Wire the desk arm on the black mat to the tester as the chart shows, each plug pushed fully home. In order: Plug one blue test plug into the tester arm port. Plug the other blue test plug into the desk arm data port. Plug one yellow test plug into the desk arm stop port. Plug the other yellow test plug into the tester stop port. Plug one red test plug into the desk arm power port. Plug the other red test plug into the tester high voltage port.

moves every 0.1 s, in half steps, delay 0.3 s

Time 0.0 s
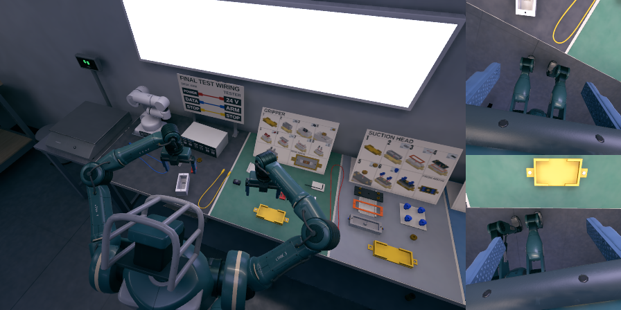C548 R523723392501600500599499487110e554668325 L435712419500600500599500487110e370677388

hold
L506500498500498498500
L514502495498494494494
L529502490493486487500
L545502484488478477492
L567498479481468467500
L584490471473458458490
L598480468462448455500e503518512
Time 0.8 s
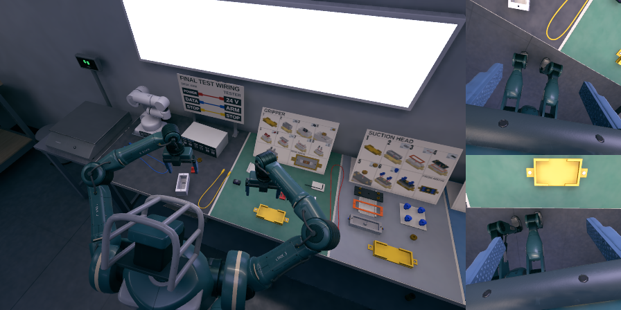C548 R523723392501600500599499487110e554668325 L441712417509599496600491497096e371679389

L604466468452442452490e503516510
L604454474444438452500
L599442480438436455490
L589432489430436457500
L582424499425436460490
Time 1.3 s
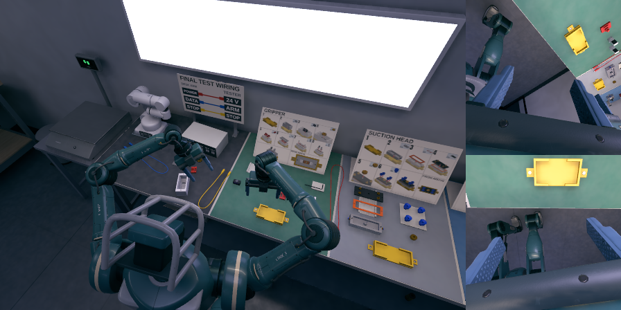C548 R523724392501600500599499487110e554669325 L465706409552583478579463549077e372683392

L571420512419438462500e498512506
L562418525413440465491e498506504
L551420540409442465500e498508504
L542424553407446467490e500506502
L531430564403448468500
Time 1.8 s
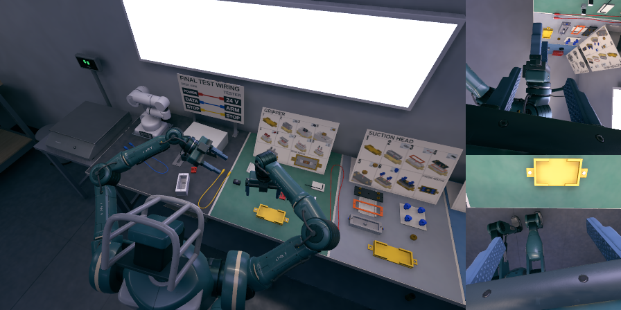C548 R523723392501600500599499487110e554669325 L484689409585545474533492594054e372687393

L520436575399450468490
L509450584397452466500
L499462590397454466495
L490478595397456464500
L480492600397456464500
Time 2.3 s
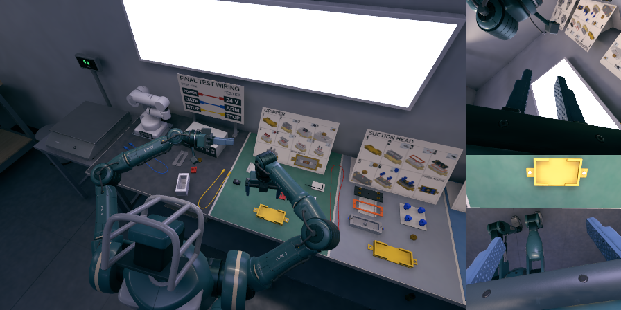C548 R523723392501600500599499487110e554669325 L493670427600502502498574567031e373687394

L472510601395456462500
L464524597397456460500
L457542590397456460500
L453558584398454460500
L448572574400452458500e515472485
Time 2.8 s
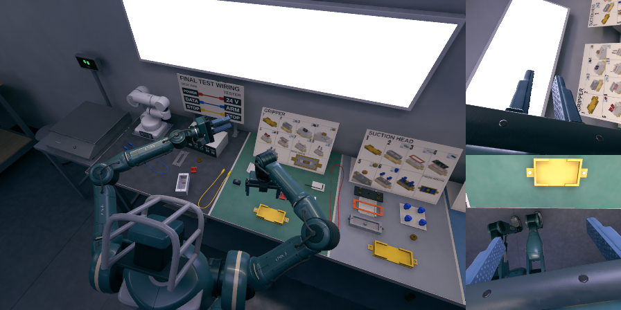C548 R523723392501600500599499487110e554669325 L488669452589492545518597481026e374682391

L445586563402450458500e513480489
L440598547402446460500
L438602529407444461500
L439610511409442463500
L438616497411438465500e503512508
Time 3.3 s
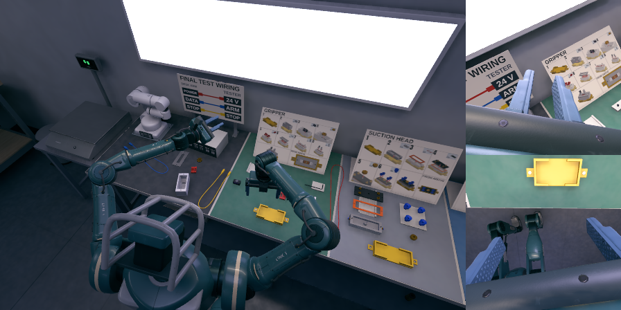C548 R523723392501600500599499487110e554668325 L476686469566515573561545435026e376676388

L438614477413434471500e506508506
L441610459416432475500e504508506
L441604442420430480500e504508506
L440598429423428486500e504508506
L445584418427430492500e504508506
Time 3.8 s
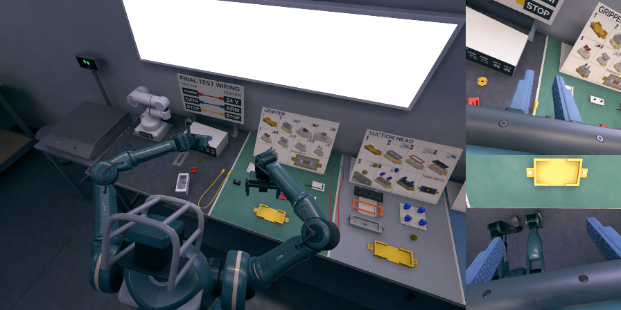C548 R523723392501600500599499487110e554668325 L458717468533565568594473480026e377678389

L451568412432434497500e504506504
L459550419444444502500e506504504
L468536430454454506500e504504502
L478522448468468507500
L485512465480480504500
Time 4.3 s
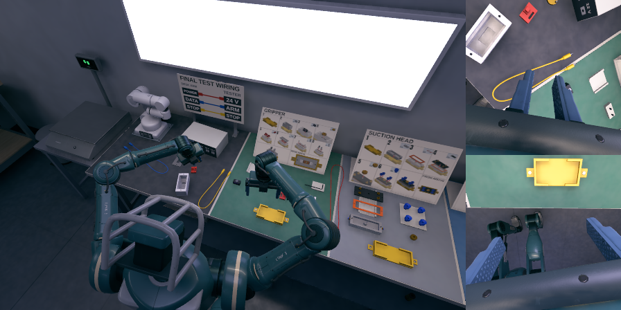C548 R523723392501600500599499487110e554668325 L445736450509594533584475548026e378680390

L493506483490490503500
L496502494
hold
L500500500500500500500
hold
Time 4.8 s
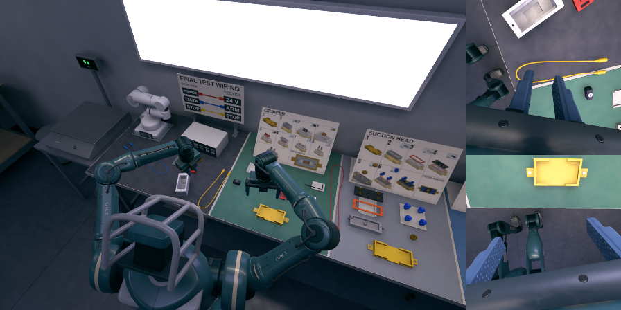C548 R523723392501600500599499487110e554668325 L441741440501599513571490569026e378680391

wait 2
R498500500500502502500
R498498498502508506500
R496498498505512512500e507502483
R494498496505516516500
R490496497506522520500e510504473
R488492499508528525500e512506469
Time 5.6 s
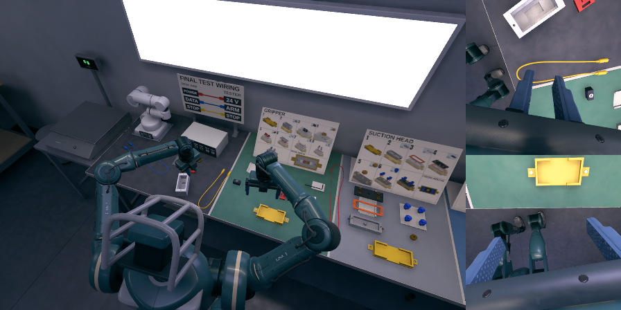C548 R522723392498600501599502483110e555669325 L441741440501599513571490569026e378680391

R484488501509532531500e513508463
R482486501509536535500e517514459
R480482502509540541500e519518456
R478474504508544548500e522522452
R476466506506548554500e522528452
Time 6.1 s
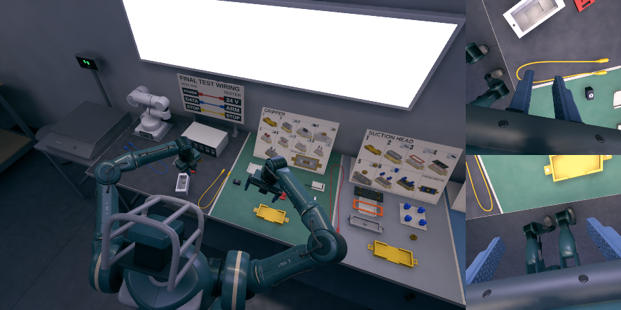C548 R519722392477597510589525462110e557670317 L441741440501599513571490569026e378680391

R477460510503550562500e522534452
R477452514499552568500e524540452
R481444518496554575500e525544456
R487436519492552581500e525550458
R496426520489550587500e525558462
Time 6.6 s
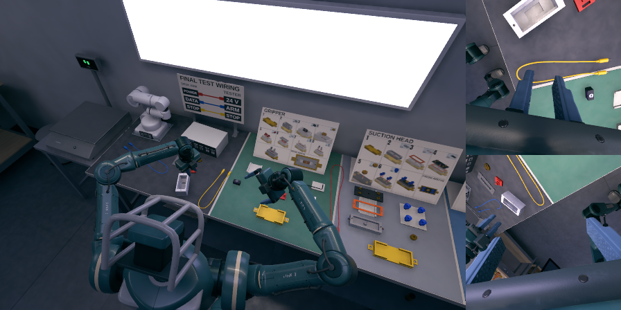C548 R512712394441573535538564433110e564679303 L441741440501599513571490569026e378680391

R506416524486548595500e526564468
R520406526482546604500e524568476
R536400529479540610500
R551400530473534615500
R561408533469526619500
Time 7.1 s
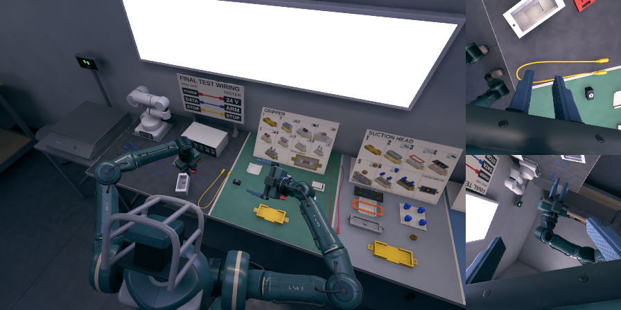C548 R511695399424526560462556427110e568690295 L441741440501599513571490569026e378680391

R565426533466518621500
R563446535460508624500
R551468540456500622500
R536488545451494618500
R516508549447486613500
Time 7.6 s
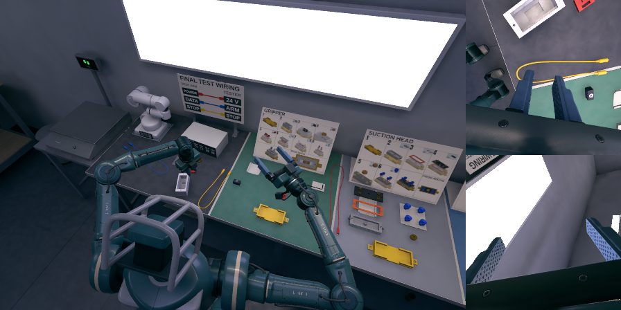C548 R526670408447469579432459439110e574710295 L441741440501599513571490569026e378680391

R494524549442482607500e505534562 Le500500500
R472538546438480601500e501524568
R453544542433480594500e497510568 Le500498498
R449556540427482586500e495498567 Le502498498
R451558536424490580500e491486567 Le502500500
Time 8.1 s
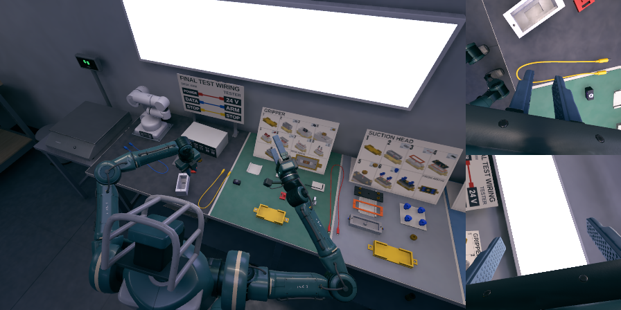C548 R529672419468470590505405469110e576720307 L441741440501599513571490569026e378680391

R454562528420496575500e489478565 Le500500500
R453562514417502567500e487472559
R452558500416506559500e484464555
R451554484418510549500e484456547
R451550470421512538500e481456544
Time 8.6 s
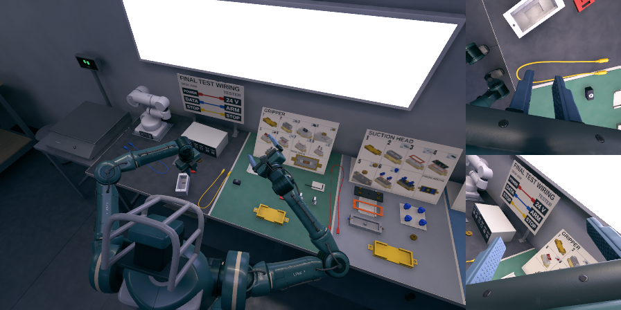C548 R515687429467515593574443536110e575718327 L441741440501599513571490569026e379680391

R458550457424516528500e479452538
R476554452427522516500e480452528
R498558452430528508500e481454520
R516564455434532499500e485460513
R533564459441534495500e489468507
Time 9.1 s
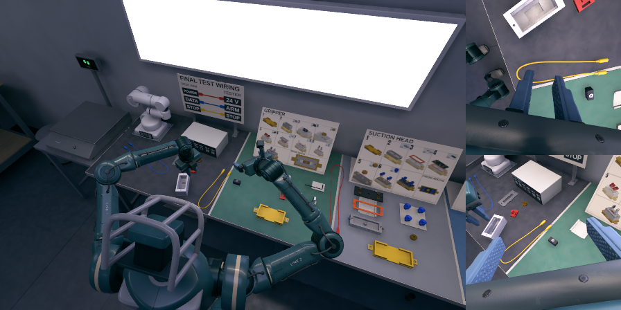C548 R505700422465559573589497546110e571709336 L441741440501599513571490569026e379680391

R539556465449534490500e490474505
R541548467457530489500e492480503 L500500500
R539540467463526489500e494484500
R536530469469524490500e496486498
R530524474475522490500e496488500
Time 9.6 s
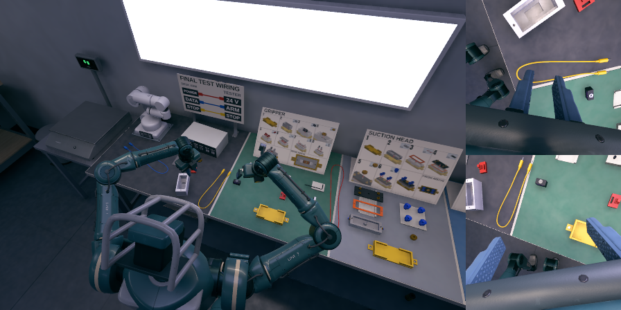C548 R512717411485591538599512511110e567698339 L441741440501599513571490569026e379680391

R524518478479518492500e496490500
R521512482483514493500e498492498
R515506487488510495500e498494500
R507504491e498496500
hold
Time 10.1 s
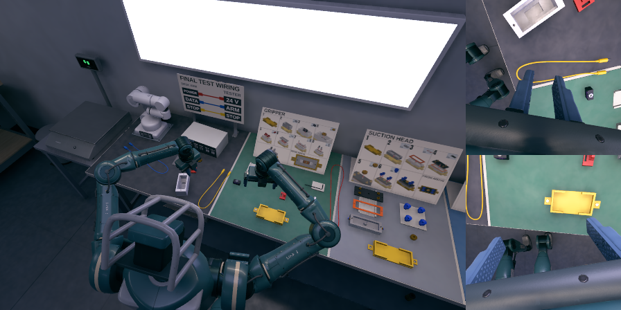C548 R520723405497598519599505491110e566695339 L441741440501599513571490569026e379680391

R502500500500500500500
hold
R500500500
hold
B500501500
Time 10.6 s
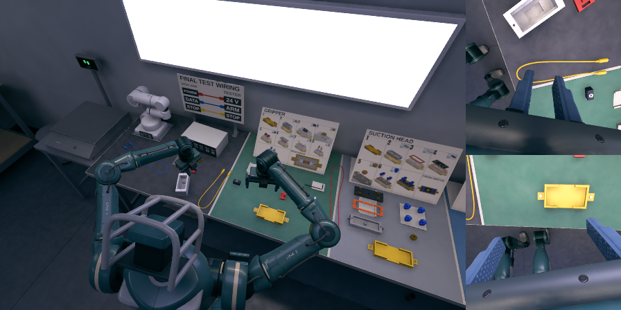C548 R521723403499599516599503488110e566695339 L441740440501599513571490569026e379680391

B501503500
B502505500
B503507499
B504510499
B504512499
B505515499
B506517499
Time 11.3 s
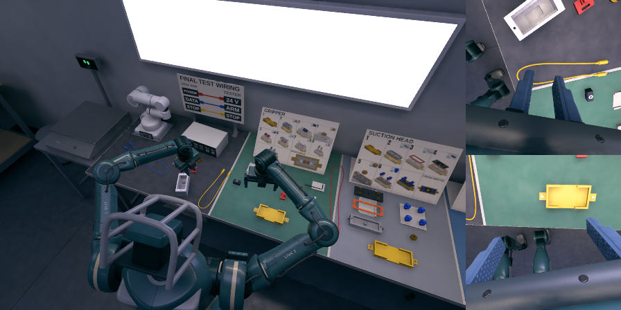C548 R519723404499599516599503488110e563695340 L439740441501599513572490569026e376680392

B507519499
B508521498
B509523498
B509525498
B510526498
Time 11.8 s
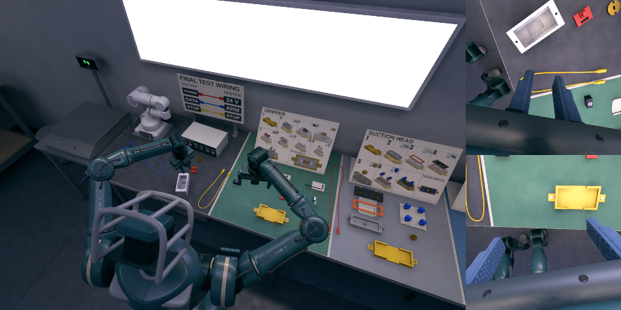C548 R512723408499599516599503488110e557695343 L432740444501599513572490569026e370680396

B510528498
B511530498
B512532498
B513534497
B513535497
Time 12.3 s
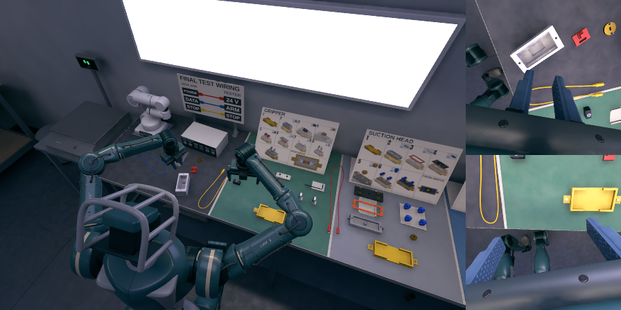C548 R500723415499599516599503487110e542695350 L420740452501599513572490568026e355680404

B513536497
B514537497
B514539497
B515540497
B515540497
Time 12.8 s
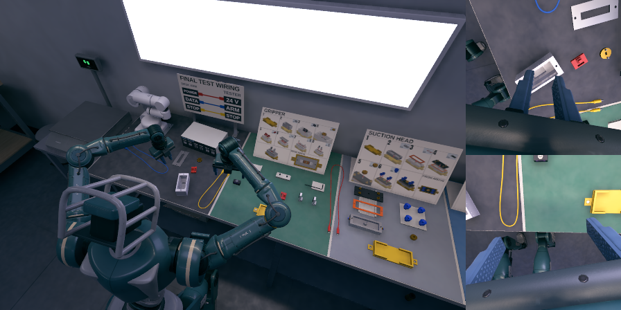C548 R484723423499599516599503486110e525695358 L404740461501599513573490568026e339680415

B515540497
B515541497
B515542497
B516542497
B516543497
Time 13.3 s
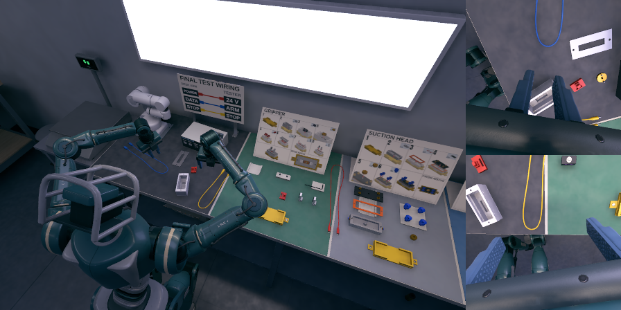C548 R466723433499599516599503485110e506695368 L386740472501599513574490567026e321680426

B516543497
B515543497
B516542497
B516541497
B515541497
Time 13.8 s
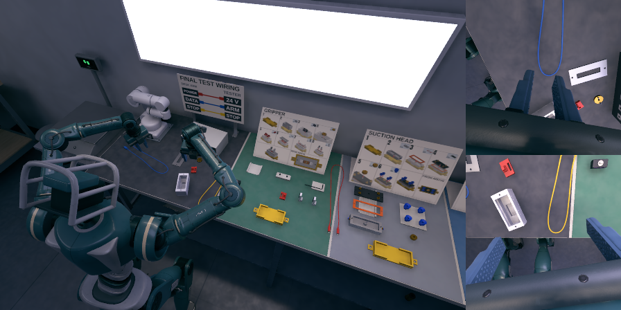C548 R446723444499599516599503484110e486695378 L367740484501599513574490566026e301680439

B515541497
B515540497
B515539497
B514538497
B513537497
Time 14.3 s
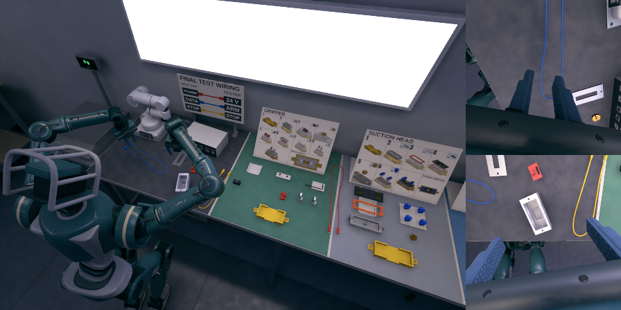C548 R429723454499599516598503483110e471695387 L351740494501599513575490565026e286680449

B513536497
B513534497
B512533497
B511531498
B511530498
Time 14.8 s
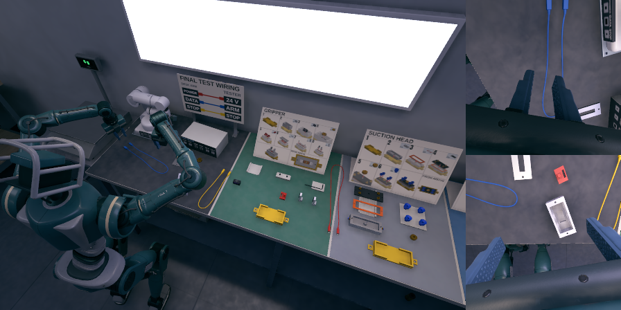C548 R412723464500599516598503482110e453695396 L334740505502599513576490564026e269680460

B511528498
B510526498
B509524498
B508522498
B507520498
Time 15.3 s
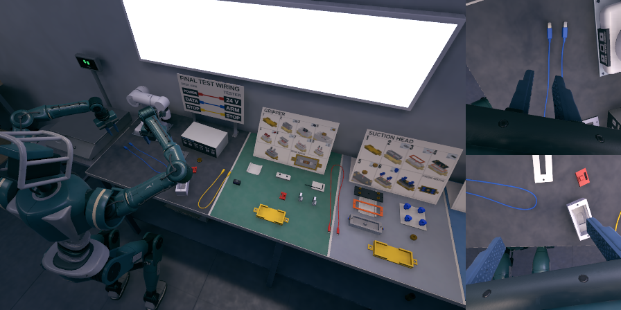C548 R398723472500599516598503481110e439695404 L321740514502599513576490564026e256680470

B506518499
B506516499
B505514499
B504511499
B503509500
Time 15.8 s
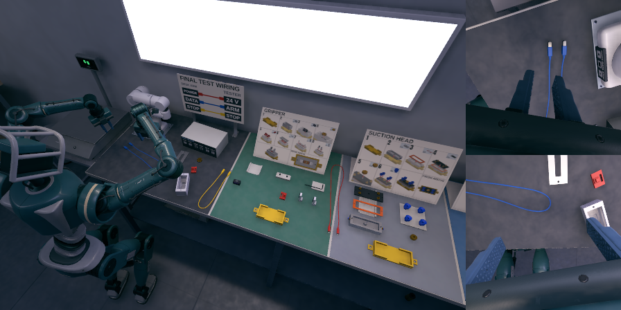C548 R389723478500599516598503480110e429695410 L312740520502599513577490563026e246680476

B503506500
B502504500
hold
hold
hold
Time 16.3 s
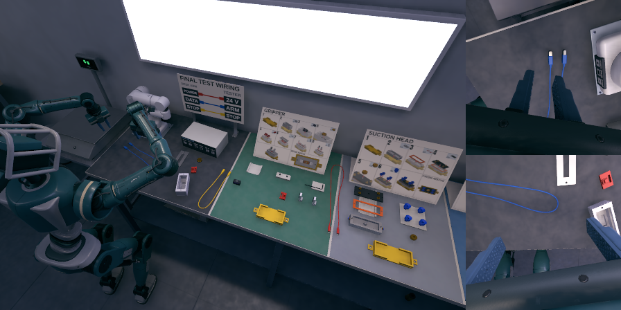C548 R384723481500599516598503480110e424695413 L307740524502599513577490563026e241680480

hold
hold
L502510504500498494500
L507522507499496490500
L511544515501490484500
L518560525502482480500
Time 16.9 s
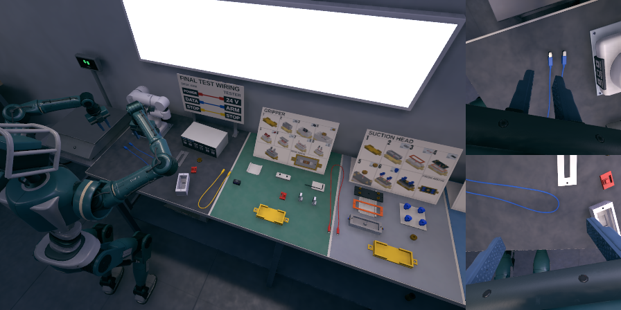C548 R384723481500599516598503480110e423695413 L307741524502599513577490563026e240680480

L527578540501474484500
L534586549501468490500e544544523
L534586545500472498500
L525574536500482502500
L514558521500492502500
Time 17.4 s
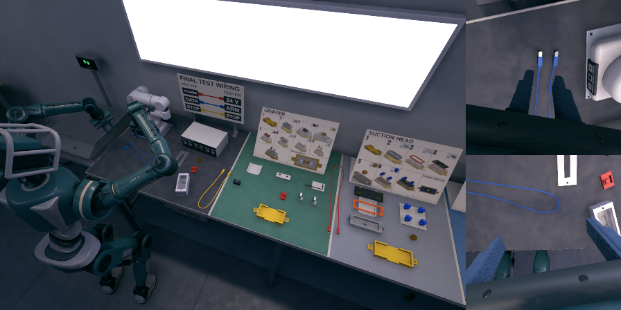C548 R384723481500599516598503480110e423695413 L312755530513598515564480574026e243690485

L507540511
L502520504
hold
L500500500
hold
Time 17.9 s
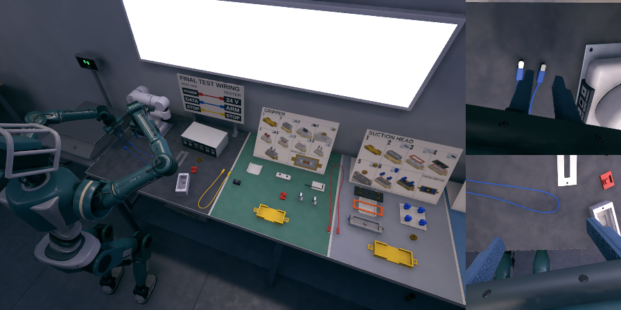C548 R384723481500599516598503480110e423695413 L316770537511598516556481581026e250698488

L502502502500498500496
L504516502
L506536504500500500494
L509558507e519530507
L511570509e525538506
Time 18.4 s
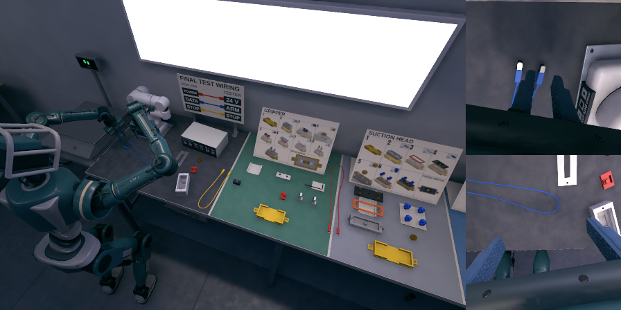C548 R384723481500599516598503480110e423695413 L317771537511598516555480581022e250698488

L511560507
L506540506
L502518504
hold
L500502500500500500483
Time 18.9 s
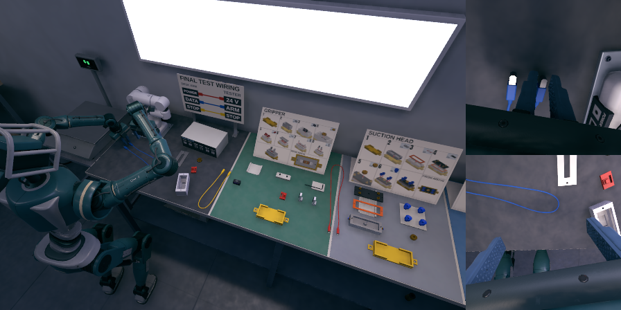C548 R384723481500599516598503480110e423695413 L319786539511598516555480581017e256707489

hold
hold
hold
hold
hold
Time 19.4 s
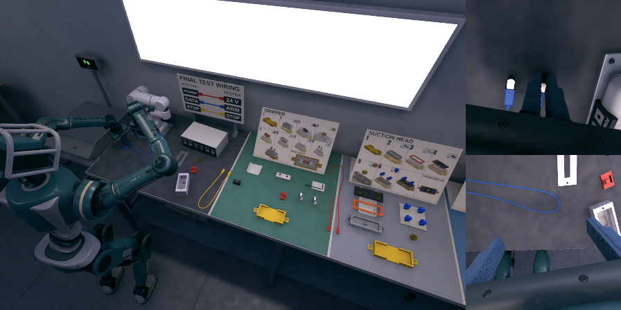C548 R384723481500599516598503480110e423695413 L319787539511598516555481581007e256708489

R498502504500500502500 L500480500
R493504511500498506500 L502458500
R487508519501496512500 L508432495504504498500
R482512526501496518484 L515424489507508493500e485450491
R478516532502496522500 L532432477515518489500
R475518534502494522473 L547452464519528482500
R475518536502494522500 L557466459520534478500
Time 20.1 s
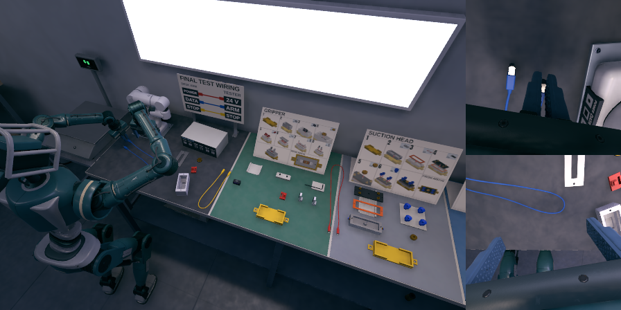C548 R382725484494598517598509482110e423696414 L320777539512598518557478580007e254704489

R473518536502494524474 L555468463518536474500
R473518536502494524500 L555470465516538475500
R475518534502496524476 L556470467514540473500e476504502
R475518534504496524500 L556470467510540473500
R474518532506494526477 L556466469506540471500
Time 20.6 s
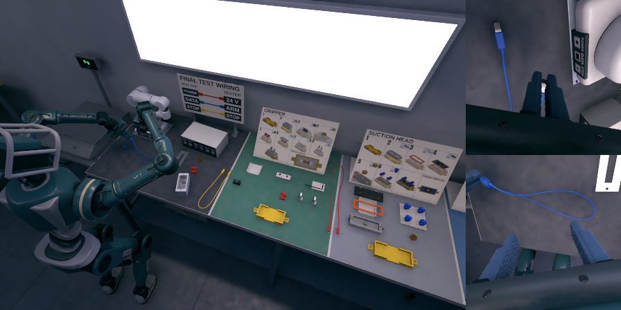C548 R375730494471594517594531488062e423700420 L334765529538588527570453554007e247695487

R474518532506492528500 L556468469504540472500
R476520530506494528489 L554468472502540472500
R472526526506494524500e501522508 L554466468502538470500
R472532520505496518500 L550466470501534468500
R473532514503498510500 L538474477500526474500
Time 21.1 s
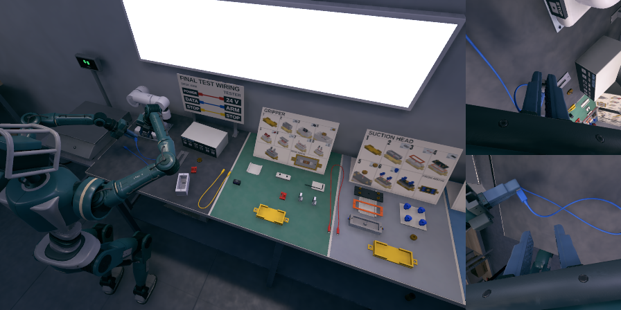C548 R368734502449584518585553495026e422707424 L348756520566574513570434525007e242703490

R481526508 L525484486501516482500
R488514503 L513490491501508490500
L504496496
hold
hold
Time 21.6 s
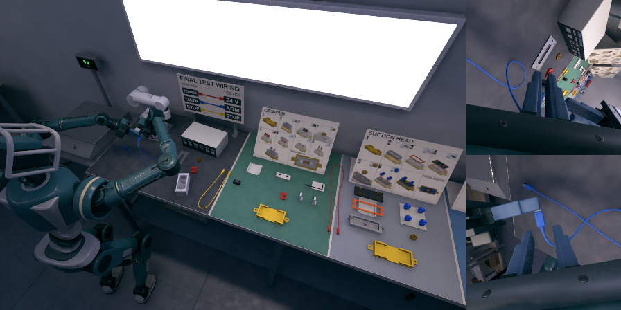C548 R363741506442579519580560498026e422710426 L357751515580560499560421511007e242715491

hold
R492508501500498500500
R482518501
R470530504
R464536507
R468536507
R478526506
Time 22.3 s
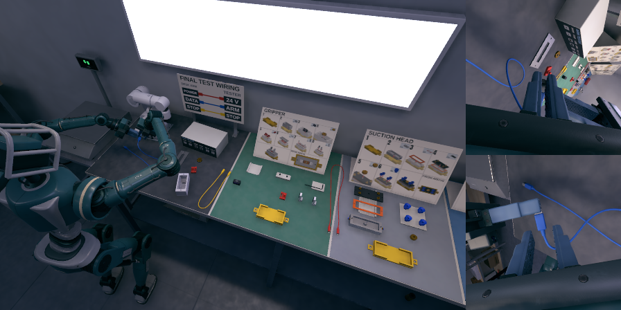C548 R360743506442579519580560499026e421711427 L357751515580560498560421511007e242715492

R490514503502500502500
hold
R502500500500500500500
R500500500500500500474
hold
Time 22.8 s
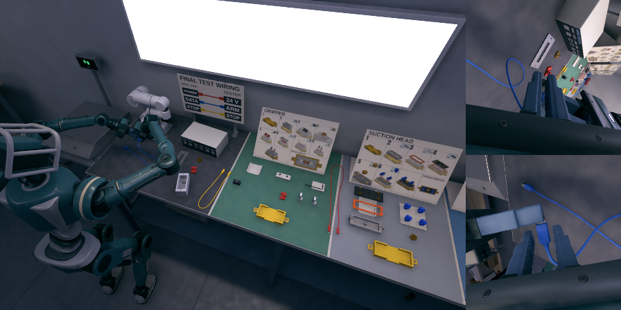C548 R354750507441579519580560499026e420713430 L357751515580560498560421511007e242715492

R500500500
hold
hold
hold
L500500500500500500513
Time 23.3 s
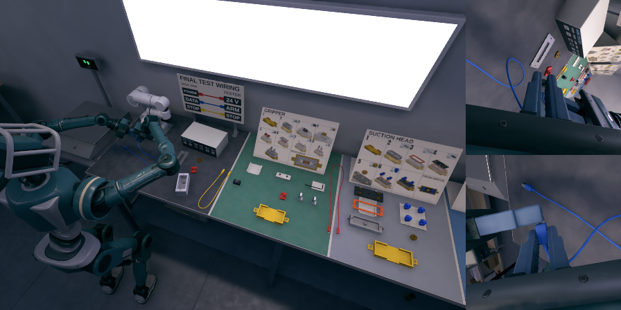C548 R354750507441578519580560499013e420714429 L357751515580560498560421511007e242715492

hold
hold
hold
R502500500500500498500 L492494501
R508500501500502494500 L478484500
R516500501499504488500 L456470502500498502500
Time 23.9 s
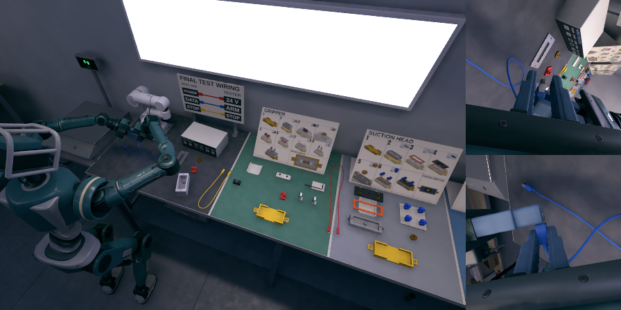C548 R354750507441578519580560499013e420714429 L357751515580560498560421511020e242715491

R528498498497508482500e500476496 L432462505500494506500e445460490
R538498497496510478500e501470490 L421476512499484518500
R546494496498512476500e501472490 L418504523499468532500
R552496496496512474500 L420528530496456544503
R554496494496512474500 L422540534490448551500
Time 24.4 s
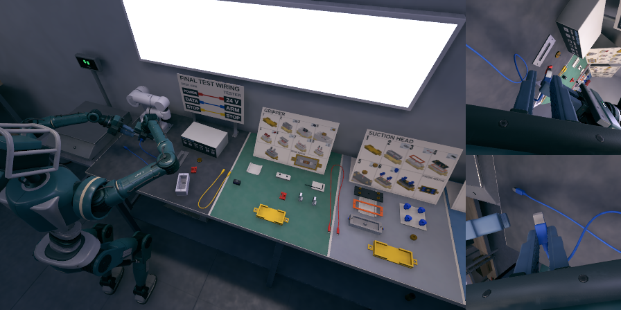C548 R360750507451585521586551494013e420709429 L344744516577564503563424515020e232707490

R552496492496512476500 L426546534486446553500
R551496490496512478500 L428548532480446552500
R553498488496512478500 L432548531474448550503
R553500488496510478500 L436550531466448547500e573504504
R551500488496510478500 L448552524465454541500
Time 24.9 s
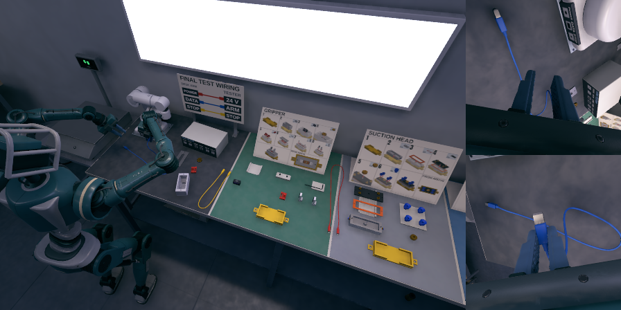C548 R372748506471593522593533484013e421705426 L326753524542588520575454547023e233692486

R551502486496510480500 L461552519470464532500
R545504486497508482500 L477552512478478520500
R533504489497506486500 L491548507489490509500
R519502492e501490492 L498536502
Re500492496 L500518500
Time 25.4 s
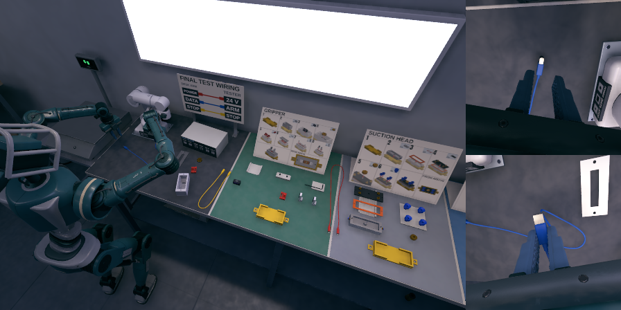C548 R386749502492598521596514474013e422703422 L312767531501600501557498582026e252697487

R502500500500500498500
R500500500
R500500500500500500500
hold
L502508500
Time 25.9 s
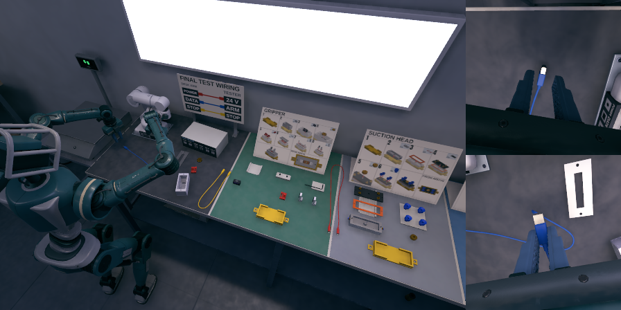C548 R389749501496598520596509472013e422702422 L312772531500600500556500583026e253700488

L504524500500498500500
L506548498500498500496
L506568498
L506570498e512532505
L504552500
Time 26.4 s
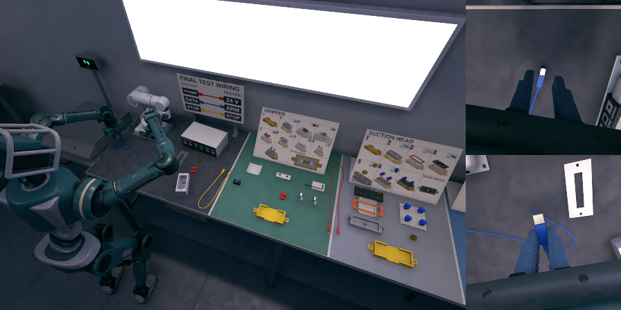C548 R389749501496598520596510472013e422702421 L312775531500600500556500583026e253701488

L502528500
R500500500 L500512500
hold
hold
L500502500500500500478
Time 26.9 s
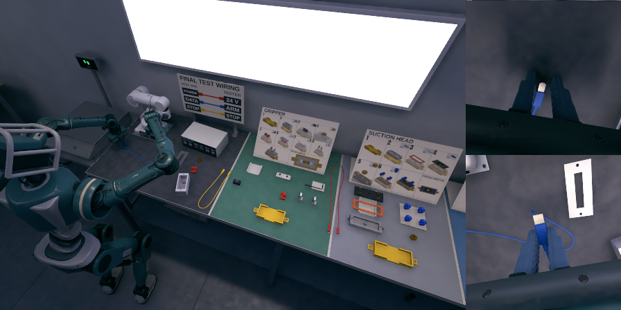C548 R389749501496598520596510472013e422702421 L313788531500600500556500583022e256708489

hold
hold
hold
hold
hold
hold
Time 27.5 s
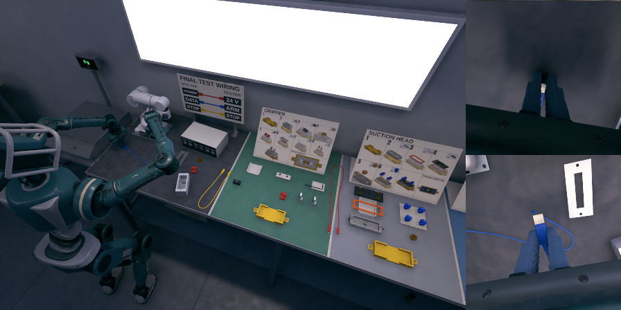C548 R389749501496598520596510472013e422702421 L313788531500600500556499583007e256708490

hold
R500494498 L500482500
R498486494498502500500 L500460498
R493470485496506502500 L502434498504502500500
R490456477494510502500 L508422495508506497500
R487438465492514503500 L517432491520518494500e483440485
R485426459490516503500 L527448486529530492500
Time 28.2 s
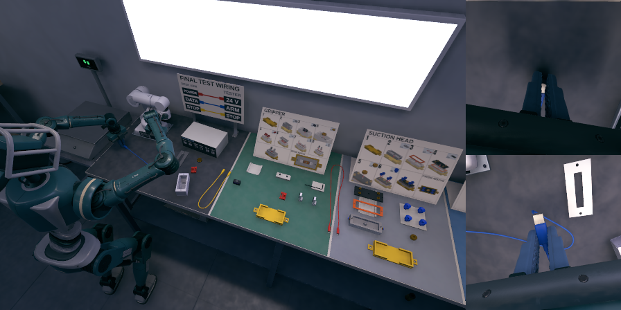C548 R389748500496598520595510472013e422702421 L313784531500600500556500583007e255707489

R488424455492516503500 L526456494529536492500
R495434458492516503500 L515452509524538494500
R505454465494514502500 L498444522518536499500
R518474474496510500500 L484436527512530503500
R541506491500506496500e510502477 L478438526508522503500
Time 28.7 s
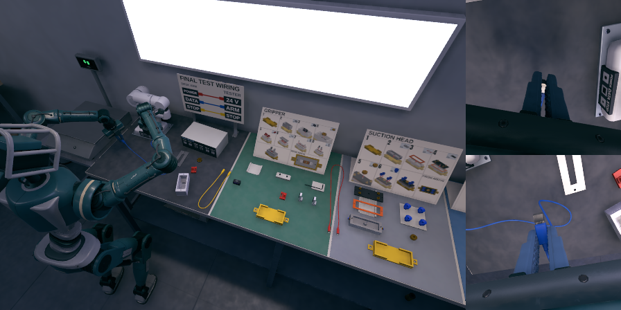C548 R385732491495599514591510460013e422696418 L318768529507598518570483569007e250693486

R563538509502504494500 L478450522504516504500
R582566524505500492500 L479460518502512504500
R591580531507498489500 L483466513502508504500e493484493
R595584533509498489500 L485470509502506504500
R595584535509498489500 L487470509502506504500
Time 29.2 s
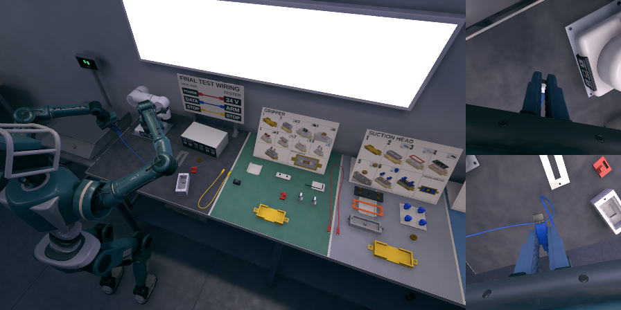C548 R395731487498599513587508452013e425698413 L314752535511596526585477547007e243688484

R595588535511498489500 L485470507500506502500
R593590535511496489500 L485468507500508502500
R591590533509496489500e504526502 L482462505498508504500
R585590533509498489500e501522510 L480454504498510504500
R566584529509498491500 L476442500498512504500
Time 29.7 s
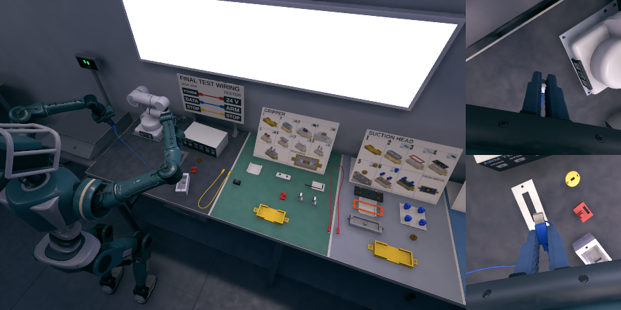C548 R417750495506598519589504454013e427706411 L311745537510596527588479542007e242685483

R544576521 L470434496496512506500
R523556512 L473440494496510506500
R509538507502500498500 L482458495496508504500
R502518504 L490480497
hold
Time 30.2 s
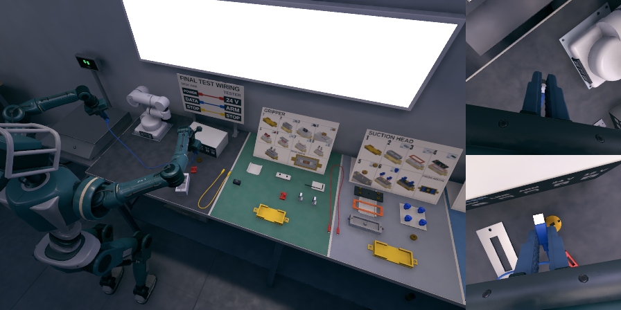C548 R436772502512596526590500456013e428713413 L305732538509597524593483534007e239682481

hold
hold
R497502510
R496506522
R496506528
R498506528
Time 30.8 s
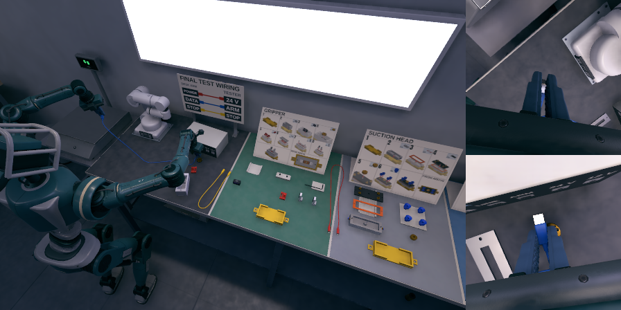C548 R437777503513596526590500456013e428715414 L302726537508597523594485531007e238680480

R502502522
R505500514
R505500510
R507500511
L502500502
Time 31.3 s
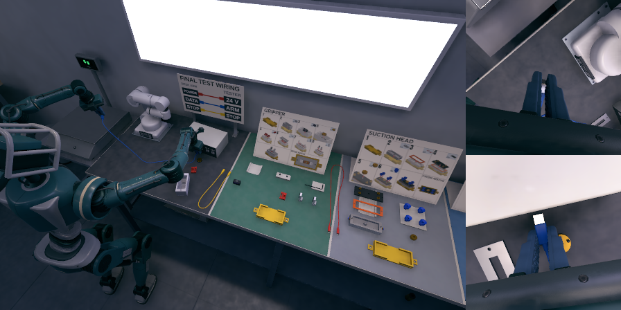C548 R437778510513596526590500456013e425715421 L302726537508597523594485531007e238680480

hold
hold
hold
R502502502
R500502496
R502500498
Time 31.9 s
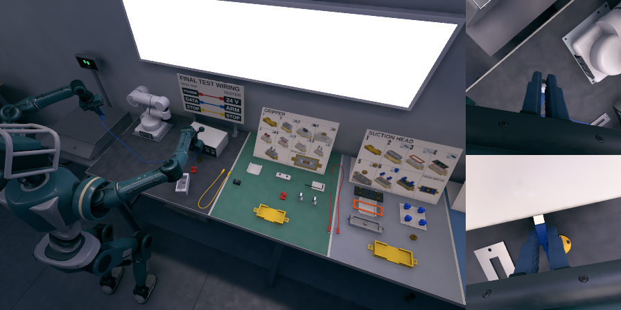C548 R437778510512596525590500457013e425715422 L302726536508597523594485530007e238680480

R504500502
R507500507
R505500510
R505498508
hold
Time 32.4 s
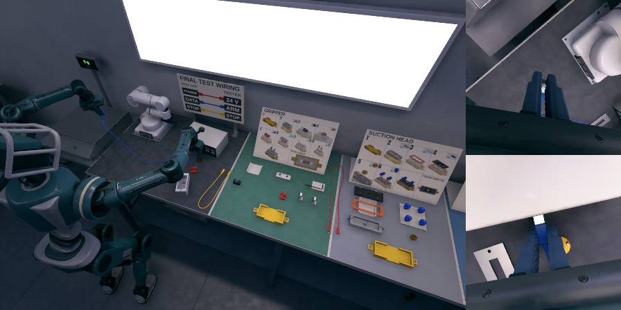C548 R438779510513596526590500456013e425716421 L302726537508597523594485531007e238680480

hold
R505498510
R507498515
R509498517e491492515
R510500519e491494515
R510500519
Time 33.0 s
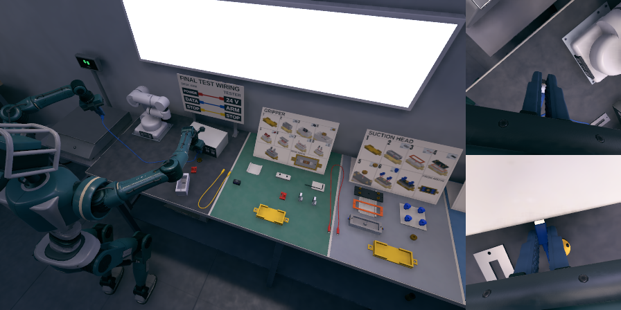C548 R438779511513596526590500456013e424716423 L302726537508597523594485530007e238680480

R510500519
hold
R507500513
R505500510
R502500504
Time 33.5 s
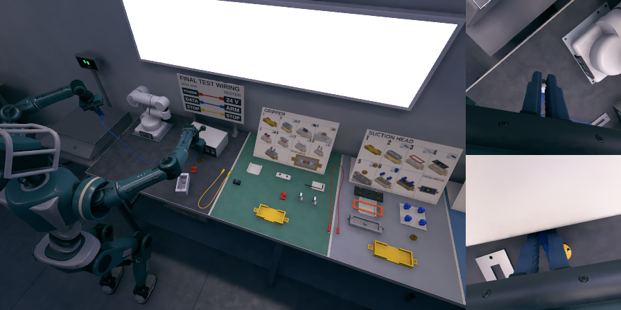C548 R439779512512596524590500456013e423715425 L302726536508597523594485530007e238680480

R500500500
R500498498
R500498498502500500500
hold
hold
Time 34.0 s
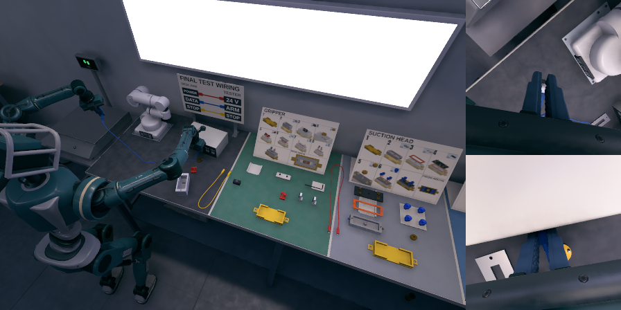C548 R439779512513596526590500456013e424715424 L302726537508597523594485531007e238680480

R500498498500500500510
hold
hold
hold
R498500500 L500498498
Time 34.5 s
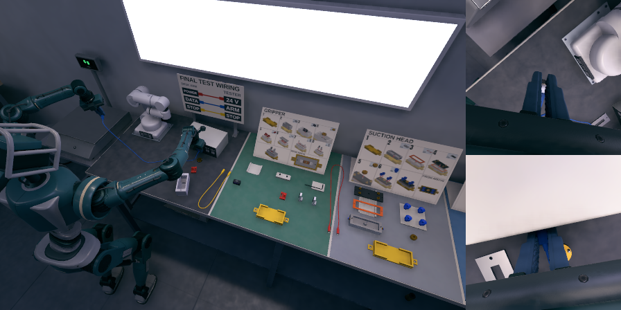C548 R439779512513595527590500456021e424715423 L302726537508597523594485531007e238680480

R498488496 L503486490498502496500e495490492
R495476492 L510470479495502490500
R493458489 L519446464493502483500
R487446487500500502500 L528426450492502475500
R477436486500498504500 L539410441489500469500
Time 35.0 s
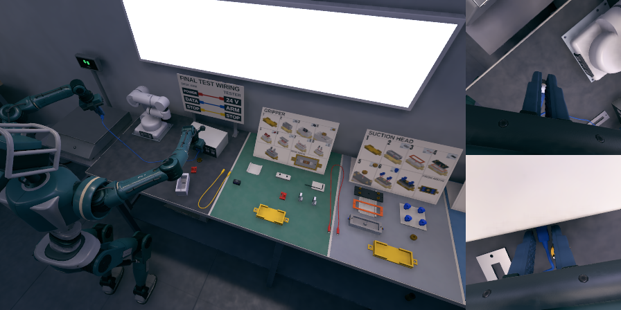C548 R438776511513595527590500456023e424714422 L303723535511597521594483530007e237679479

R463428485502496506500 L549404436489498465500e486476479
R439418487505494510500e506472473 L562402441491496461500e492476481
R417410487507492515500e504470476 L566406449495494460500e497480484
R399406490508490519500 L563418463497492462500e499486490
R393408490508488521500 L560434475499492466500e501490492
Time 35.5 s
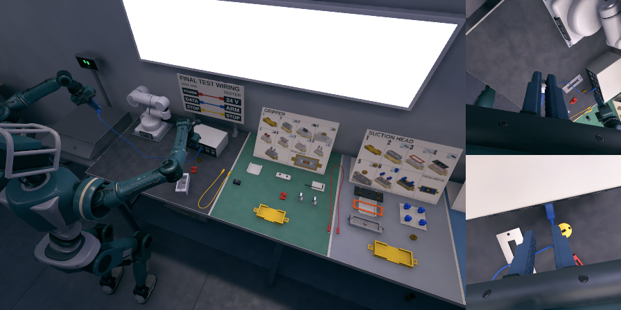C548 R430759508509595529591504458023e426709416 L314701520538591514585460533007e233673475

R389408493508486521500 L553448484502494470500e500494494
R389408495506486524500 L545456490504496472500
R387408497506488524500 L536464493504498476500
R387410497506486524500 L528472498504500480500
R387408495506486526500 L522482498505502484500
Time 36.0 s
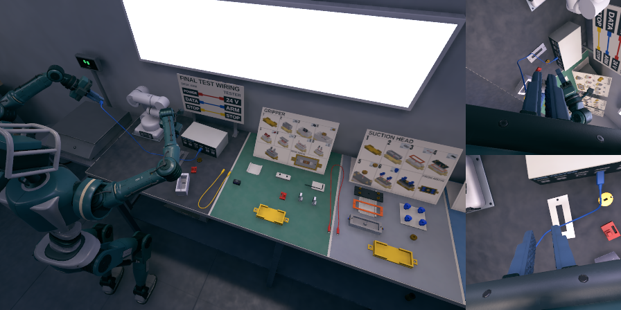C548 R403735505488593536592523469023e425702414 L329684513562577516568437537007e233671473

R387408495506486528503e480468522 L516488499505504488500
R387408495504486528500e476464524 L510494501503508490500
R387406497504484528500 L506498504503512492500
R389406497504484528500 L498506506504514496500
R389408497502484528500 L494512506506516498500
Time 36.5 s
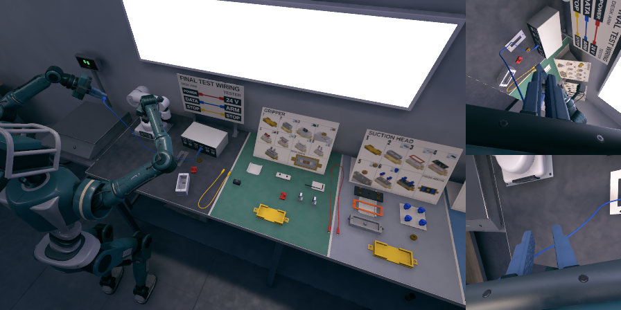C548 R374711504464585537587545482026e421694419 L334679513573567517560427533007e232672474

R387408497500484528500e459468537 L487520507506520502500
R388414501500486528500 L481528508506524504500
R402438504500488524500 L471542508507530507500
R420468508501492516500 L467552509509534511500
R449496510501496508500 L470550506509528511500e493522513
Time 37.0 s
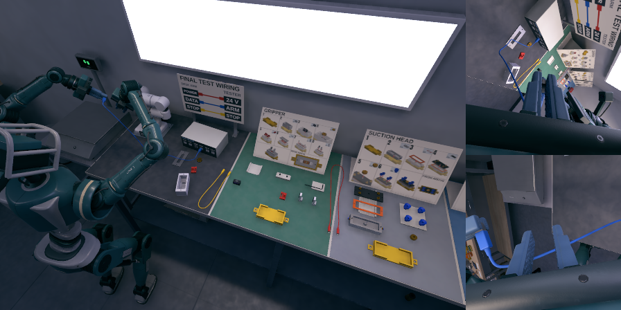C548 R344688503440573532576565494026e411686430 L332683514575565508563425519007e231678478

R469510509500498504500 L480538502507520507500
R486512505 L490518499504510504500
R496504502
L500500500500500502500
L500500500
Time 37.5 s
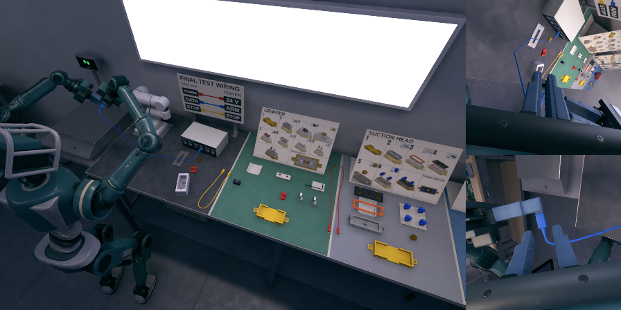C548 R331685505433568529571571497026e406686435 L326693516571570497570429501007e228684481

hold
hold
R490508503
R480518504
R467530509e494502506
R463534511502500500500
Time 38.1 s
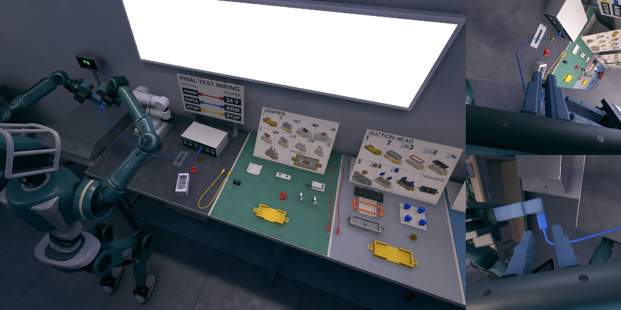C548 R331685505433568529570571497026e406686436 L326694516570571497571430500007e229684481

R465530511
R475524508
R488512505
hold
hold
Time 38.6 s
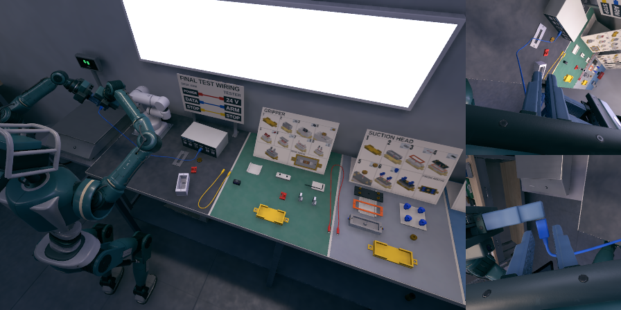C548 R324692507433568530571571498026e404687438 L326694516570571497571430500007e229684481

R500500500500500500474
hold
hold
hold
hold
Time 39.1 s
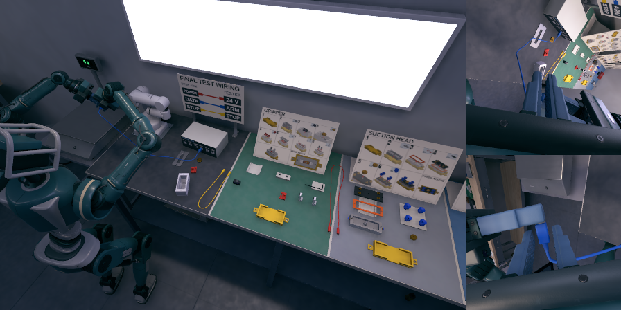C548 R322693508433568530571571498020e404687439 L326694516570571497571430500007e229684481

hold
hold
hold
L500500500500500500513
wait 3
R504496502 L494494500
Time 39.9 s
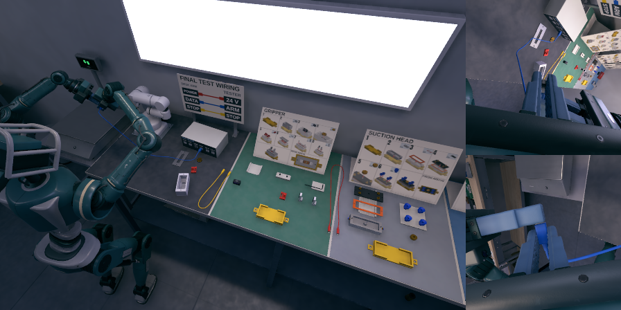C548 R322693508433568530571571498013e404687439 L326694516570571497571430500012e229684481

R510490503500502496500 L480480500
R522476504497504490500 L462464501500500502500
R535462505497508484500 L448454500503500508500
R543458505494514476500 L440466497508500519500
R538466501491516469500 L445496490515498533500
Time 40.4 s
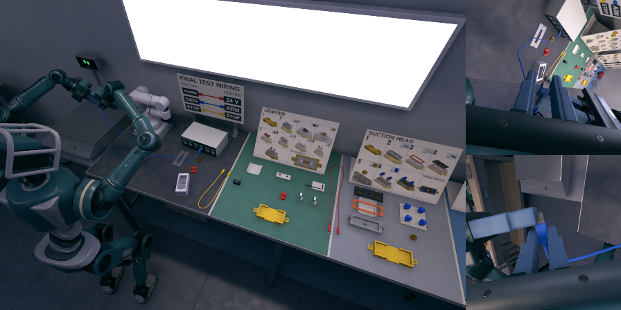C548 R324692508434569530572570498013e403687439 L323691516570571497571430500021e228683480

R520492500487518461500 L447528486517496543504e492464473
R494528502485520457500e435454509 L445546484518494545500
R477566510485518457500e437470517 L449546488515496541500
R477594516487514463500e452492526 L459538493511496531500
R490612523490510471500e472512528 L472528496506498524500
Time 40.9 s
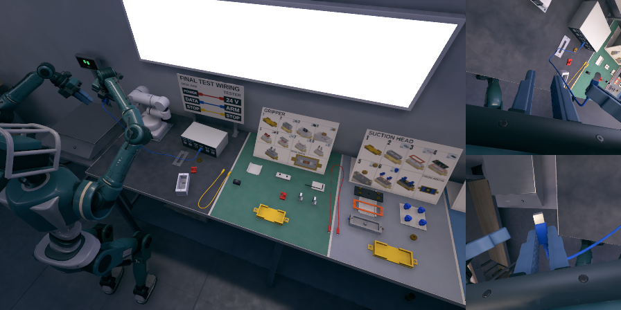C548 R332686509458586531586548482013e395677438 L309689514551586507586450496024e225677475

R502620526494508476500e486522527 L480522498504498520500
R508622527498506478500e494528525 L484516497503498516500
R516620527500504480500e500532524 L488514499503500512500
R522620530501504482500e500534524 L488514499501500512503
R525620534503504484500e498536526 L490512501501500510500
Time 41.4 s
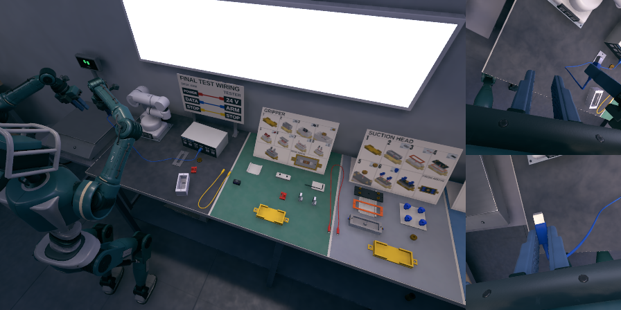C548 R329712514488596525593520469013e384675445 L300698513528595515596472495024e223673472

R527620538503502484500e492542529 L490510501501498510500
R532620544503502484500e488548531 L488510501501498512500
R535612555503502486500e481554536 L486512499499498514500
R538598571503502490500e475558536 L484514501499500516500
R534572572504502494500 L484514501499500516500
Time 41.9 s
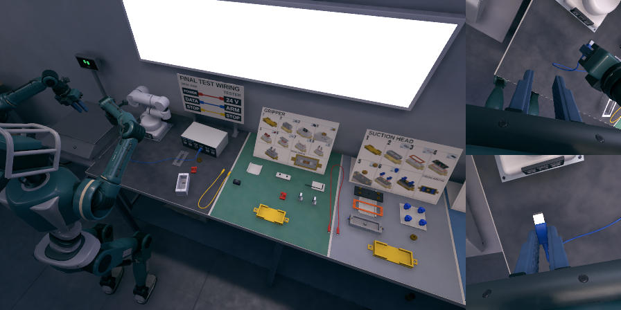C548 R336746524505596526594504466013e383687453 L297701512518597517598483496027e224672471

R527544562 L488510501501500512500
R517520541 L494506500501500508500
hold
hold
R500498500
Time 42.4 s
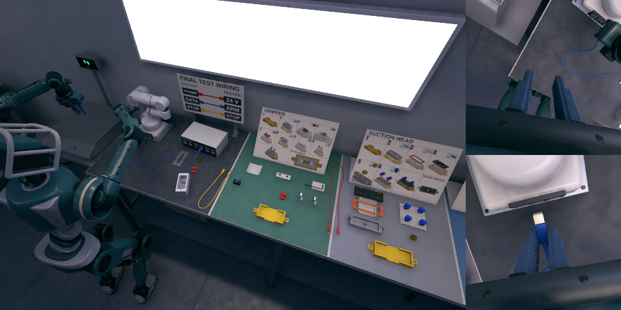C548 R343763539511596528594500465013e377699460 L294704513507598517600494496027e226671471

hold
R500508502 L500500500
R498524500
R498546500
R496568500
R498574502e491532511
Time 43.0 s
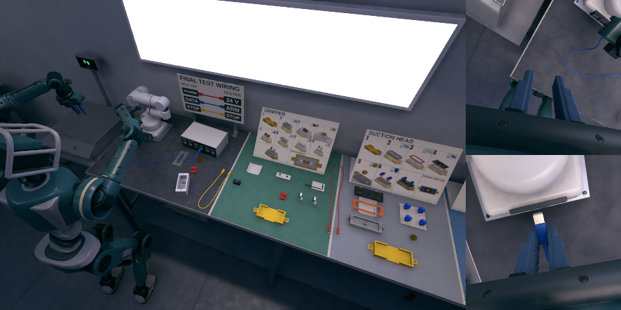C548 R344764541510595528594500465013e376701461 L294704513506598517600495496027e226671471

R498566502
R500544506
R503522512
R507506515
R505500514
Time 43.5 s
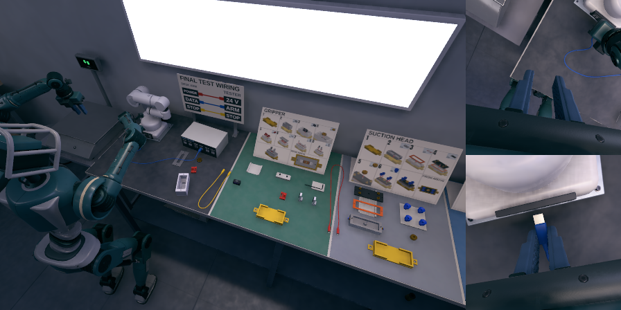C548 R343779541510595528594500465013e375708463 L293704513506598517600495496027e226671471

R505500510
hold
R502500506
hold
hold
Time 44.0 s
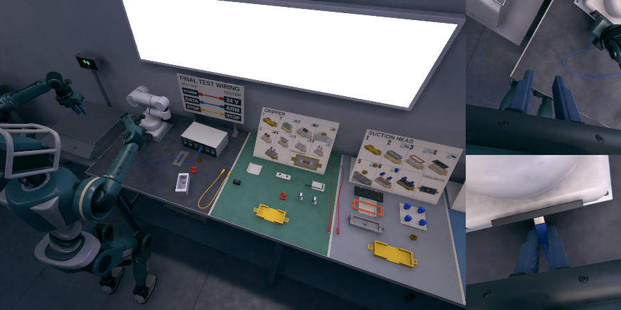C548 R344782544510596527594500465013e373711464 L293704513506598517600495496027e226671471

R503500508
R505500514
R507500517
R510500521
R510500521
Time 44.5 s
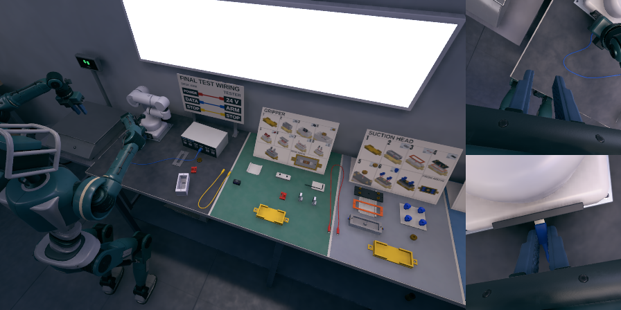C548 R344782544510596527594500465013e373712464 L294704513506598517600495496027e226671471

R507500517
hold
R507500515
R505500510
R504500506
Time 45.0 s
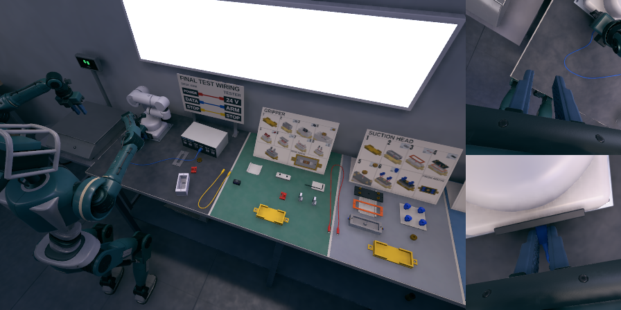C548 R345782546510596526594500465013e370713465 L293704512506598517600495496027e226671471

R502500502
R500500500
R500500498
hold
hold
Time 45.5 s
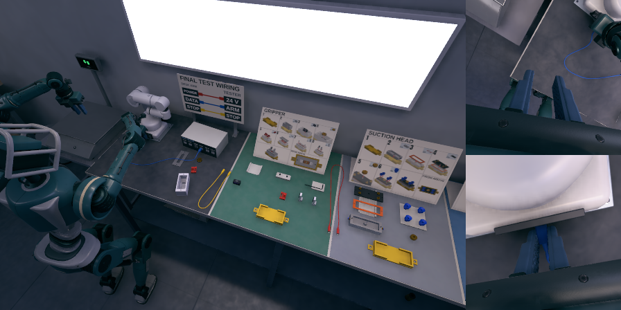C548 R345782546510596528594500465013e372713465 L293704513506598517600495496027e226671471

R500498498498500500510
hold
hold
R500500500
R500498500
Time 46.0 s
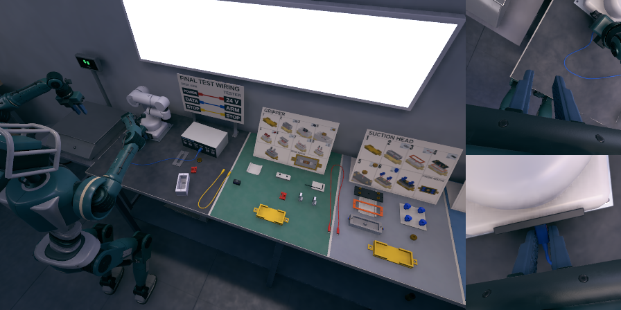C548 R345782545510596528594500465021e372712465 L294704513506598517600495496027e226671471

R498480494 L500504500
R495458486 L502512502502500500500
R496428476504498500500e527440482 L506526506504498500500
R495410464508496501500e540424473 L513542509508498499500
R502408450512494501500 L522568518510498499500
R508422443512494503503 L530590528510500499500
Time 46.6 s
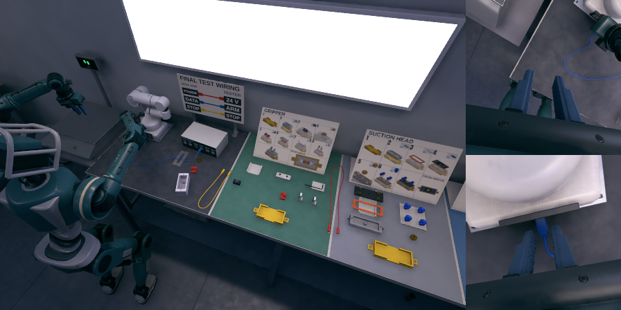C548 R344776543510596528594500465023e373710464 L294706513506598517600494496027e226672472

R512436451506494502500 L537602537506498502500e526528528
R513446465496496500500 L539600539504496504500
R508460479492498501500 L531578532502496504500
R505474490492498501500 L520550522500498504500
R502488496494500500500 L509522511
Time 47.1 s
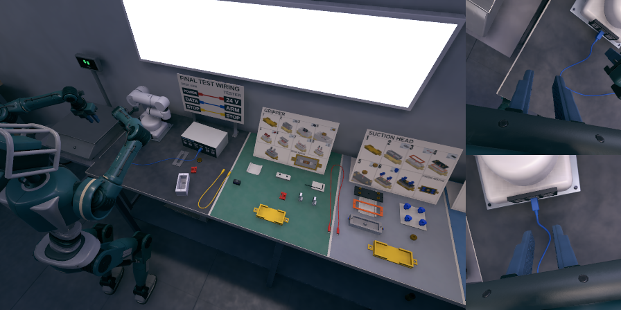C548 R346754530508593535595503470026e388691453 L302729521504597525600496498027e231678478

hold
hold
hold
hold
B500497498
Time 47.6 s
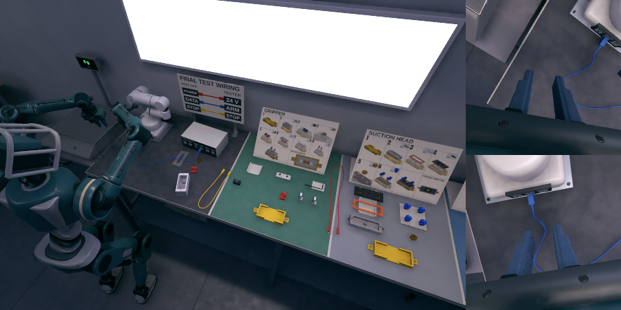C548 R346751529507595532595503470026e388690452 L305736523502597525600498499027e235681480

B500492494
L502500500 B499485490
B499479486
B499474483
B499471480
B498467478
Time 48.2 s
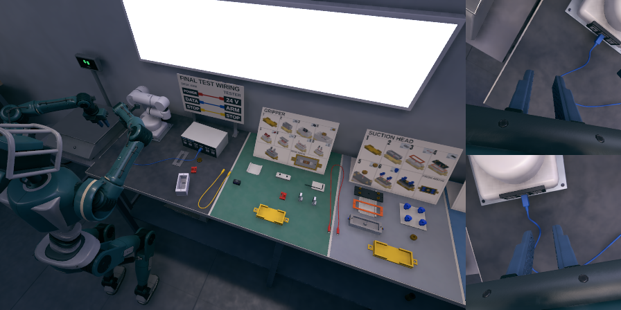C548 R351751528508595531595502469026e391690450 L309736523503597525600498498027e239681481

B498464476
B498463475
B498463474
R500500500 B498463475
B498464476
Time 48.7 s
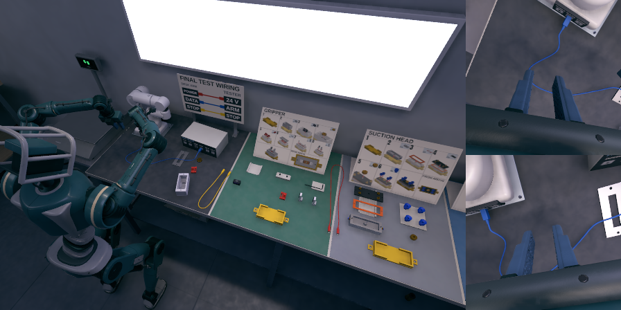C548 R376751519510595531592503462026e411690439 L334736517505597524599498490027e261681480

B498467478
B498471480
B499476483
B499481487
B500486491
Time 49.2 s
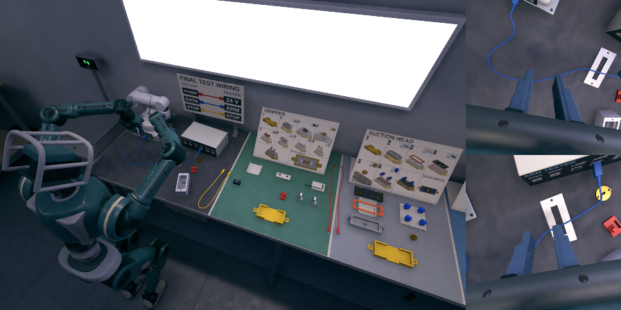C548 R406751506513595530589503454026e433690423 L364735507506597524598498481027e287681477

B500492495
B500496497
B501495496
B502490493
B503483488
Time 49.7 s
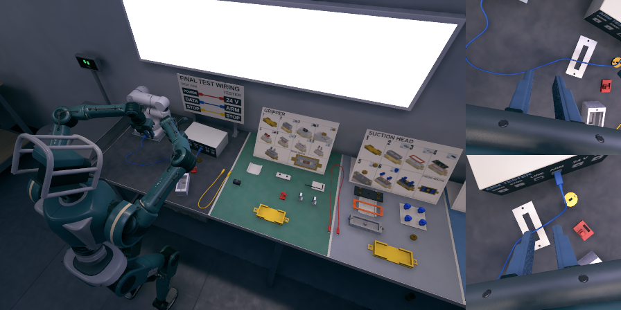C548 R420751498514595529587503450026e443690414 L378735502508597524597498477027e300681475

B504477484
B505472480
B506468478
B506465476
L502500500 B506463474
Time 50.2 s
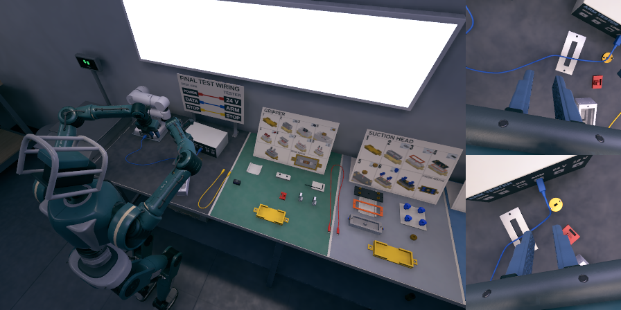C548 R429751494515595529585502447026e450690409 L388735499509597523597498474027e309681475

B506463473
B507463474
B507464475
B506467477
B505471479
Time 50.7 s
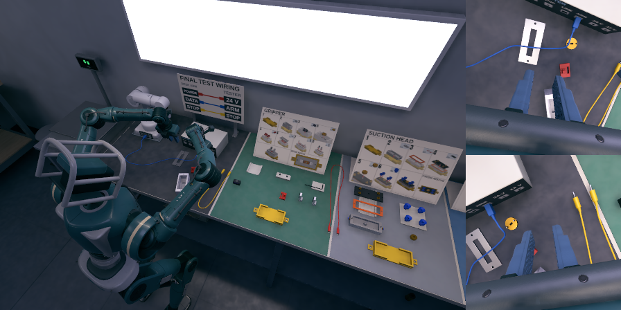C548 R457751480517595527580503440026e471690394 L416735489510597523594498466027e336681472

B504475482
B504480486
B503486490
B502492494
hold
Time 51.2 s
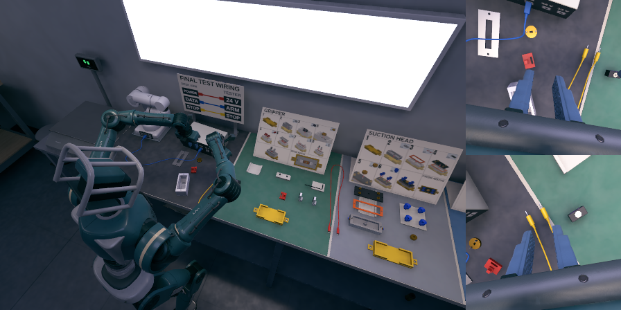C548 R483751465520595526574503433026e490690377 L443736477512597522591498458027e363681466

hold
hold
hold
hold
R506496494502496500500 L508512497502502498500
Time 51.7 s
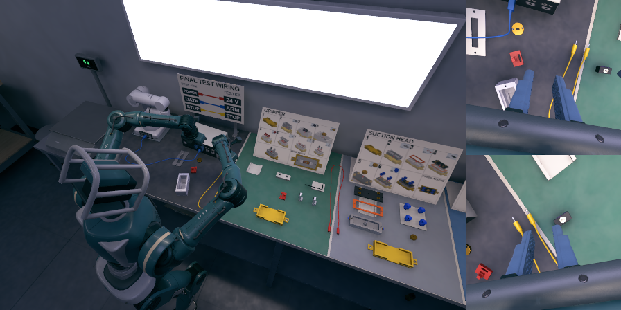C548 R487751462520595526574503432026e492690375 L447736475513597521590498456027e366681466

R511490487504492500500 L518528495504504498500
R524482476508488499500 L535552487504506498500
R532476469510484499500 L551572484506508496500
R537474467508482499500 L565588483506510498500e562536493
R538474471506482502500 L571594486506510500500e573544486
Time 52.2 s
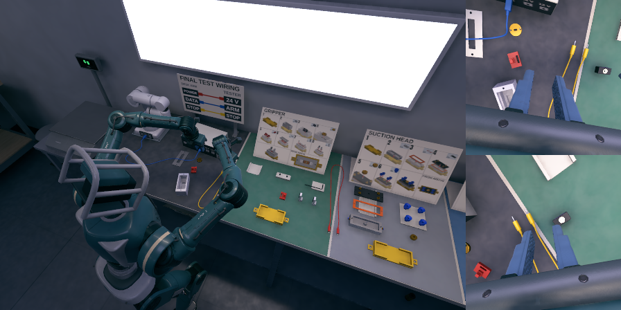C548 R488750461520594527575503434026e493690373 L449738475514596522589497455027e367682466

R534474477502484504500 L568596493502508502500e575552484
R529478484500486504500 L558592499500506502500
R519486490498492504500 L537574505500502502500
R511492493498496502500 L517552509
R506496498 L505526508
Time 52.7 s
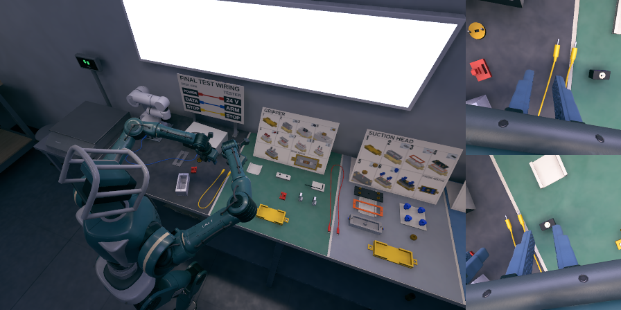C548 R497743453514592536584508447026e501690359 L465760471516595525586499448027e383693464

hold
hold
hold
L506508504500498500500
L511518507500494500500
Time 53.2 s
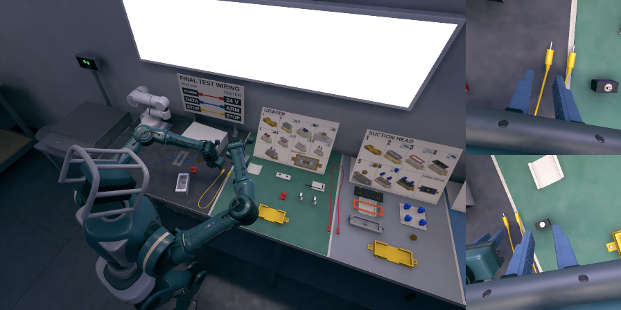C548 R500741452512593535586508450026e502691357 L470772472515596525585500448027e389701463

L519536513500490500500
L523548516500488500500
L519554517500492500500
L513550515500496500500
L507538511e513522493
L505526508
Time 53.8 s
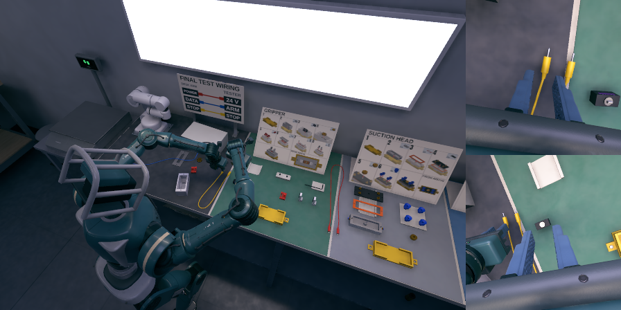C548 R500741452512593535586508450026e502691357 L473778475514596526588500453027e394706461

hold
L500504500
L500502500500500500473
hold
hold
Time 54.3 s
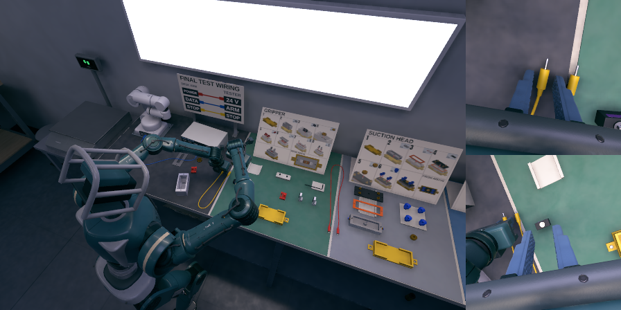C548 R500741452512593535586508450026e502691357 L475787477513596526589500455027e397712459

hold
hold
hold
R500500500
hold
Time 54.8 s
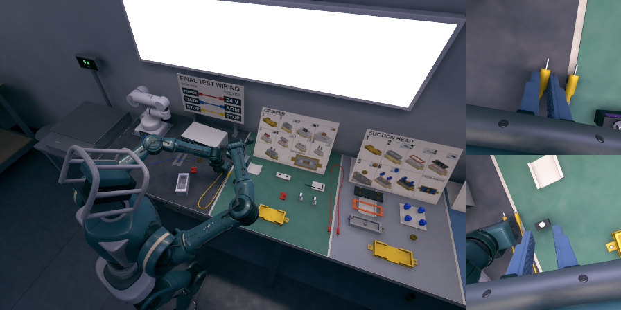C548 R500741452512593535586508450026e502691357 L476787477513596526589500455011e397712459

hold
R498504502500498500500 L500480502
R494508504 L498456500
R487518509500498500500 L491426491500502496500
R481528514500498500500 L476416480499504492500
R474540520498496500500e492506527 L453424464497508488500e428428532
R466548527496496498500 L431440445493512485500e405430538
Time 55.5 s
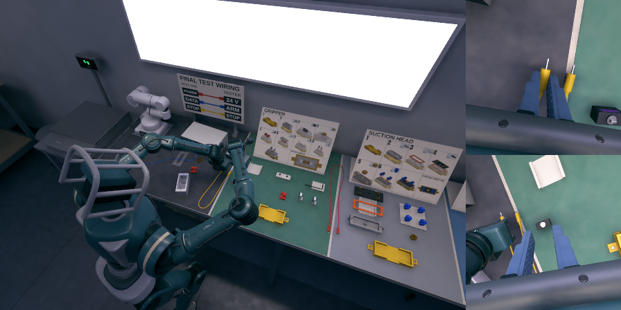C548 R499743453511593536587508451026e502691358 L475779476514595526589499454011e395707460

R455556538494496498500 L415444437487516483500e387444541
R443568545490496497500 L409438437483516485500e380456536
R442576547488496495500 L418434452483516489500
R447576542490498495500 L433438467486512495500
R468564531494500496500 L455454484490508499500
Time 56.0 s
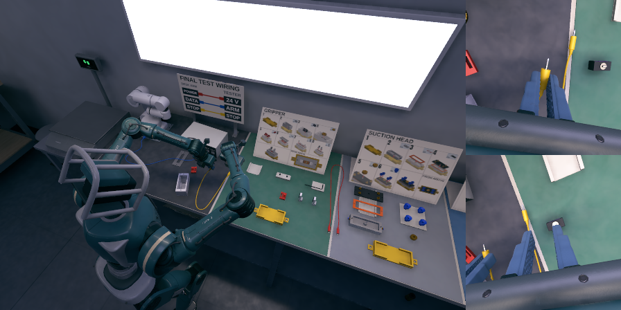C548 R489756461511594531588505454026e497695370 L457761464529594517582484445011e370692470

R489550519498500498500 L470470496494506498500
R503530510 L484484501
R502512504 L494494500498502500500
hold
hold
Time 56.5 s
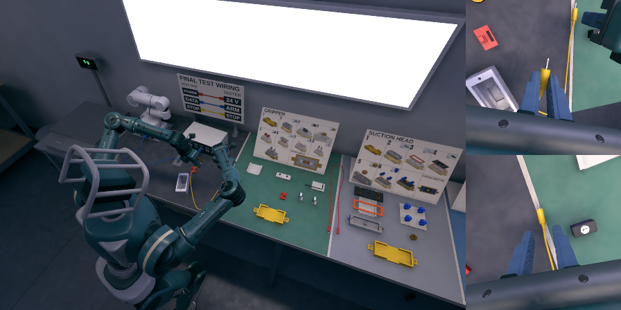C548 R482770468513596526589500454026e491701382 L446751460534594507577477441011e356689472

R500516504
R501536510e493516513
R501560516500498500500e489528519
R503568518
R503560514
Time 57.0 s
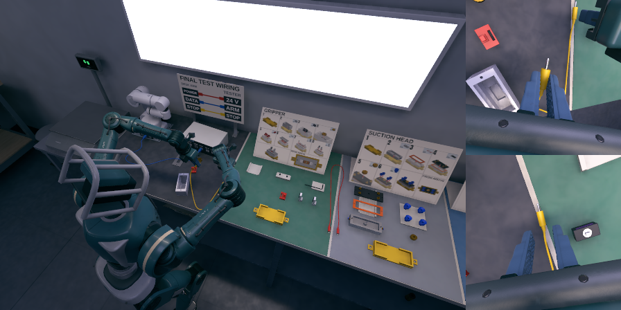C548 R482773469513596526589500454026e491703383 L445751459533594507577477441011e355689473

R505538510
R502518506
hold
hold
R500502500500500500474
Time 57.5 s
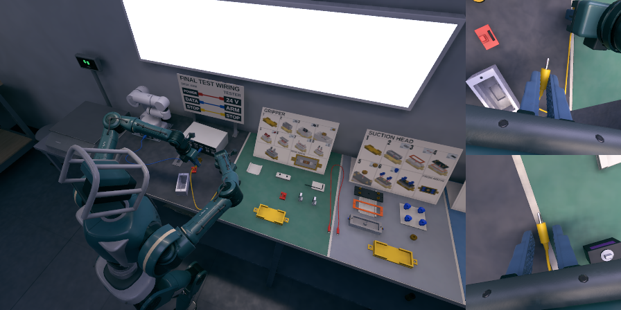C548 R483787473513596527589500455026e489711387 L445751459533594507577477441011e355689473

hold
hold
hold
hold
hold
hold
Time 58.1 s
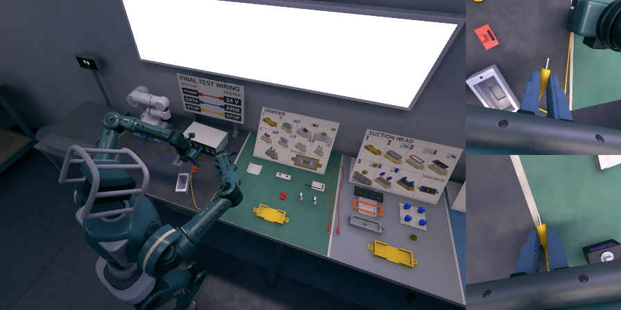C548 R483787473513595527589500455011e489711387 L446751459533594507577477441011e355689473

hold
R500490500 L509488493500498500500
R500476500 L523472486498496498500
R502454500 L540448475496496498500e533474481
R502436496 L548424468496494496500e542464473
R505420488 L542400471496494498500e536460469
R508412477 L526384480496496498500e522460470
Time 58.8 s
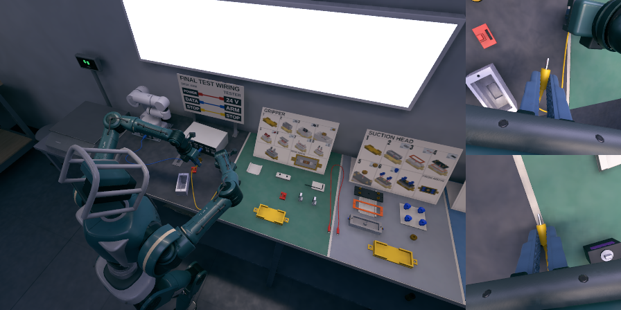C548 R483785473513596527589500455010e489710387 L447748458533594507578476442011e357688472

R511408463 L502378498e500462476
R516406453502500500500 L477378516498502500500e484466481
R522408452502502500500 L456384532500504504500e471472488
R527412458 L443394543500506506500e467476491
R529418464500504498500 L432408554502508506500e461482493
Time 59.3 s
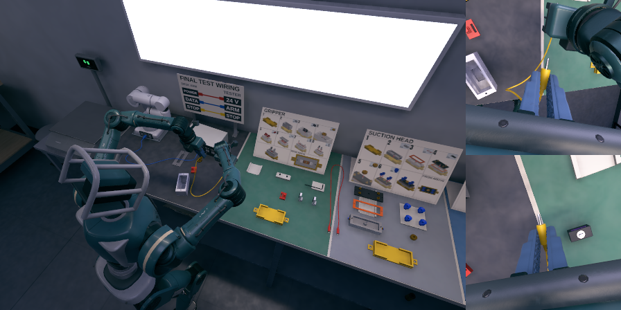C548 R485762467513595527589500455010e494696377 L454719453535594504580473446011e362677464

R534424467502504498500 L421422564504508506500e456488498
R534432477504504496500 L414444575509510507500e448496504
R533446487504506496500 L410470585511510507500e445506510
R526468500506508496500 L415506593513510507500e441520517
R519484507506508496500 L419534597515508507500
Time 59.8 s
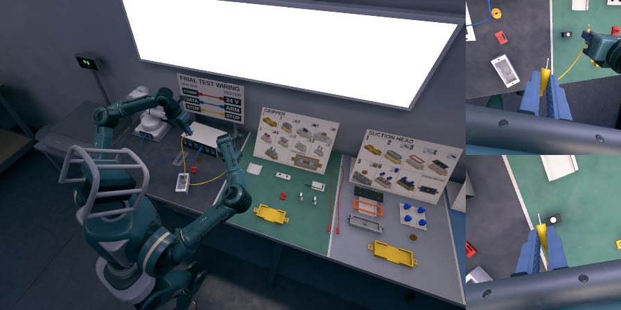C548 R491742457515595528588500453010e496689367 L440696464532595504577477441011e354673463

R513498513506508496500 L429556596517508509500
R507506517506510498500 L435566595515508509500
R506512520504510498500 L445568593513508509500e457538517
R504512520504508498500 L451566586513506507500e465532513
R503510516502506498500 L461552565511504507500
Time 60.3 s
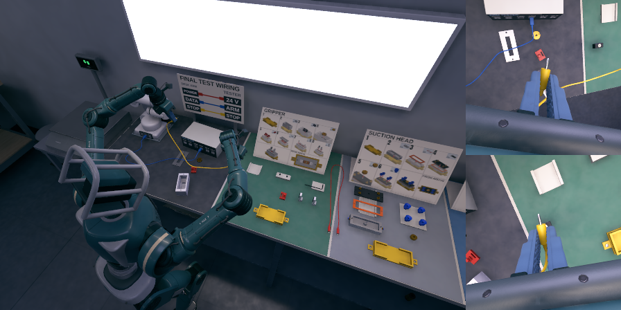C548 R498734457521592532585499447010e496686365 L417700490526596514572490432011e336681469

R503508510 L475534542506504506500
R502504506500502500500 L490516521
L497506508
R500500500
hold
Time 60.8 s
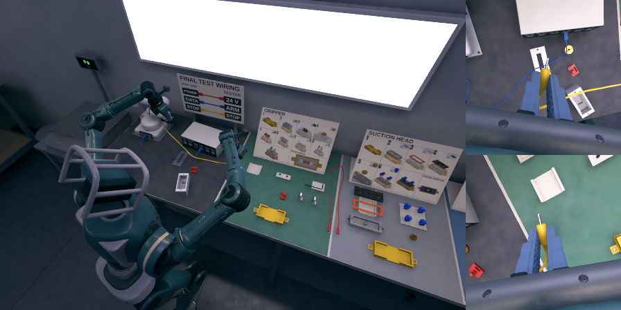C548 R498737461524591532581499442010e495687368 L407714508521596520569500428011e330687471

hold
hold
hold
hold
hold
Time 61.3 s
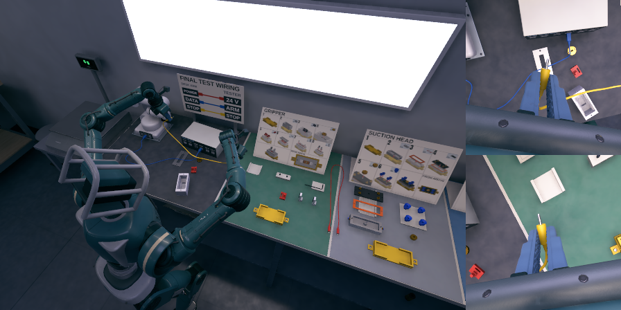C548 R499737461524591532581499442010e495687368 L407714508521596520569500428011e330687471

B501502505
B502505516
B504509532
B506513548
B507517561
B508520569
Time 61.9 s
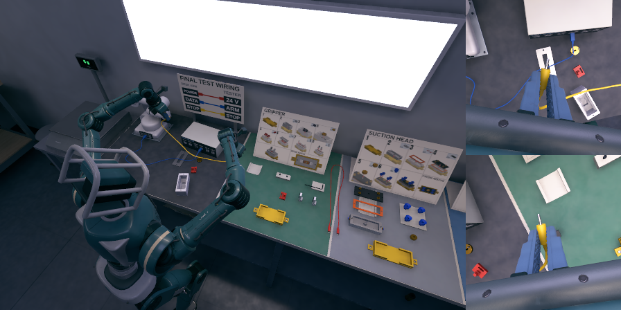C548 R493737468522591534584500445010e493687375 L400714511520596521572500431011e325687471

B508521573
B509520573
B508519570
B507517561
B506514550
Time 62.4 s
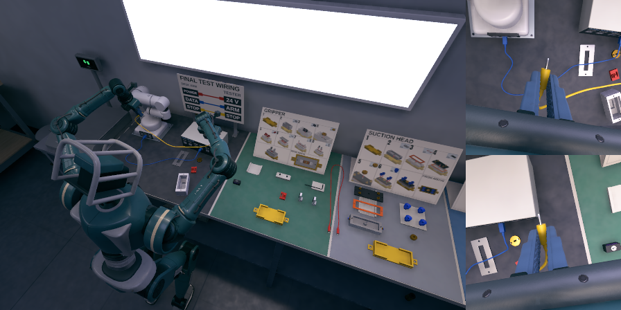C548 R457737500514592538594499467010e480687411 L356714520515596525587500451011e293687462

B504510535
B502505519
hold
hold
hold
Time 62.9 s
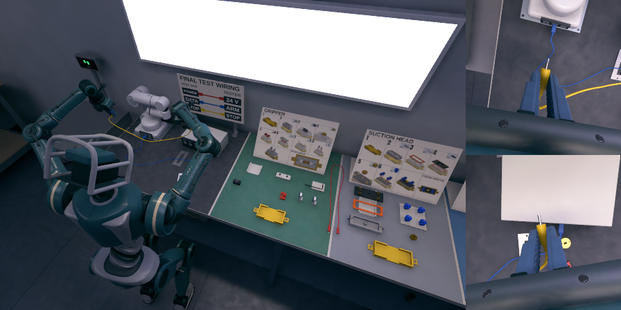C548 R429737517508592539598499483010e466687431 L327714519510596527594500465011e274687453

hold
hold
hold
R498502498
R487512493500504502500 L494504506504500500500
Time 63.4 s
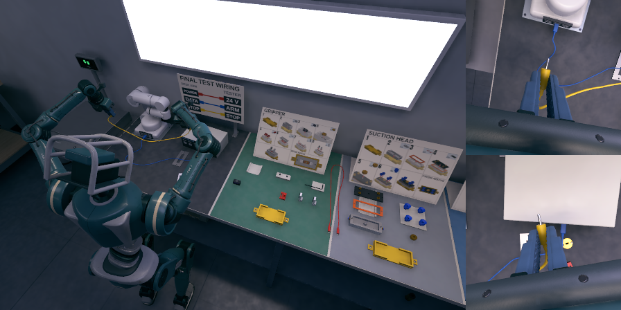C548 R430737516508591540598499483010e467687431 L327714519510596527594500465011e274687453

R473528486500510502500 L489508513508500499500
R448554478496520504500 L482516526512502501500
R430578472490526505500 L479522534516502501500
R432590477486528505500e451522538 L483526533512502499500
R449594490486524503500e451532538 L490526525506504500500
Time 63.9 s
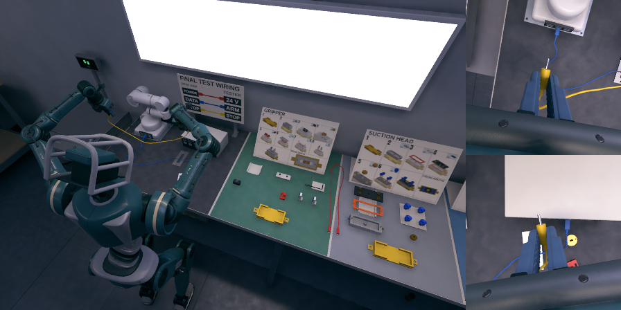C548 R424743514508592538597501476010e465688433 L325715522510594532594502465011e272689452

R479596512490518501500e459546537 L499526512500504500500
R502596528494512500500e470556532 L506528504496502498500
R510580525498508500500e484546521 L510524499
R507562511 L510516497
R502532504 L506508498
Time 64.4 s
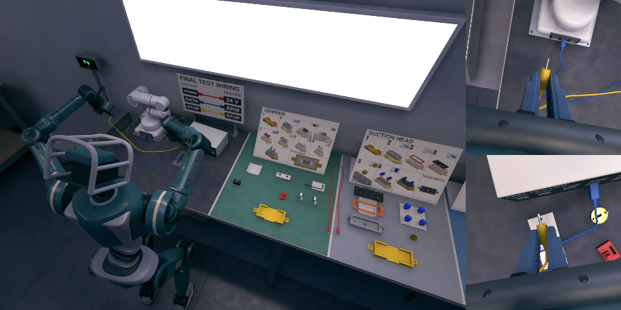C548 R414767514512595527591500457010e454698442 L323722527512593536593503463011e271693453

hold
R500500500 L500500500
hold
hold
hold
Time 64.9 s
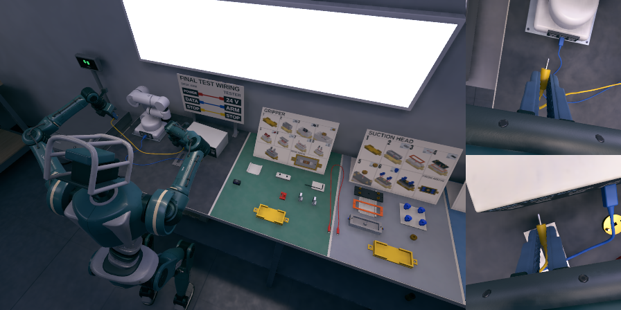C548 R415776516513595527590500456010e453702444 L325725527512593535593502463011e271693453

hold
hold
hold
R510508503
R521516506
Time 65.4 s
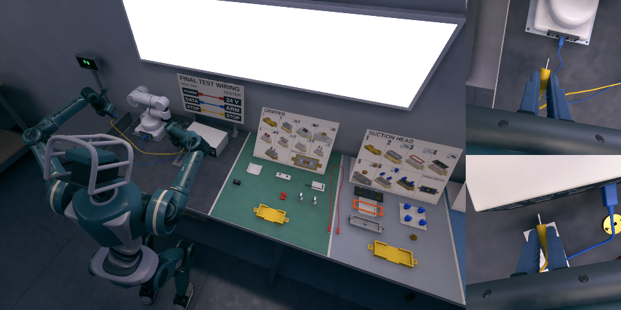C548 R415776515513595527590500456010e453702444 L325725527512593535593502463011e271693453

R521516512
R515508515
R507502513
R505500512
hold
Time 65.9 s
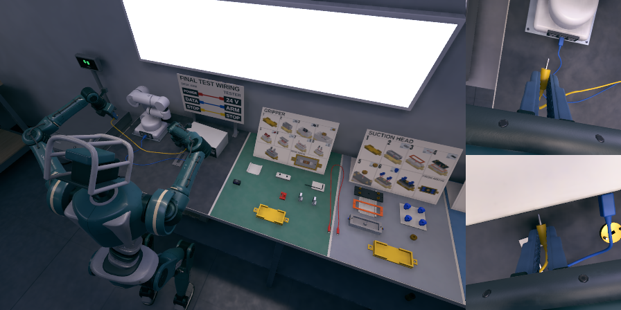C548 R419778518513596527590500456010e454705444 L325724527512593535593502463011e271693453

hold
hold
R505498510
R507498515
R510500519
R510500519
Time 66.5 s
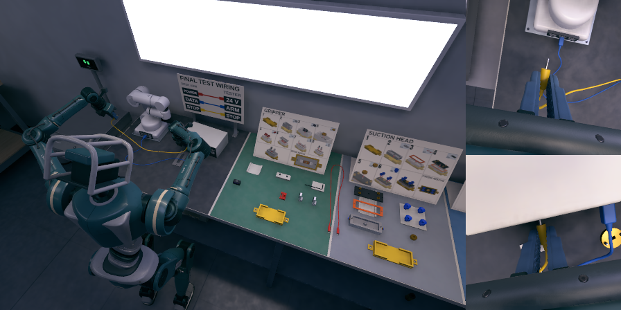C548 R419778519513596526590500456010e454706445 L325724527512593535593502463011e271693453

R510500521
R510500521
hold
hold
R503500508
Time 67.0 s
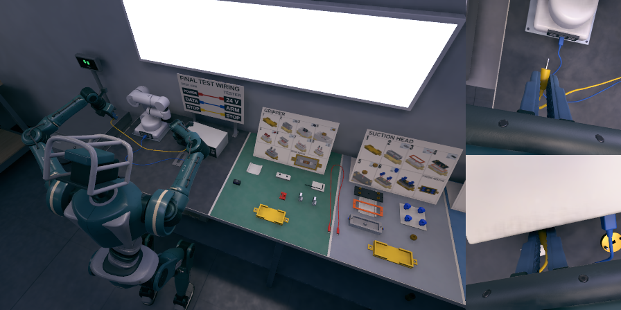C548 R421778521513596525590500456010e452707446 L325724527512593536593502463011e271693453

R502500504
R500500500
R498500498
R498498496
hold
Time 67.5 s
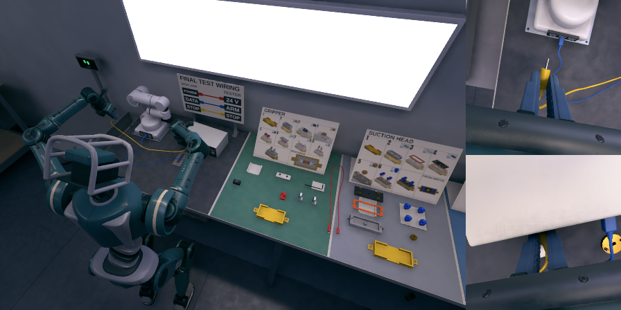C548 R421778521513596526590500456010e453707445 L325724527512593535593502463011e271693453

hold
hold
R500498498500500500500
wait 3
R500500500
hold
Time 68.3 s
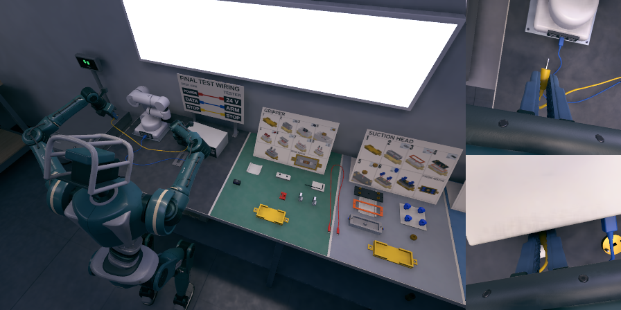C548 R421778521513595527590500456010e454707445 L325725527512593535593502463011e271693453

hold
hold
R500500500500500500510
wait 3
R500496498 L502500502
R497482492 L507498511502500500500
R493464487498498500500 L514494527506500500500
R490442481498496500500 L524486552512500497500
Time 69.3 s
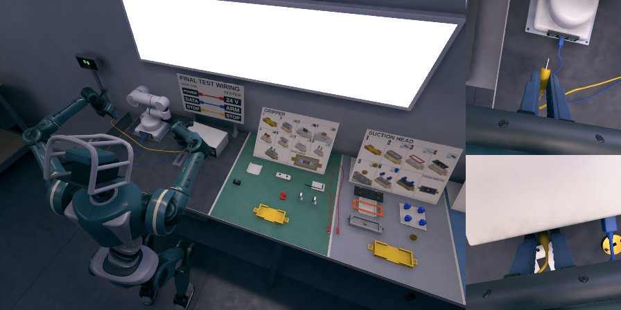C548 R421778521513595527590500456020e453707445 L325725527512593535593502463011e271693453

R488428475500488500500 L532480572518500497500
R486432471502470498500e526456476 L532476580520498498500
R483446467502450498500e534464473 L528478576520498498500
R481462467502434498500e538478475 L519486557518500499500
R482472469502426498503e540492477 L509498533
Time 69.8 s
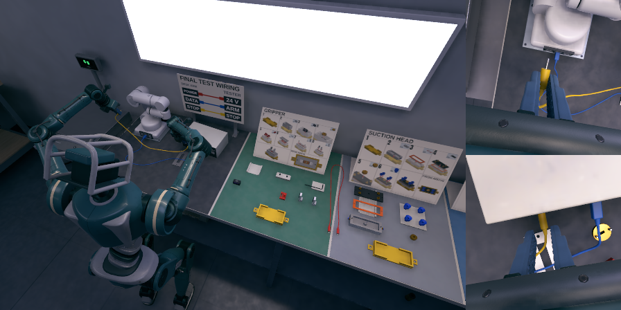C548 R418765516511595528593500462020e458698441 L330722539513589543593504463011e280692459

R482480471500424498500e537502481 L497510514504500502500
R482484473498424498500e531508485 L486522501496500504500
R482486475498424496500e523514492 L477536490490500505500
R482486477498422496500e518514495 L474548480484502505500
R482486477498424496500e512512497 L483566461480502506500
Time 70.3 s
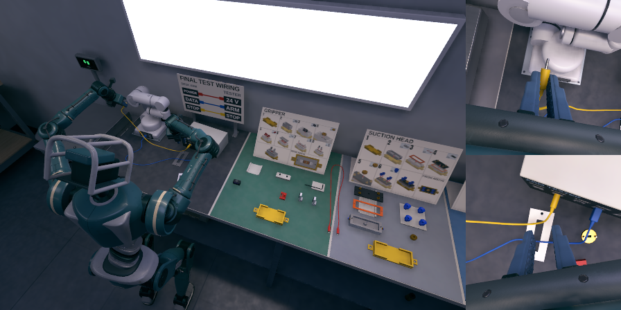C548 R414757509498595532599497516023e466695436 L333720549513585552593507464011e284693462

R484488479498430496503e504510502 L498580446478500504500
R487490483498440496500 L525590434480498502500
R489492489498448496500 L547594432482496499500e492518503
R491492489496452496500 L564594443484496497500e509516511
R491490489496452496500 L567588463486496497500
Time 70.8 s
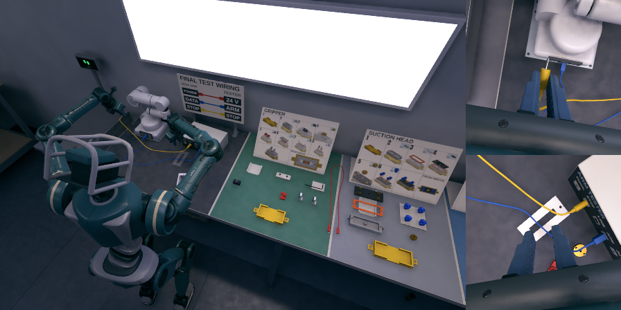C548 R409754503483596523568494573026e470698435 L329734542510591540592507462011e280697461

R489490491498450496500 L558572501492498497500
R489492491498454496500 L547554534496498498500
R493494493500466496500 L530534544498498498500
R498496496500478498500 L519518537
R500498498 L508506521
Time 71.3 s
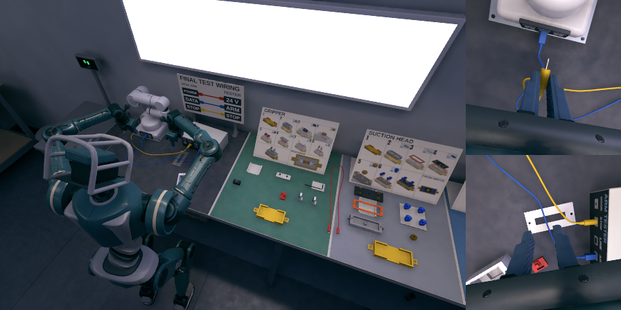C548 R406751500479597511524495597026e467701437 L344758532510595528594501465011e286704466

R498500498500496500500
hold
hold
hold
L500502500
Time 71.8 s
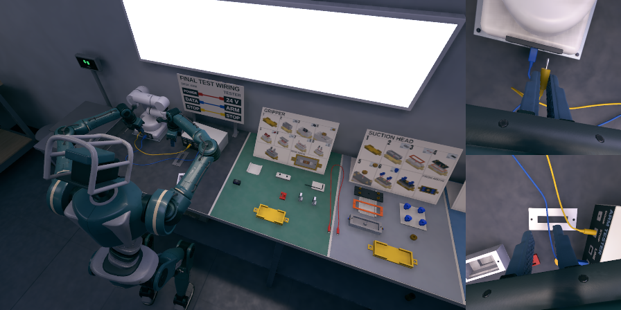C548 R406750499479598507511495599026e467701438 L348762538510596528594500465011e291706469

L502518500
L504538500
L508560499500502500500e506518506
L510572499
L512572499
L510560501
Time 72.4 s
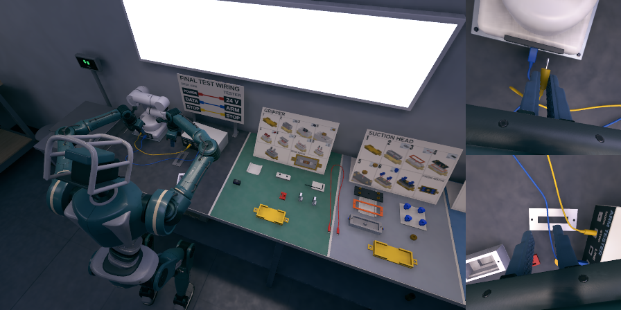C548 R406750499479598507510495599026e467701438 L348765538510596528594500465011e291707469

L509536509
L507514515
L505502516
L505500512
hold
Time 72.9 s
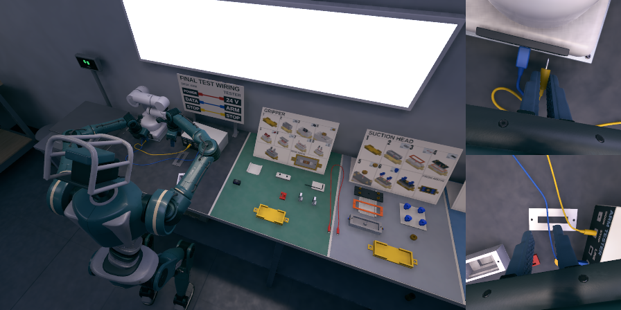C548 R406750499479598507511495599026e467701438 L351781539510596528594500465011e295714471

L502500506
hold
hold
L505500510
L507500515
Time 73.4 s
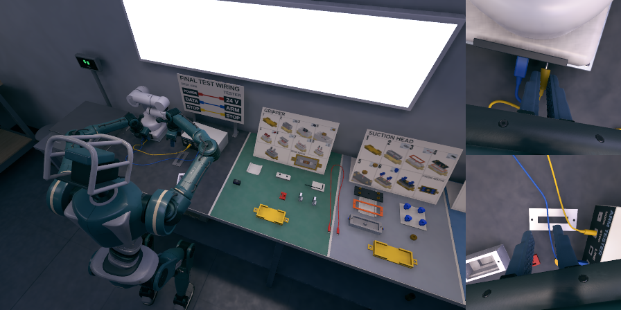C548 R406750499479598508511495599026e467701438 L352781541510596527594500465011e297715472

L507500517
L508500519
L508500521
L507500517
hold
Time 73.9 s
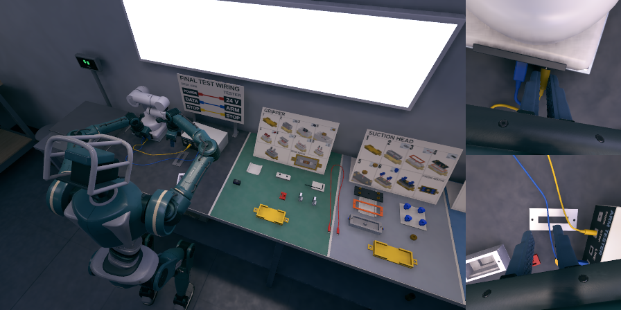C548 R405750498479598508511494599026e467701438 L352781543510596526594500465011e300716472

hold
L505500510
L502500504
L500500500
L500500498
L500500496
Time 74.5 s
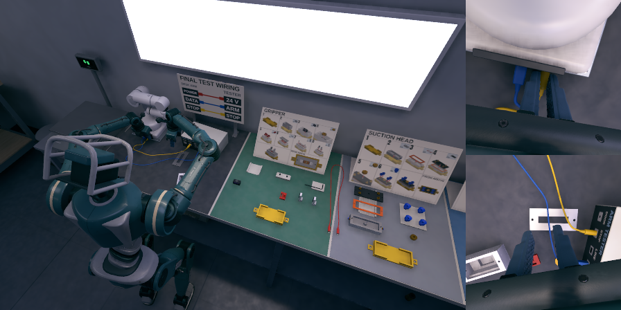C548 R405750498479598508511494599026e467701438 L352781543509596526594500465011e300716473

hold
hold
L500500500500500500500
hold
hold
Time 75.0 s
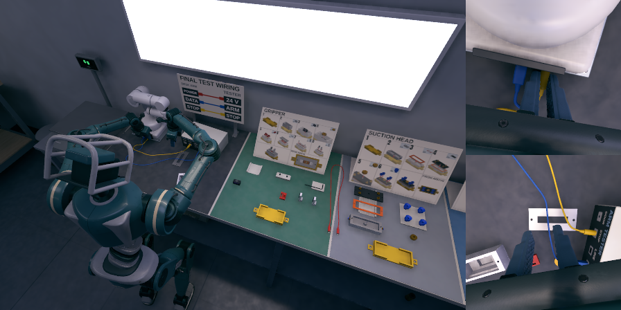C548 R406750499479598507511495599026e467701438 L352781543510595528594500465011e298716472

hold
L500500498500500500510
hold
hold
hold
L500498500
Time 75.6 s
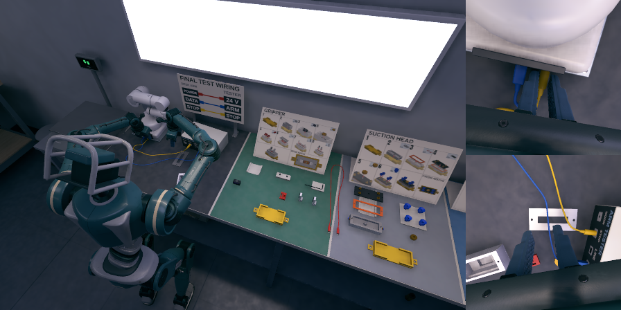C548 R406750499479598507511495599026e467701438 L352782543510595528594500465021e298716472

R500500498500498500500 L498486496
R500500496500494498500 L495468488
R499500490504486496500 L494442478500504500500
R497500486506476496500 L496422472500508500500
R497498482507464493500 L503422460504522500500
R496498478507456491500 L512436449506540502503e460464479
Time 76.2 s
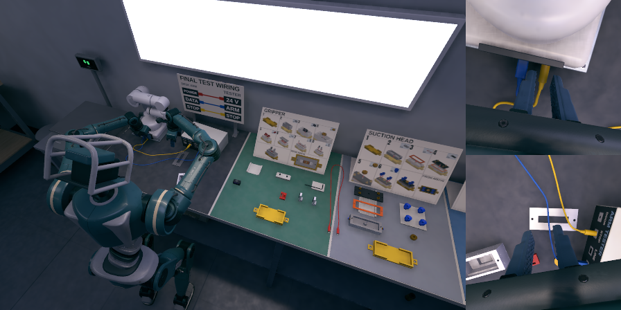C548 R406750498480598507508494600026e467701438 L352777541510595528593500464021e297714472

R496498476507450491500 L524452444508558501500
R494498478505446492500 L532462443506568502500
R495498482503444490500e492494503 L534470445504572500500
R493496487503442490500e486492505 L534472447502574500500
R493494489501442492500e485494507 L534474449500576500500
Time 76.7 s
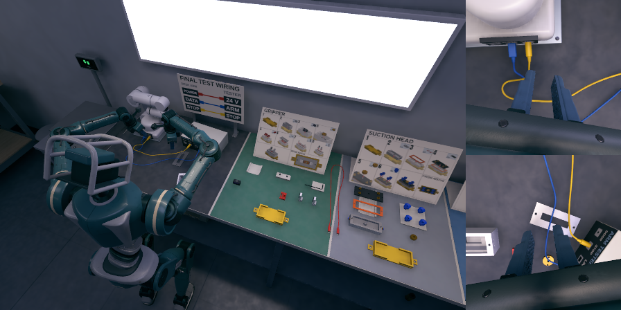C548 R404750492485599506466489593026e468702437 L356760528521594527573504431024e286706467

R491496491499444492500 L536476453498574502503
R494496494499450492500 L533478459496568502500
R494496496499458492500 L527480466496560502500
R496496498499468492500 L518484476498546500500
R496498500500478494500 L513490483498530500500e514494505
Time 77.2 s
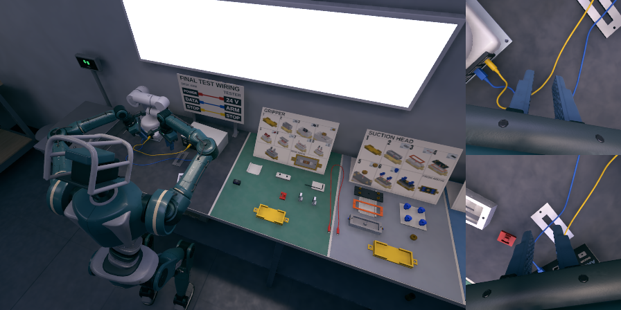C548 R403749490492600502425493565026e464701439 L364753515532594509516504401027e286706467

R498498500500488498500 L505496492498516500500
hold
hold
hold
B500499499
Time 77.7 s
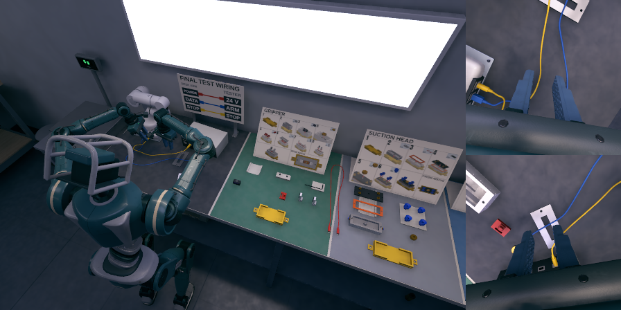C548 R402748490496600500414496551026e461701440 L367750511533594500491503400027e289706468

B499496498
B496492496
B494486493
B491481490
B489476488
B487472486
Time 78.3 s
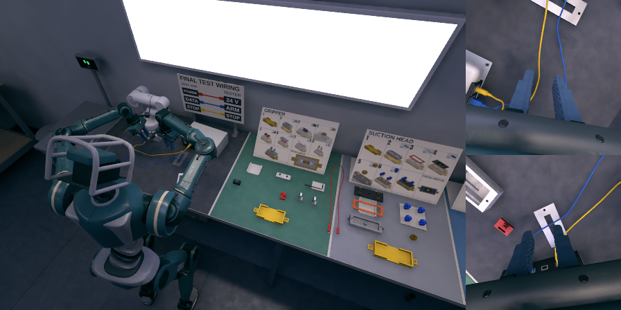C548 R405748488496600500415496552026e463701439 L370751510533594499490503401027e291706467

R500500500 B486468484
B485466482
B484464481
B483463481
B482462481
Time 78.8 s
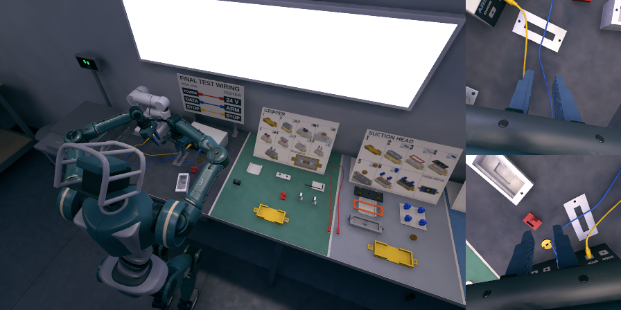C548 R422748477496600500417496556026e477701426 L389750501533594498485503401027e306706463

B482462481
B483462481
B484464481
B485466482
B486469484
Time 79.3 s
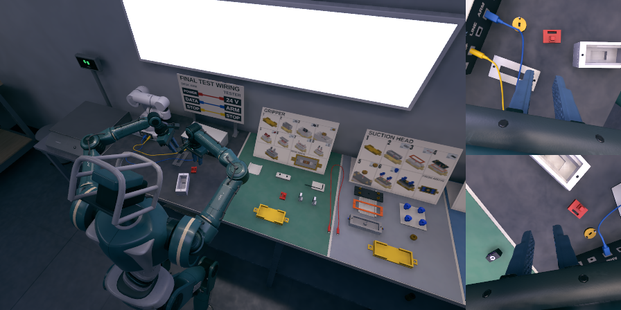C548 R446748460496600501421496562026e497701406 L415750486533594496479503402027e329706454

B487472486
B489477488
B492481490
B494486493
B496491496
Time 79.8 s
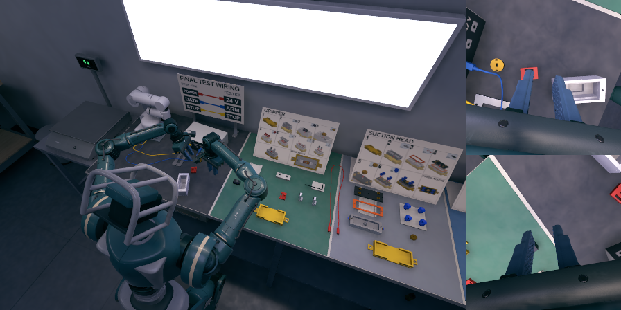C548 R466748444496600501425496566026e514701387 L436750472532595494473503404027e349706445

hold
B500497498
B501493496
B501487494
B501482492
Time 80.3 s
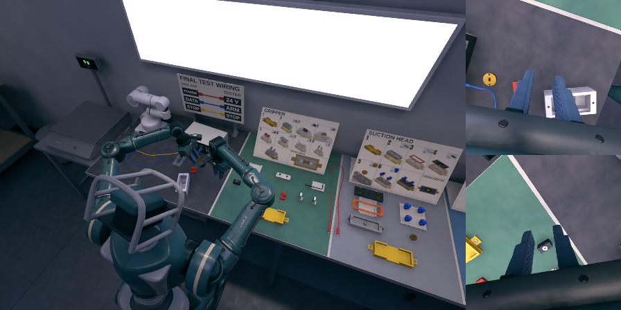C548 R472748439496600501426496568026e520701379 L442750468532594493471503404027e357706441

B501478489
B502474487
B502470485
B502467484
B502464483
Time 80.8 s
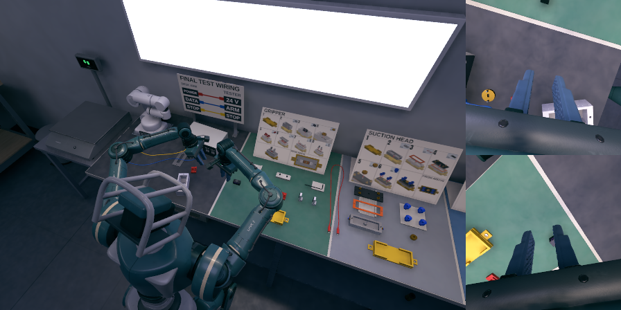C548 R484748434496600501429496570026e531701372 L456750463532594492468503405027e370706440

B502463482
B502461481
B503461481
B503461481
B502463481
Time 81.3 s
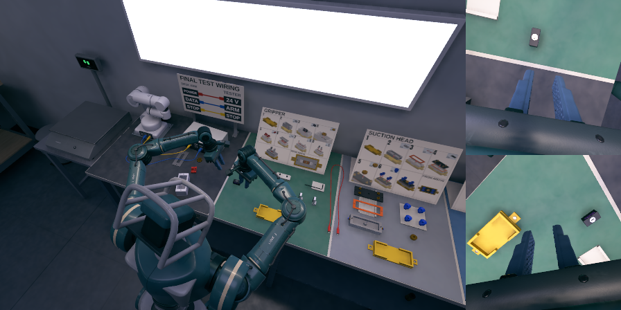C548 R508748423496600501433496574026e550701358 L481751454531594490462503408027e394706436

B502465482
B502467484
B502470485
B502473487
B502478489
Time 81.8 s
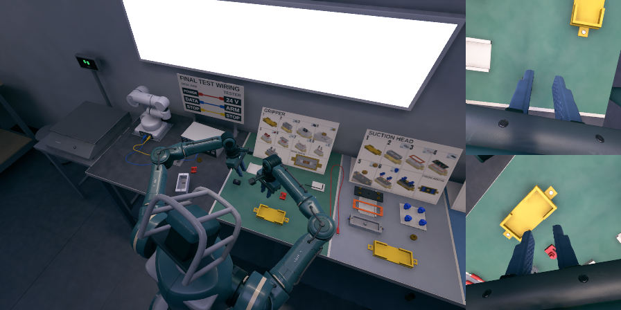C548 R530748411496600502438496578026e566701345 L505750444531594488456503410027e414706431

B501482492
B501487494
B500492496
B501496498
B502496497
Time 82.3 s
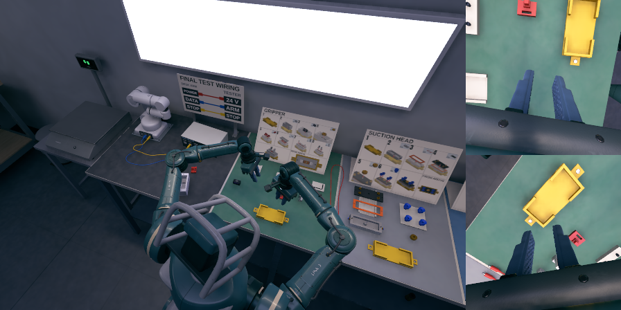C548 R544748402496600502441496581026e579701334 L521751436530595487453503412027e431706427

B506492495
B510485491
B514479489
B517474486
B519470483
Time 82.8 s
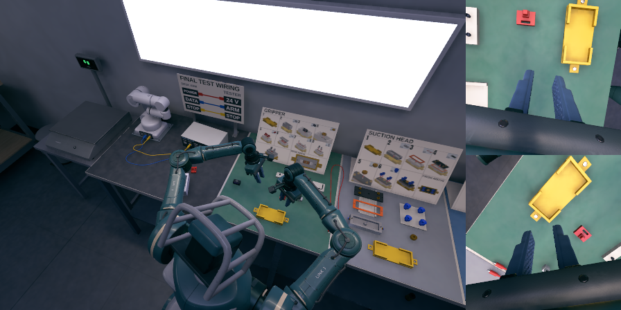C548 R551748400496600502442496582026e585701331 L528750434530594487451503413027e439706426

B521466481
B523464479
B524462479
B524462478
B524462478
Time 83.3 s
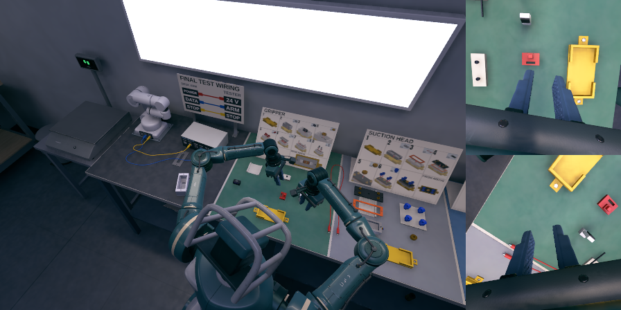C548 R575748394496600502448496585026e605701323 L555750429529594485446503416027e465706427

B524463479
B522465481
B520468482
B517473484
B515477487
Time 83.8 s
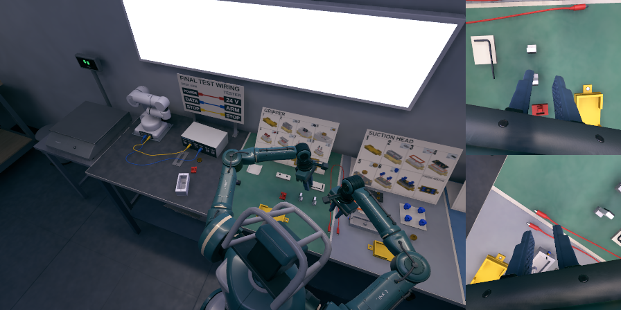C548 R605748384496600502454496589026e629701311 L587751421528594482440503420027e497706425

B512482490
B508488493
B504494496
hold
hold
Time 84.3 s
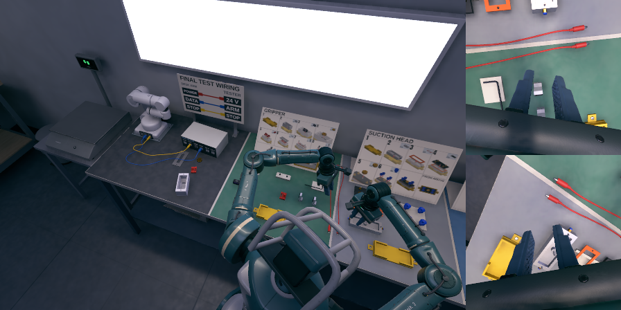C548 R621748377496600503458496591026e641701304 L604751415527595481436503423027e514706423

hold
hold
L500500498500502500500
R498500498500496500500 L499504492502510500500
R496500494502490498500 L499510482502522500500
R493502489504484498500 L497518468504544500500
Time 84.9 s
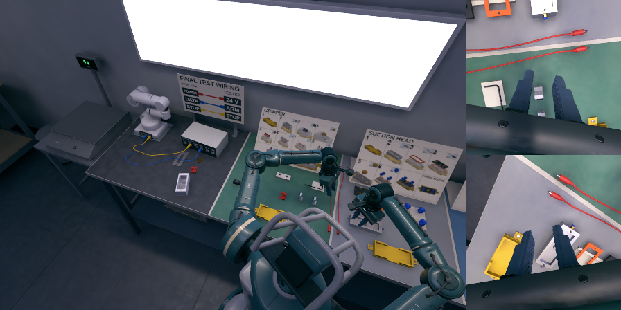C548 R622748377497600502459496591026e643701303 L606750414527594481436503423027e516706423

R489502485504478498500 L497526456506562502500
R487502483502474498500 L498530448506574502500e534512493
R487500485502470498500 L500532448504580504500e543512489
R487500487502470500500 L502532452502582504500e553518486
R487500487500470500500 L504534454500582506500e557522481
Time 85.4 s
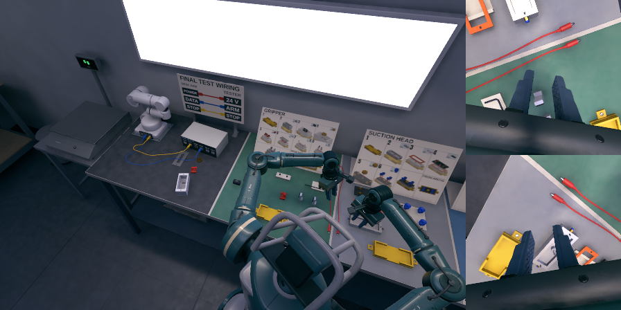C548 R620749374498600504447495585026e644701300 L605755407519595477413505450027e521709422

R489500489498472500500 L507540459496572506500e556518477
R491500491498476500500 L505546465496556506500e547524480
R494498494498480500500 L502548476498534504500e531522487
R496498496498486500500 L499544482e508524497
R496502496 L497530490500502500500e502514500
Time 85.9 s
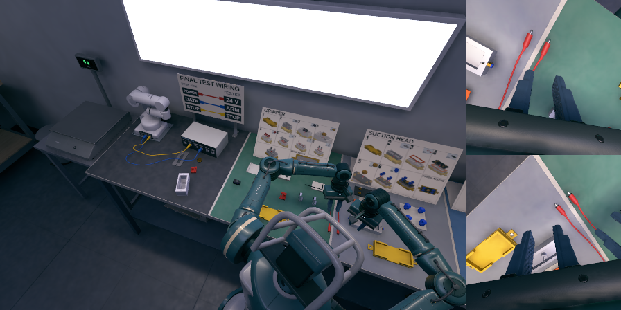C548 R617749371498600504427496568026e645702299 L606764395496596472401501517027e535714417

hold
L500500500
R500498502500500500500
hold
R500500500
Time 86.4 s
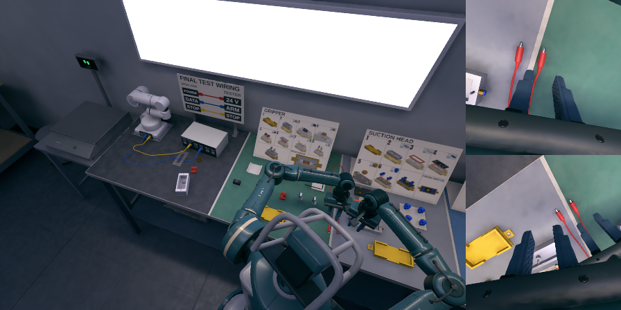C548 R616749370498600502422497562026e645702299 L606772392492596472404500527027e536717417

L500502500
L502516494
L501536488
L498558480500502500500
L498570476
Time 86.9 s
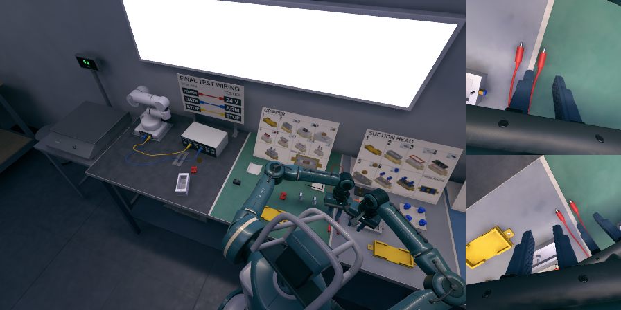C548 R616749370498600502421497562026e645702299 L606772392492596472404500527027e536717417

L498560480
L499540488
L500518494
Le500496500
hold
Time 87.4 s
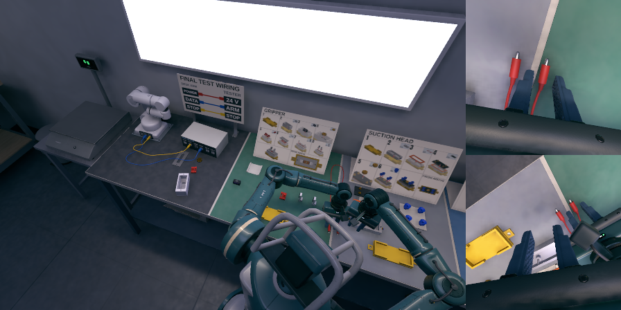C548 R616748370498600502421497562026e645702299 L606785387492596472404500527027e537724417

L498502498498500500473
hold
hold
hold
L500502500
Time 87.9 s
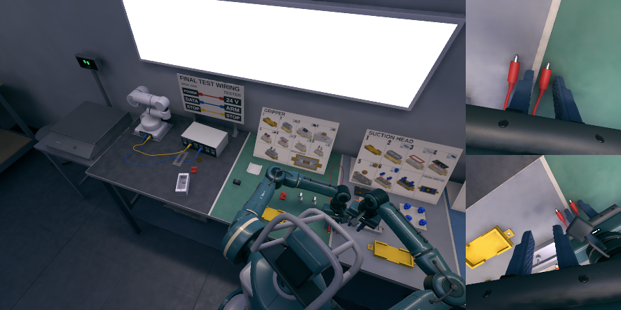C548 R616749370498600502421497562026e645702299 L605787387492596471404500527021e537724417

hold
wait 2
R502502498500498500500 L500482500
R502504496498496500500 L500458502
R500510494498494498500 L503428512502494498500
R498516496498490498500 L506412528502486498500
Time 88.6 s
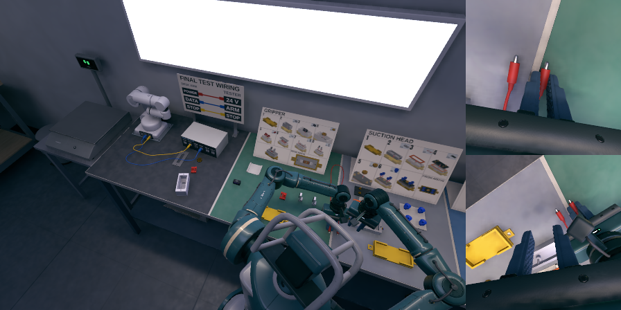C548 R616749370498600502421497561026e645702299 L605786387492595471404500527011e537724417

R495524510498486498500 L513414557503470492500e475452510
R494530529498484500500 L517426583503452488500
R494538545496480500500 L514426599501438488500
R494542555494476500500 L510418602497432488500
R499544558488472503500 L503410592493436493500
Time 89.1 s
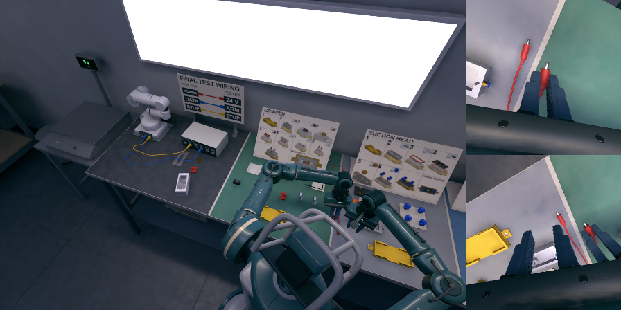C548 R615753372499600500415499553026e644705302 L608767397503596473400505507011e531714419

R502542556484470505500 L494410577490444499500e474464502
R505546542485474507500 L485414557488454503500e482462499
R506546526489480507500 L477424540488464505500e484470499
R505542510 L478442524490476503500e482476499
R500534500 L483462511494484502500e486482499
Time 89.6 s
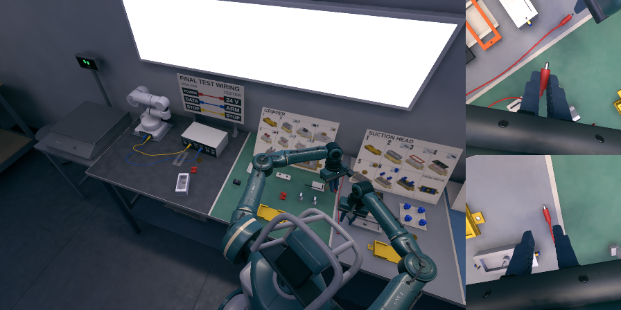C548 R615763385497599490406501534026e636711315 L608746418521594473410509458011e524708421

R500520498 L490480505e496492500
hold
hold
hold
hold
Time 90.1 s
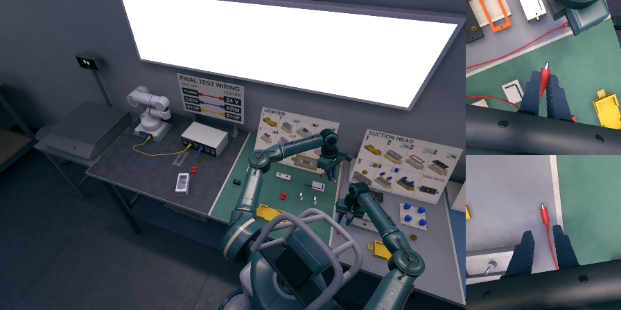C548 R616772387495599486404500528026e632716320 L604735422524593471418504443011e520703421

R498516496500498500500
R496536494
R493560491
R491572491e504530498
R493564491
R496542494
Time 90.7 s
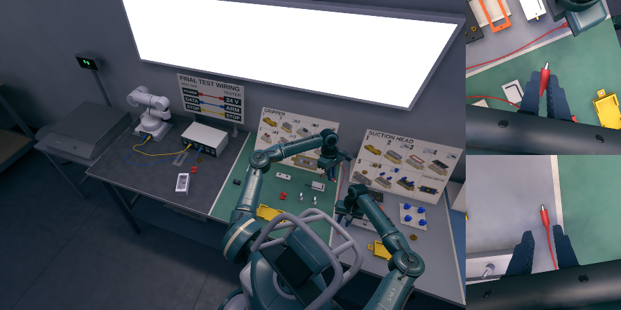C548 R615776386496599486404500527026e633720320 L604735422524593471418504444011e520703421

R500520498
hold
hold
R500506500500500500473
hold
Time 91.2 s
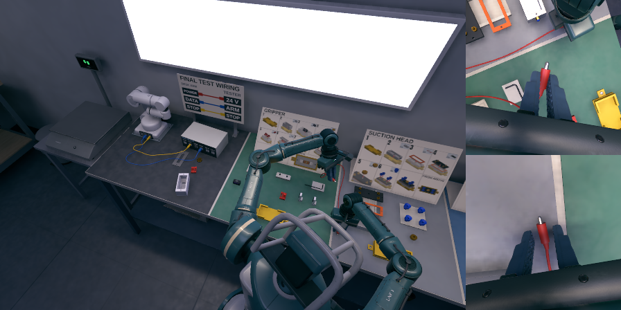C548 R614787384496599486404500527026e634724319 L604735422524593472418504444011e520703421

hold
hold
hold
hold
hold
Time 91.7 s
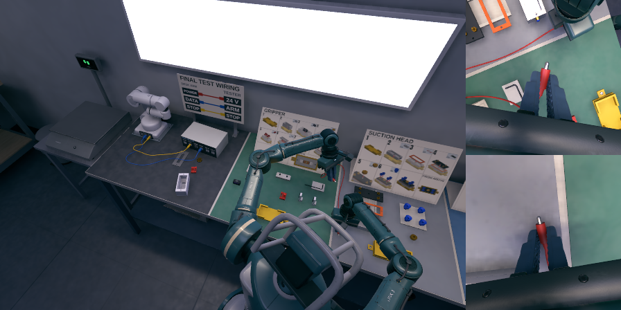C548 R615787384496599486404500527011e634723319 L604735422524593472417504444011e520703421

hold
R494496500 L516492505500496494500
R494484500 L535482509503490486500
R498460502 L560466517508482473500
R502438504502504502500 L578446528511472463500
R505414516510512503500 L582422546516460453500e492474495
R508398529519522507500e509448485 L573402562522452446500
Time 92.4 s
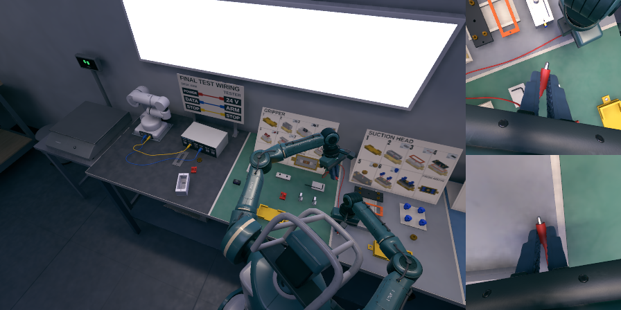C548 R614784385496599486404500527010e634722319 L610732424534591475422513438011e522702420

R511382543529534508500 L550392572522450450500
R514376553537542509500 L526394572521454458500
R521372557541542509500 L508398570519458464500
R524370552541540507500e508448475 L495400565520460470500
R528368544538536503500e504444476 L485400559518462476500
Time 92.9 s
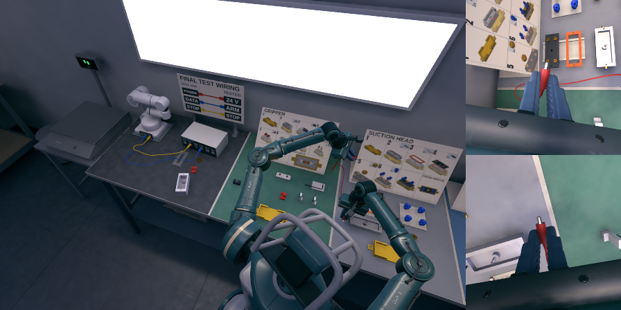C548 R616757393489599507413487547010e636710315 L626708439571570510463549421011e518695419

R529368534534534501500e500448474 L476402552517464481500
R532366522532534501500e498446474 L466408549515468485500
R535364509530532500500e496444470 L459414545513470487500
R538364495528532496500e495442466 L449420542513470489500
R541368481524536494500e493442464 L443426539511470493500
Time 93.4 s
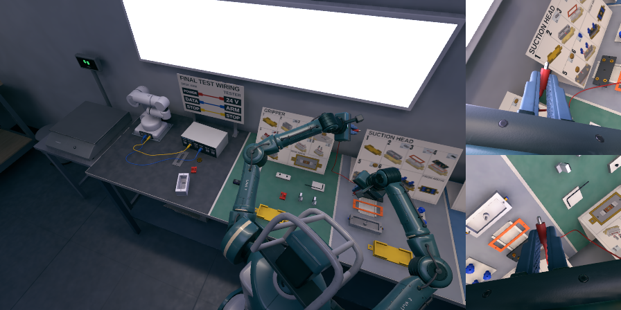C548 R623722403494591542432466565010e637697309 L622683454575551543500564424011e514686416

R547376462518542497500e493442458 L431436540510472497500
R554390446514548499500e494446452 L421448540506472502500
R566414423506556506500e499456442 L409470543500474504500
R572446402501564514500e507468437 L405496540493476509500
R576484392498570524500e519486432 L405536536481478512500
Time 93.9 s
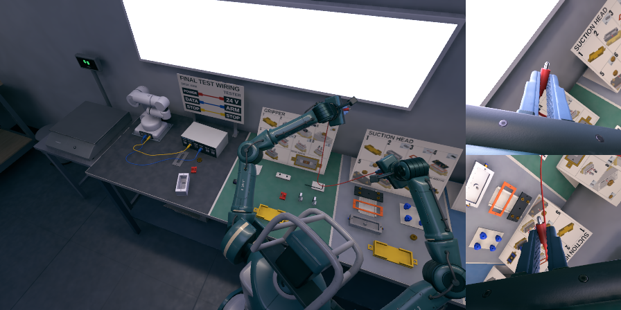C548 R633692397512581557452454575010e635685301 L608666464565542563521570432011e509680414

R573516390494574531500e527502434 L412566529473482512500
R572538392495574539500e533516433 L420588526467486513500
R566550396497572542500e533524433 L426598524463490513500
R562554403498568544500 L433602521459492511500
R557552411499562542500 L441598517459492509500
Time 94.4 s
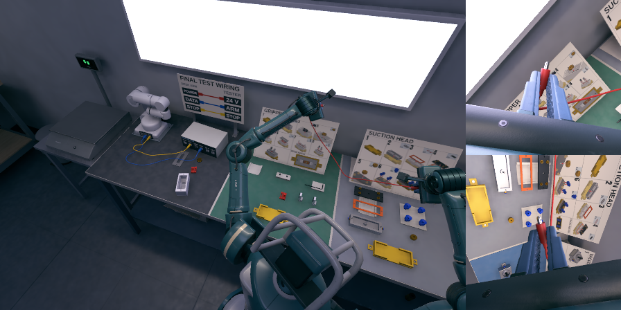C548 R651685371528585545512450586010e638678284 L584672473548556567529562427011e499680414

R548546426501550538500 L451586514464494507500e481524512
R537538441503540532500 L461570511470496504500
R525526460502528522500 L474548506478496502500
R516516477501518514500 L484530503484498499500
R507508489 L492514501
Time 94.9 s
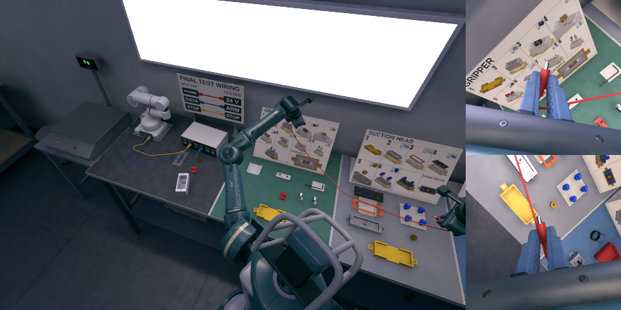C548 R666697349516593534570465563010e646686268 L569697478539579547530538412011e491689419

R502502496500502502500 L496506500498500500500
L500500500
hold
hold
hold
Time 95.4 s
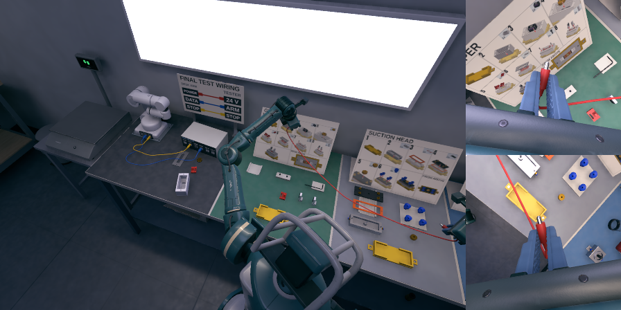C548 R669700344511593534579471554010e648690263 L565703478538583540531529409011e489691420

hold
hold
hold
hold
hold
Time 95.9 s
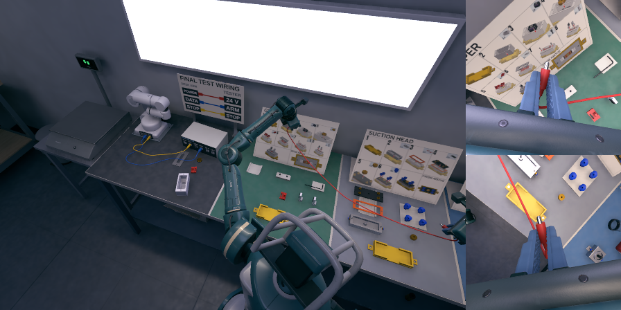C548 R669700344511593534579471554010e648690263 L566703478538583540531530410011e490691420

hold
hold
hold
hold
hold
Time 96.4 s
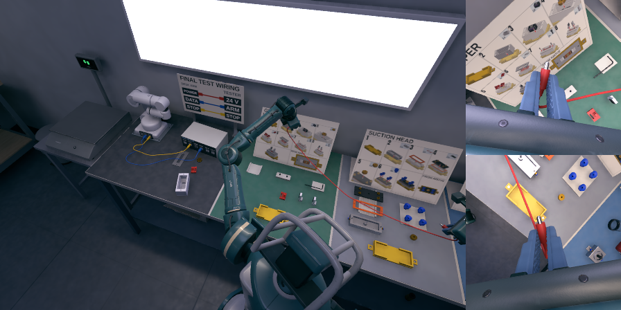C548 R669700344511593534579471554010e648690263 L566703478538583540531530410011e490691420

hold
hold
hold
hold
hold
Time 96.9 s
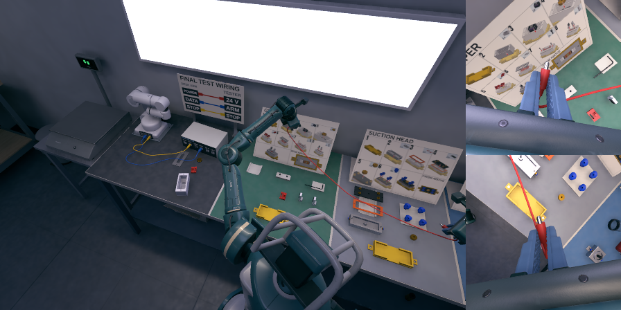C548 R669700344511593534579471554010e648690263 L566703478538583540531530410011e490691420

hold
hold
hold
hold
hold
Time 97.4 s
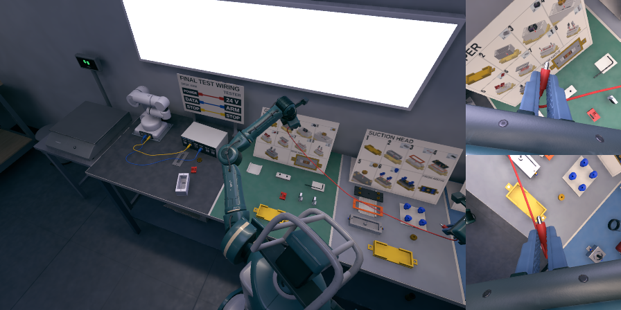C548 R669700344511593534579471554010e648690263 L566703478538583540531530410011e490691420

hold
hold
hold
hold
hold
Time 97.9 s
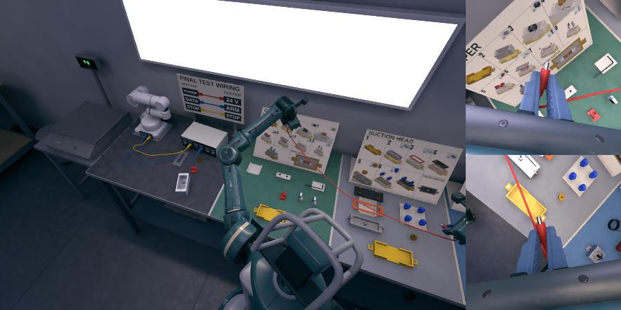C548 R669700344511593534579471554010e648690263 L566703478538583540531530410011e490691420

hold
hold
hold
hold
hold
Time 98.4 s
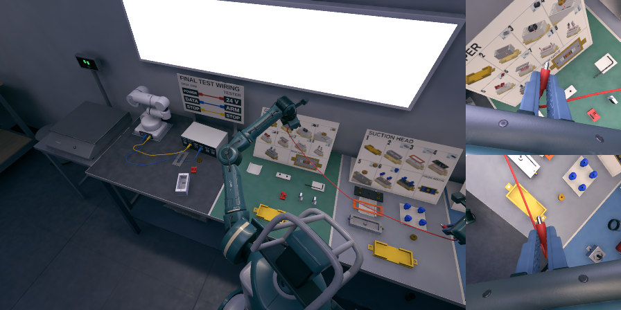C548 R669700344511593534579471554010e648690263 L566703478538583540531530410011e490691420

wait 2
B499502501
B497506502
B496510503
B494513505
B493517506
B491520508
B490523509
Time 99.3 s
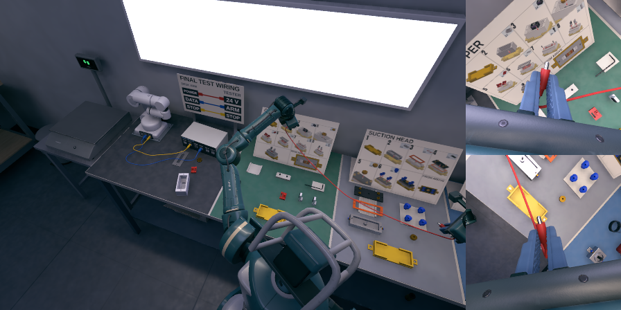C548 R666700346511593534579471554010e645690266 L562702480538583540531530410011e485691421

B488526510
B487529510
B486532511
B485534513
B484536514
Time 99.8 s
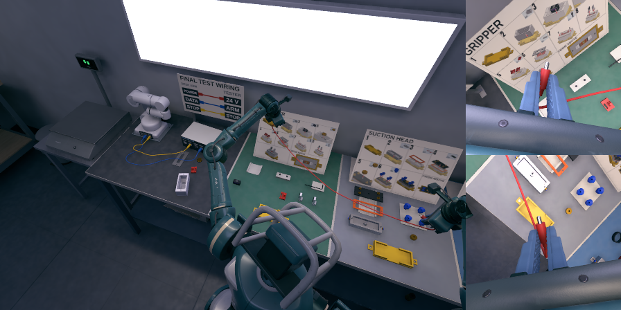C548 R653701355510593534577471557010e633690275 L545703486536583542534530411011e468691424

B484537514
B483539514
B482540515
B482540515
B482540515
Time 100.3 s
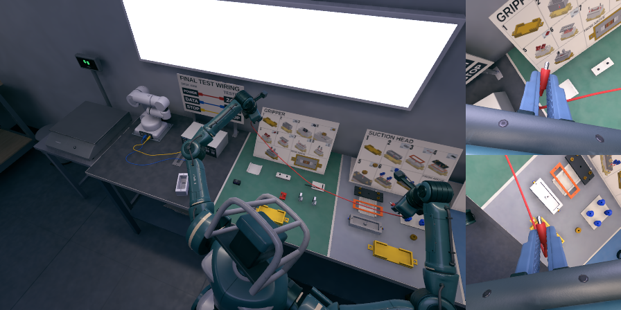C548 R634700367508593535574471560010e619690285 L520702493535583543538530412011e449691428

B482540515
B482540515
B483539515
B483538514
B484537514
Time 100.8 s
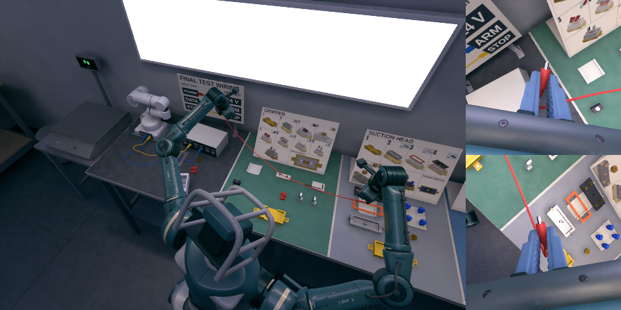C548 R606700382506593535571471564010e594690301 L485703501532583545543530415011e415691433

B485535513
B486533512
B486530511
B487527510
B489524509
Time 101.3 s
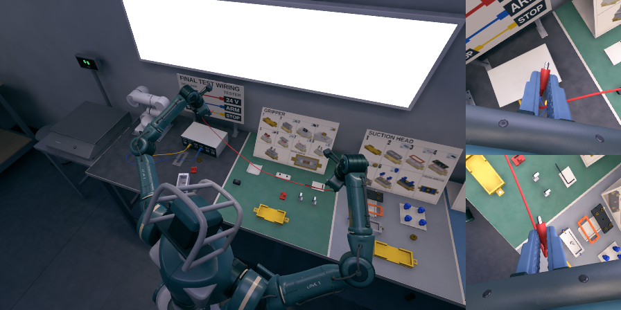C548 R584700393505593535568471568010e579690310 L458703506530583546547530417011e394691435

B491521508
B493518507
B494515505
B495511504
B497507503
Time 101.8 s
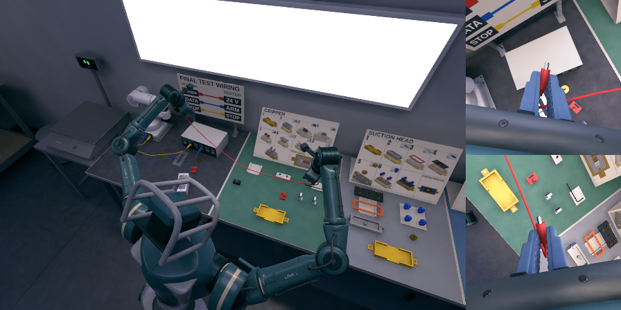C548 R567700401504593535565471570010e564690317 L437703509528583547550530418011e376691435

B499503502
B500502501
B499504501
B499508502
B499512503
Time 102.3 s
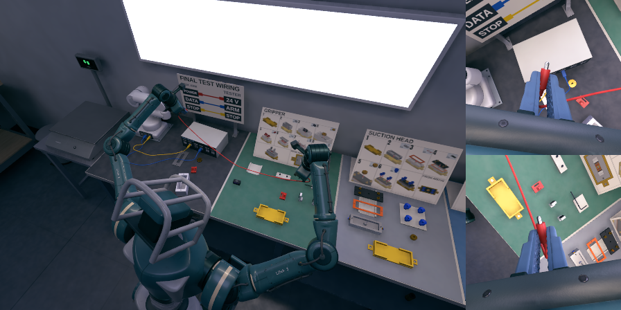C548 R561700404503593535564471571010e559690320 L429703510528583548551530419011e368691435

B499515505
B499518506
B499521507
B499524508
B498527509
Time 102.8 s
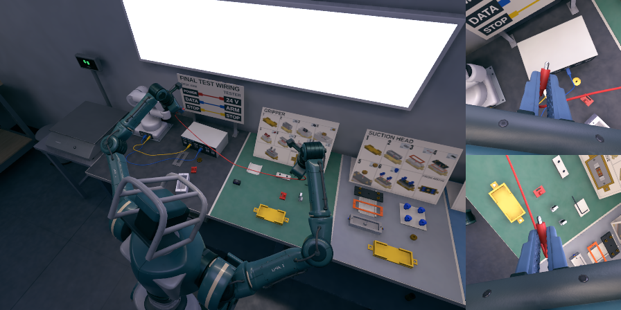C548 R555701407503593536564471572010e553690325 L422703513527583548552530420011e362691437

B498529510
B498532510
B498534511
B498536512
B498537513
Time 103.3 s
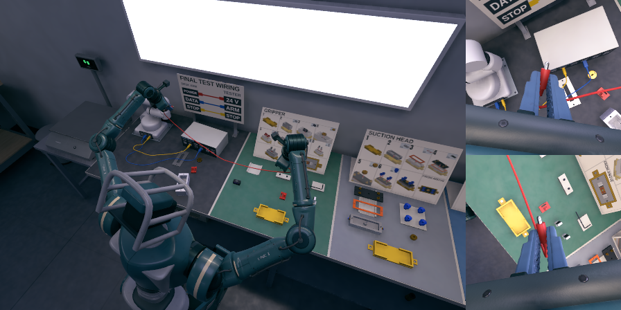C548 R543700417502593536562471573010e544690333 L407703518526583549554530421011e349691441

B497538513
B497539513
B497541513
B498541513
B497541513
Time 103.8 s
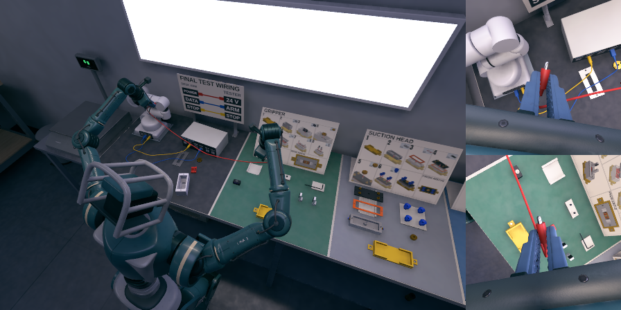C548 R520701432500593536558471576010e523690350 L379703527523583550558530424011e323691447

B497541514
B497541514
B498540513
B498538512
B498537512
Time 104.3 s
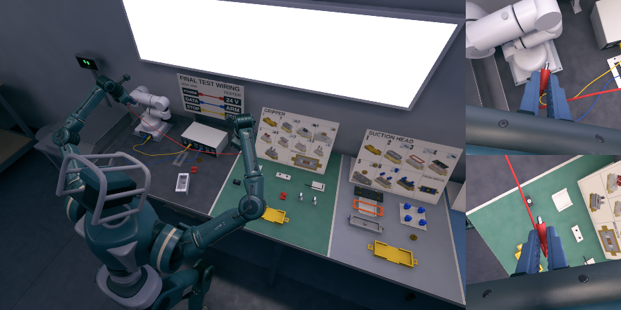C548 R496700446498593536554471579010e503690365 L351702534521583551561530427011e299691452

B497535512
B498534511
B498532510
B498529510
B498526509
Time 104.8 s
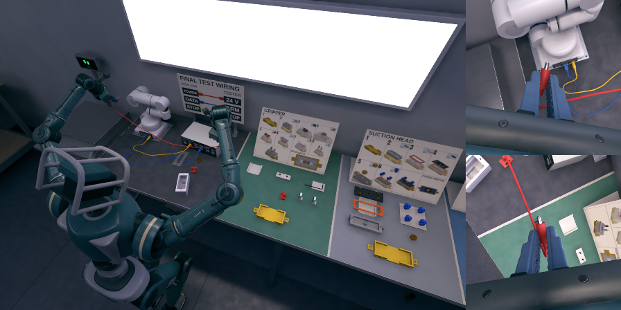C548 R476700457497593535551471581010e488690374 L327703539519583552564529429011e281691455

B499523508
B499521507
B499518506
B499514504
B499511503
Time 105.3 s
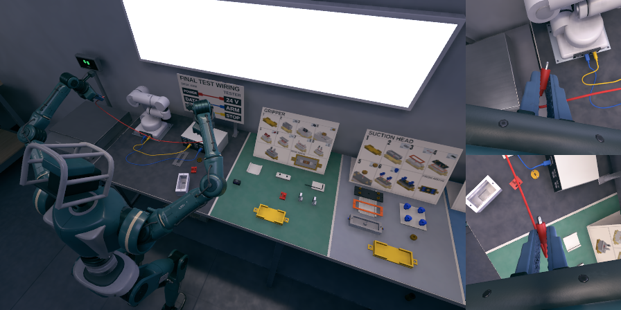C548 R458700465496593535548471583010e474690383 L307702542517583553567530431011e264691457

B499507503
B500504502
hold
hold
hold
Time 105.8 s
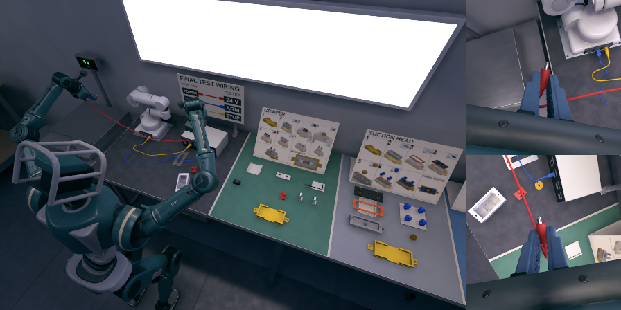C548 R450700469495593535547471584010e467690388 L297703544516583553568529433011e255691457

hold
hold
hold
hold
hold
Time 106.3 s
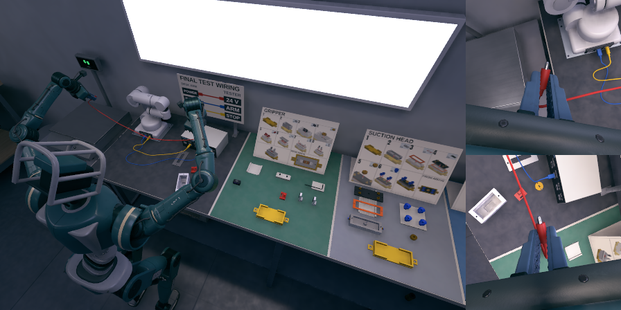C548 R450700469495593535547471584010e467690388 L297703544516583553568530433011e255691457

hold
hold
hold
hold
hold
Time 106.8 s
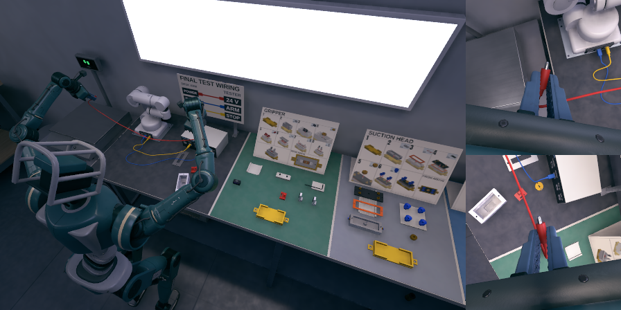C548 R450700469495593535547471584010e467690388 L297703544516583553568530433011e255691457

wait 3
R487504507500504502500 L510498495502498498500
R471508518500510504500 L519496490504496496500
R452520532502520506500 L531492485506492494500
R439530545503534508500 L533488485509486491500
R446546552501550510500 L517480493513482491500
R458558553501564510500e479500534 L494474504517478491500
R480566550499572510500e479502534 L469472516515478491500
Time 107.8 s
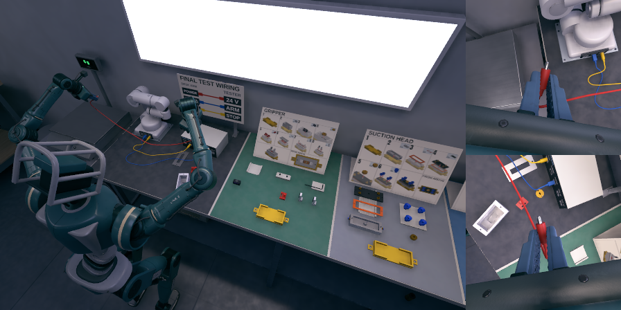C548 R443703474495593537556472578010e465690390 L302701542517581556572529437011e254691457

R496568544495574510500e477506536 L454472524513478493500
R507574542493574513500e475514544 L448474528510480495500
R509582541491572513500e475520542 L452478530506484496500
R507594538491570515500 L464484527502488496500
R505608534489568515500 L478490520498490494500
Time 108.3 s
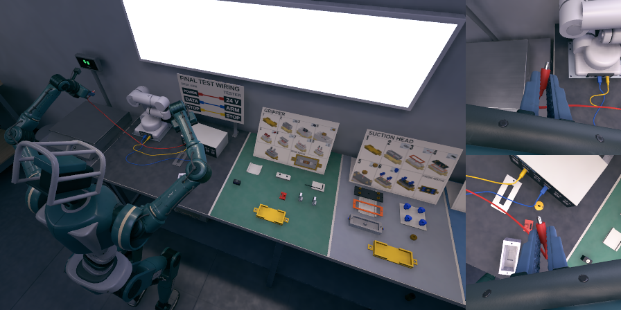C548 R436719487507594534592481533010e460690400 L296695545511572568584530455011e252691455

R508620527489560515500 L496502506492494495500
R514624521491550515500e491554533 L509512491486498495500
R521624516493540513500e494554527 L520522476482502495500
R523616516493530511500e492556523 L525526464477504494500
R519602515494520506500e490552523 L526532450471504492500
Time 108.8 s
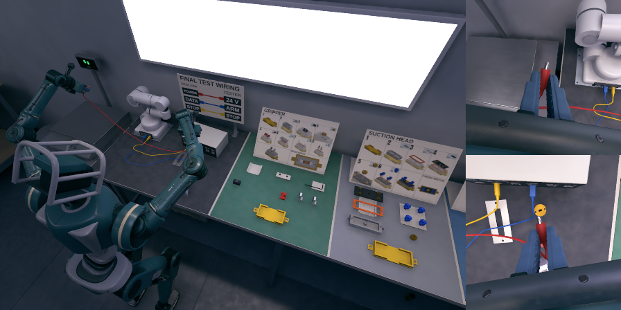C548 R439750497510598519596496473010e454703414 L291693549508575566589524462011e255690456

R513584511498512502500 L526534444467504493500
R507560507 L520528450474502496500
R502540504 L513518463482502497500
R502518502500500500500 L507510481
L502504494496500498500
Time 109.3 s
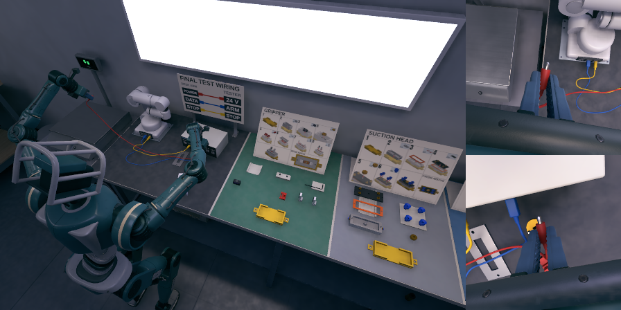C548 R443774500507599514590500457010e452715418 L297701537514587547589510455011e255690456

hold
hold
hold
hold
hold
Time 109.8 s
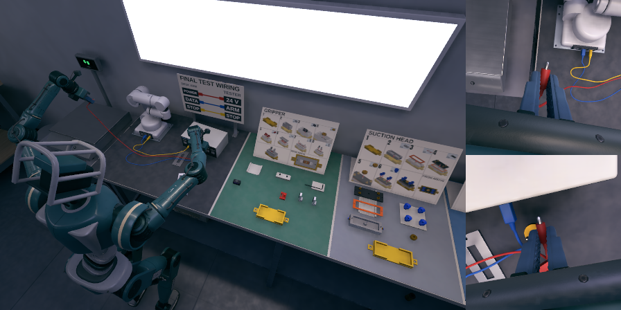C548 R443777500507599514590500457010e452716418 L298702534515589543589507455011e255691456

hold
R502500502
R511504509500502500500
R518510519
R520508522500502500500
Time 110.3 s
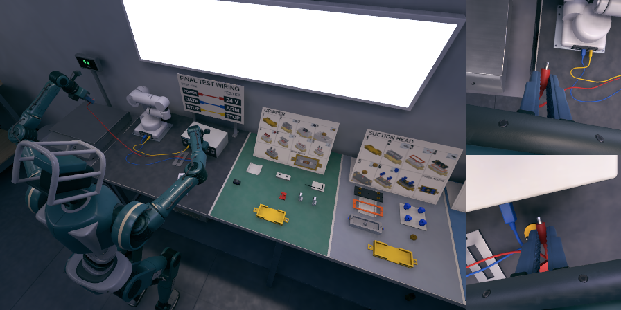C548 R443776500507599514590500457010e452716418 L298702534515589543589507455011e255691456

R514504521500502500500
R509500517
R505502512
R505500508
hold
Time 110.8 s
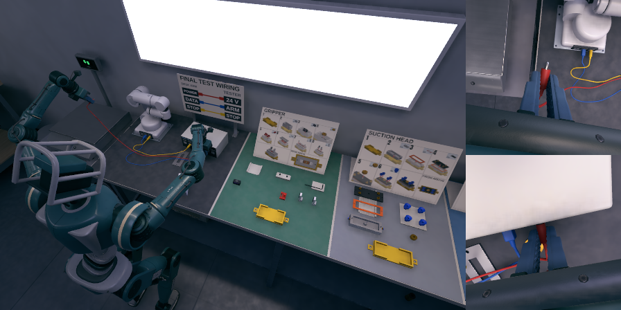C548 R447778505507599513590500456010e447718422 L298702534515589543589507455011e255690456

hold
hold
R505500508
R507500511
R507500515
R507500517
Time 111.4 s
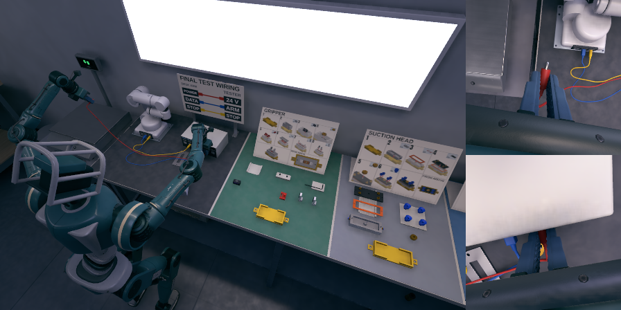C548 R447778506507599513590500456010e445719424 L298702534515589543589507455011e255691456

R509500517
R507500515
hold
hold
R505500508
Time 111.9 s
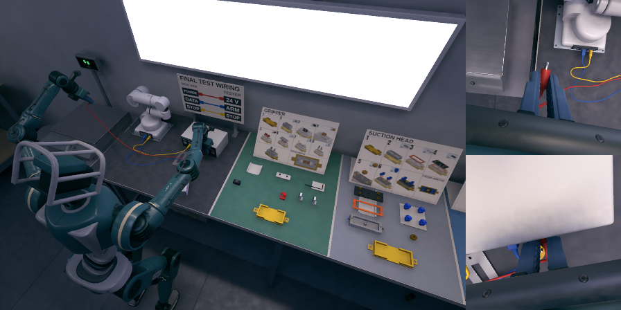C548 R448778507506599512590499455010e441720426 L298702534515589543589507455011e255691456

R502500502
R500500498
R498498496
R498498496
hold
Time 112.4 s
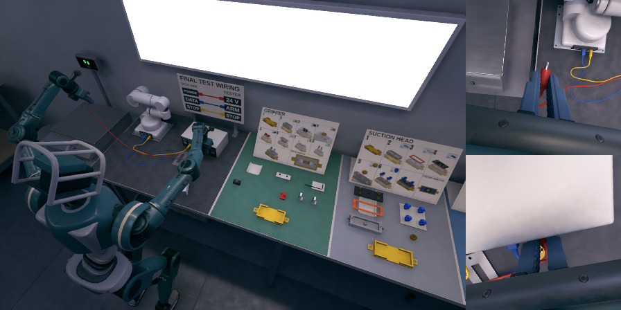C548 R448778507507599513590500455010e444720425 L298702535515589543589507455011e255691456

L500498498
hold
R500498500500500500500
hold
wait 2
R500498498500500500510
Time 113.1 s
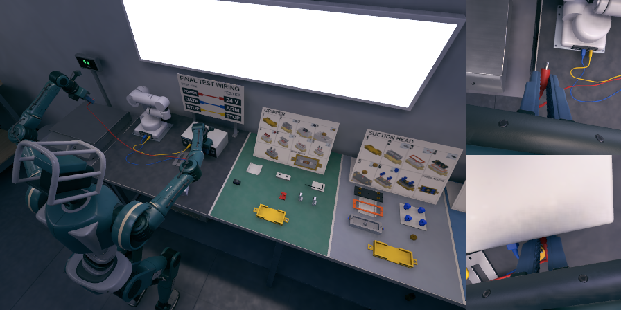C548 R448778507507599514590500455010e444720424 L298702534515589543589507455011e255690456

hold
hold
hold
hold
R498490496 L503494492
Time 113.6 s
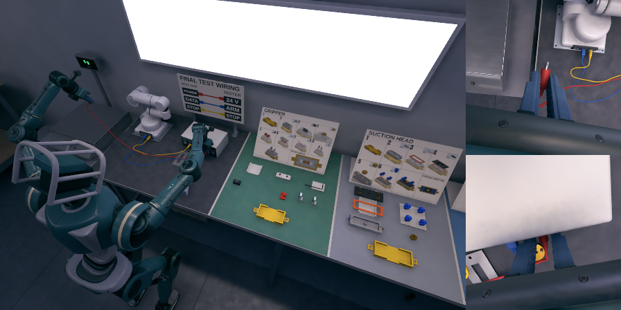C548 R448778507507599514590500455020e444719424 L298702534515589543589507455011e255690456

R497474492 L510484479502498500500
R497452488 L519468460504496498500
R495438486 L528452446504496498500
R492434473508498497500 L533438439506496496500
R491440457514498497500 L535430441508496495500
R493452440518498495500e574462426 L532436451508498495500
R493464436516498495503e564468425 L526452470508498495500
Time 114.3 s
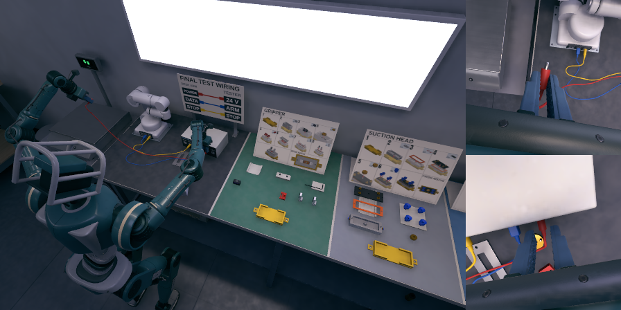C548 R447767504507599515590500456020e450713419 L302694526515588546590507457011e253687453

R495474436510496497500 L506492494500498498500
R497478442502496500503 L485536509492500503500
R500482450496498502500 L479582520483500507500e489524507
R499484460494498502500 L488612523479498510500e491530513
R502488470494498500500 L508626519479496508500e495534516
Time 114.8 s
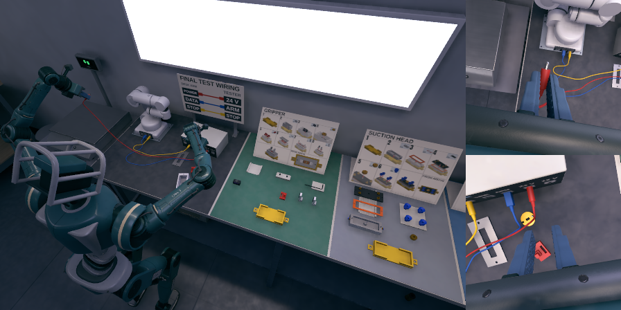C548 R445757490511596527591502458023e463706404 L308683517517585550591506460011e254684452

R502492476494500500500 L523630516482496505500
R501494482 L535626513486496503500
R501492486496500502500 L545624514490496501500
R501494486 L553620516492496499500e520528526
R501496488496498500500 L558618519494496496500
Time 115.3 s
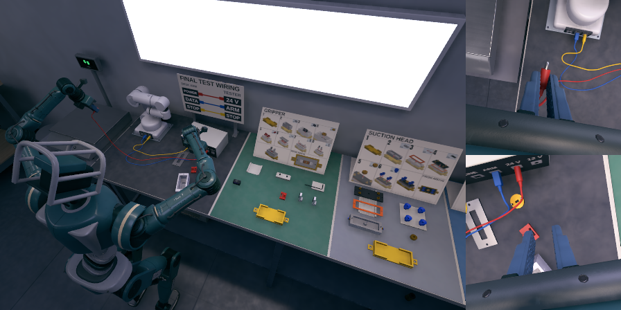C548 R445754480510597524591501459024e468705397 L307711522510593536592505460011e253692456

R501496486496498500500 L560614523496496496500
R501494486 L561612529496496496500
R503492484496500500500 L560602543
R503492482494500502500 L555588562498498498500e571530538
R501492484 L543562565e573520532
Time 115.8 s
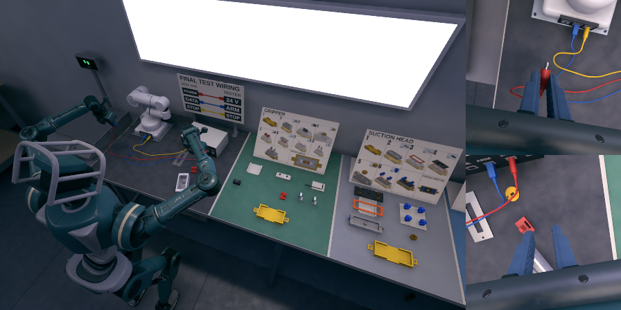C548 R445752477509597521592501460024e469704395 L321742527509595530593502464011e259700463

R501494488496498500500 L529536556
R501496492 L513512535
L503502516
hold
hold
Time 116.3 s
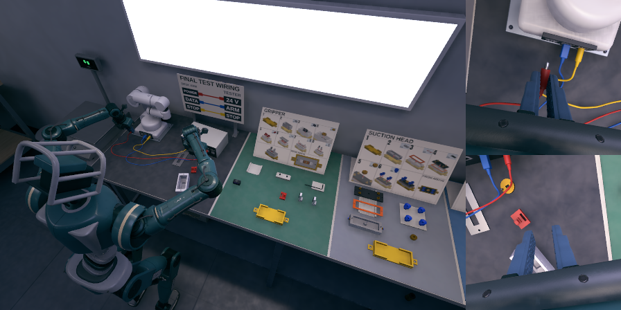C548 R446750473507598518592500460024e470704393 L333762540510596527594500465011e275708472

hold
hold
L498498500
L498496502
hold
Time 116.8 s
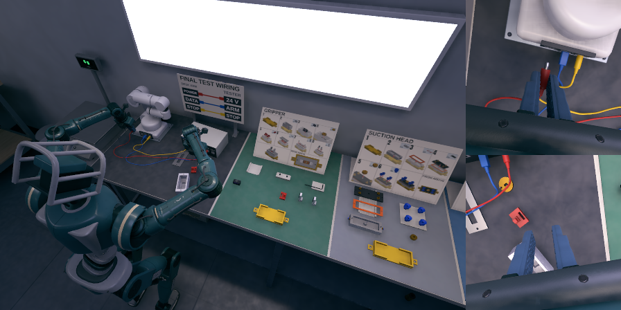C548 R446750472508598517592500461024e470704393 L334762542510595528594500465011e277708472

hold
hold
L504516502
L506536504
L509558507
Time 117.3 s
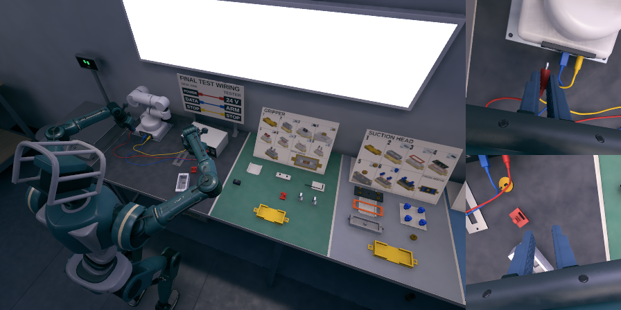C548 R446750472508598517592500461024e469704393 L334762542510595528594500465011e277708472

L511570509
L511570509500502498500
L511562511
L509540513
L509518515
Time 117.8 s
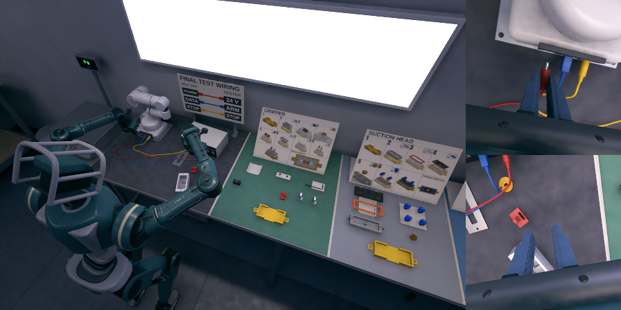C548 R446750472508598517592500461024e470704393 L336774544510596528594500465011e279713474

L505502516
L505500512
hold
hold
hold
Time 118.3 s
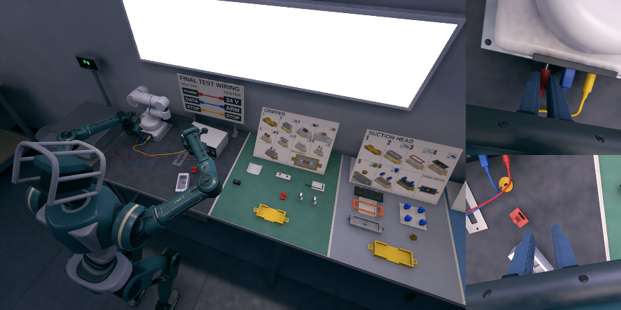C548 R446750472508598517592500461024e470704393 L338781547511596527593500464011e284719475

L503500510
L505500516
L505500518
L508500519
L508500519
L505500516
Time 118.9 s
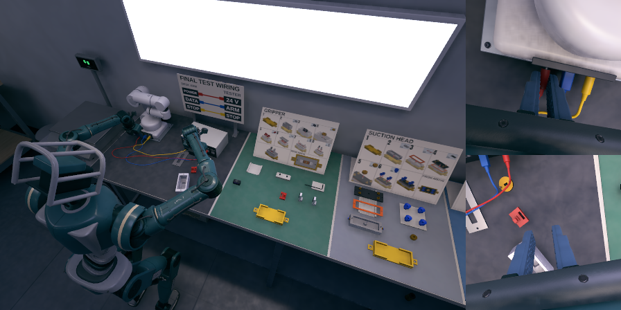C548 R446750472508598517592500461024e469704393 L338781548510596526593500464011e287719475

hold
hold
L503500510
L500500504e492488501
L500500500e488490499
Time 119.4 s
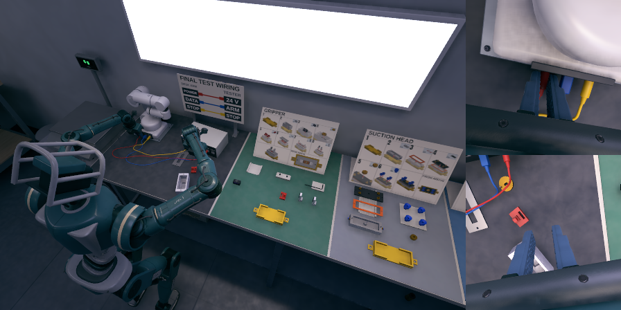C548 R446750472508598517592500461024e469704393 L338781549510596526593500464011e289720475

L500500498
hold
hold
hold
L500498498500500500510
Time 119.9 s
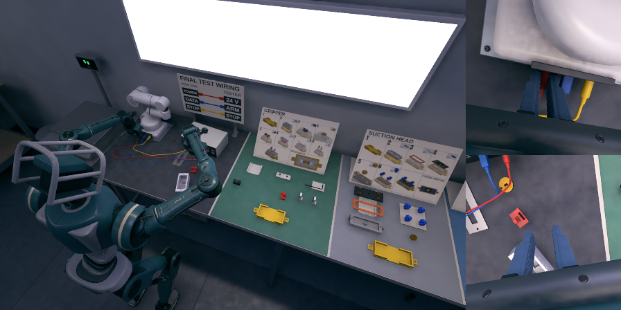C548 R446750472508598517592500461024e470703393 L338781549511595528594500465011e287719475

hold
hold
hold
L498492498
L495476492
L493448483
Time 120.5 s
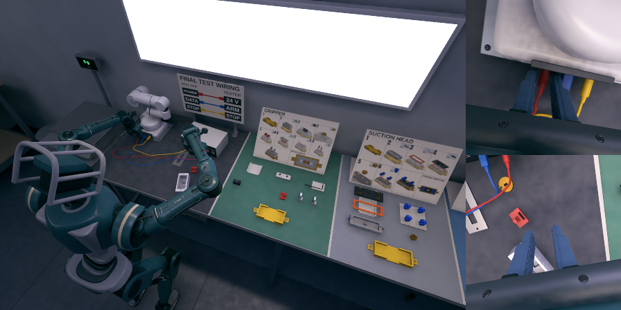C548 R446750472508598517592500461024e470704393 L338781549511595528594500465021e286718475

L490416471
L484396453504500500506e444440480
L479390435506498500500e429436470
L474390422504498500509e427442464
L471392416e435452463
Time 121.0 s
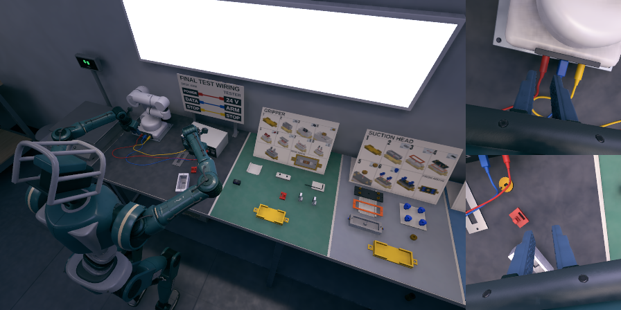C548 R446750472508598517592500461024e470704393 L336765542511595529593500465026e278710473

L473396418496500502505e449456464
L476400424492500503500
L481416441490500503500
L487442459492500503500
L492468477
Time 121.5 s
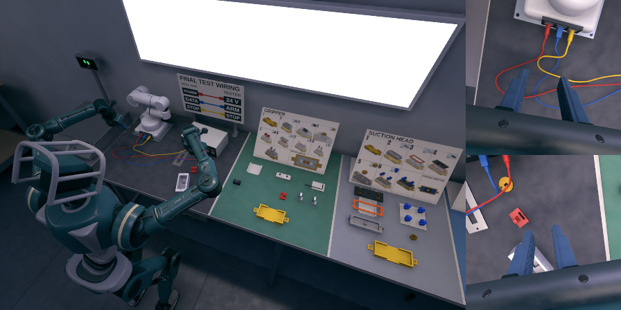C548 R446750472508598517592500461024e470704393 L329738522511595530594501465040e262697464

hold
L500498498498500500500
hold
L500500500
hold
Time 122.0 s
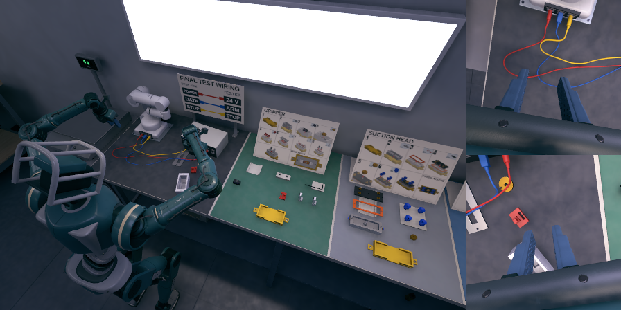C548 R446750472508598517592500461024e469704393 L327730516510596526594500465040e261694462

hold
hold
hold
hold
hold
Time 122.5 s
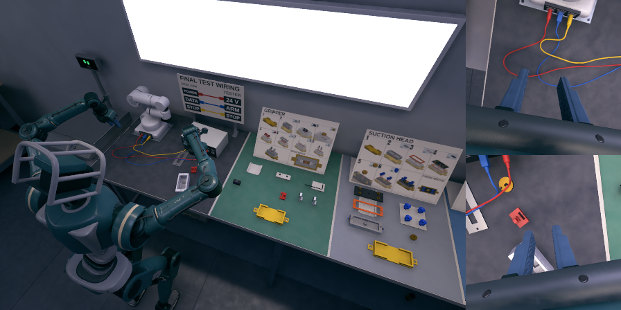C548 R446750472508598517592500461024e469704393 L327730516510596526594500465040e261694462

hold
hold
hold
hold
hold
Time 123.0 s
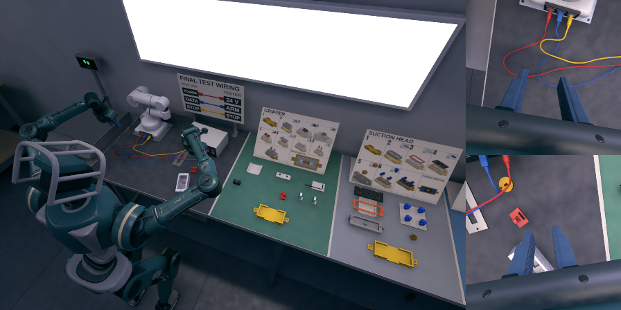C548 R446750472508598517592500461024e469704393 L327730516510596526594500465040e261694462

done
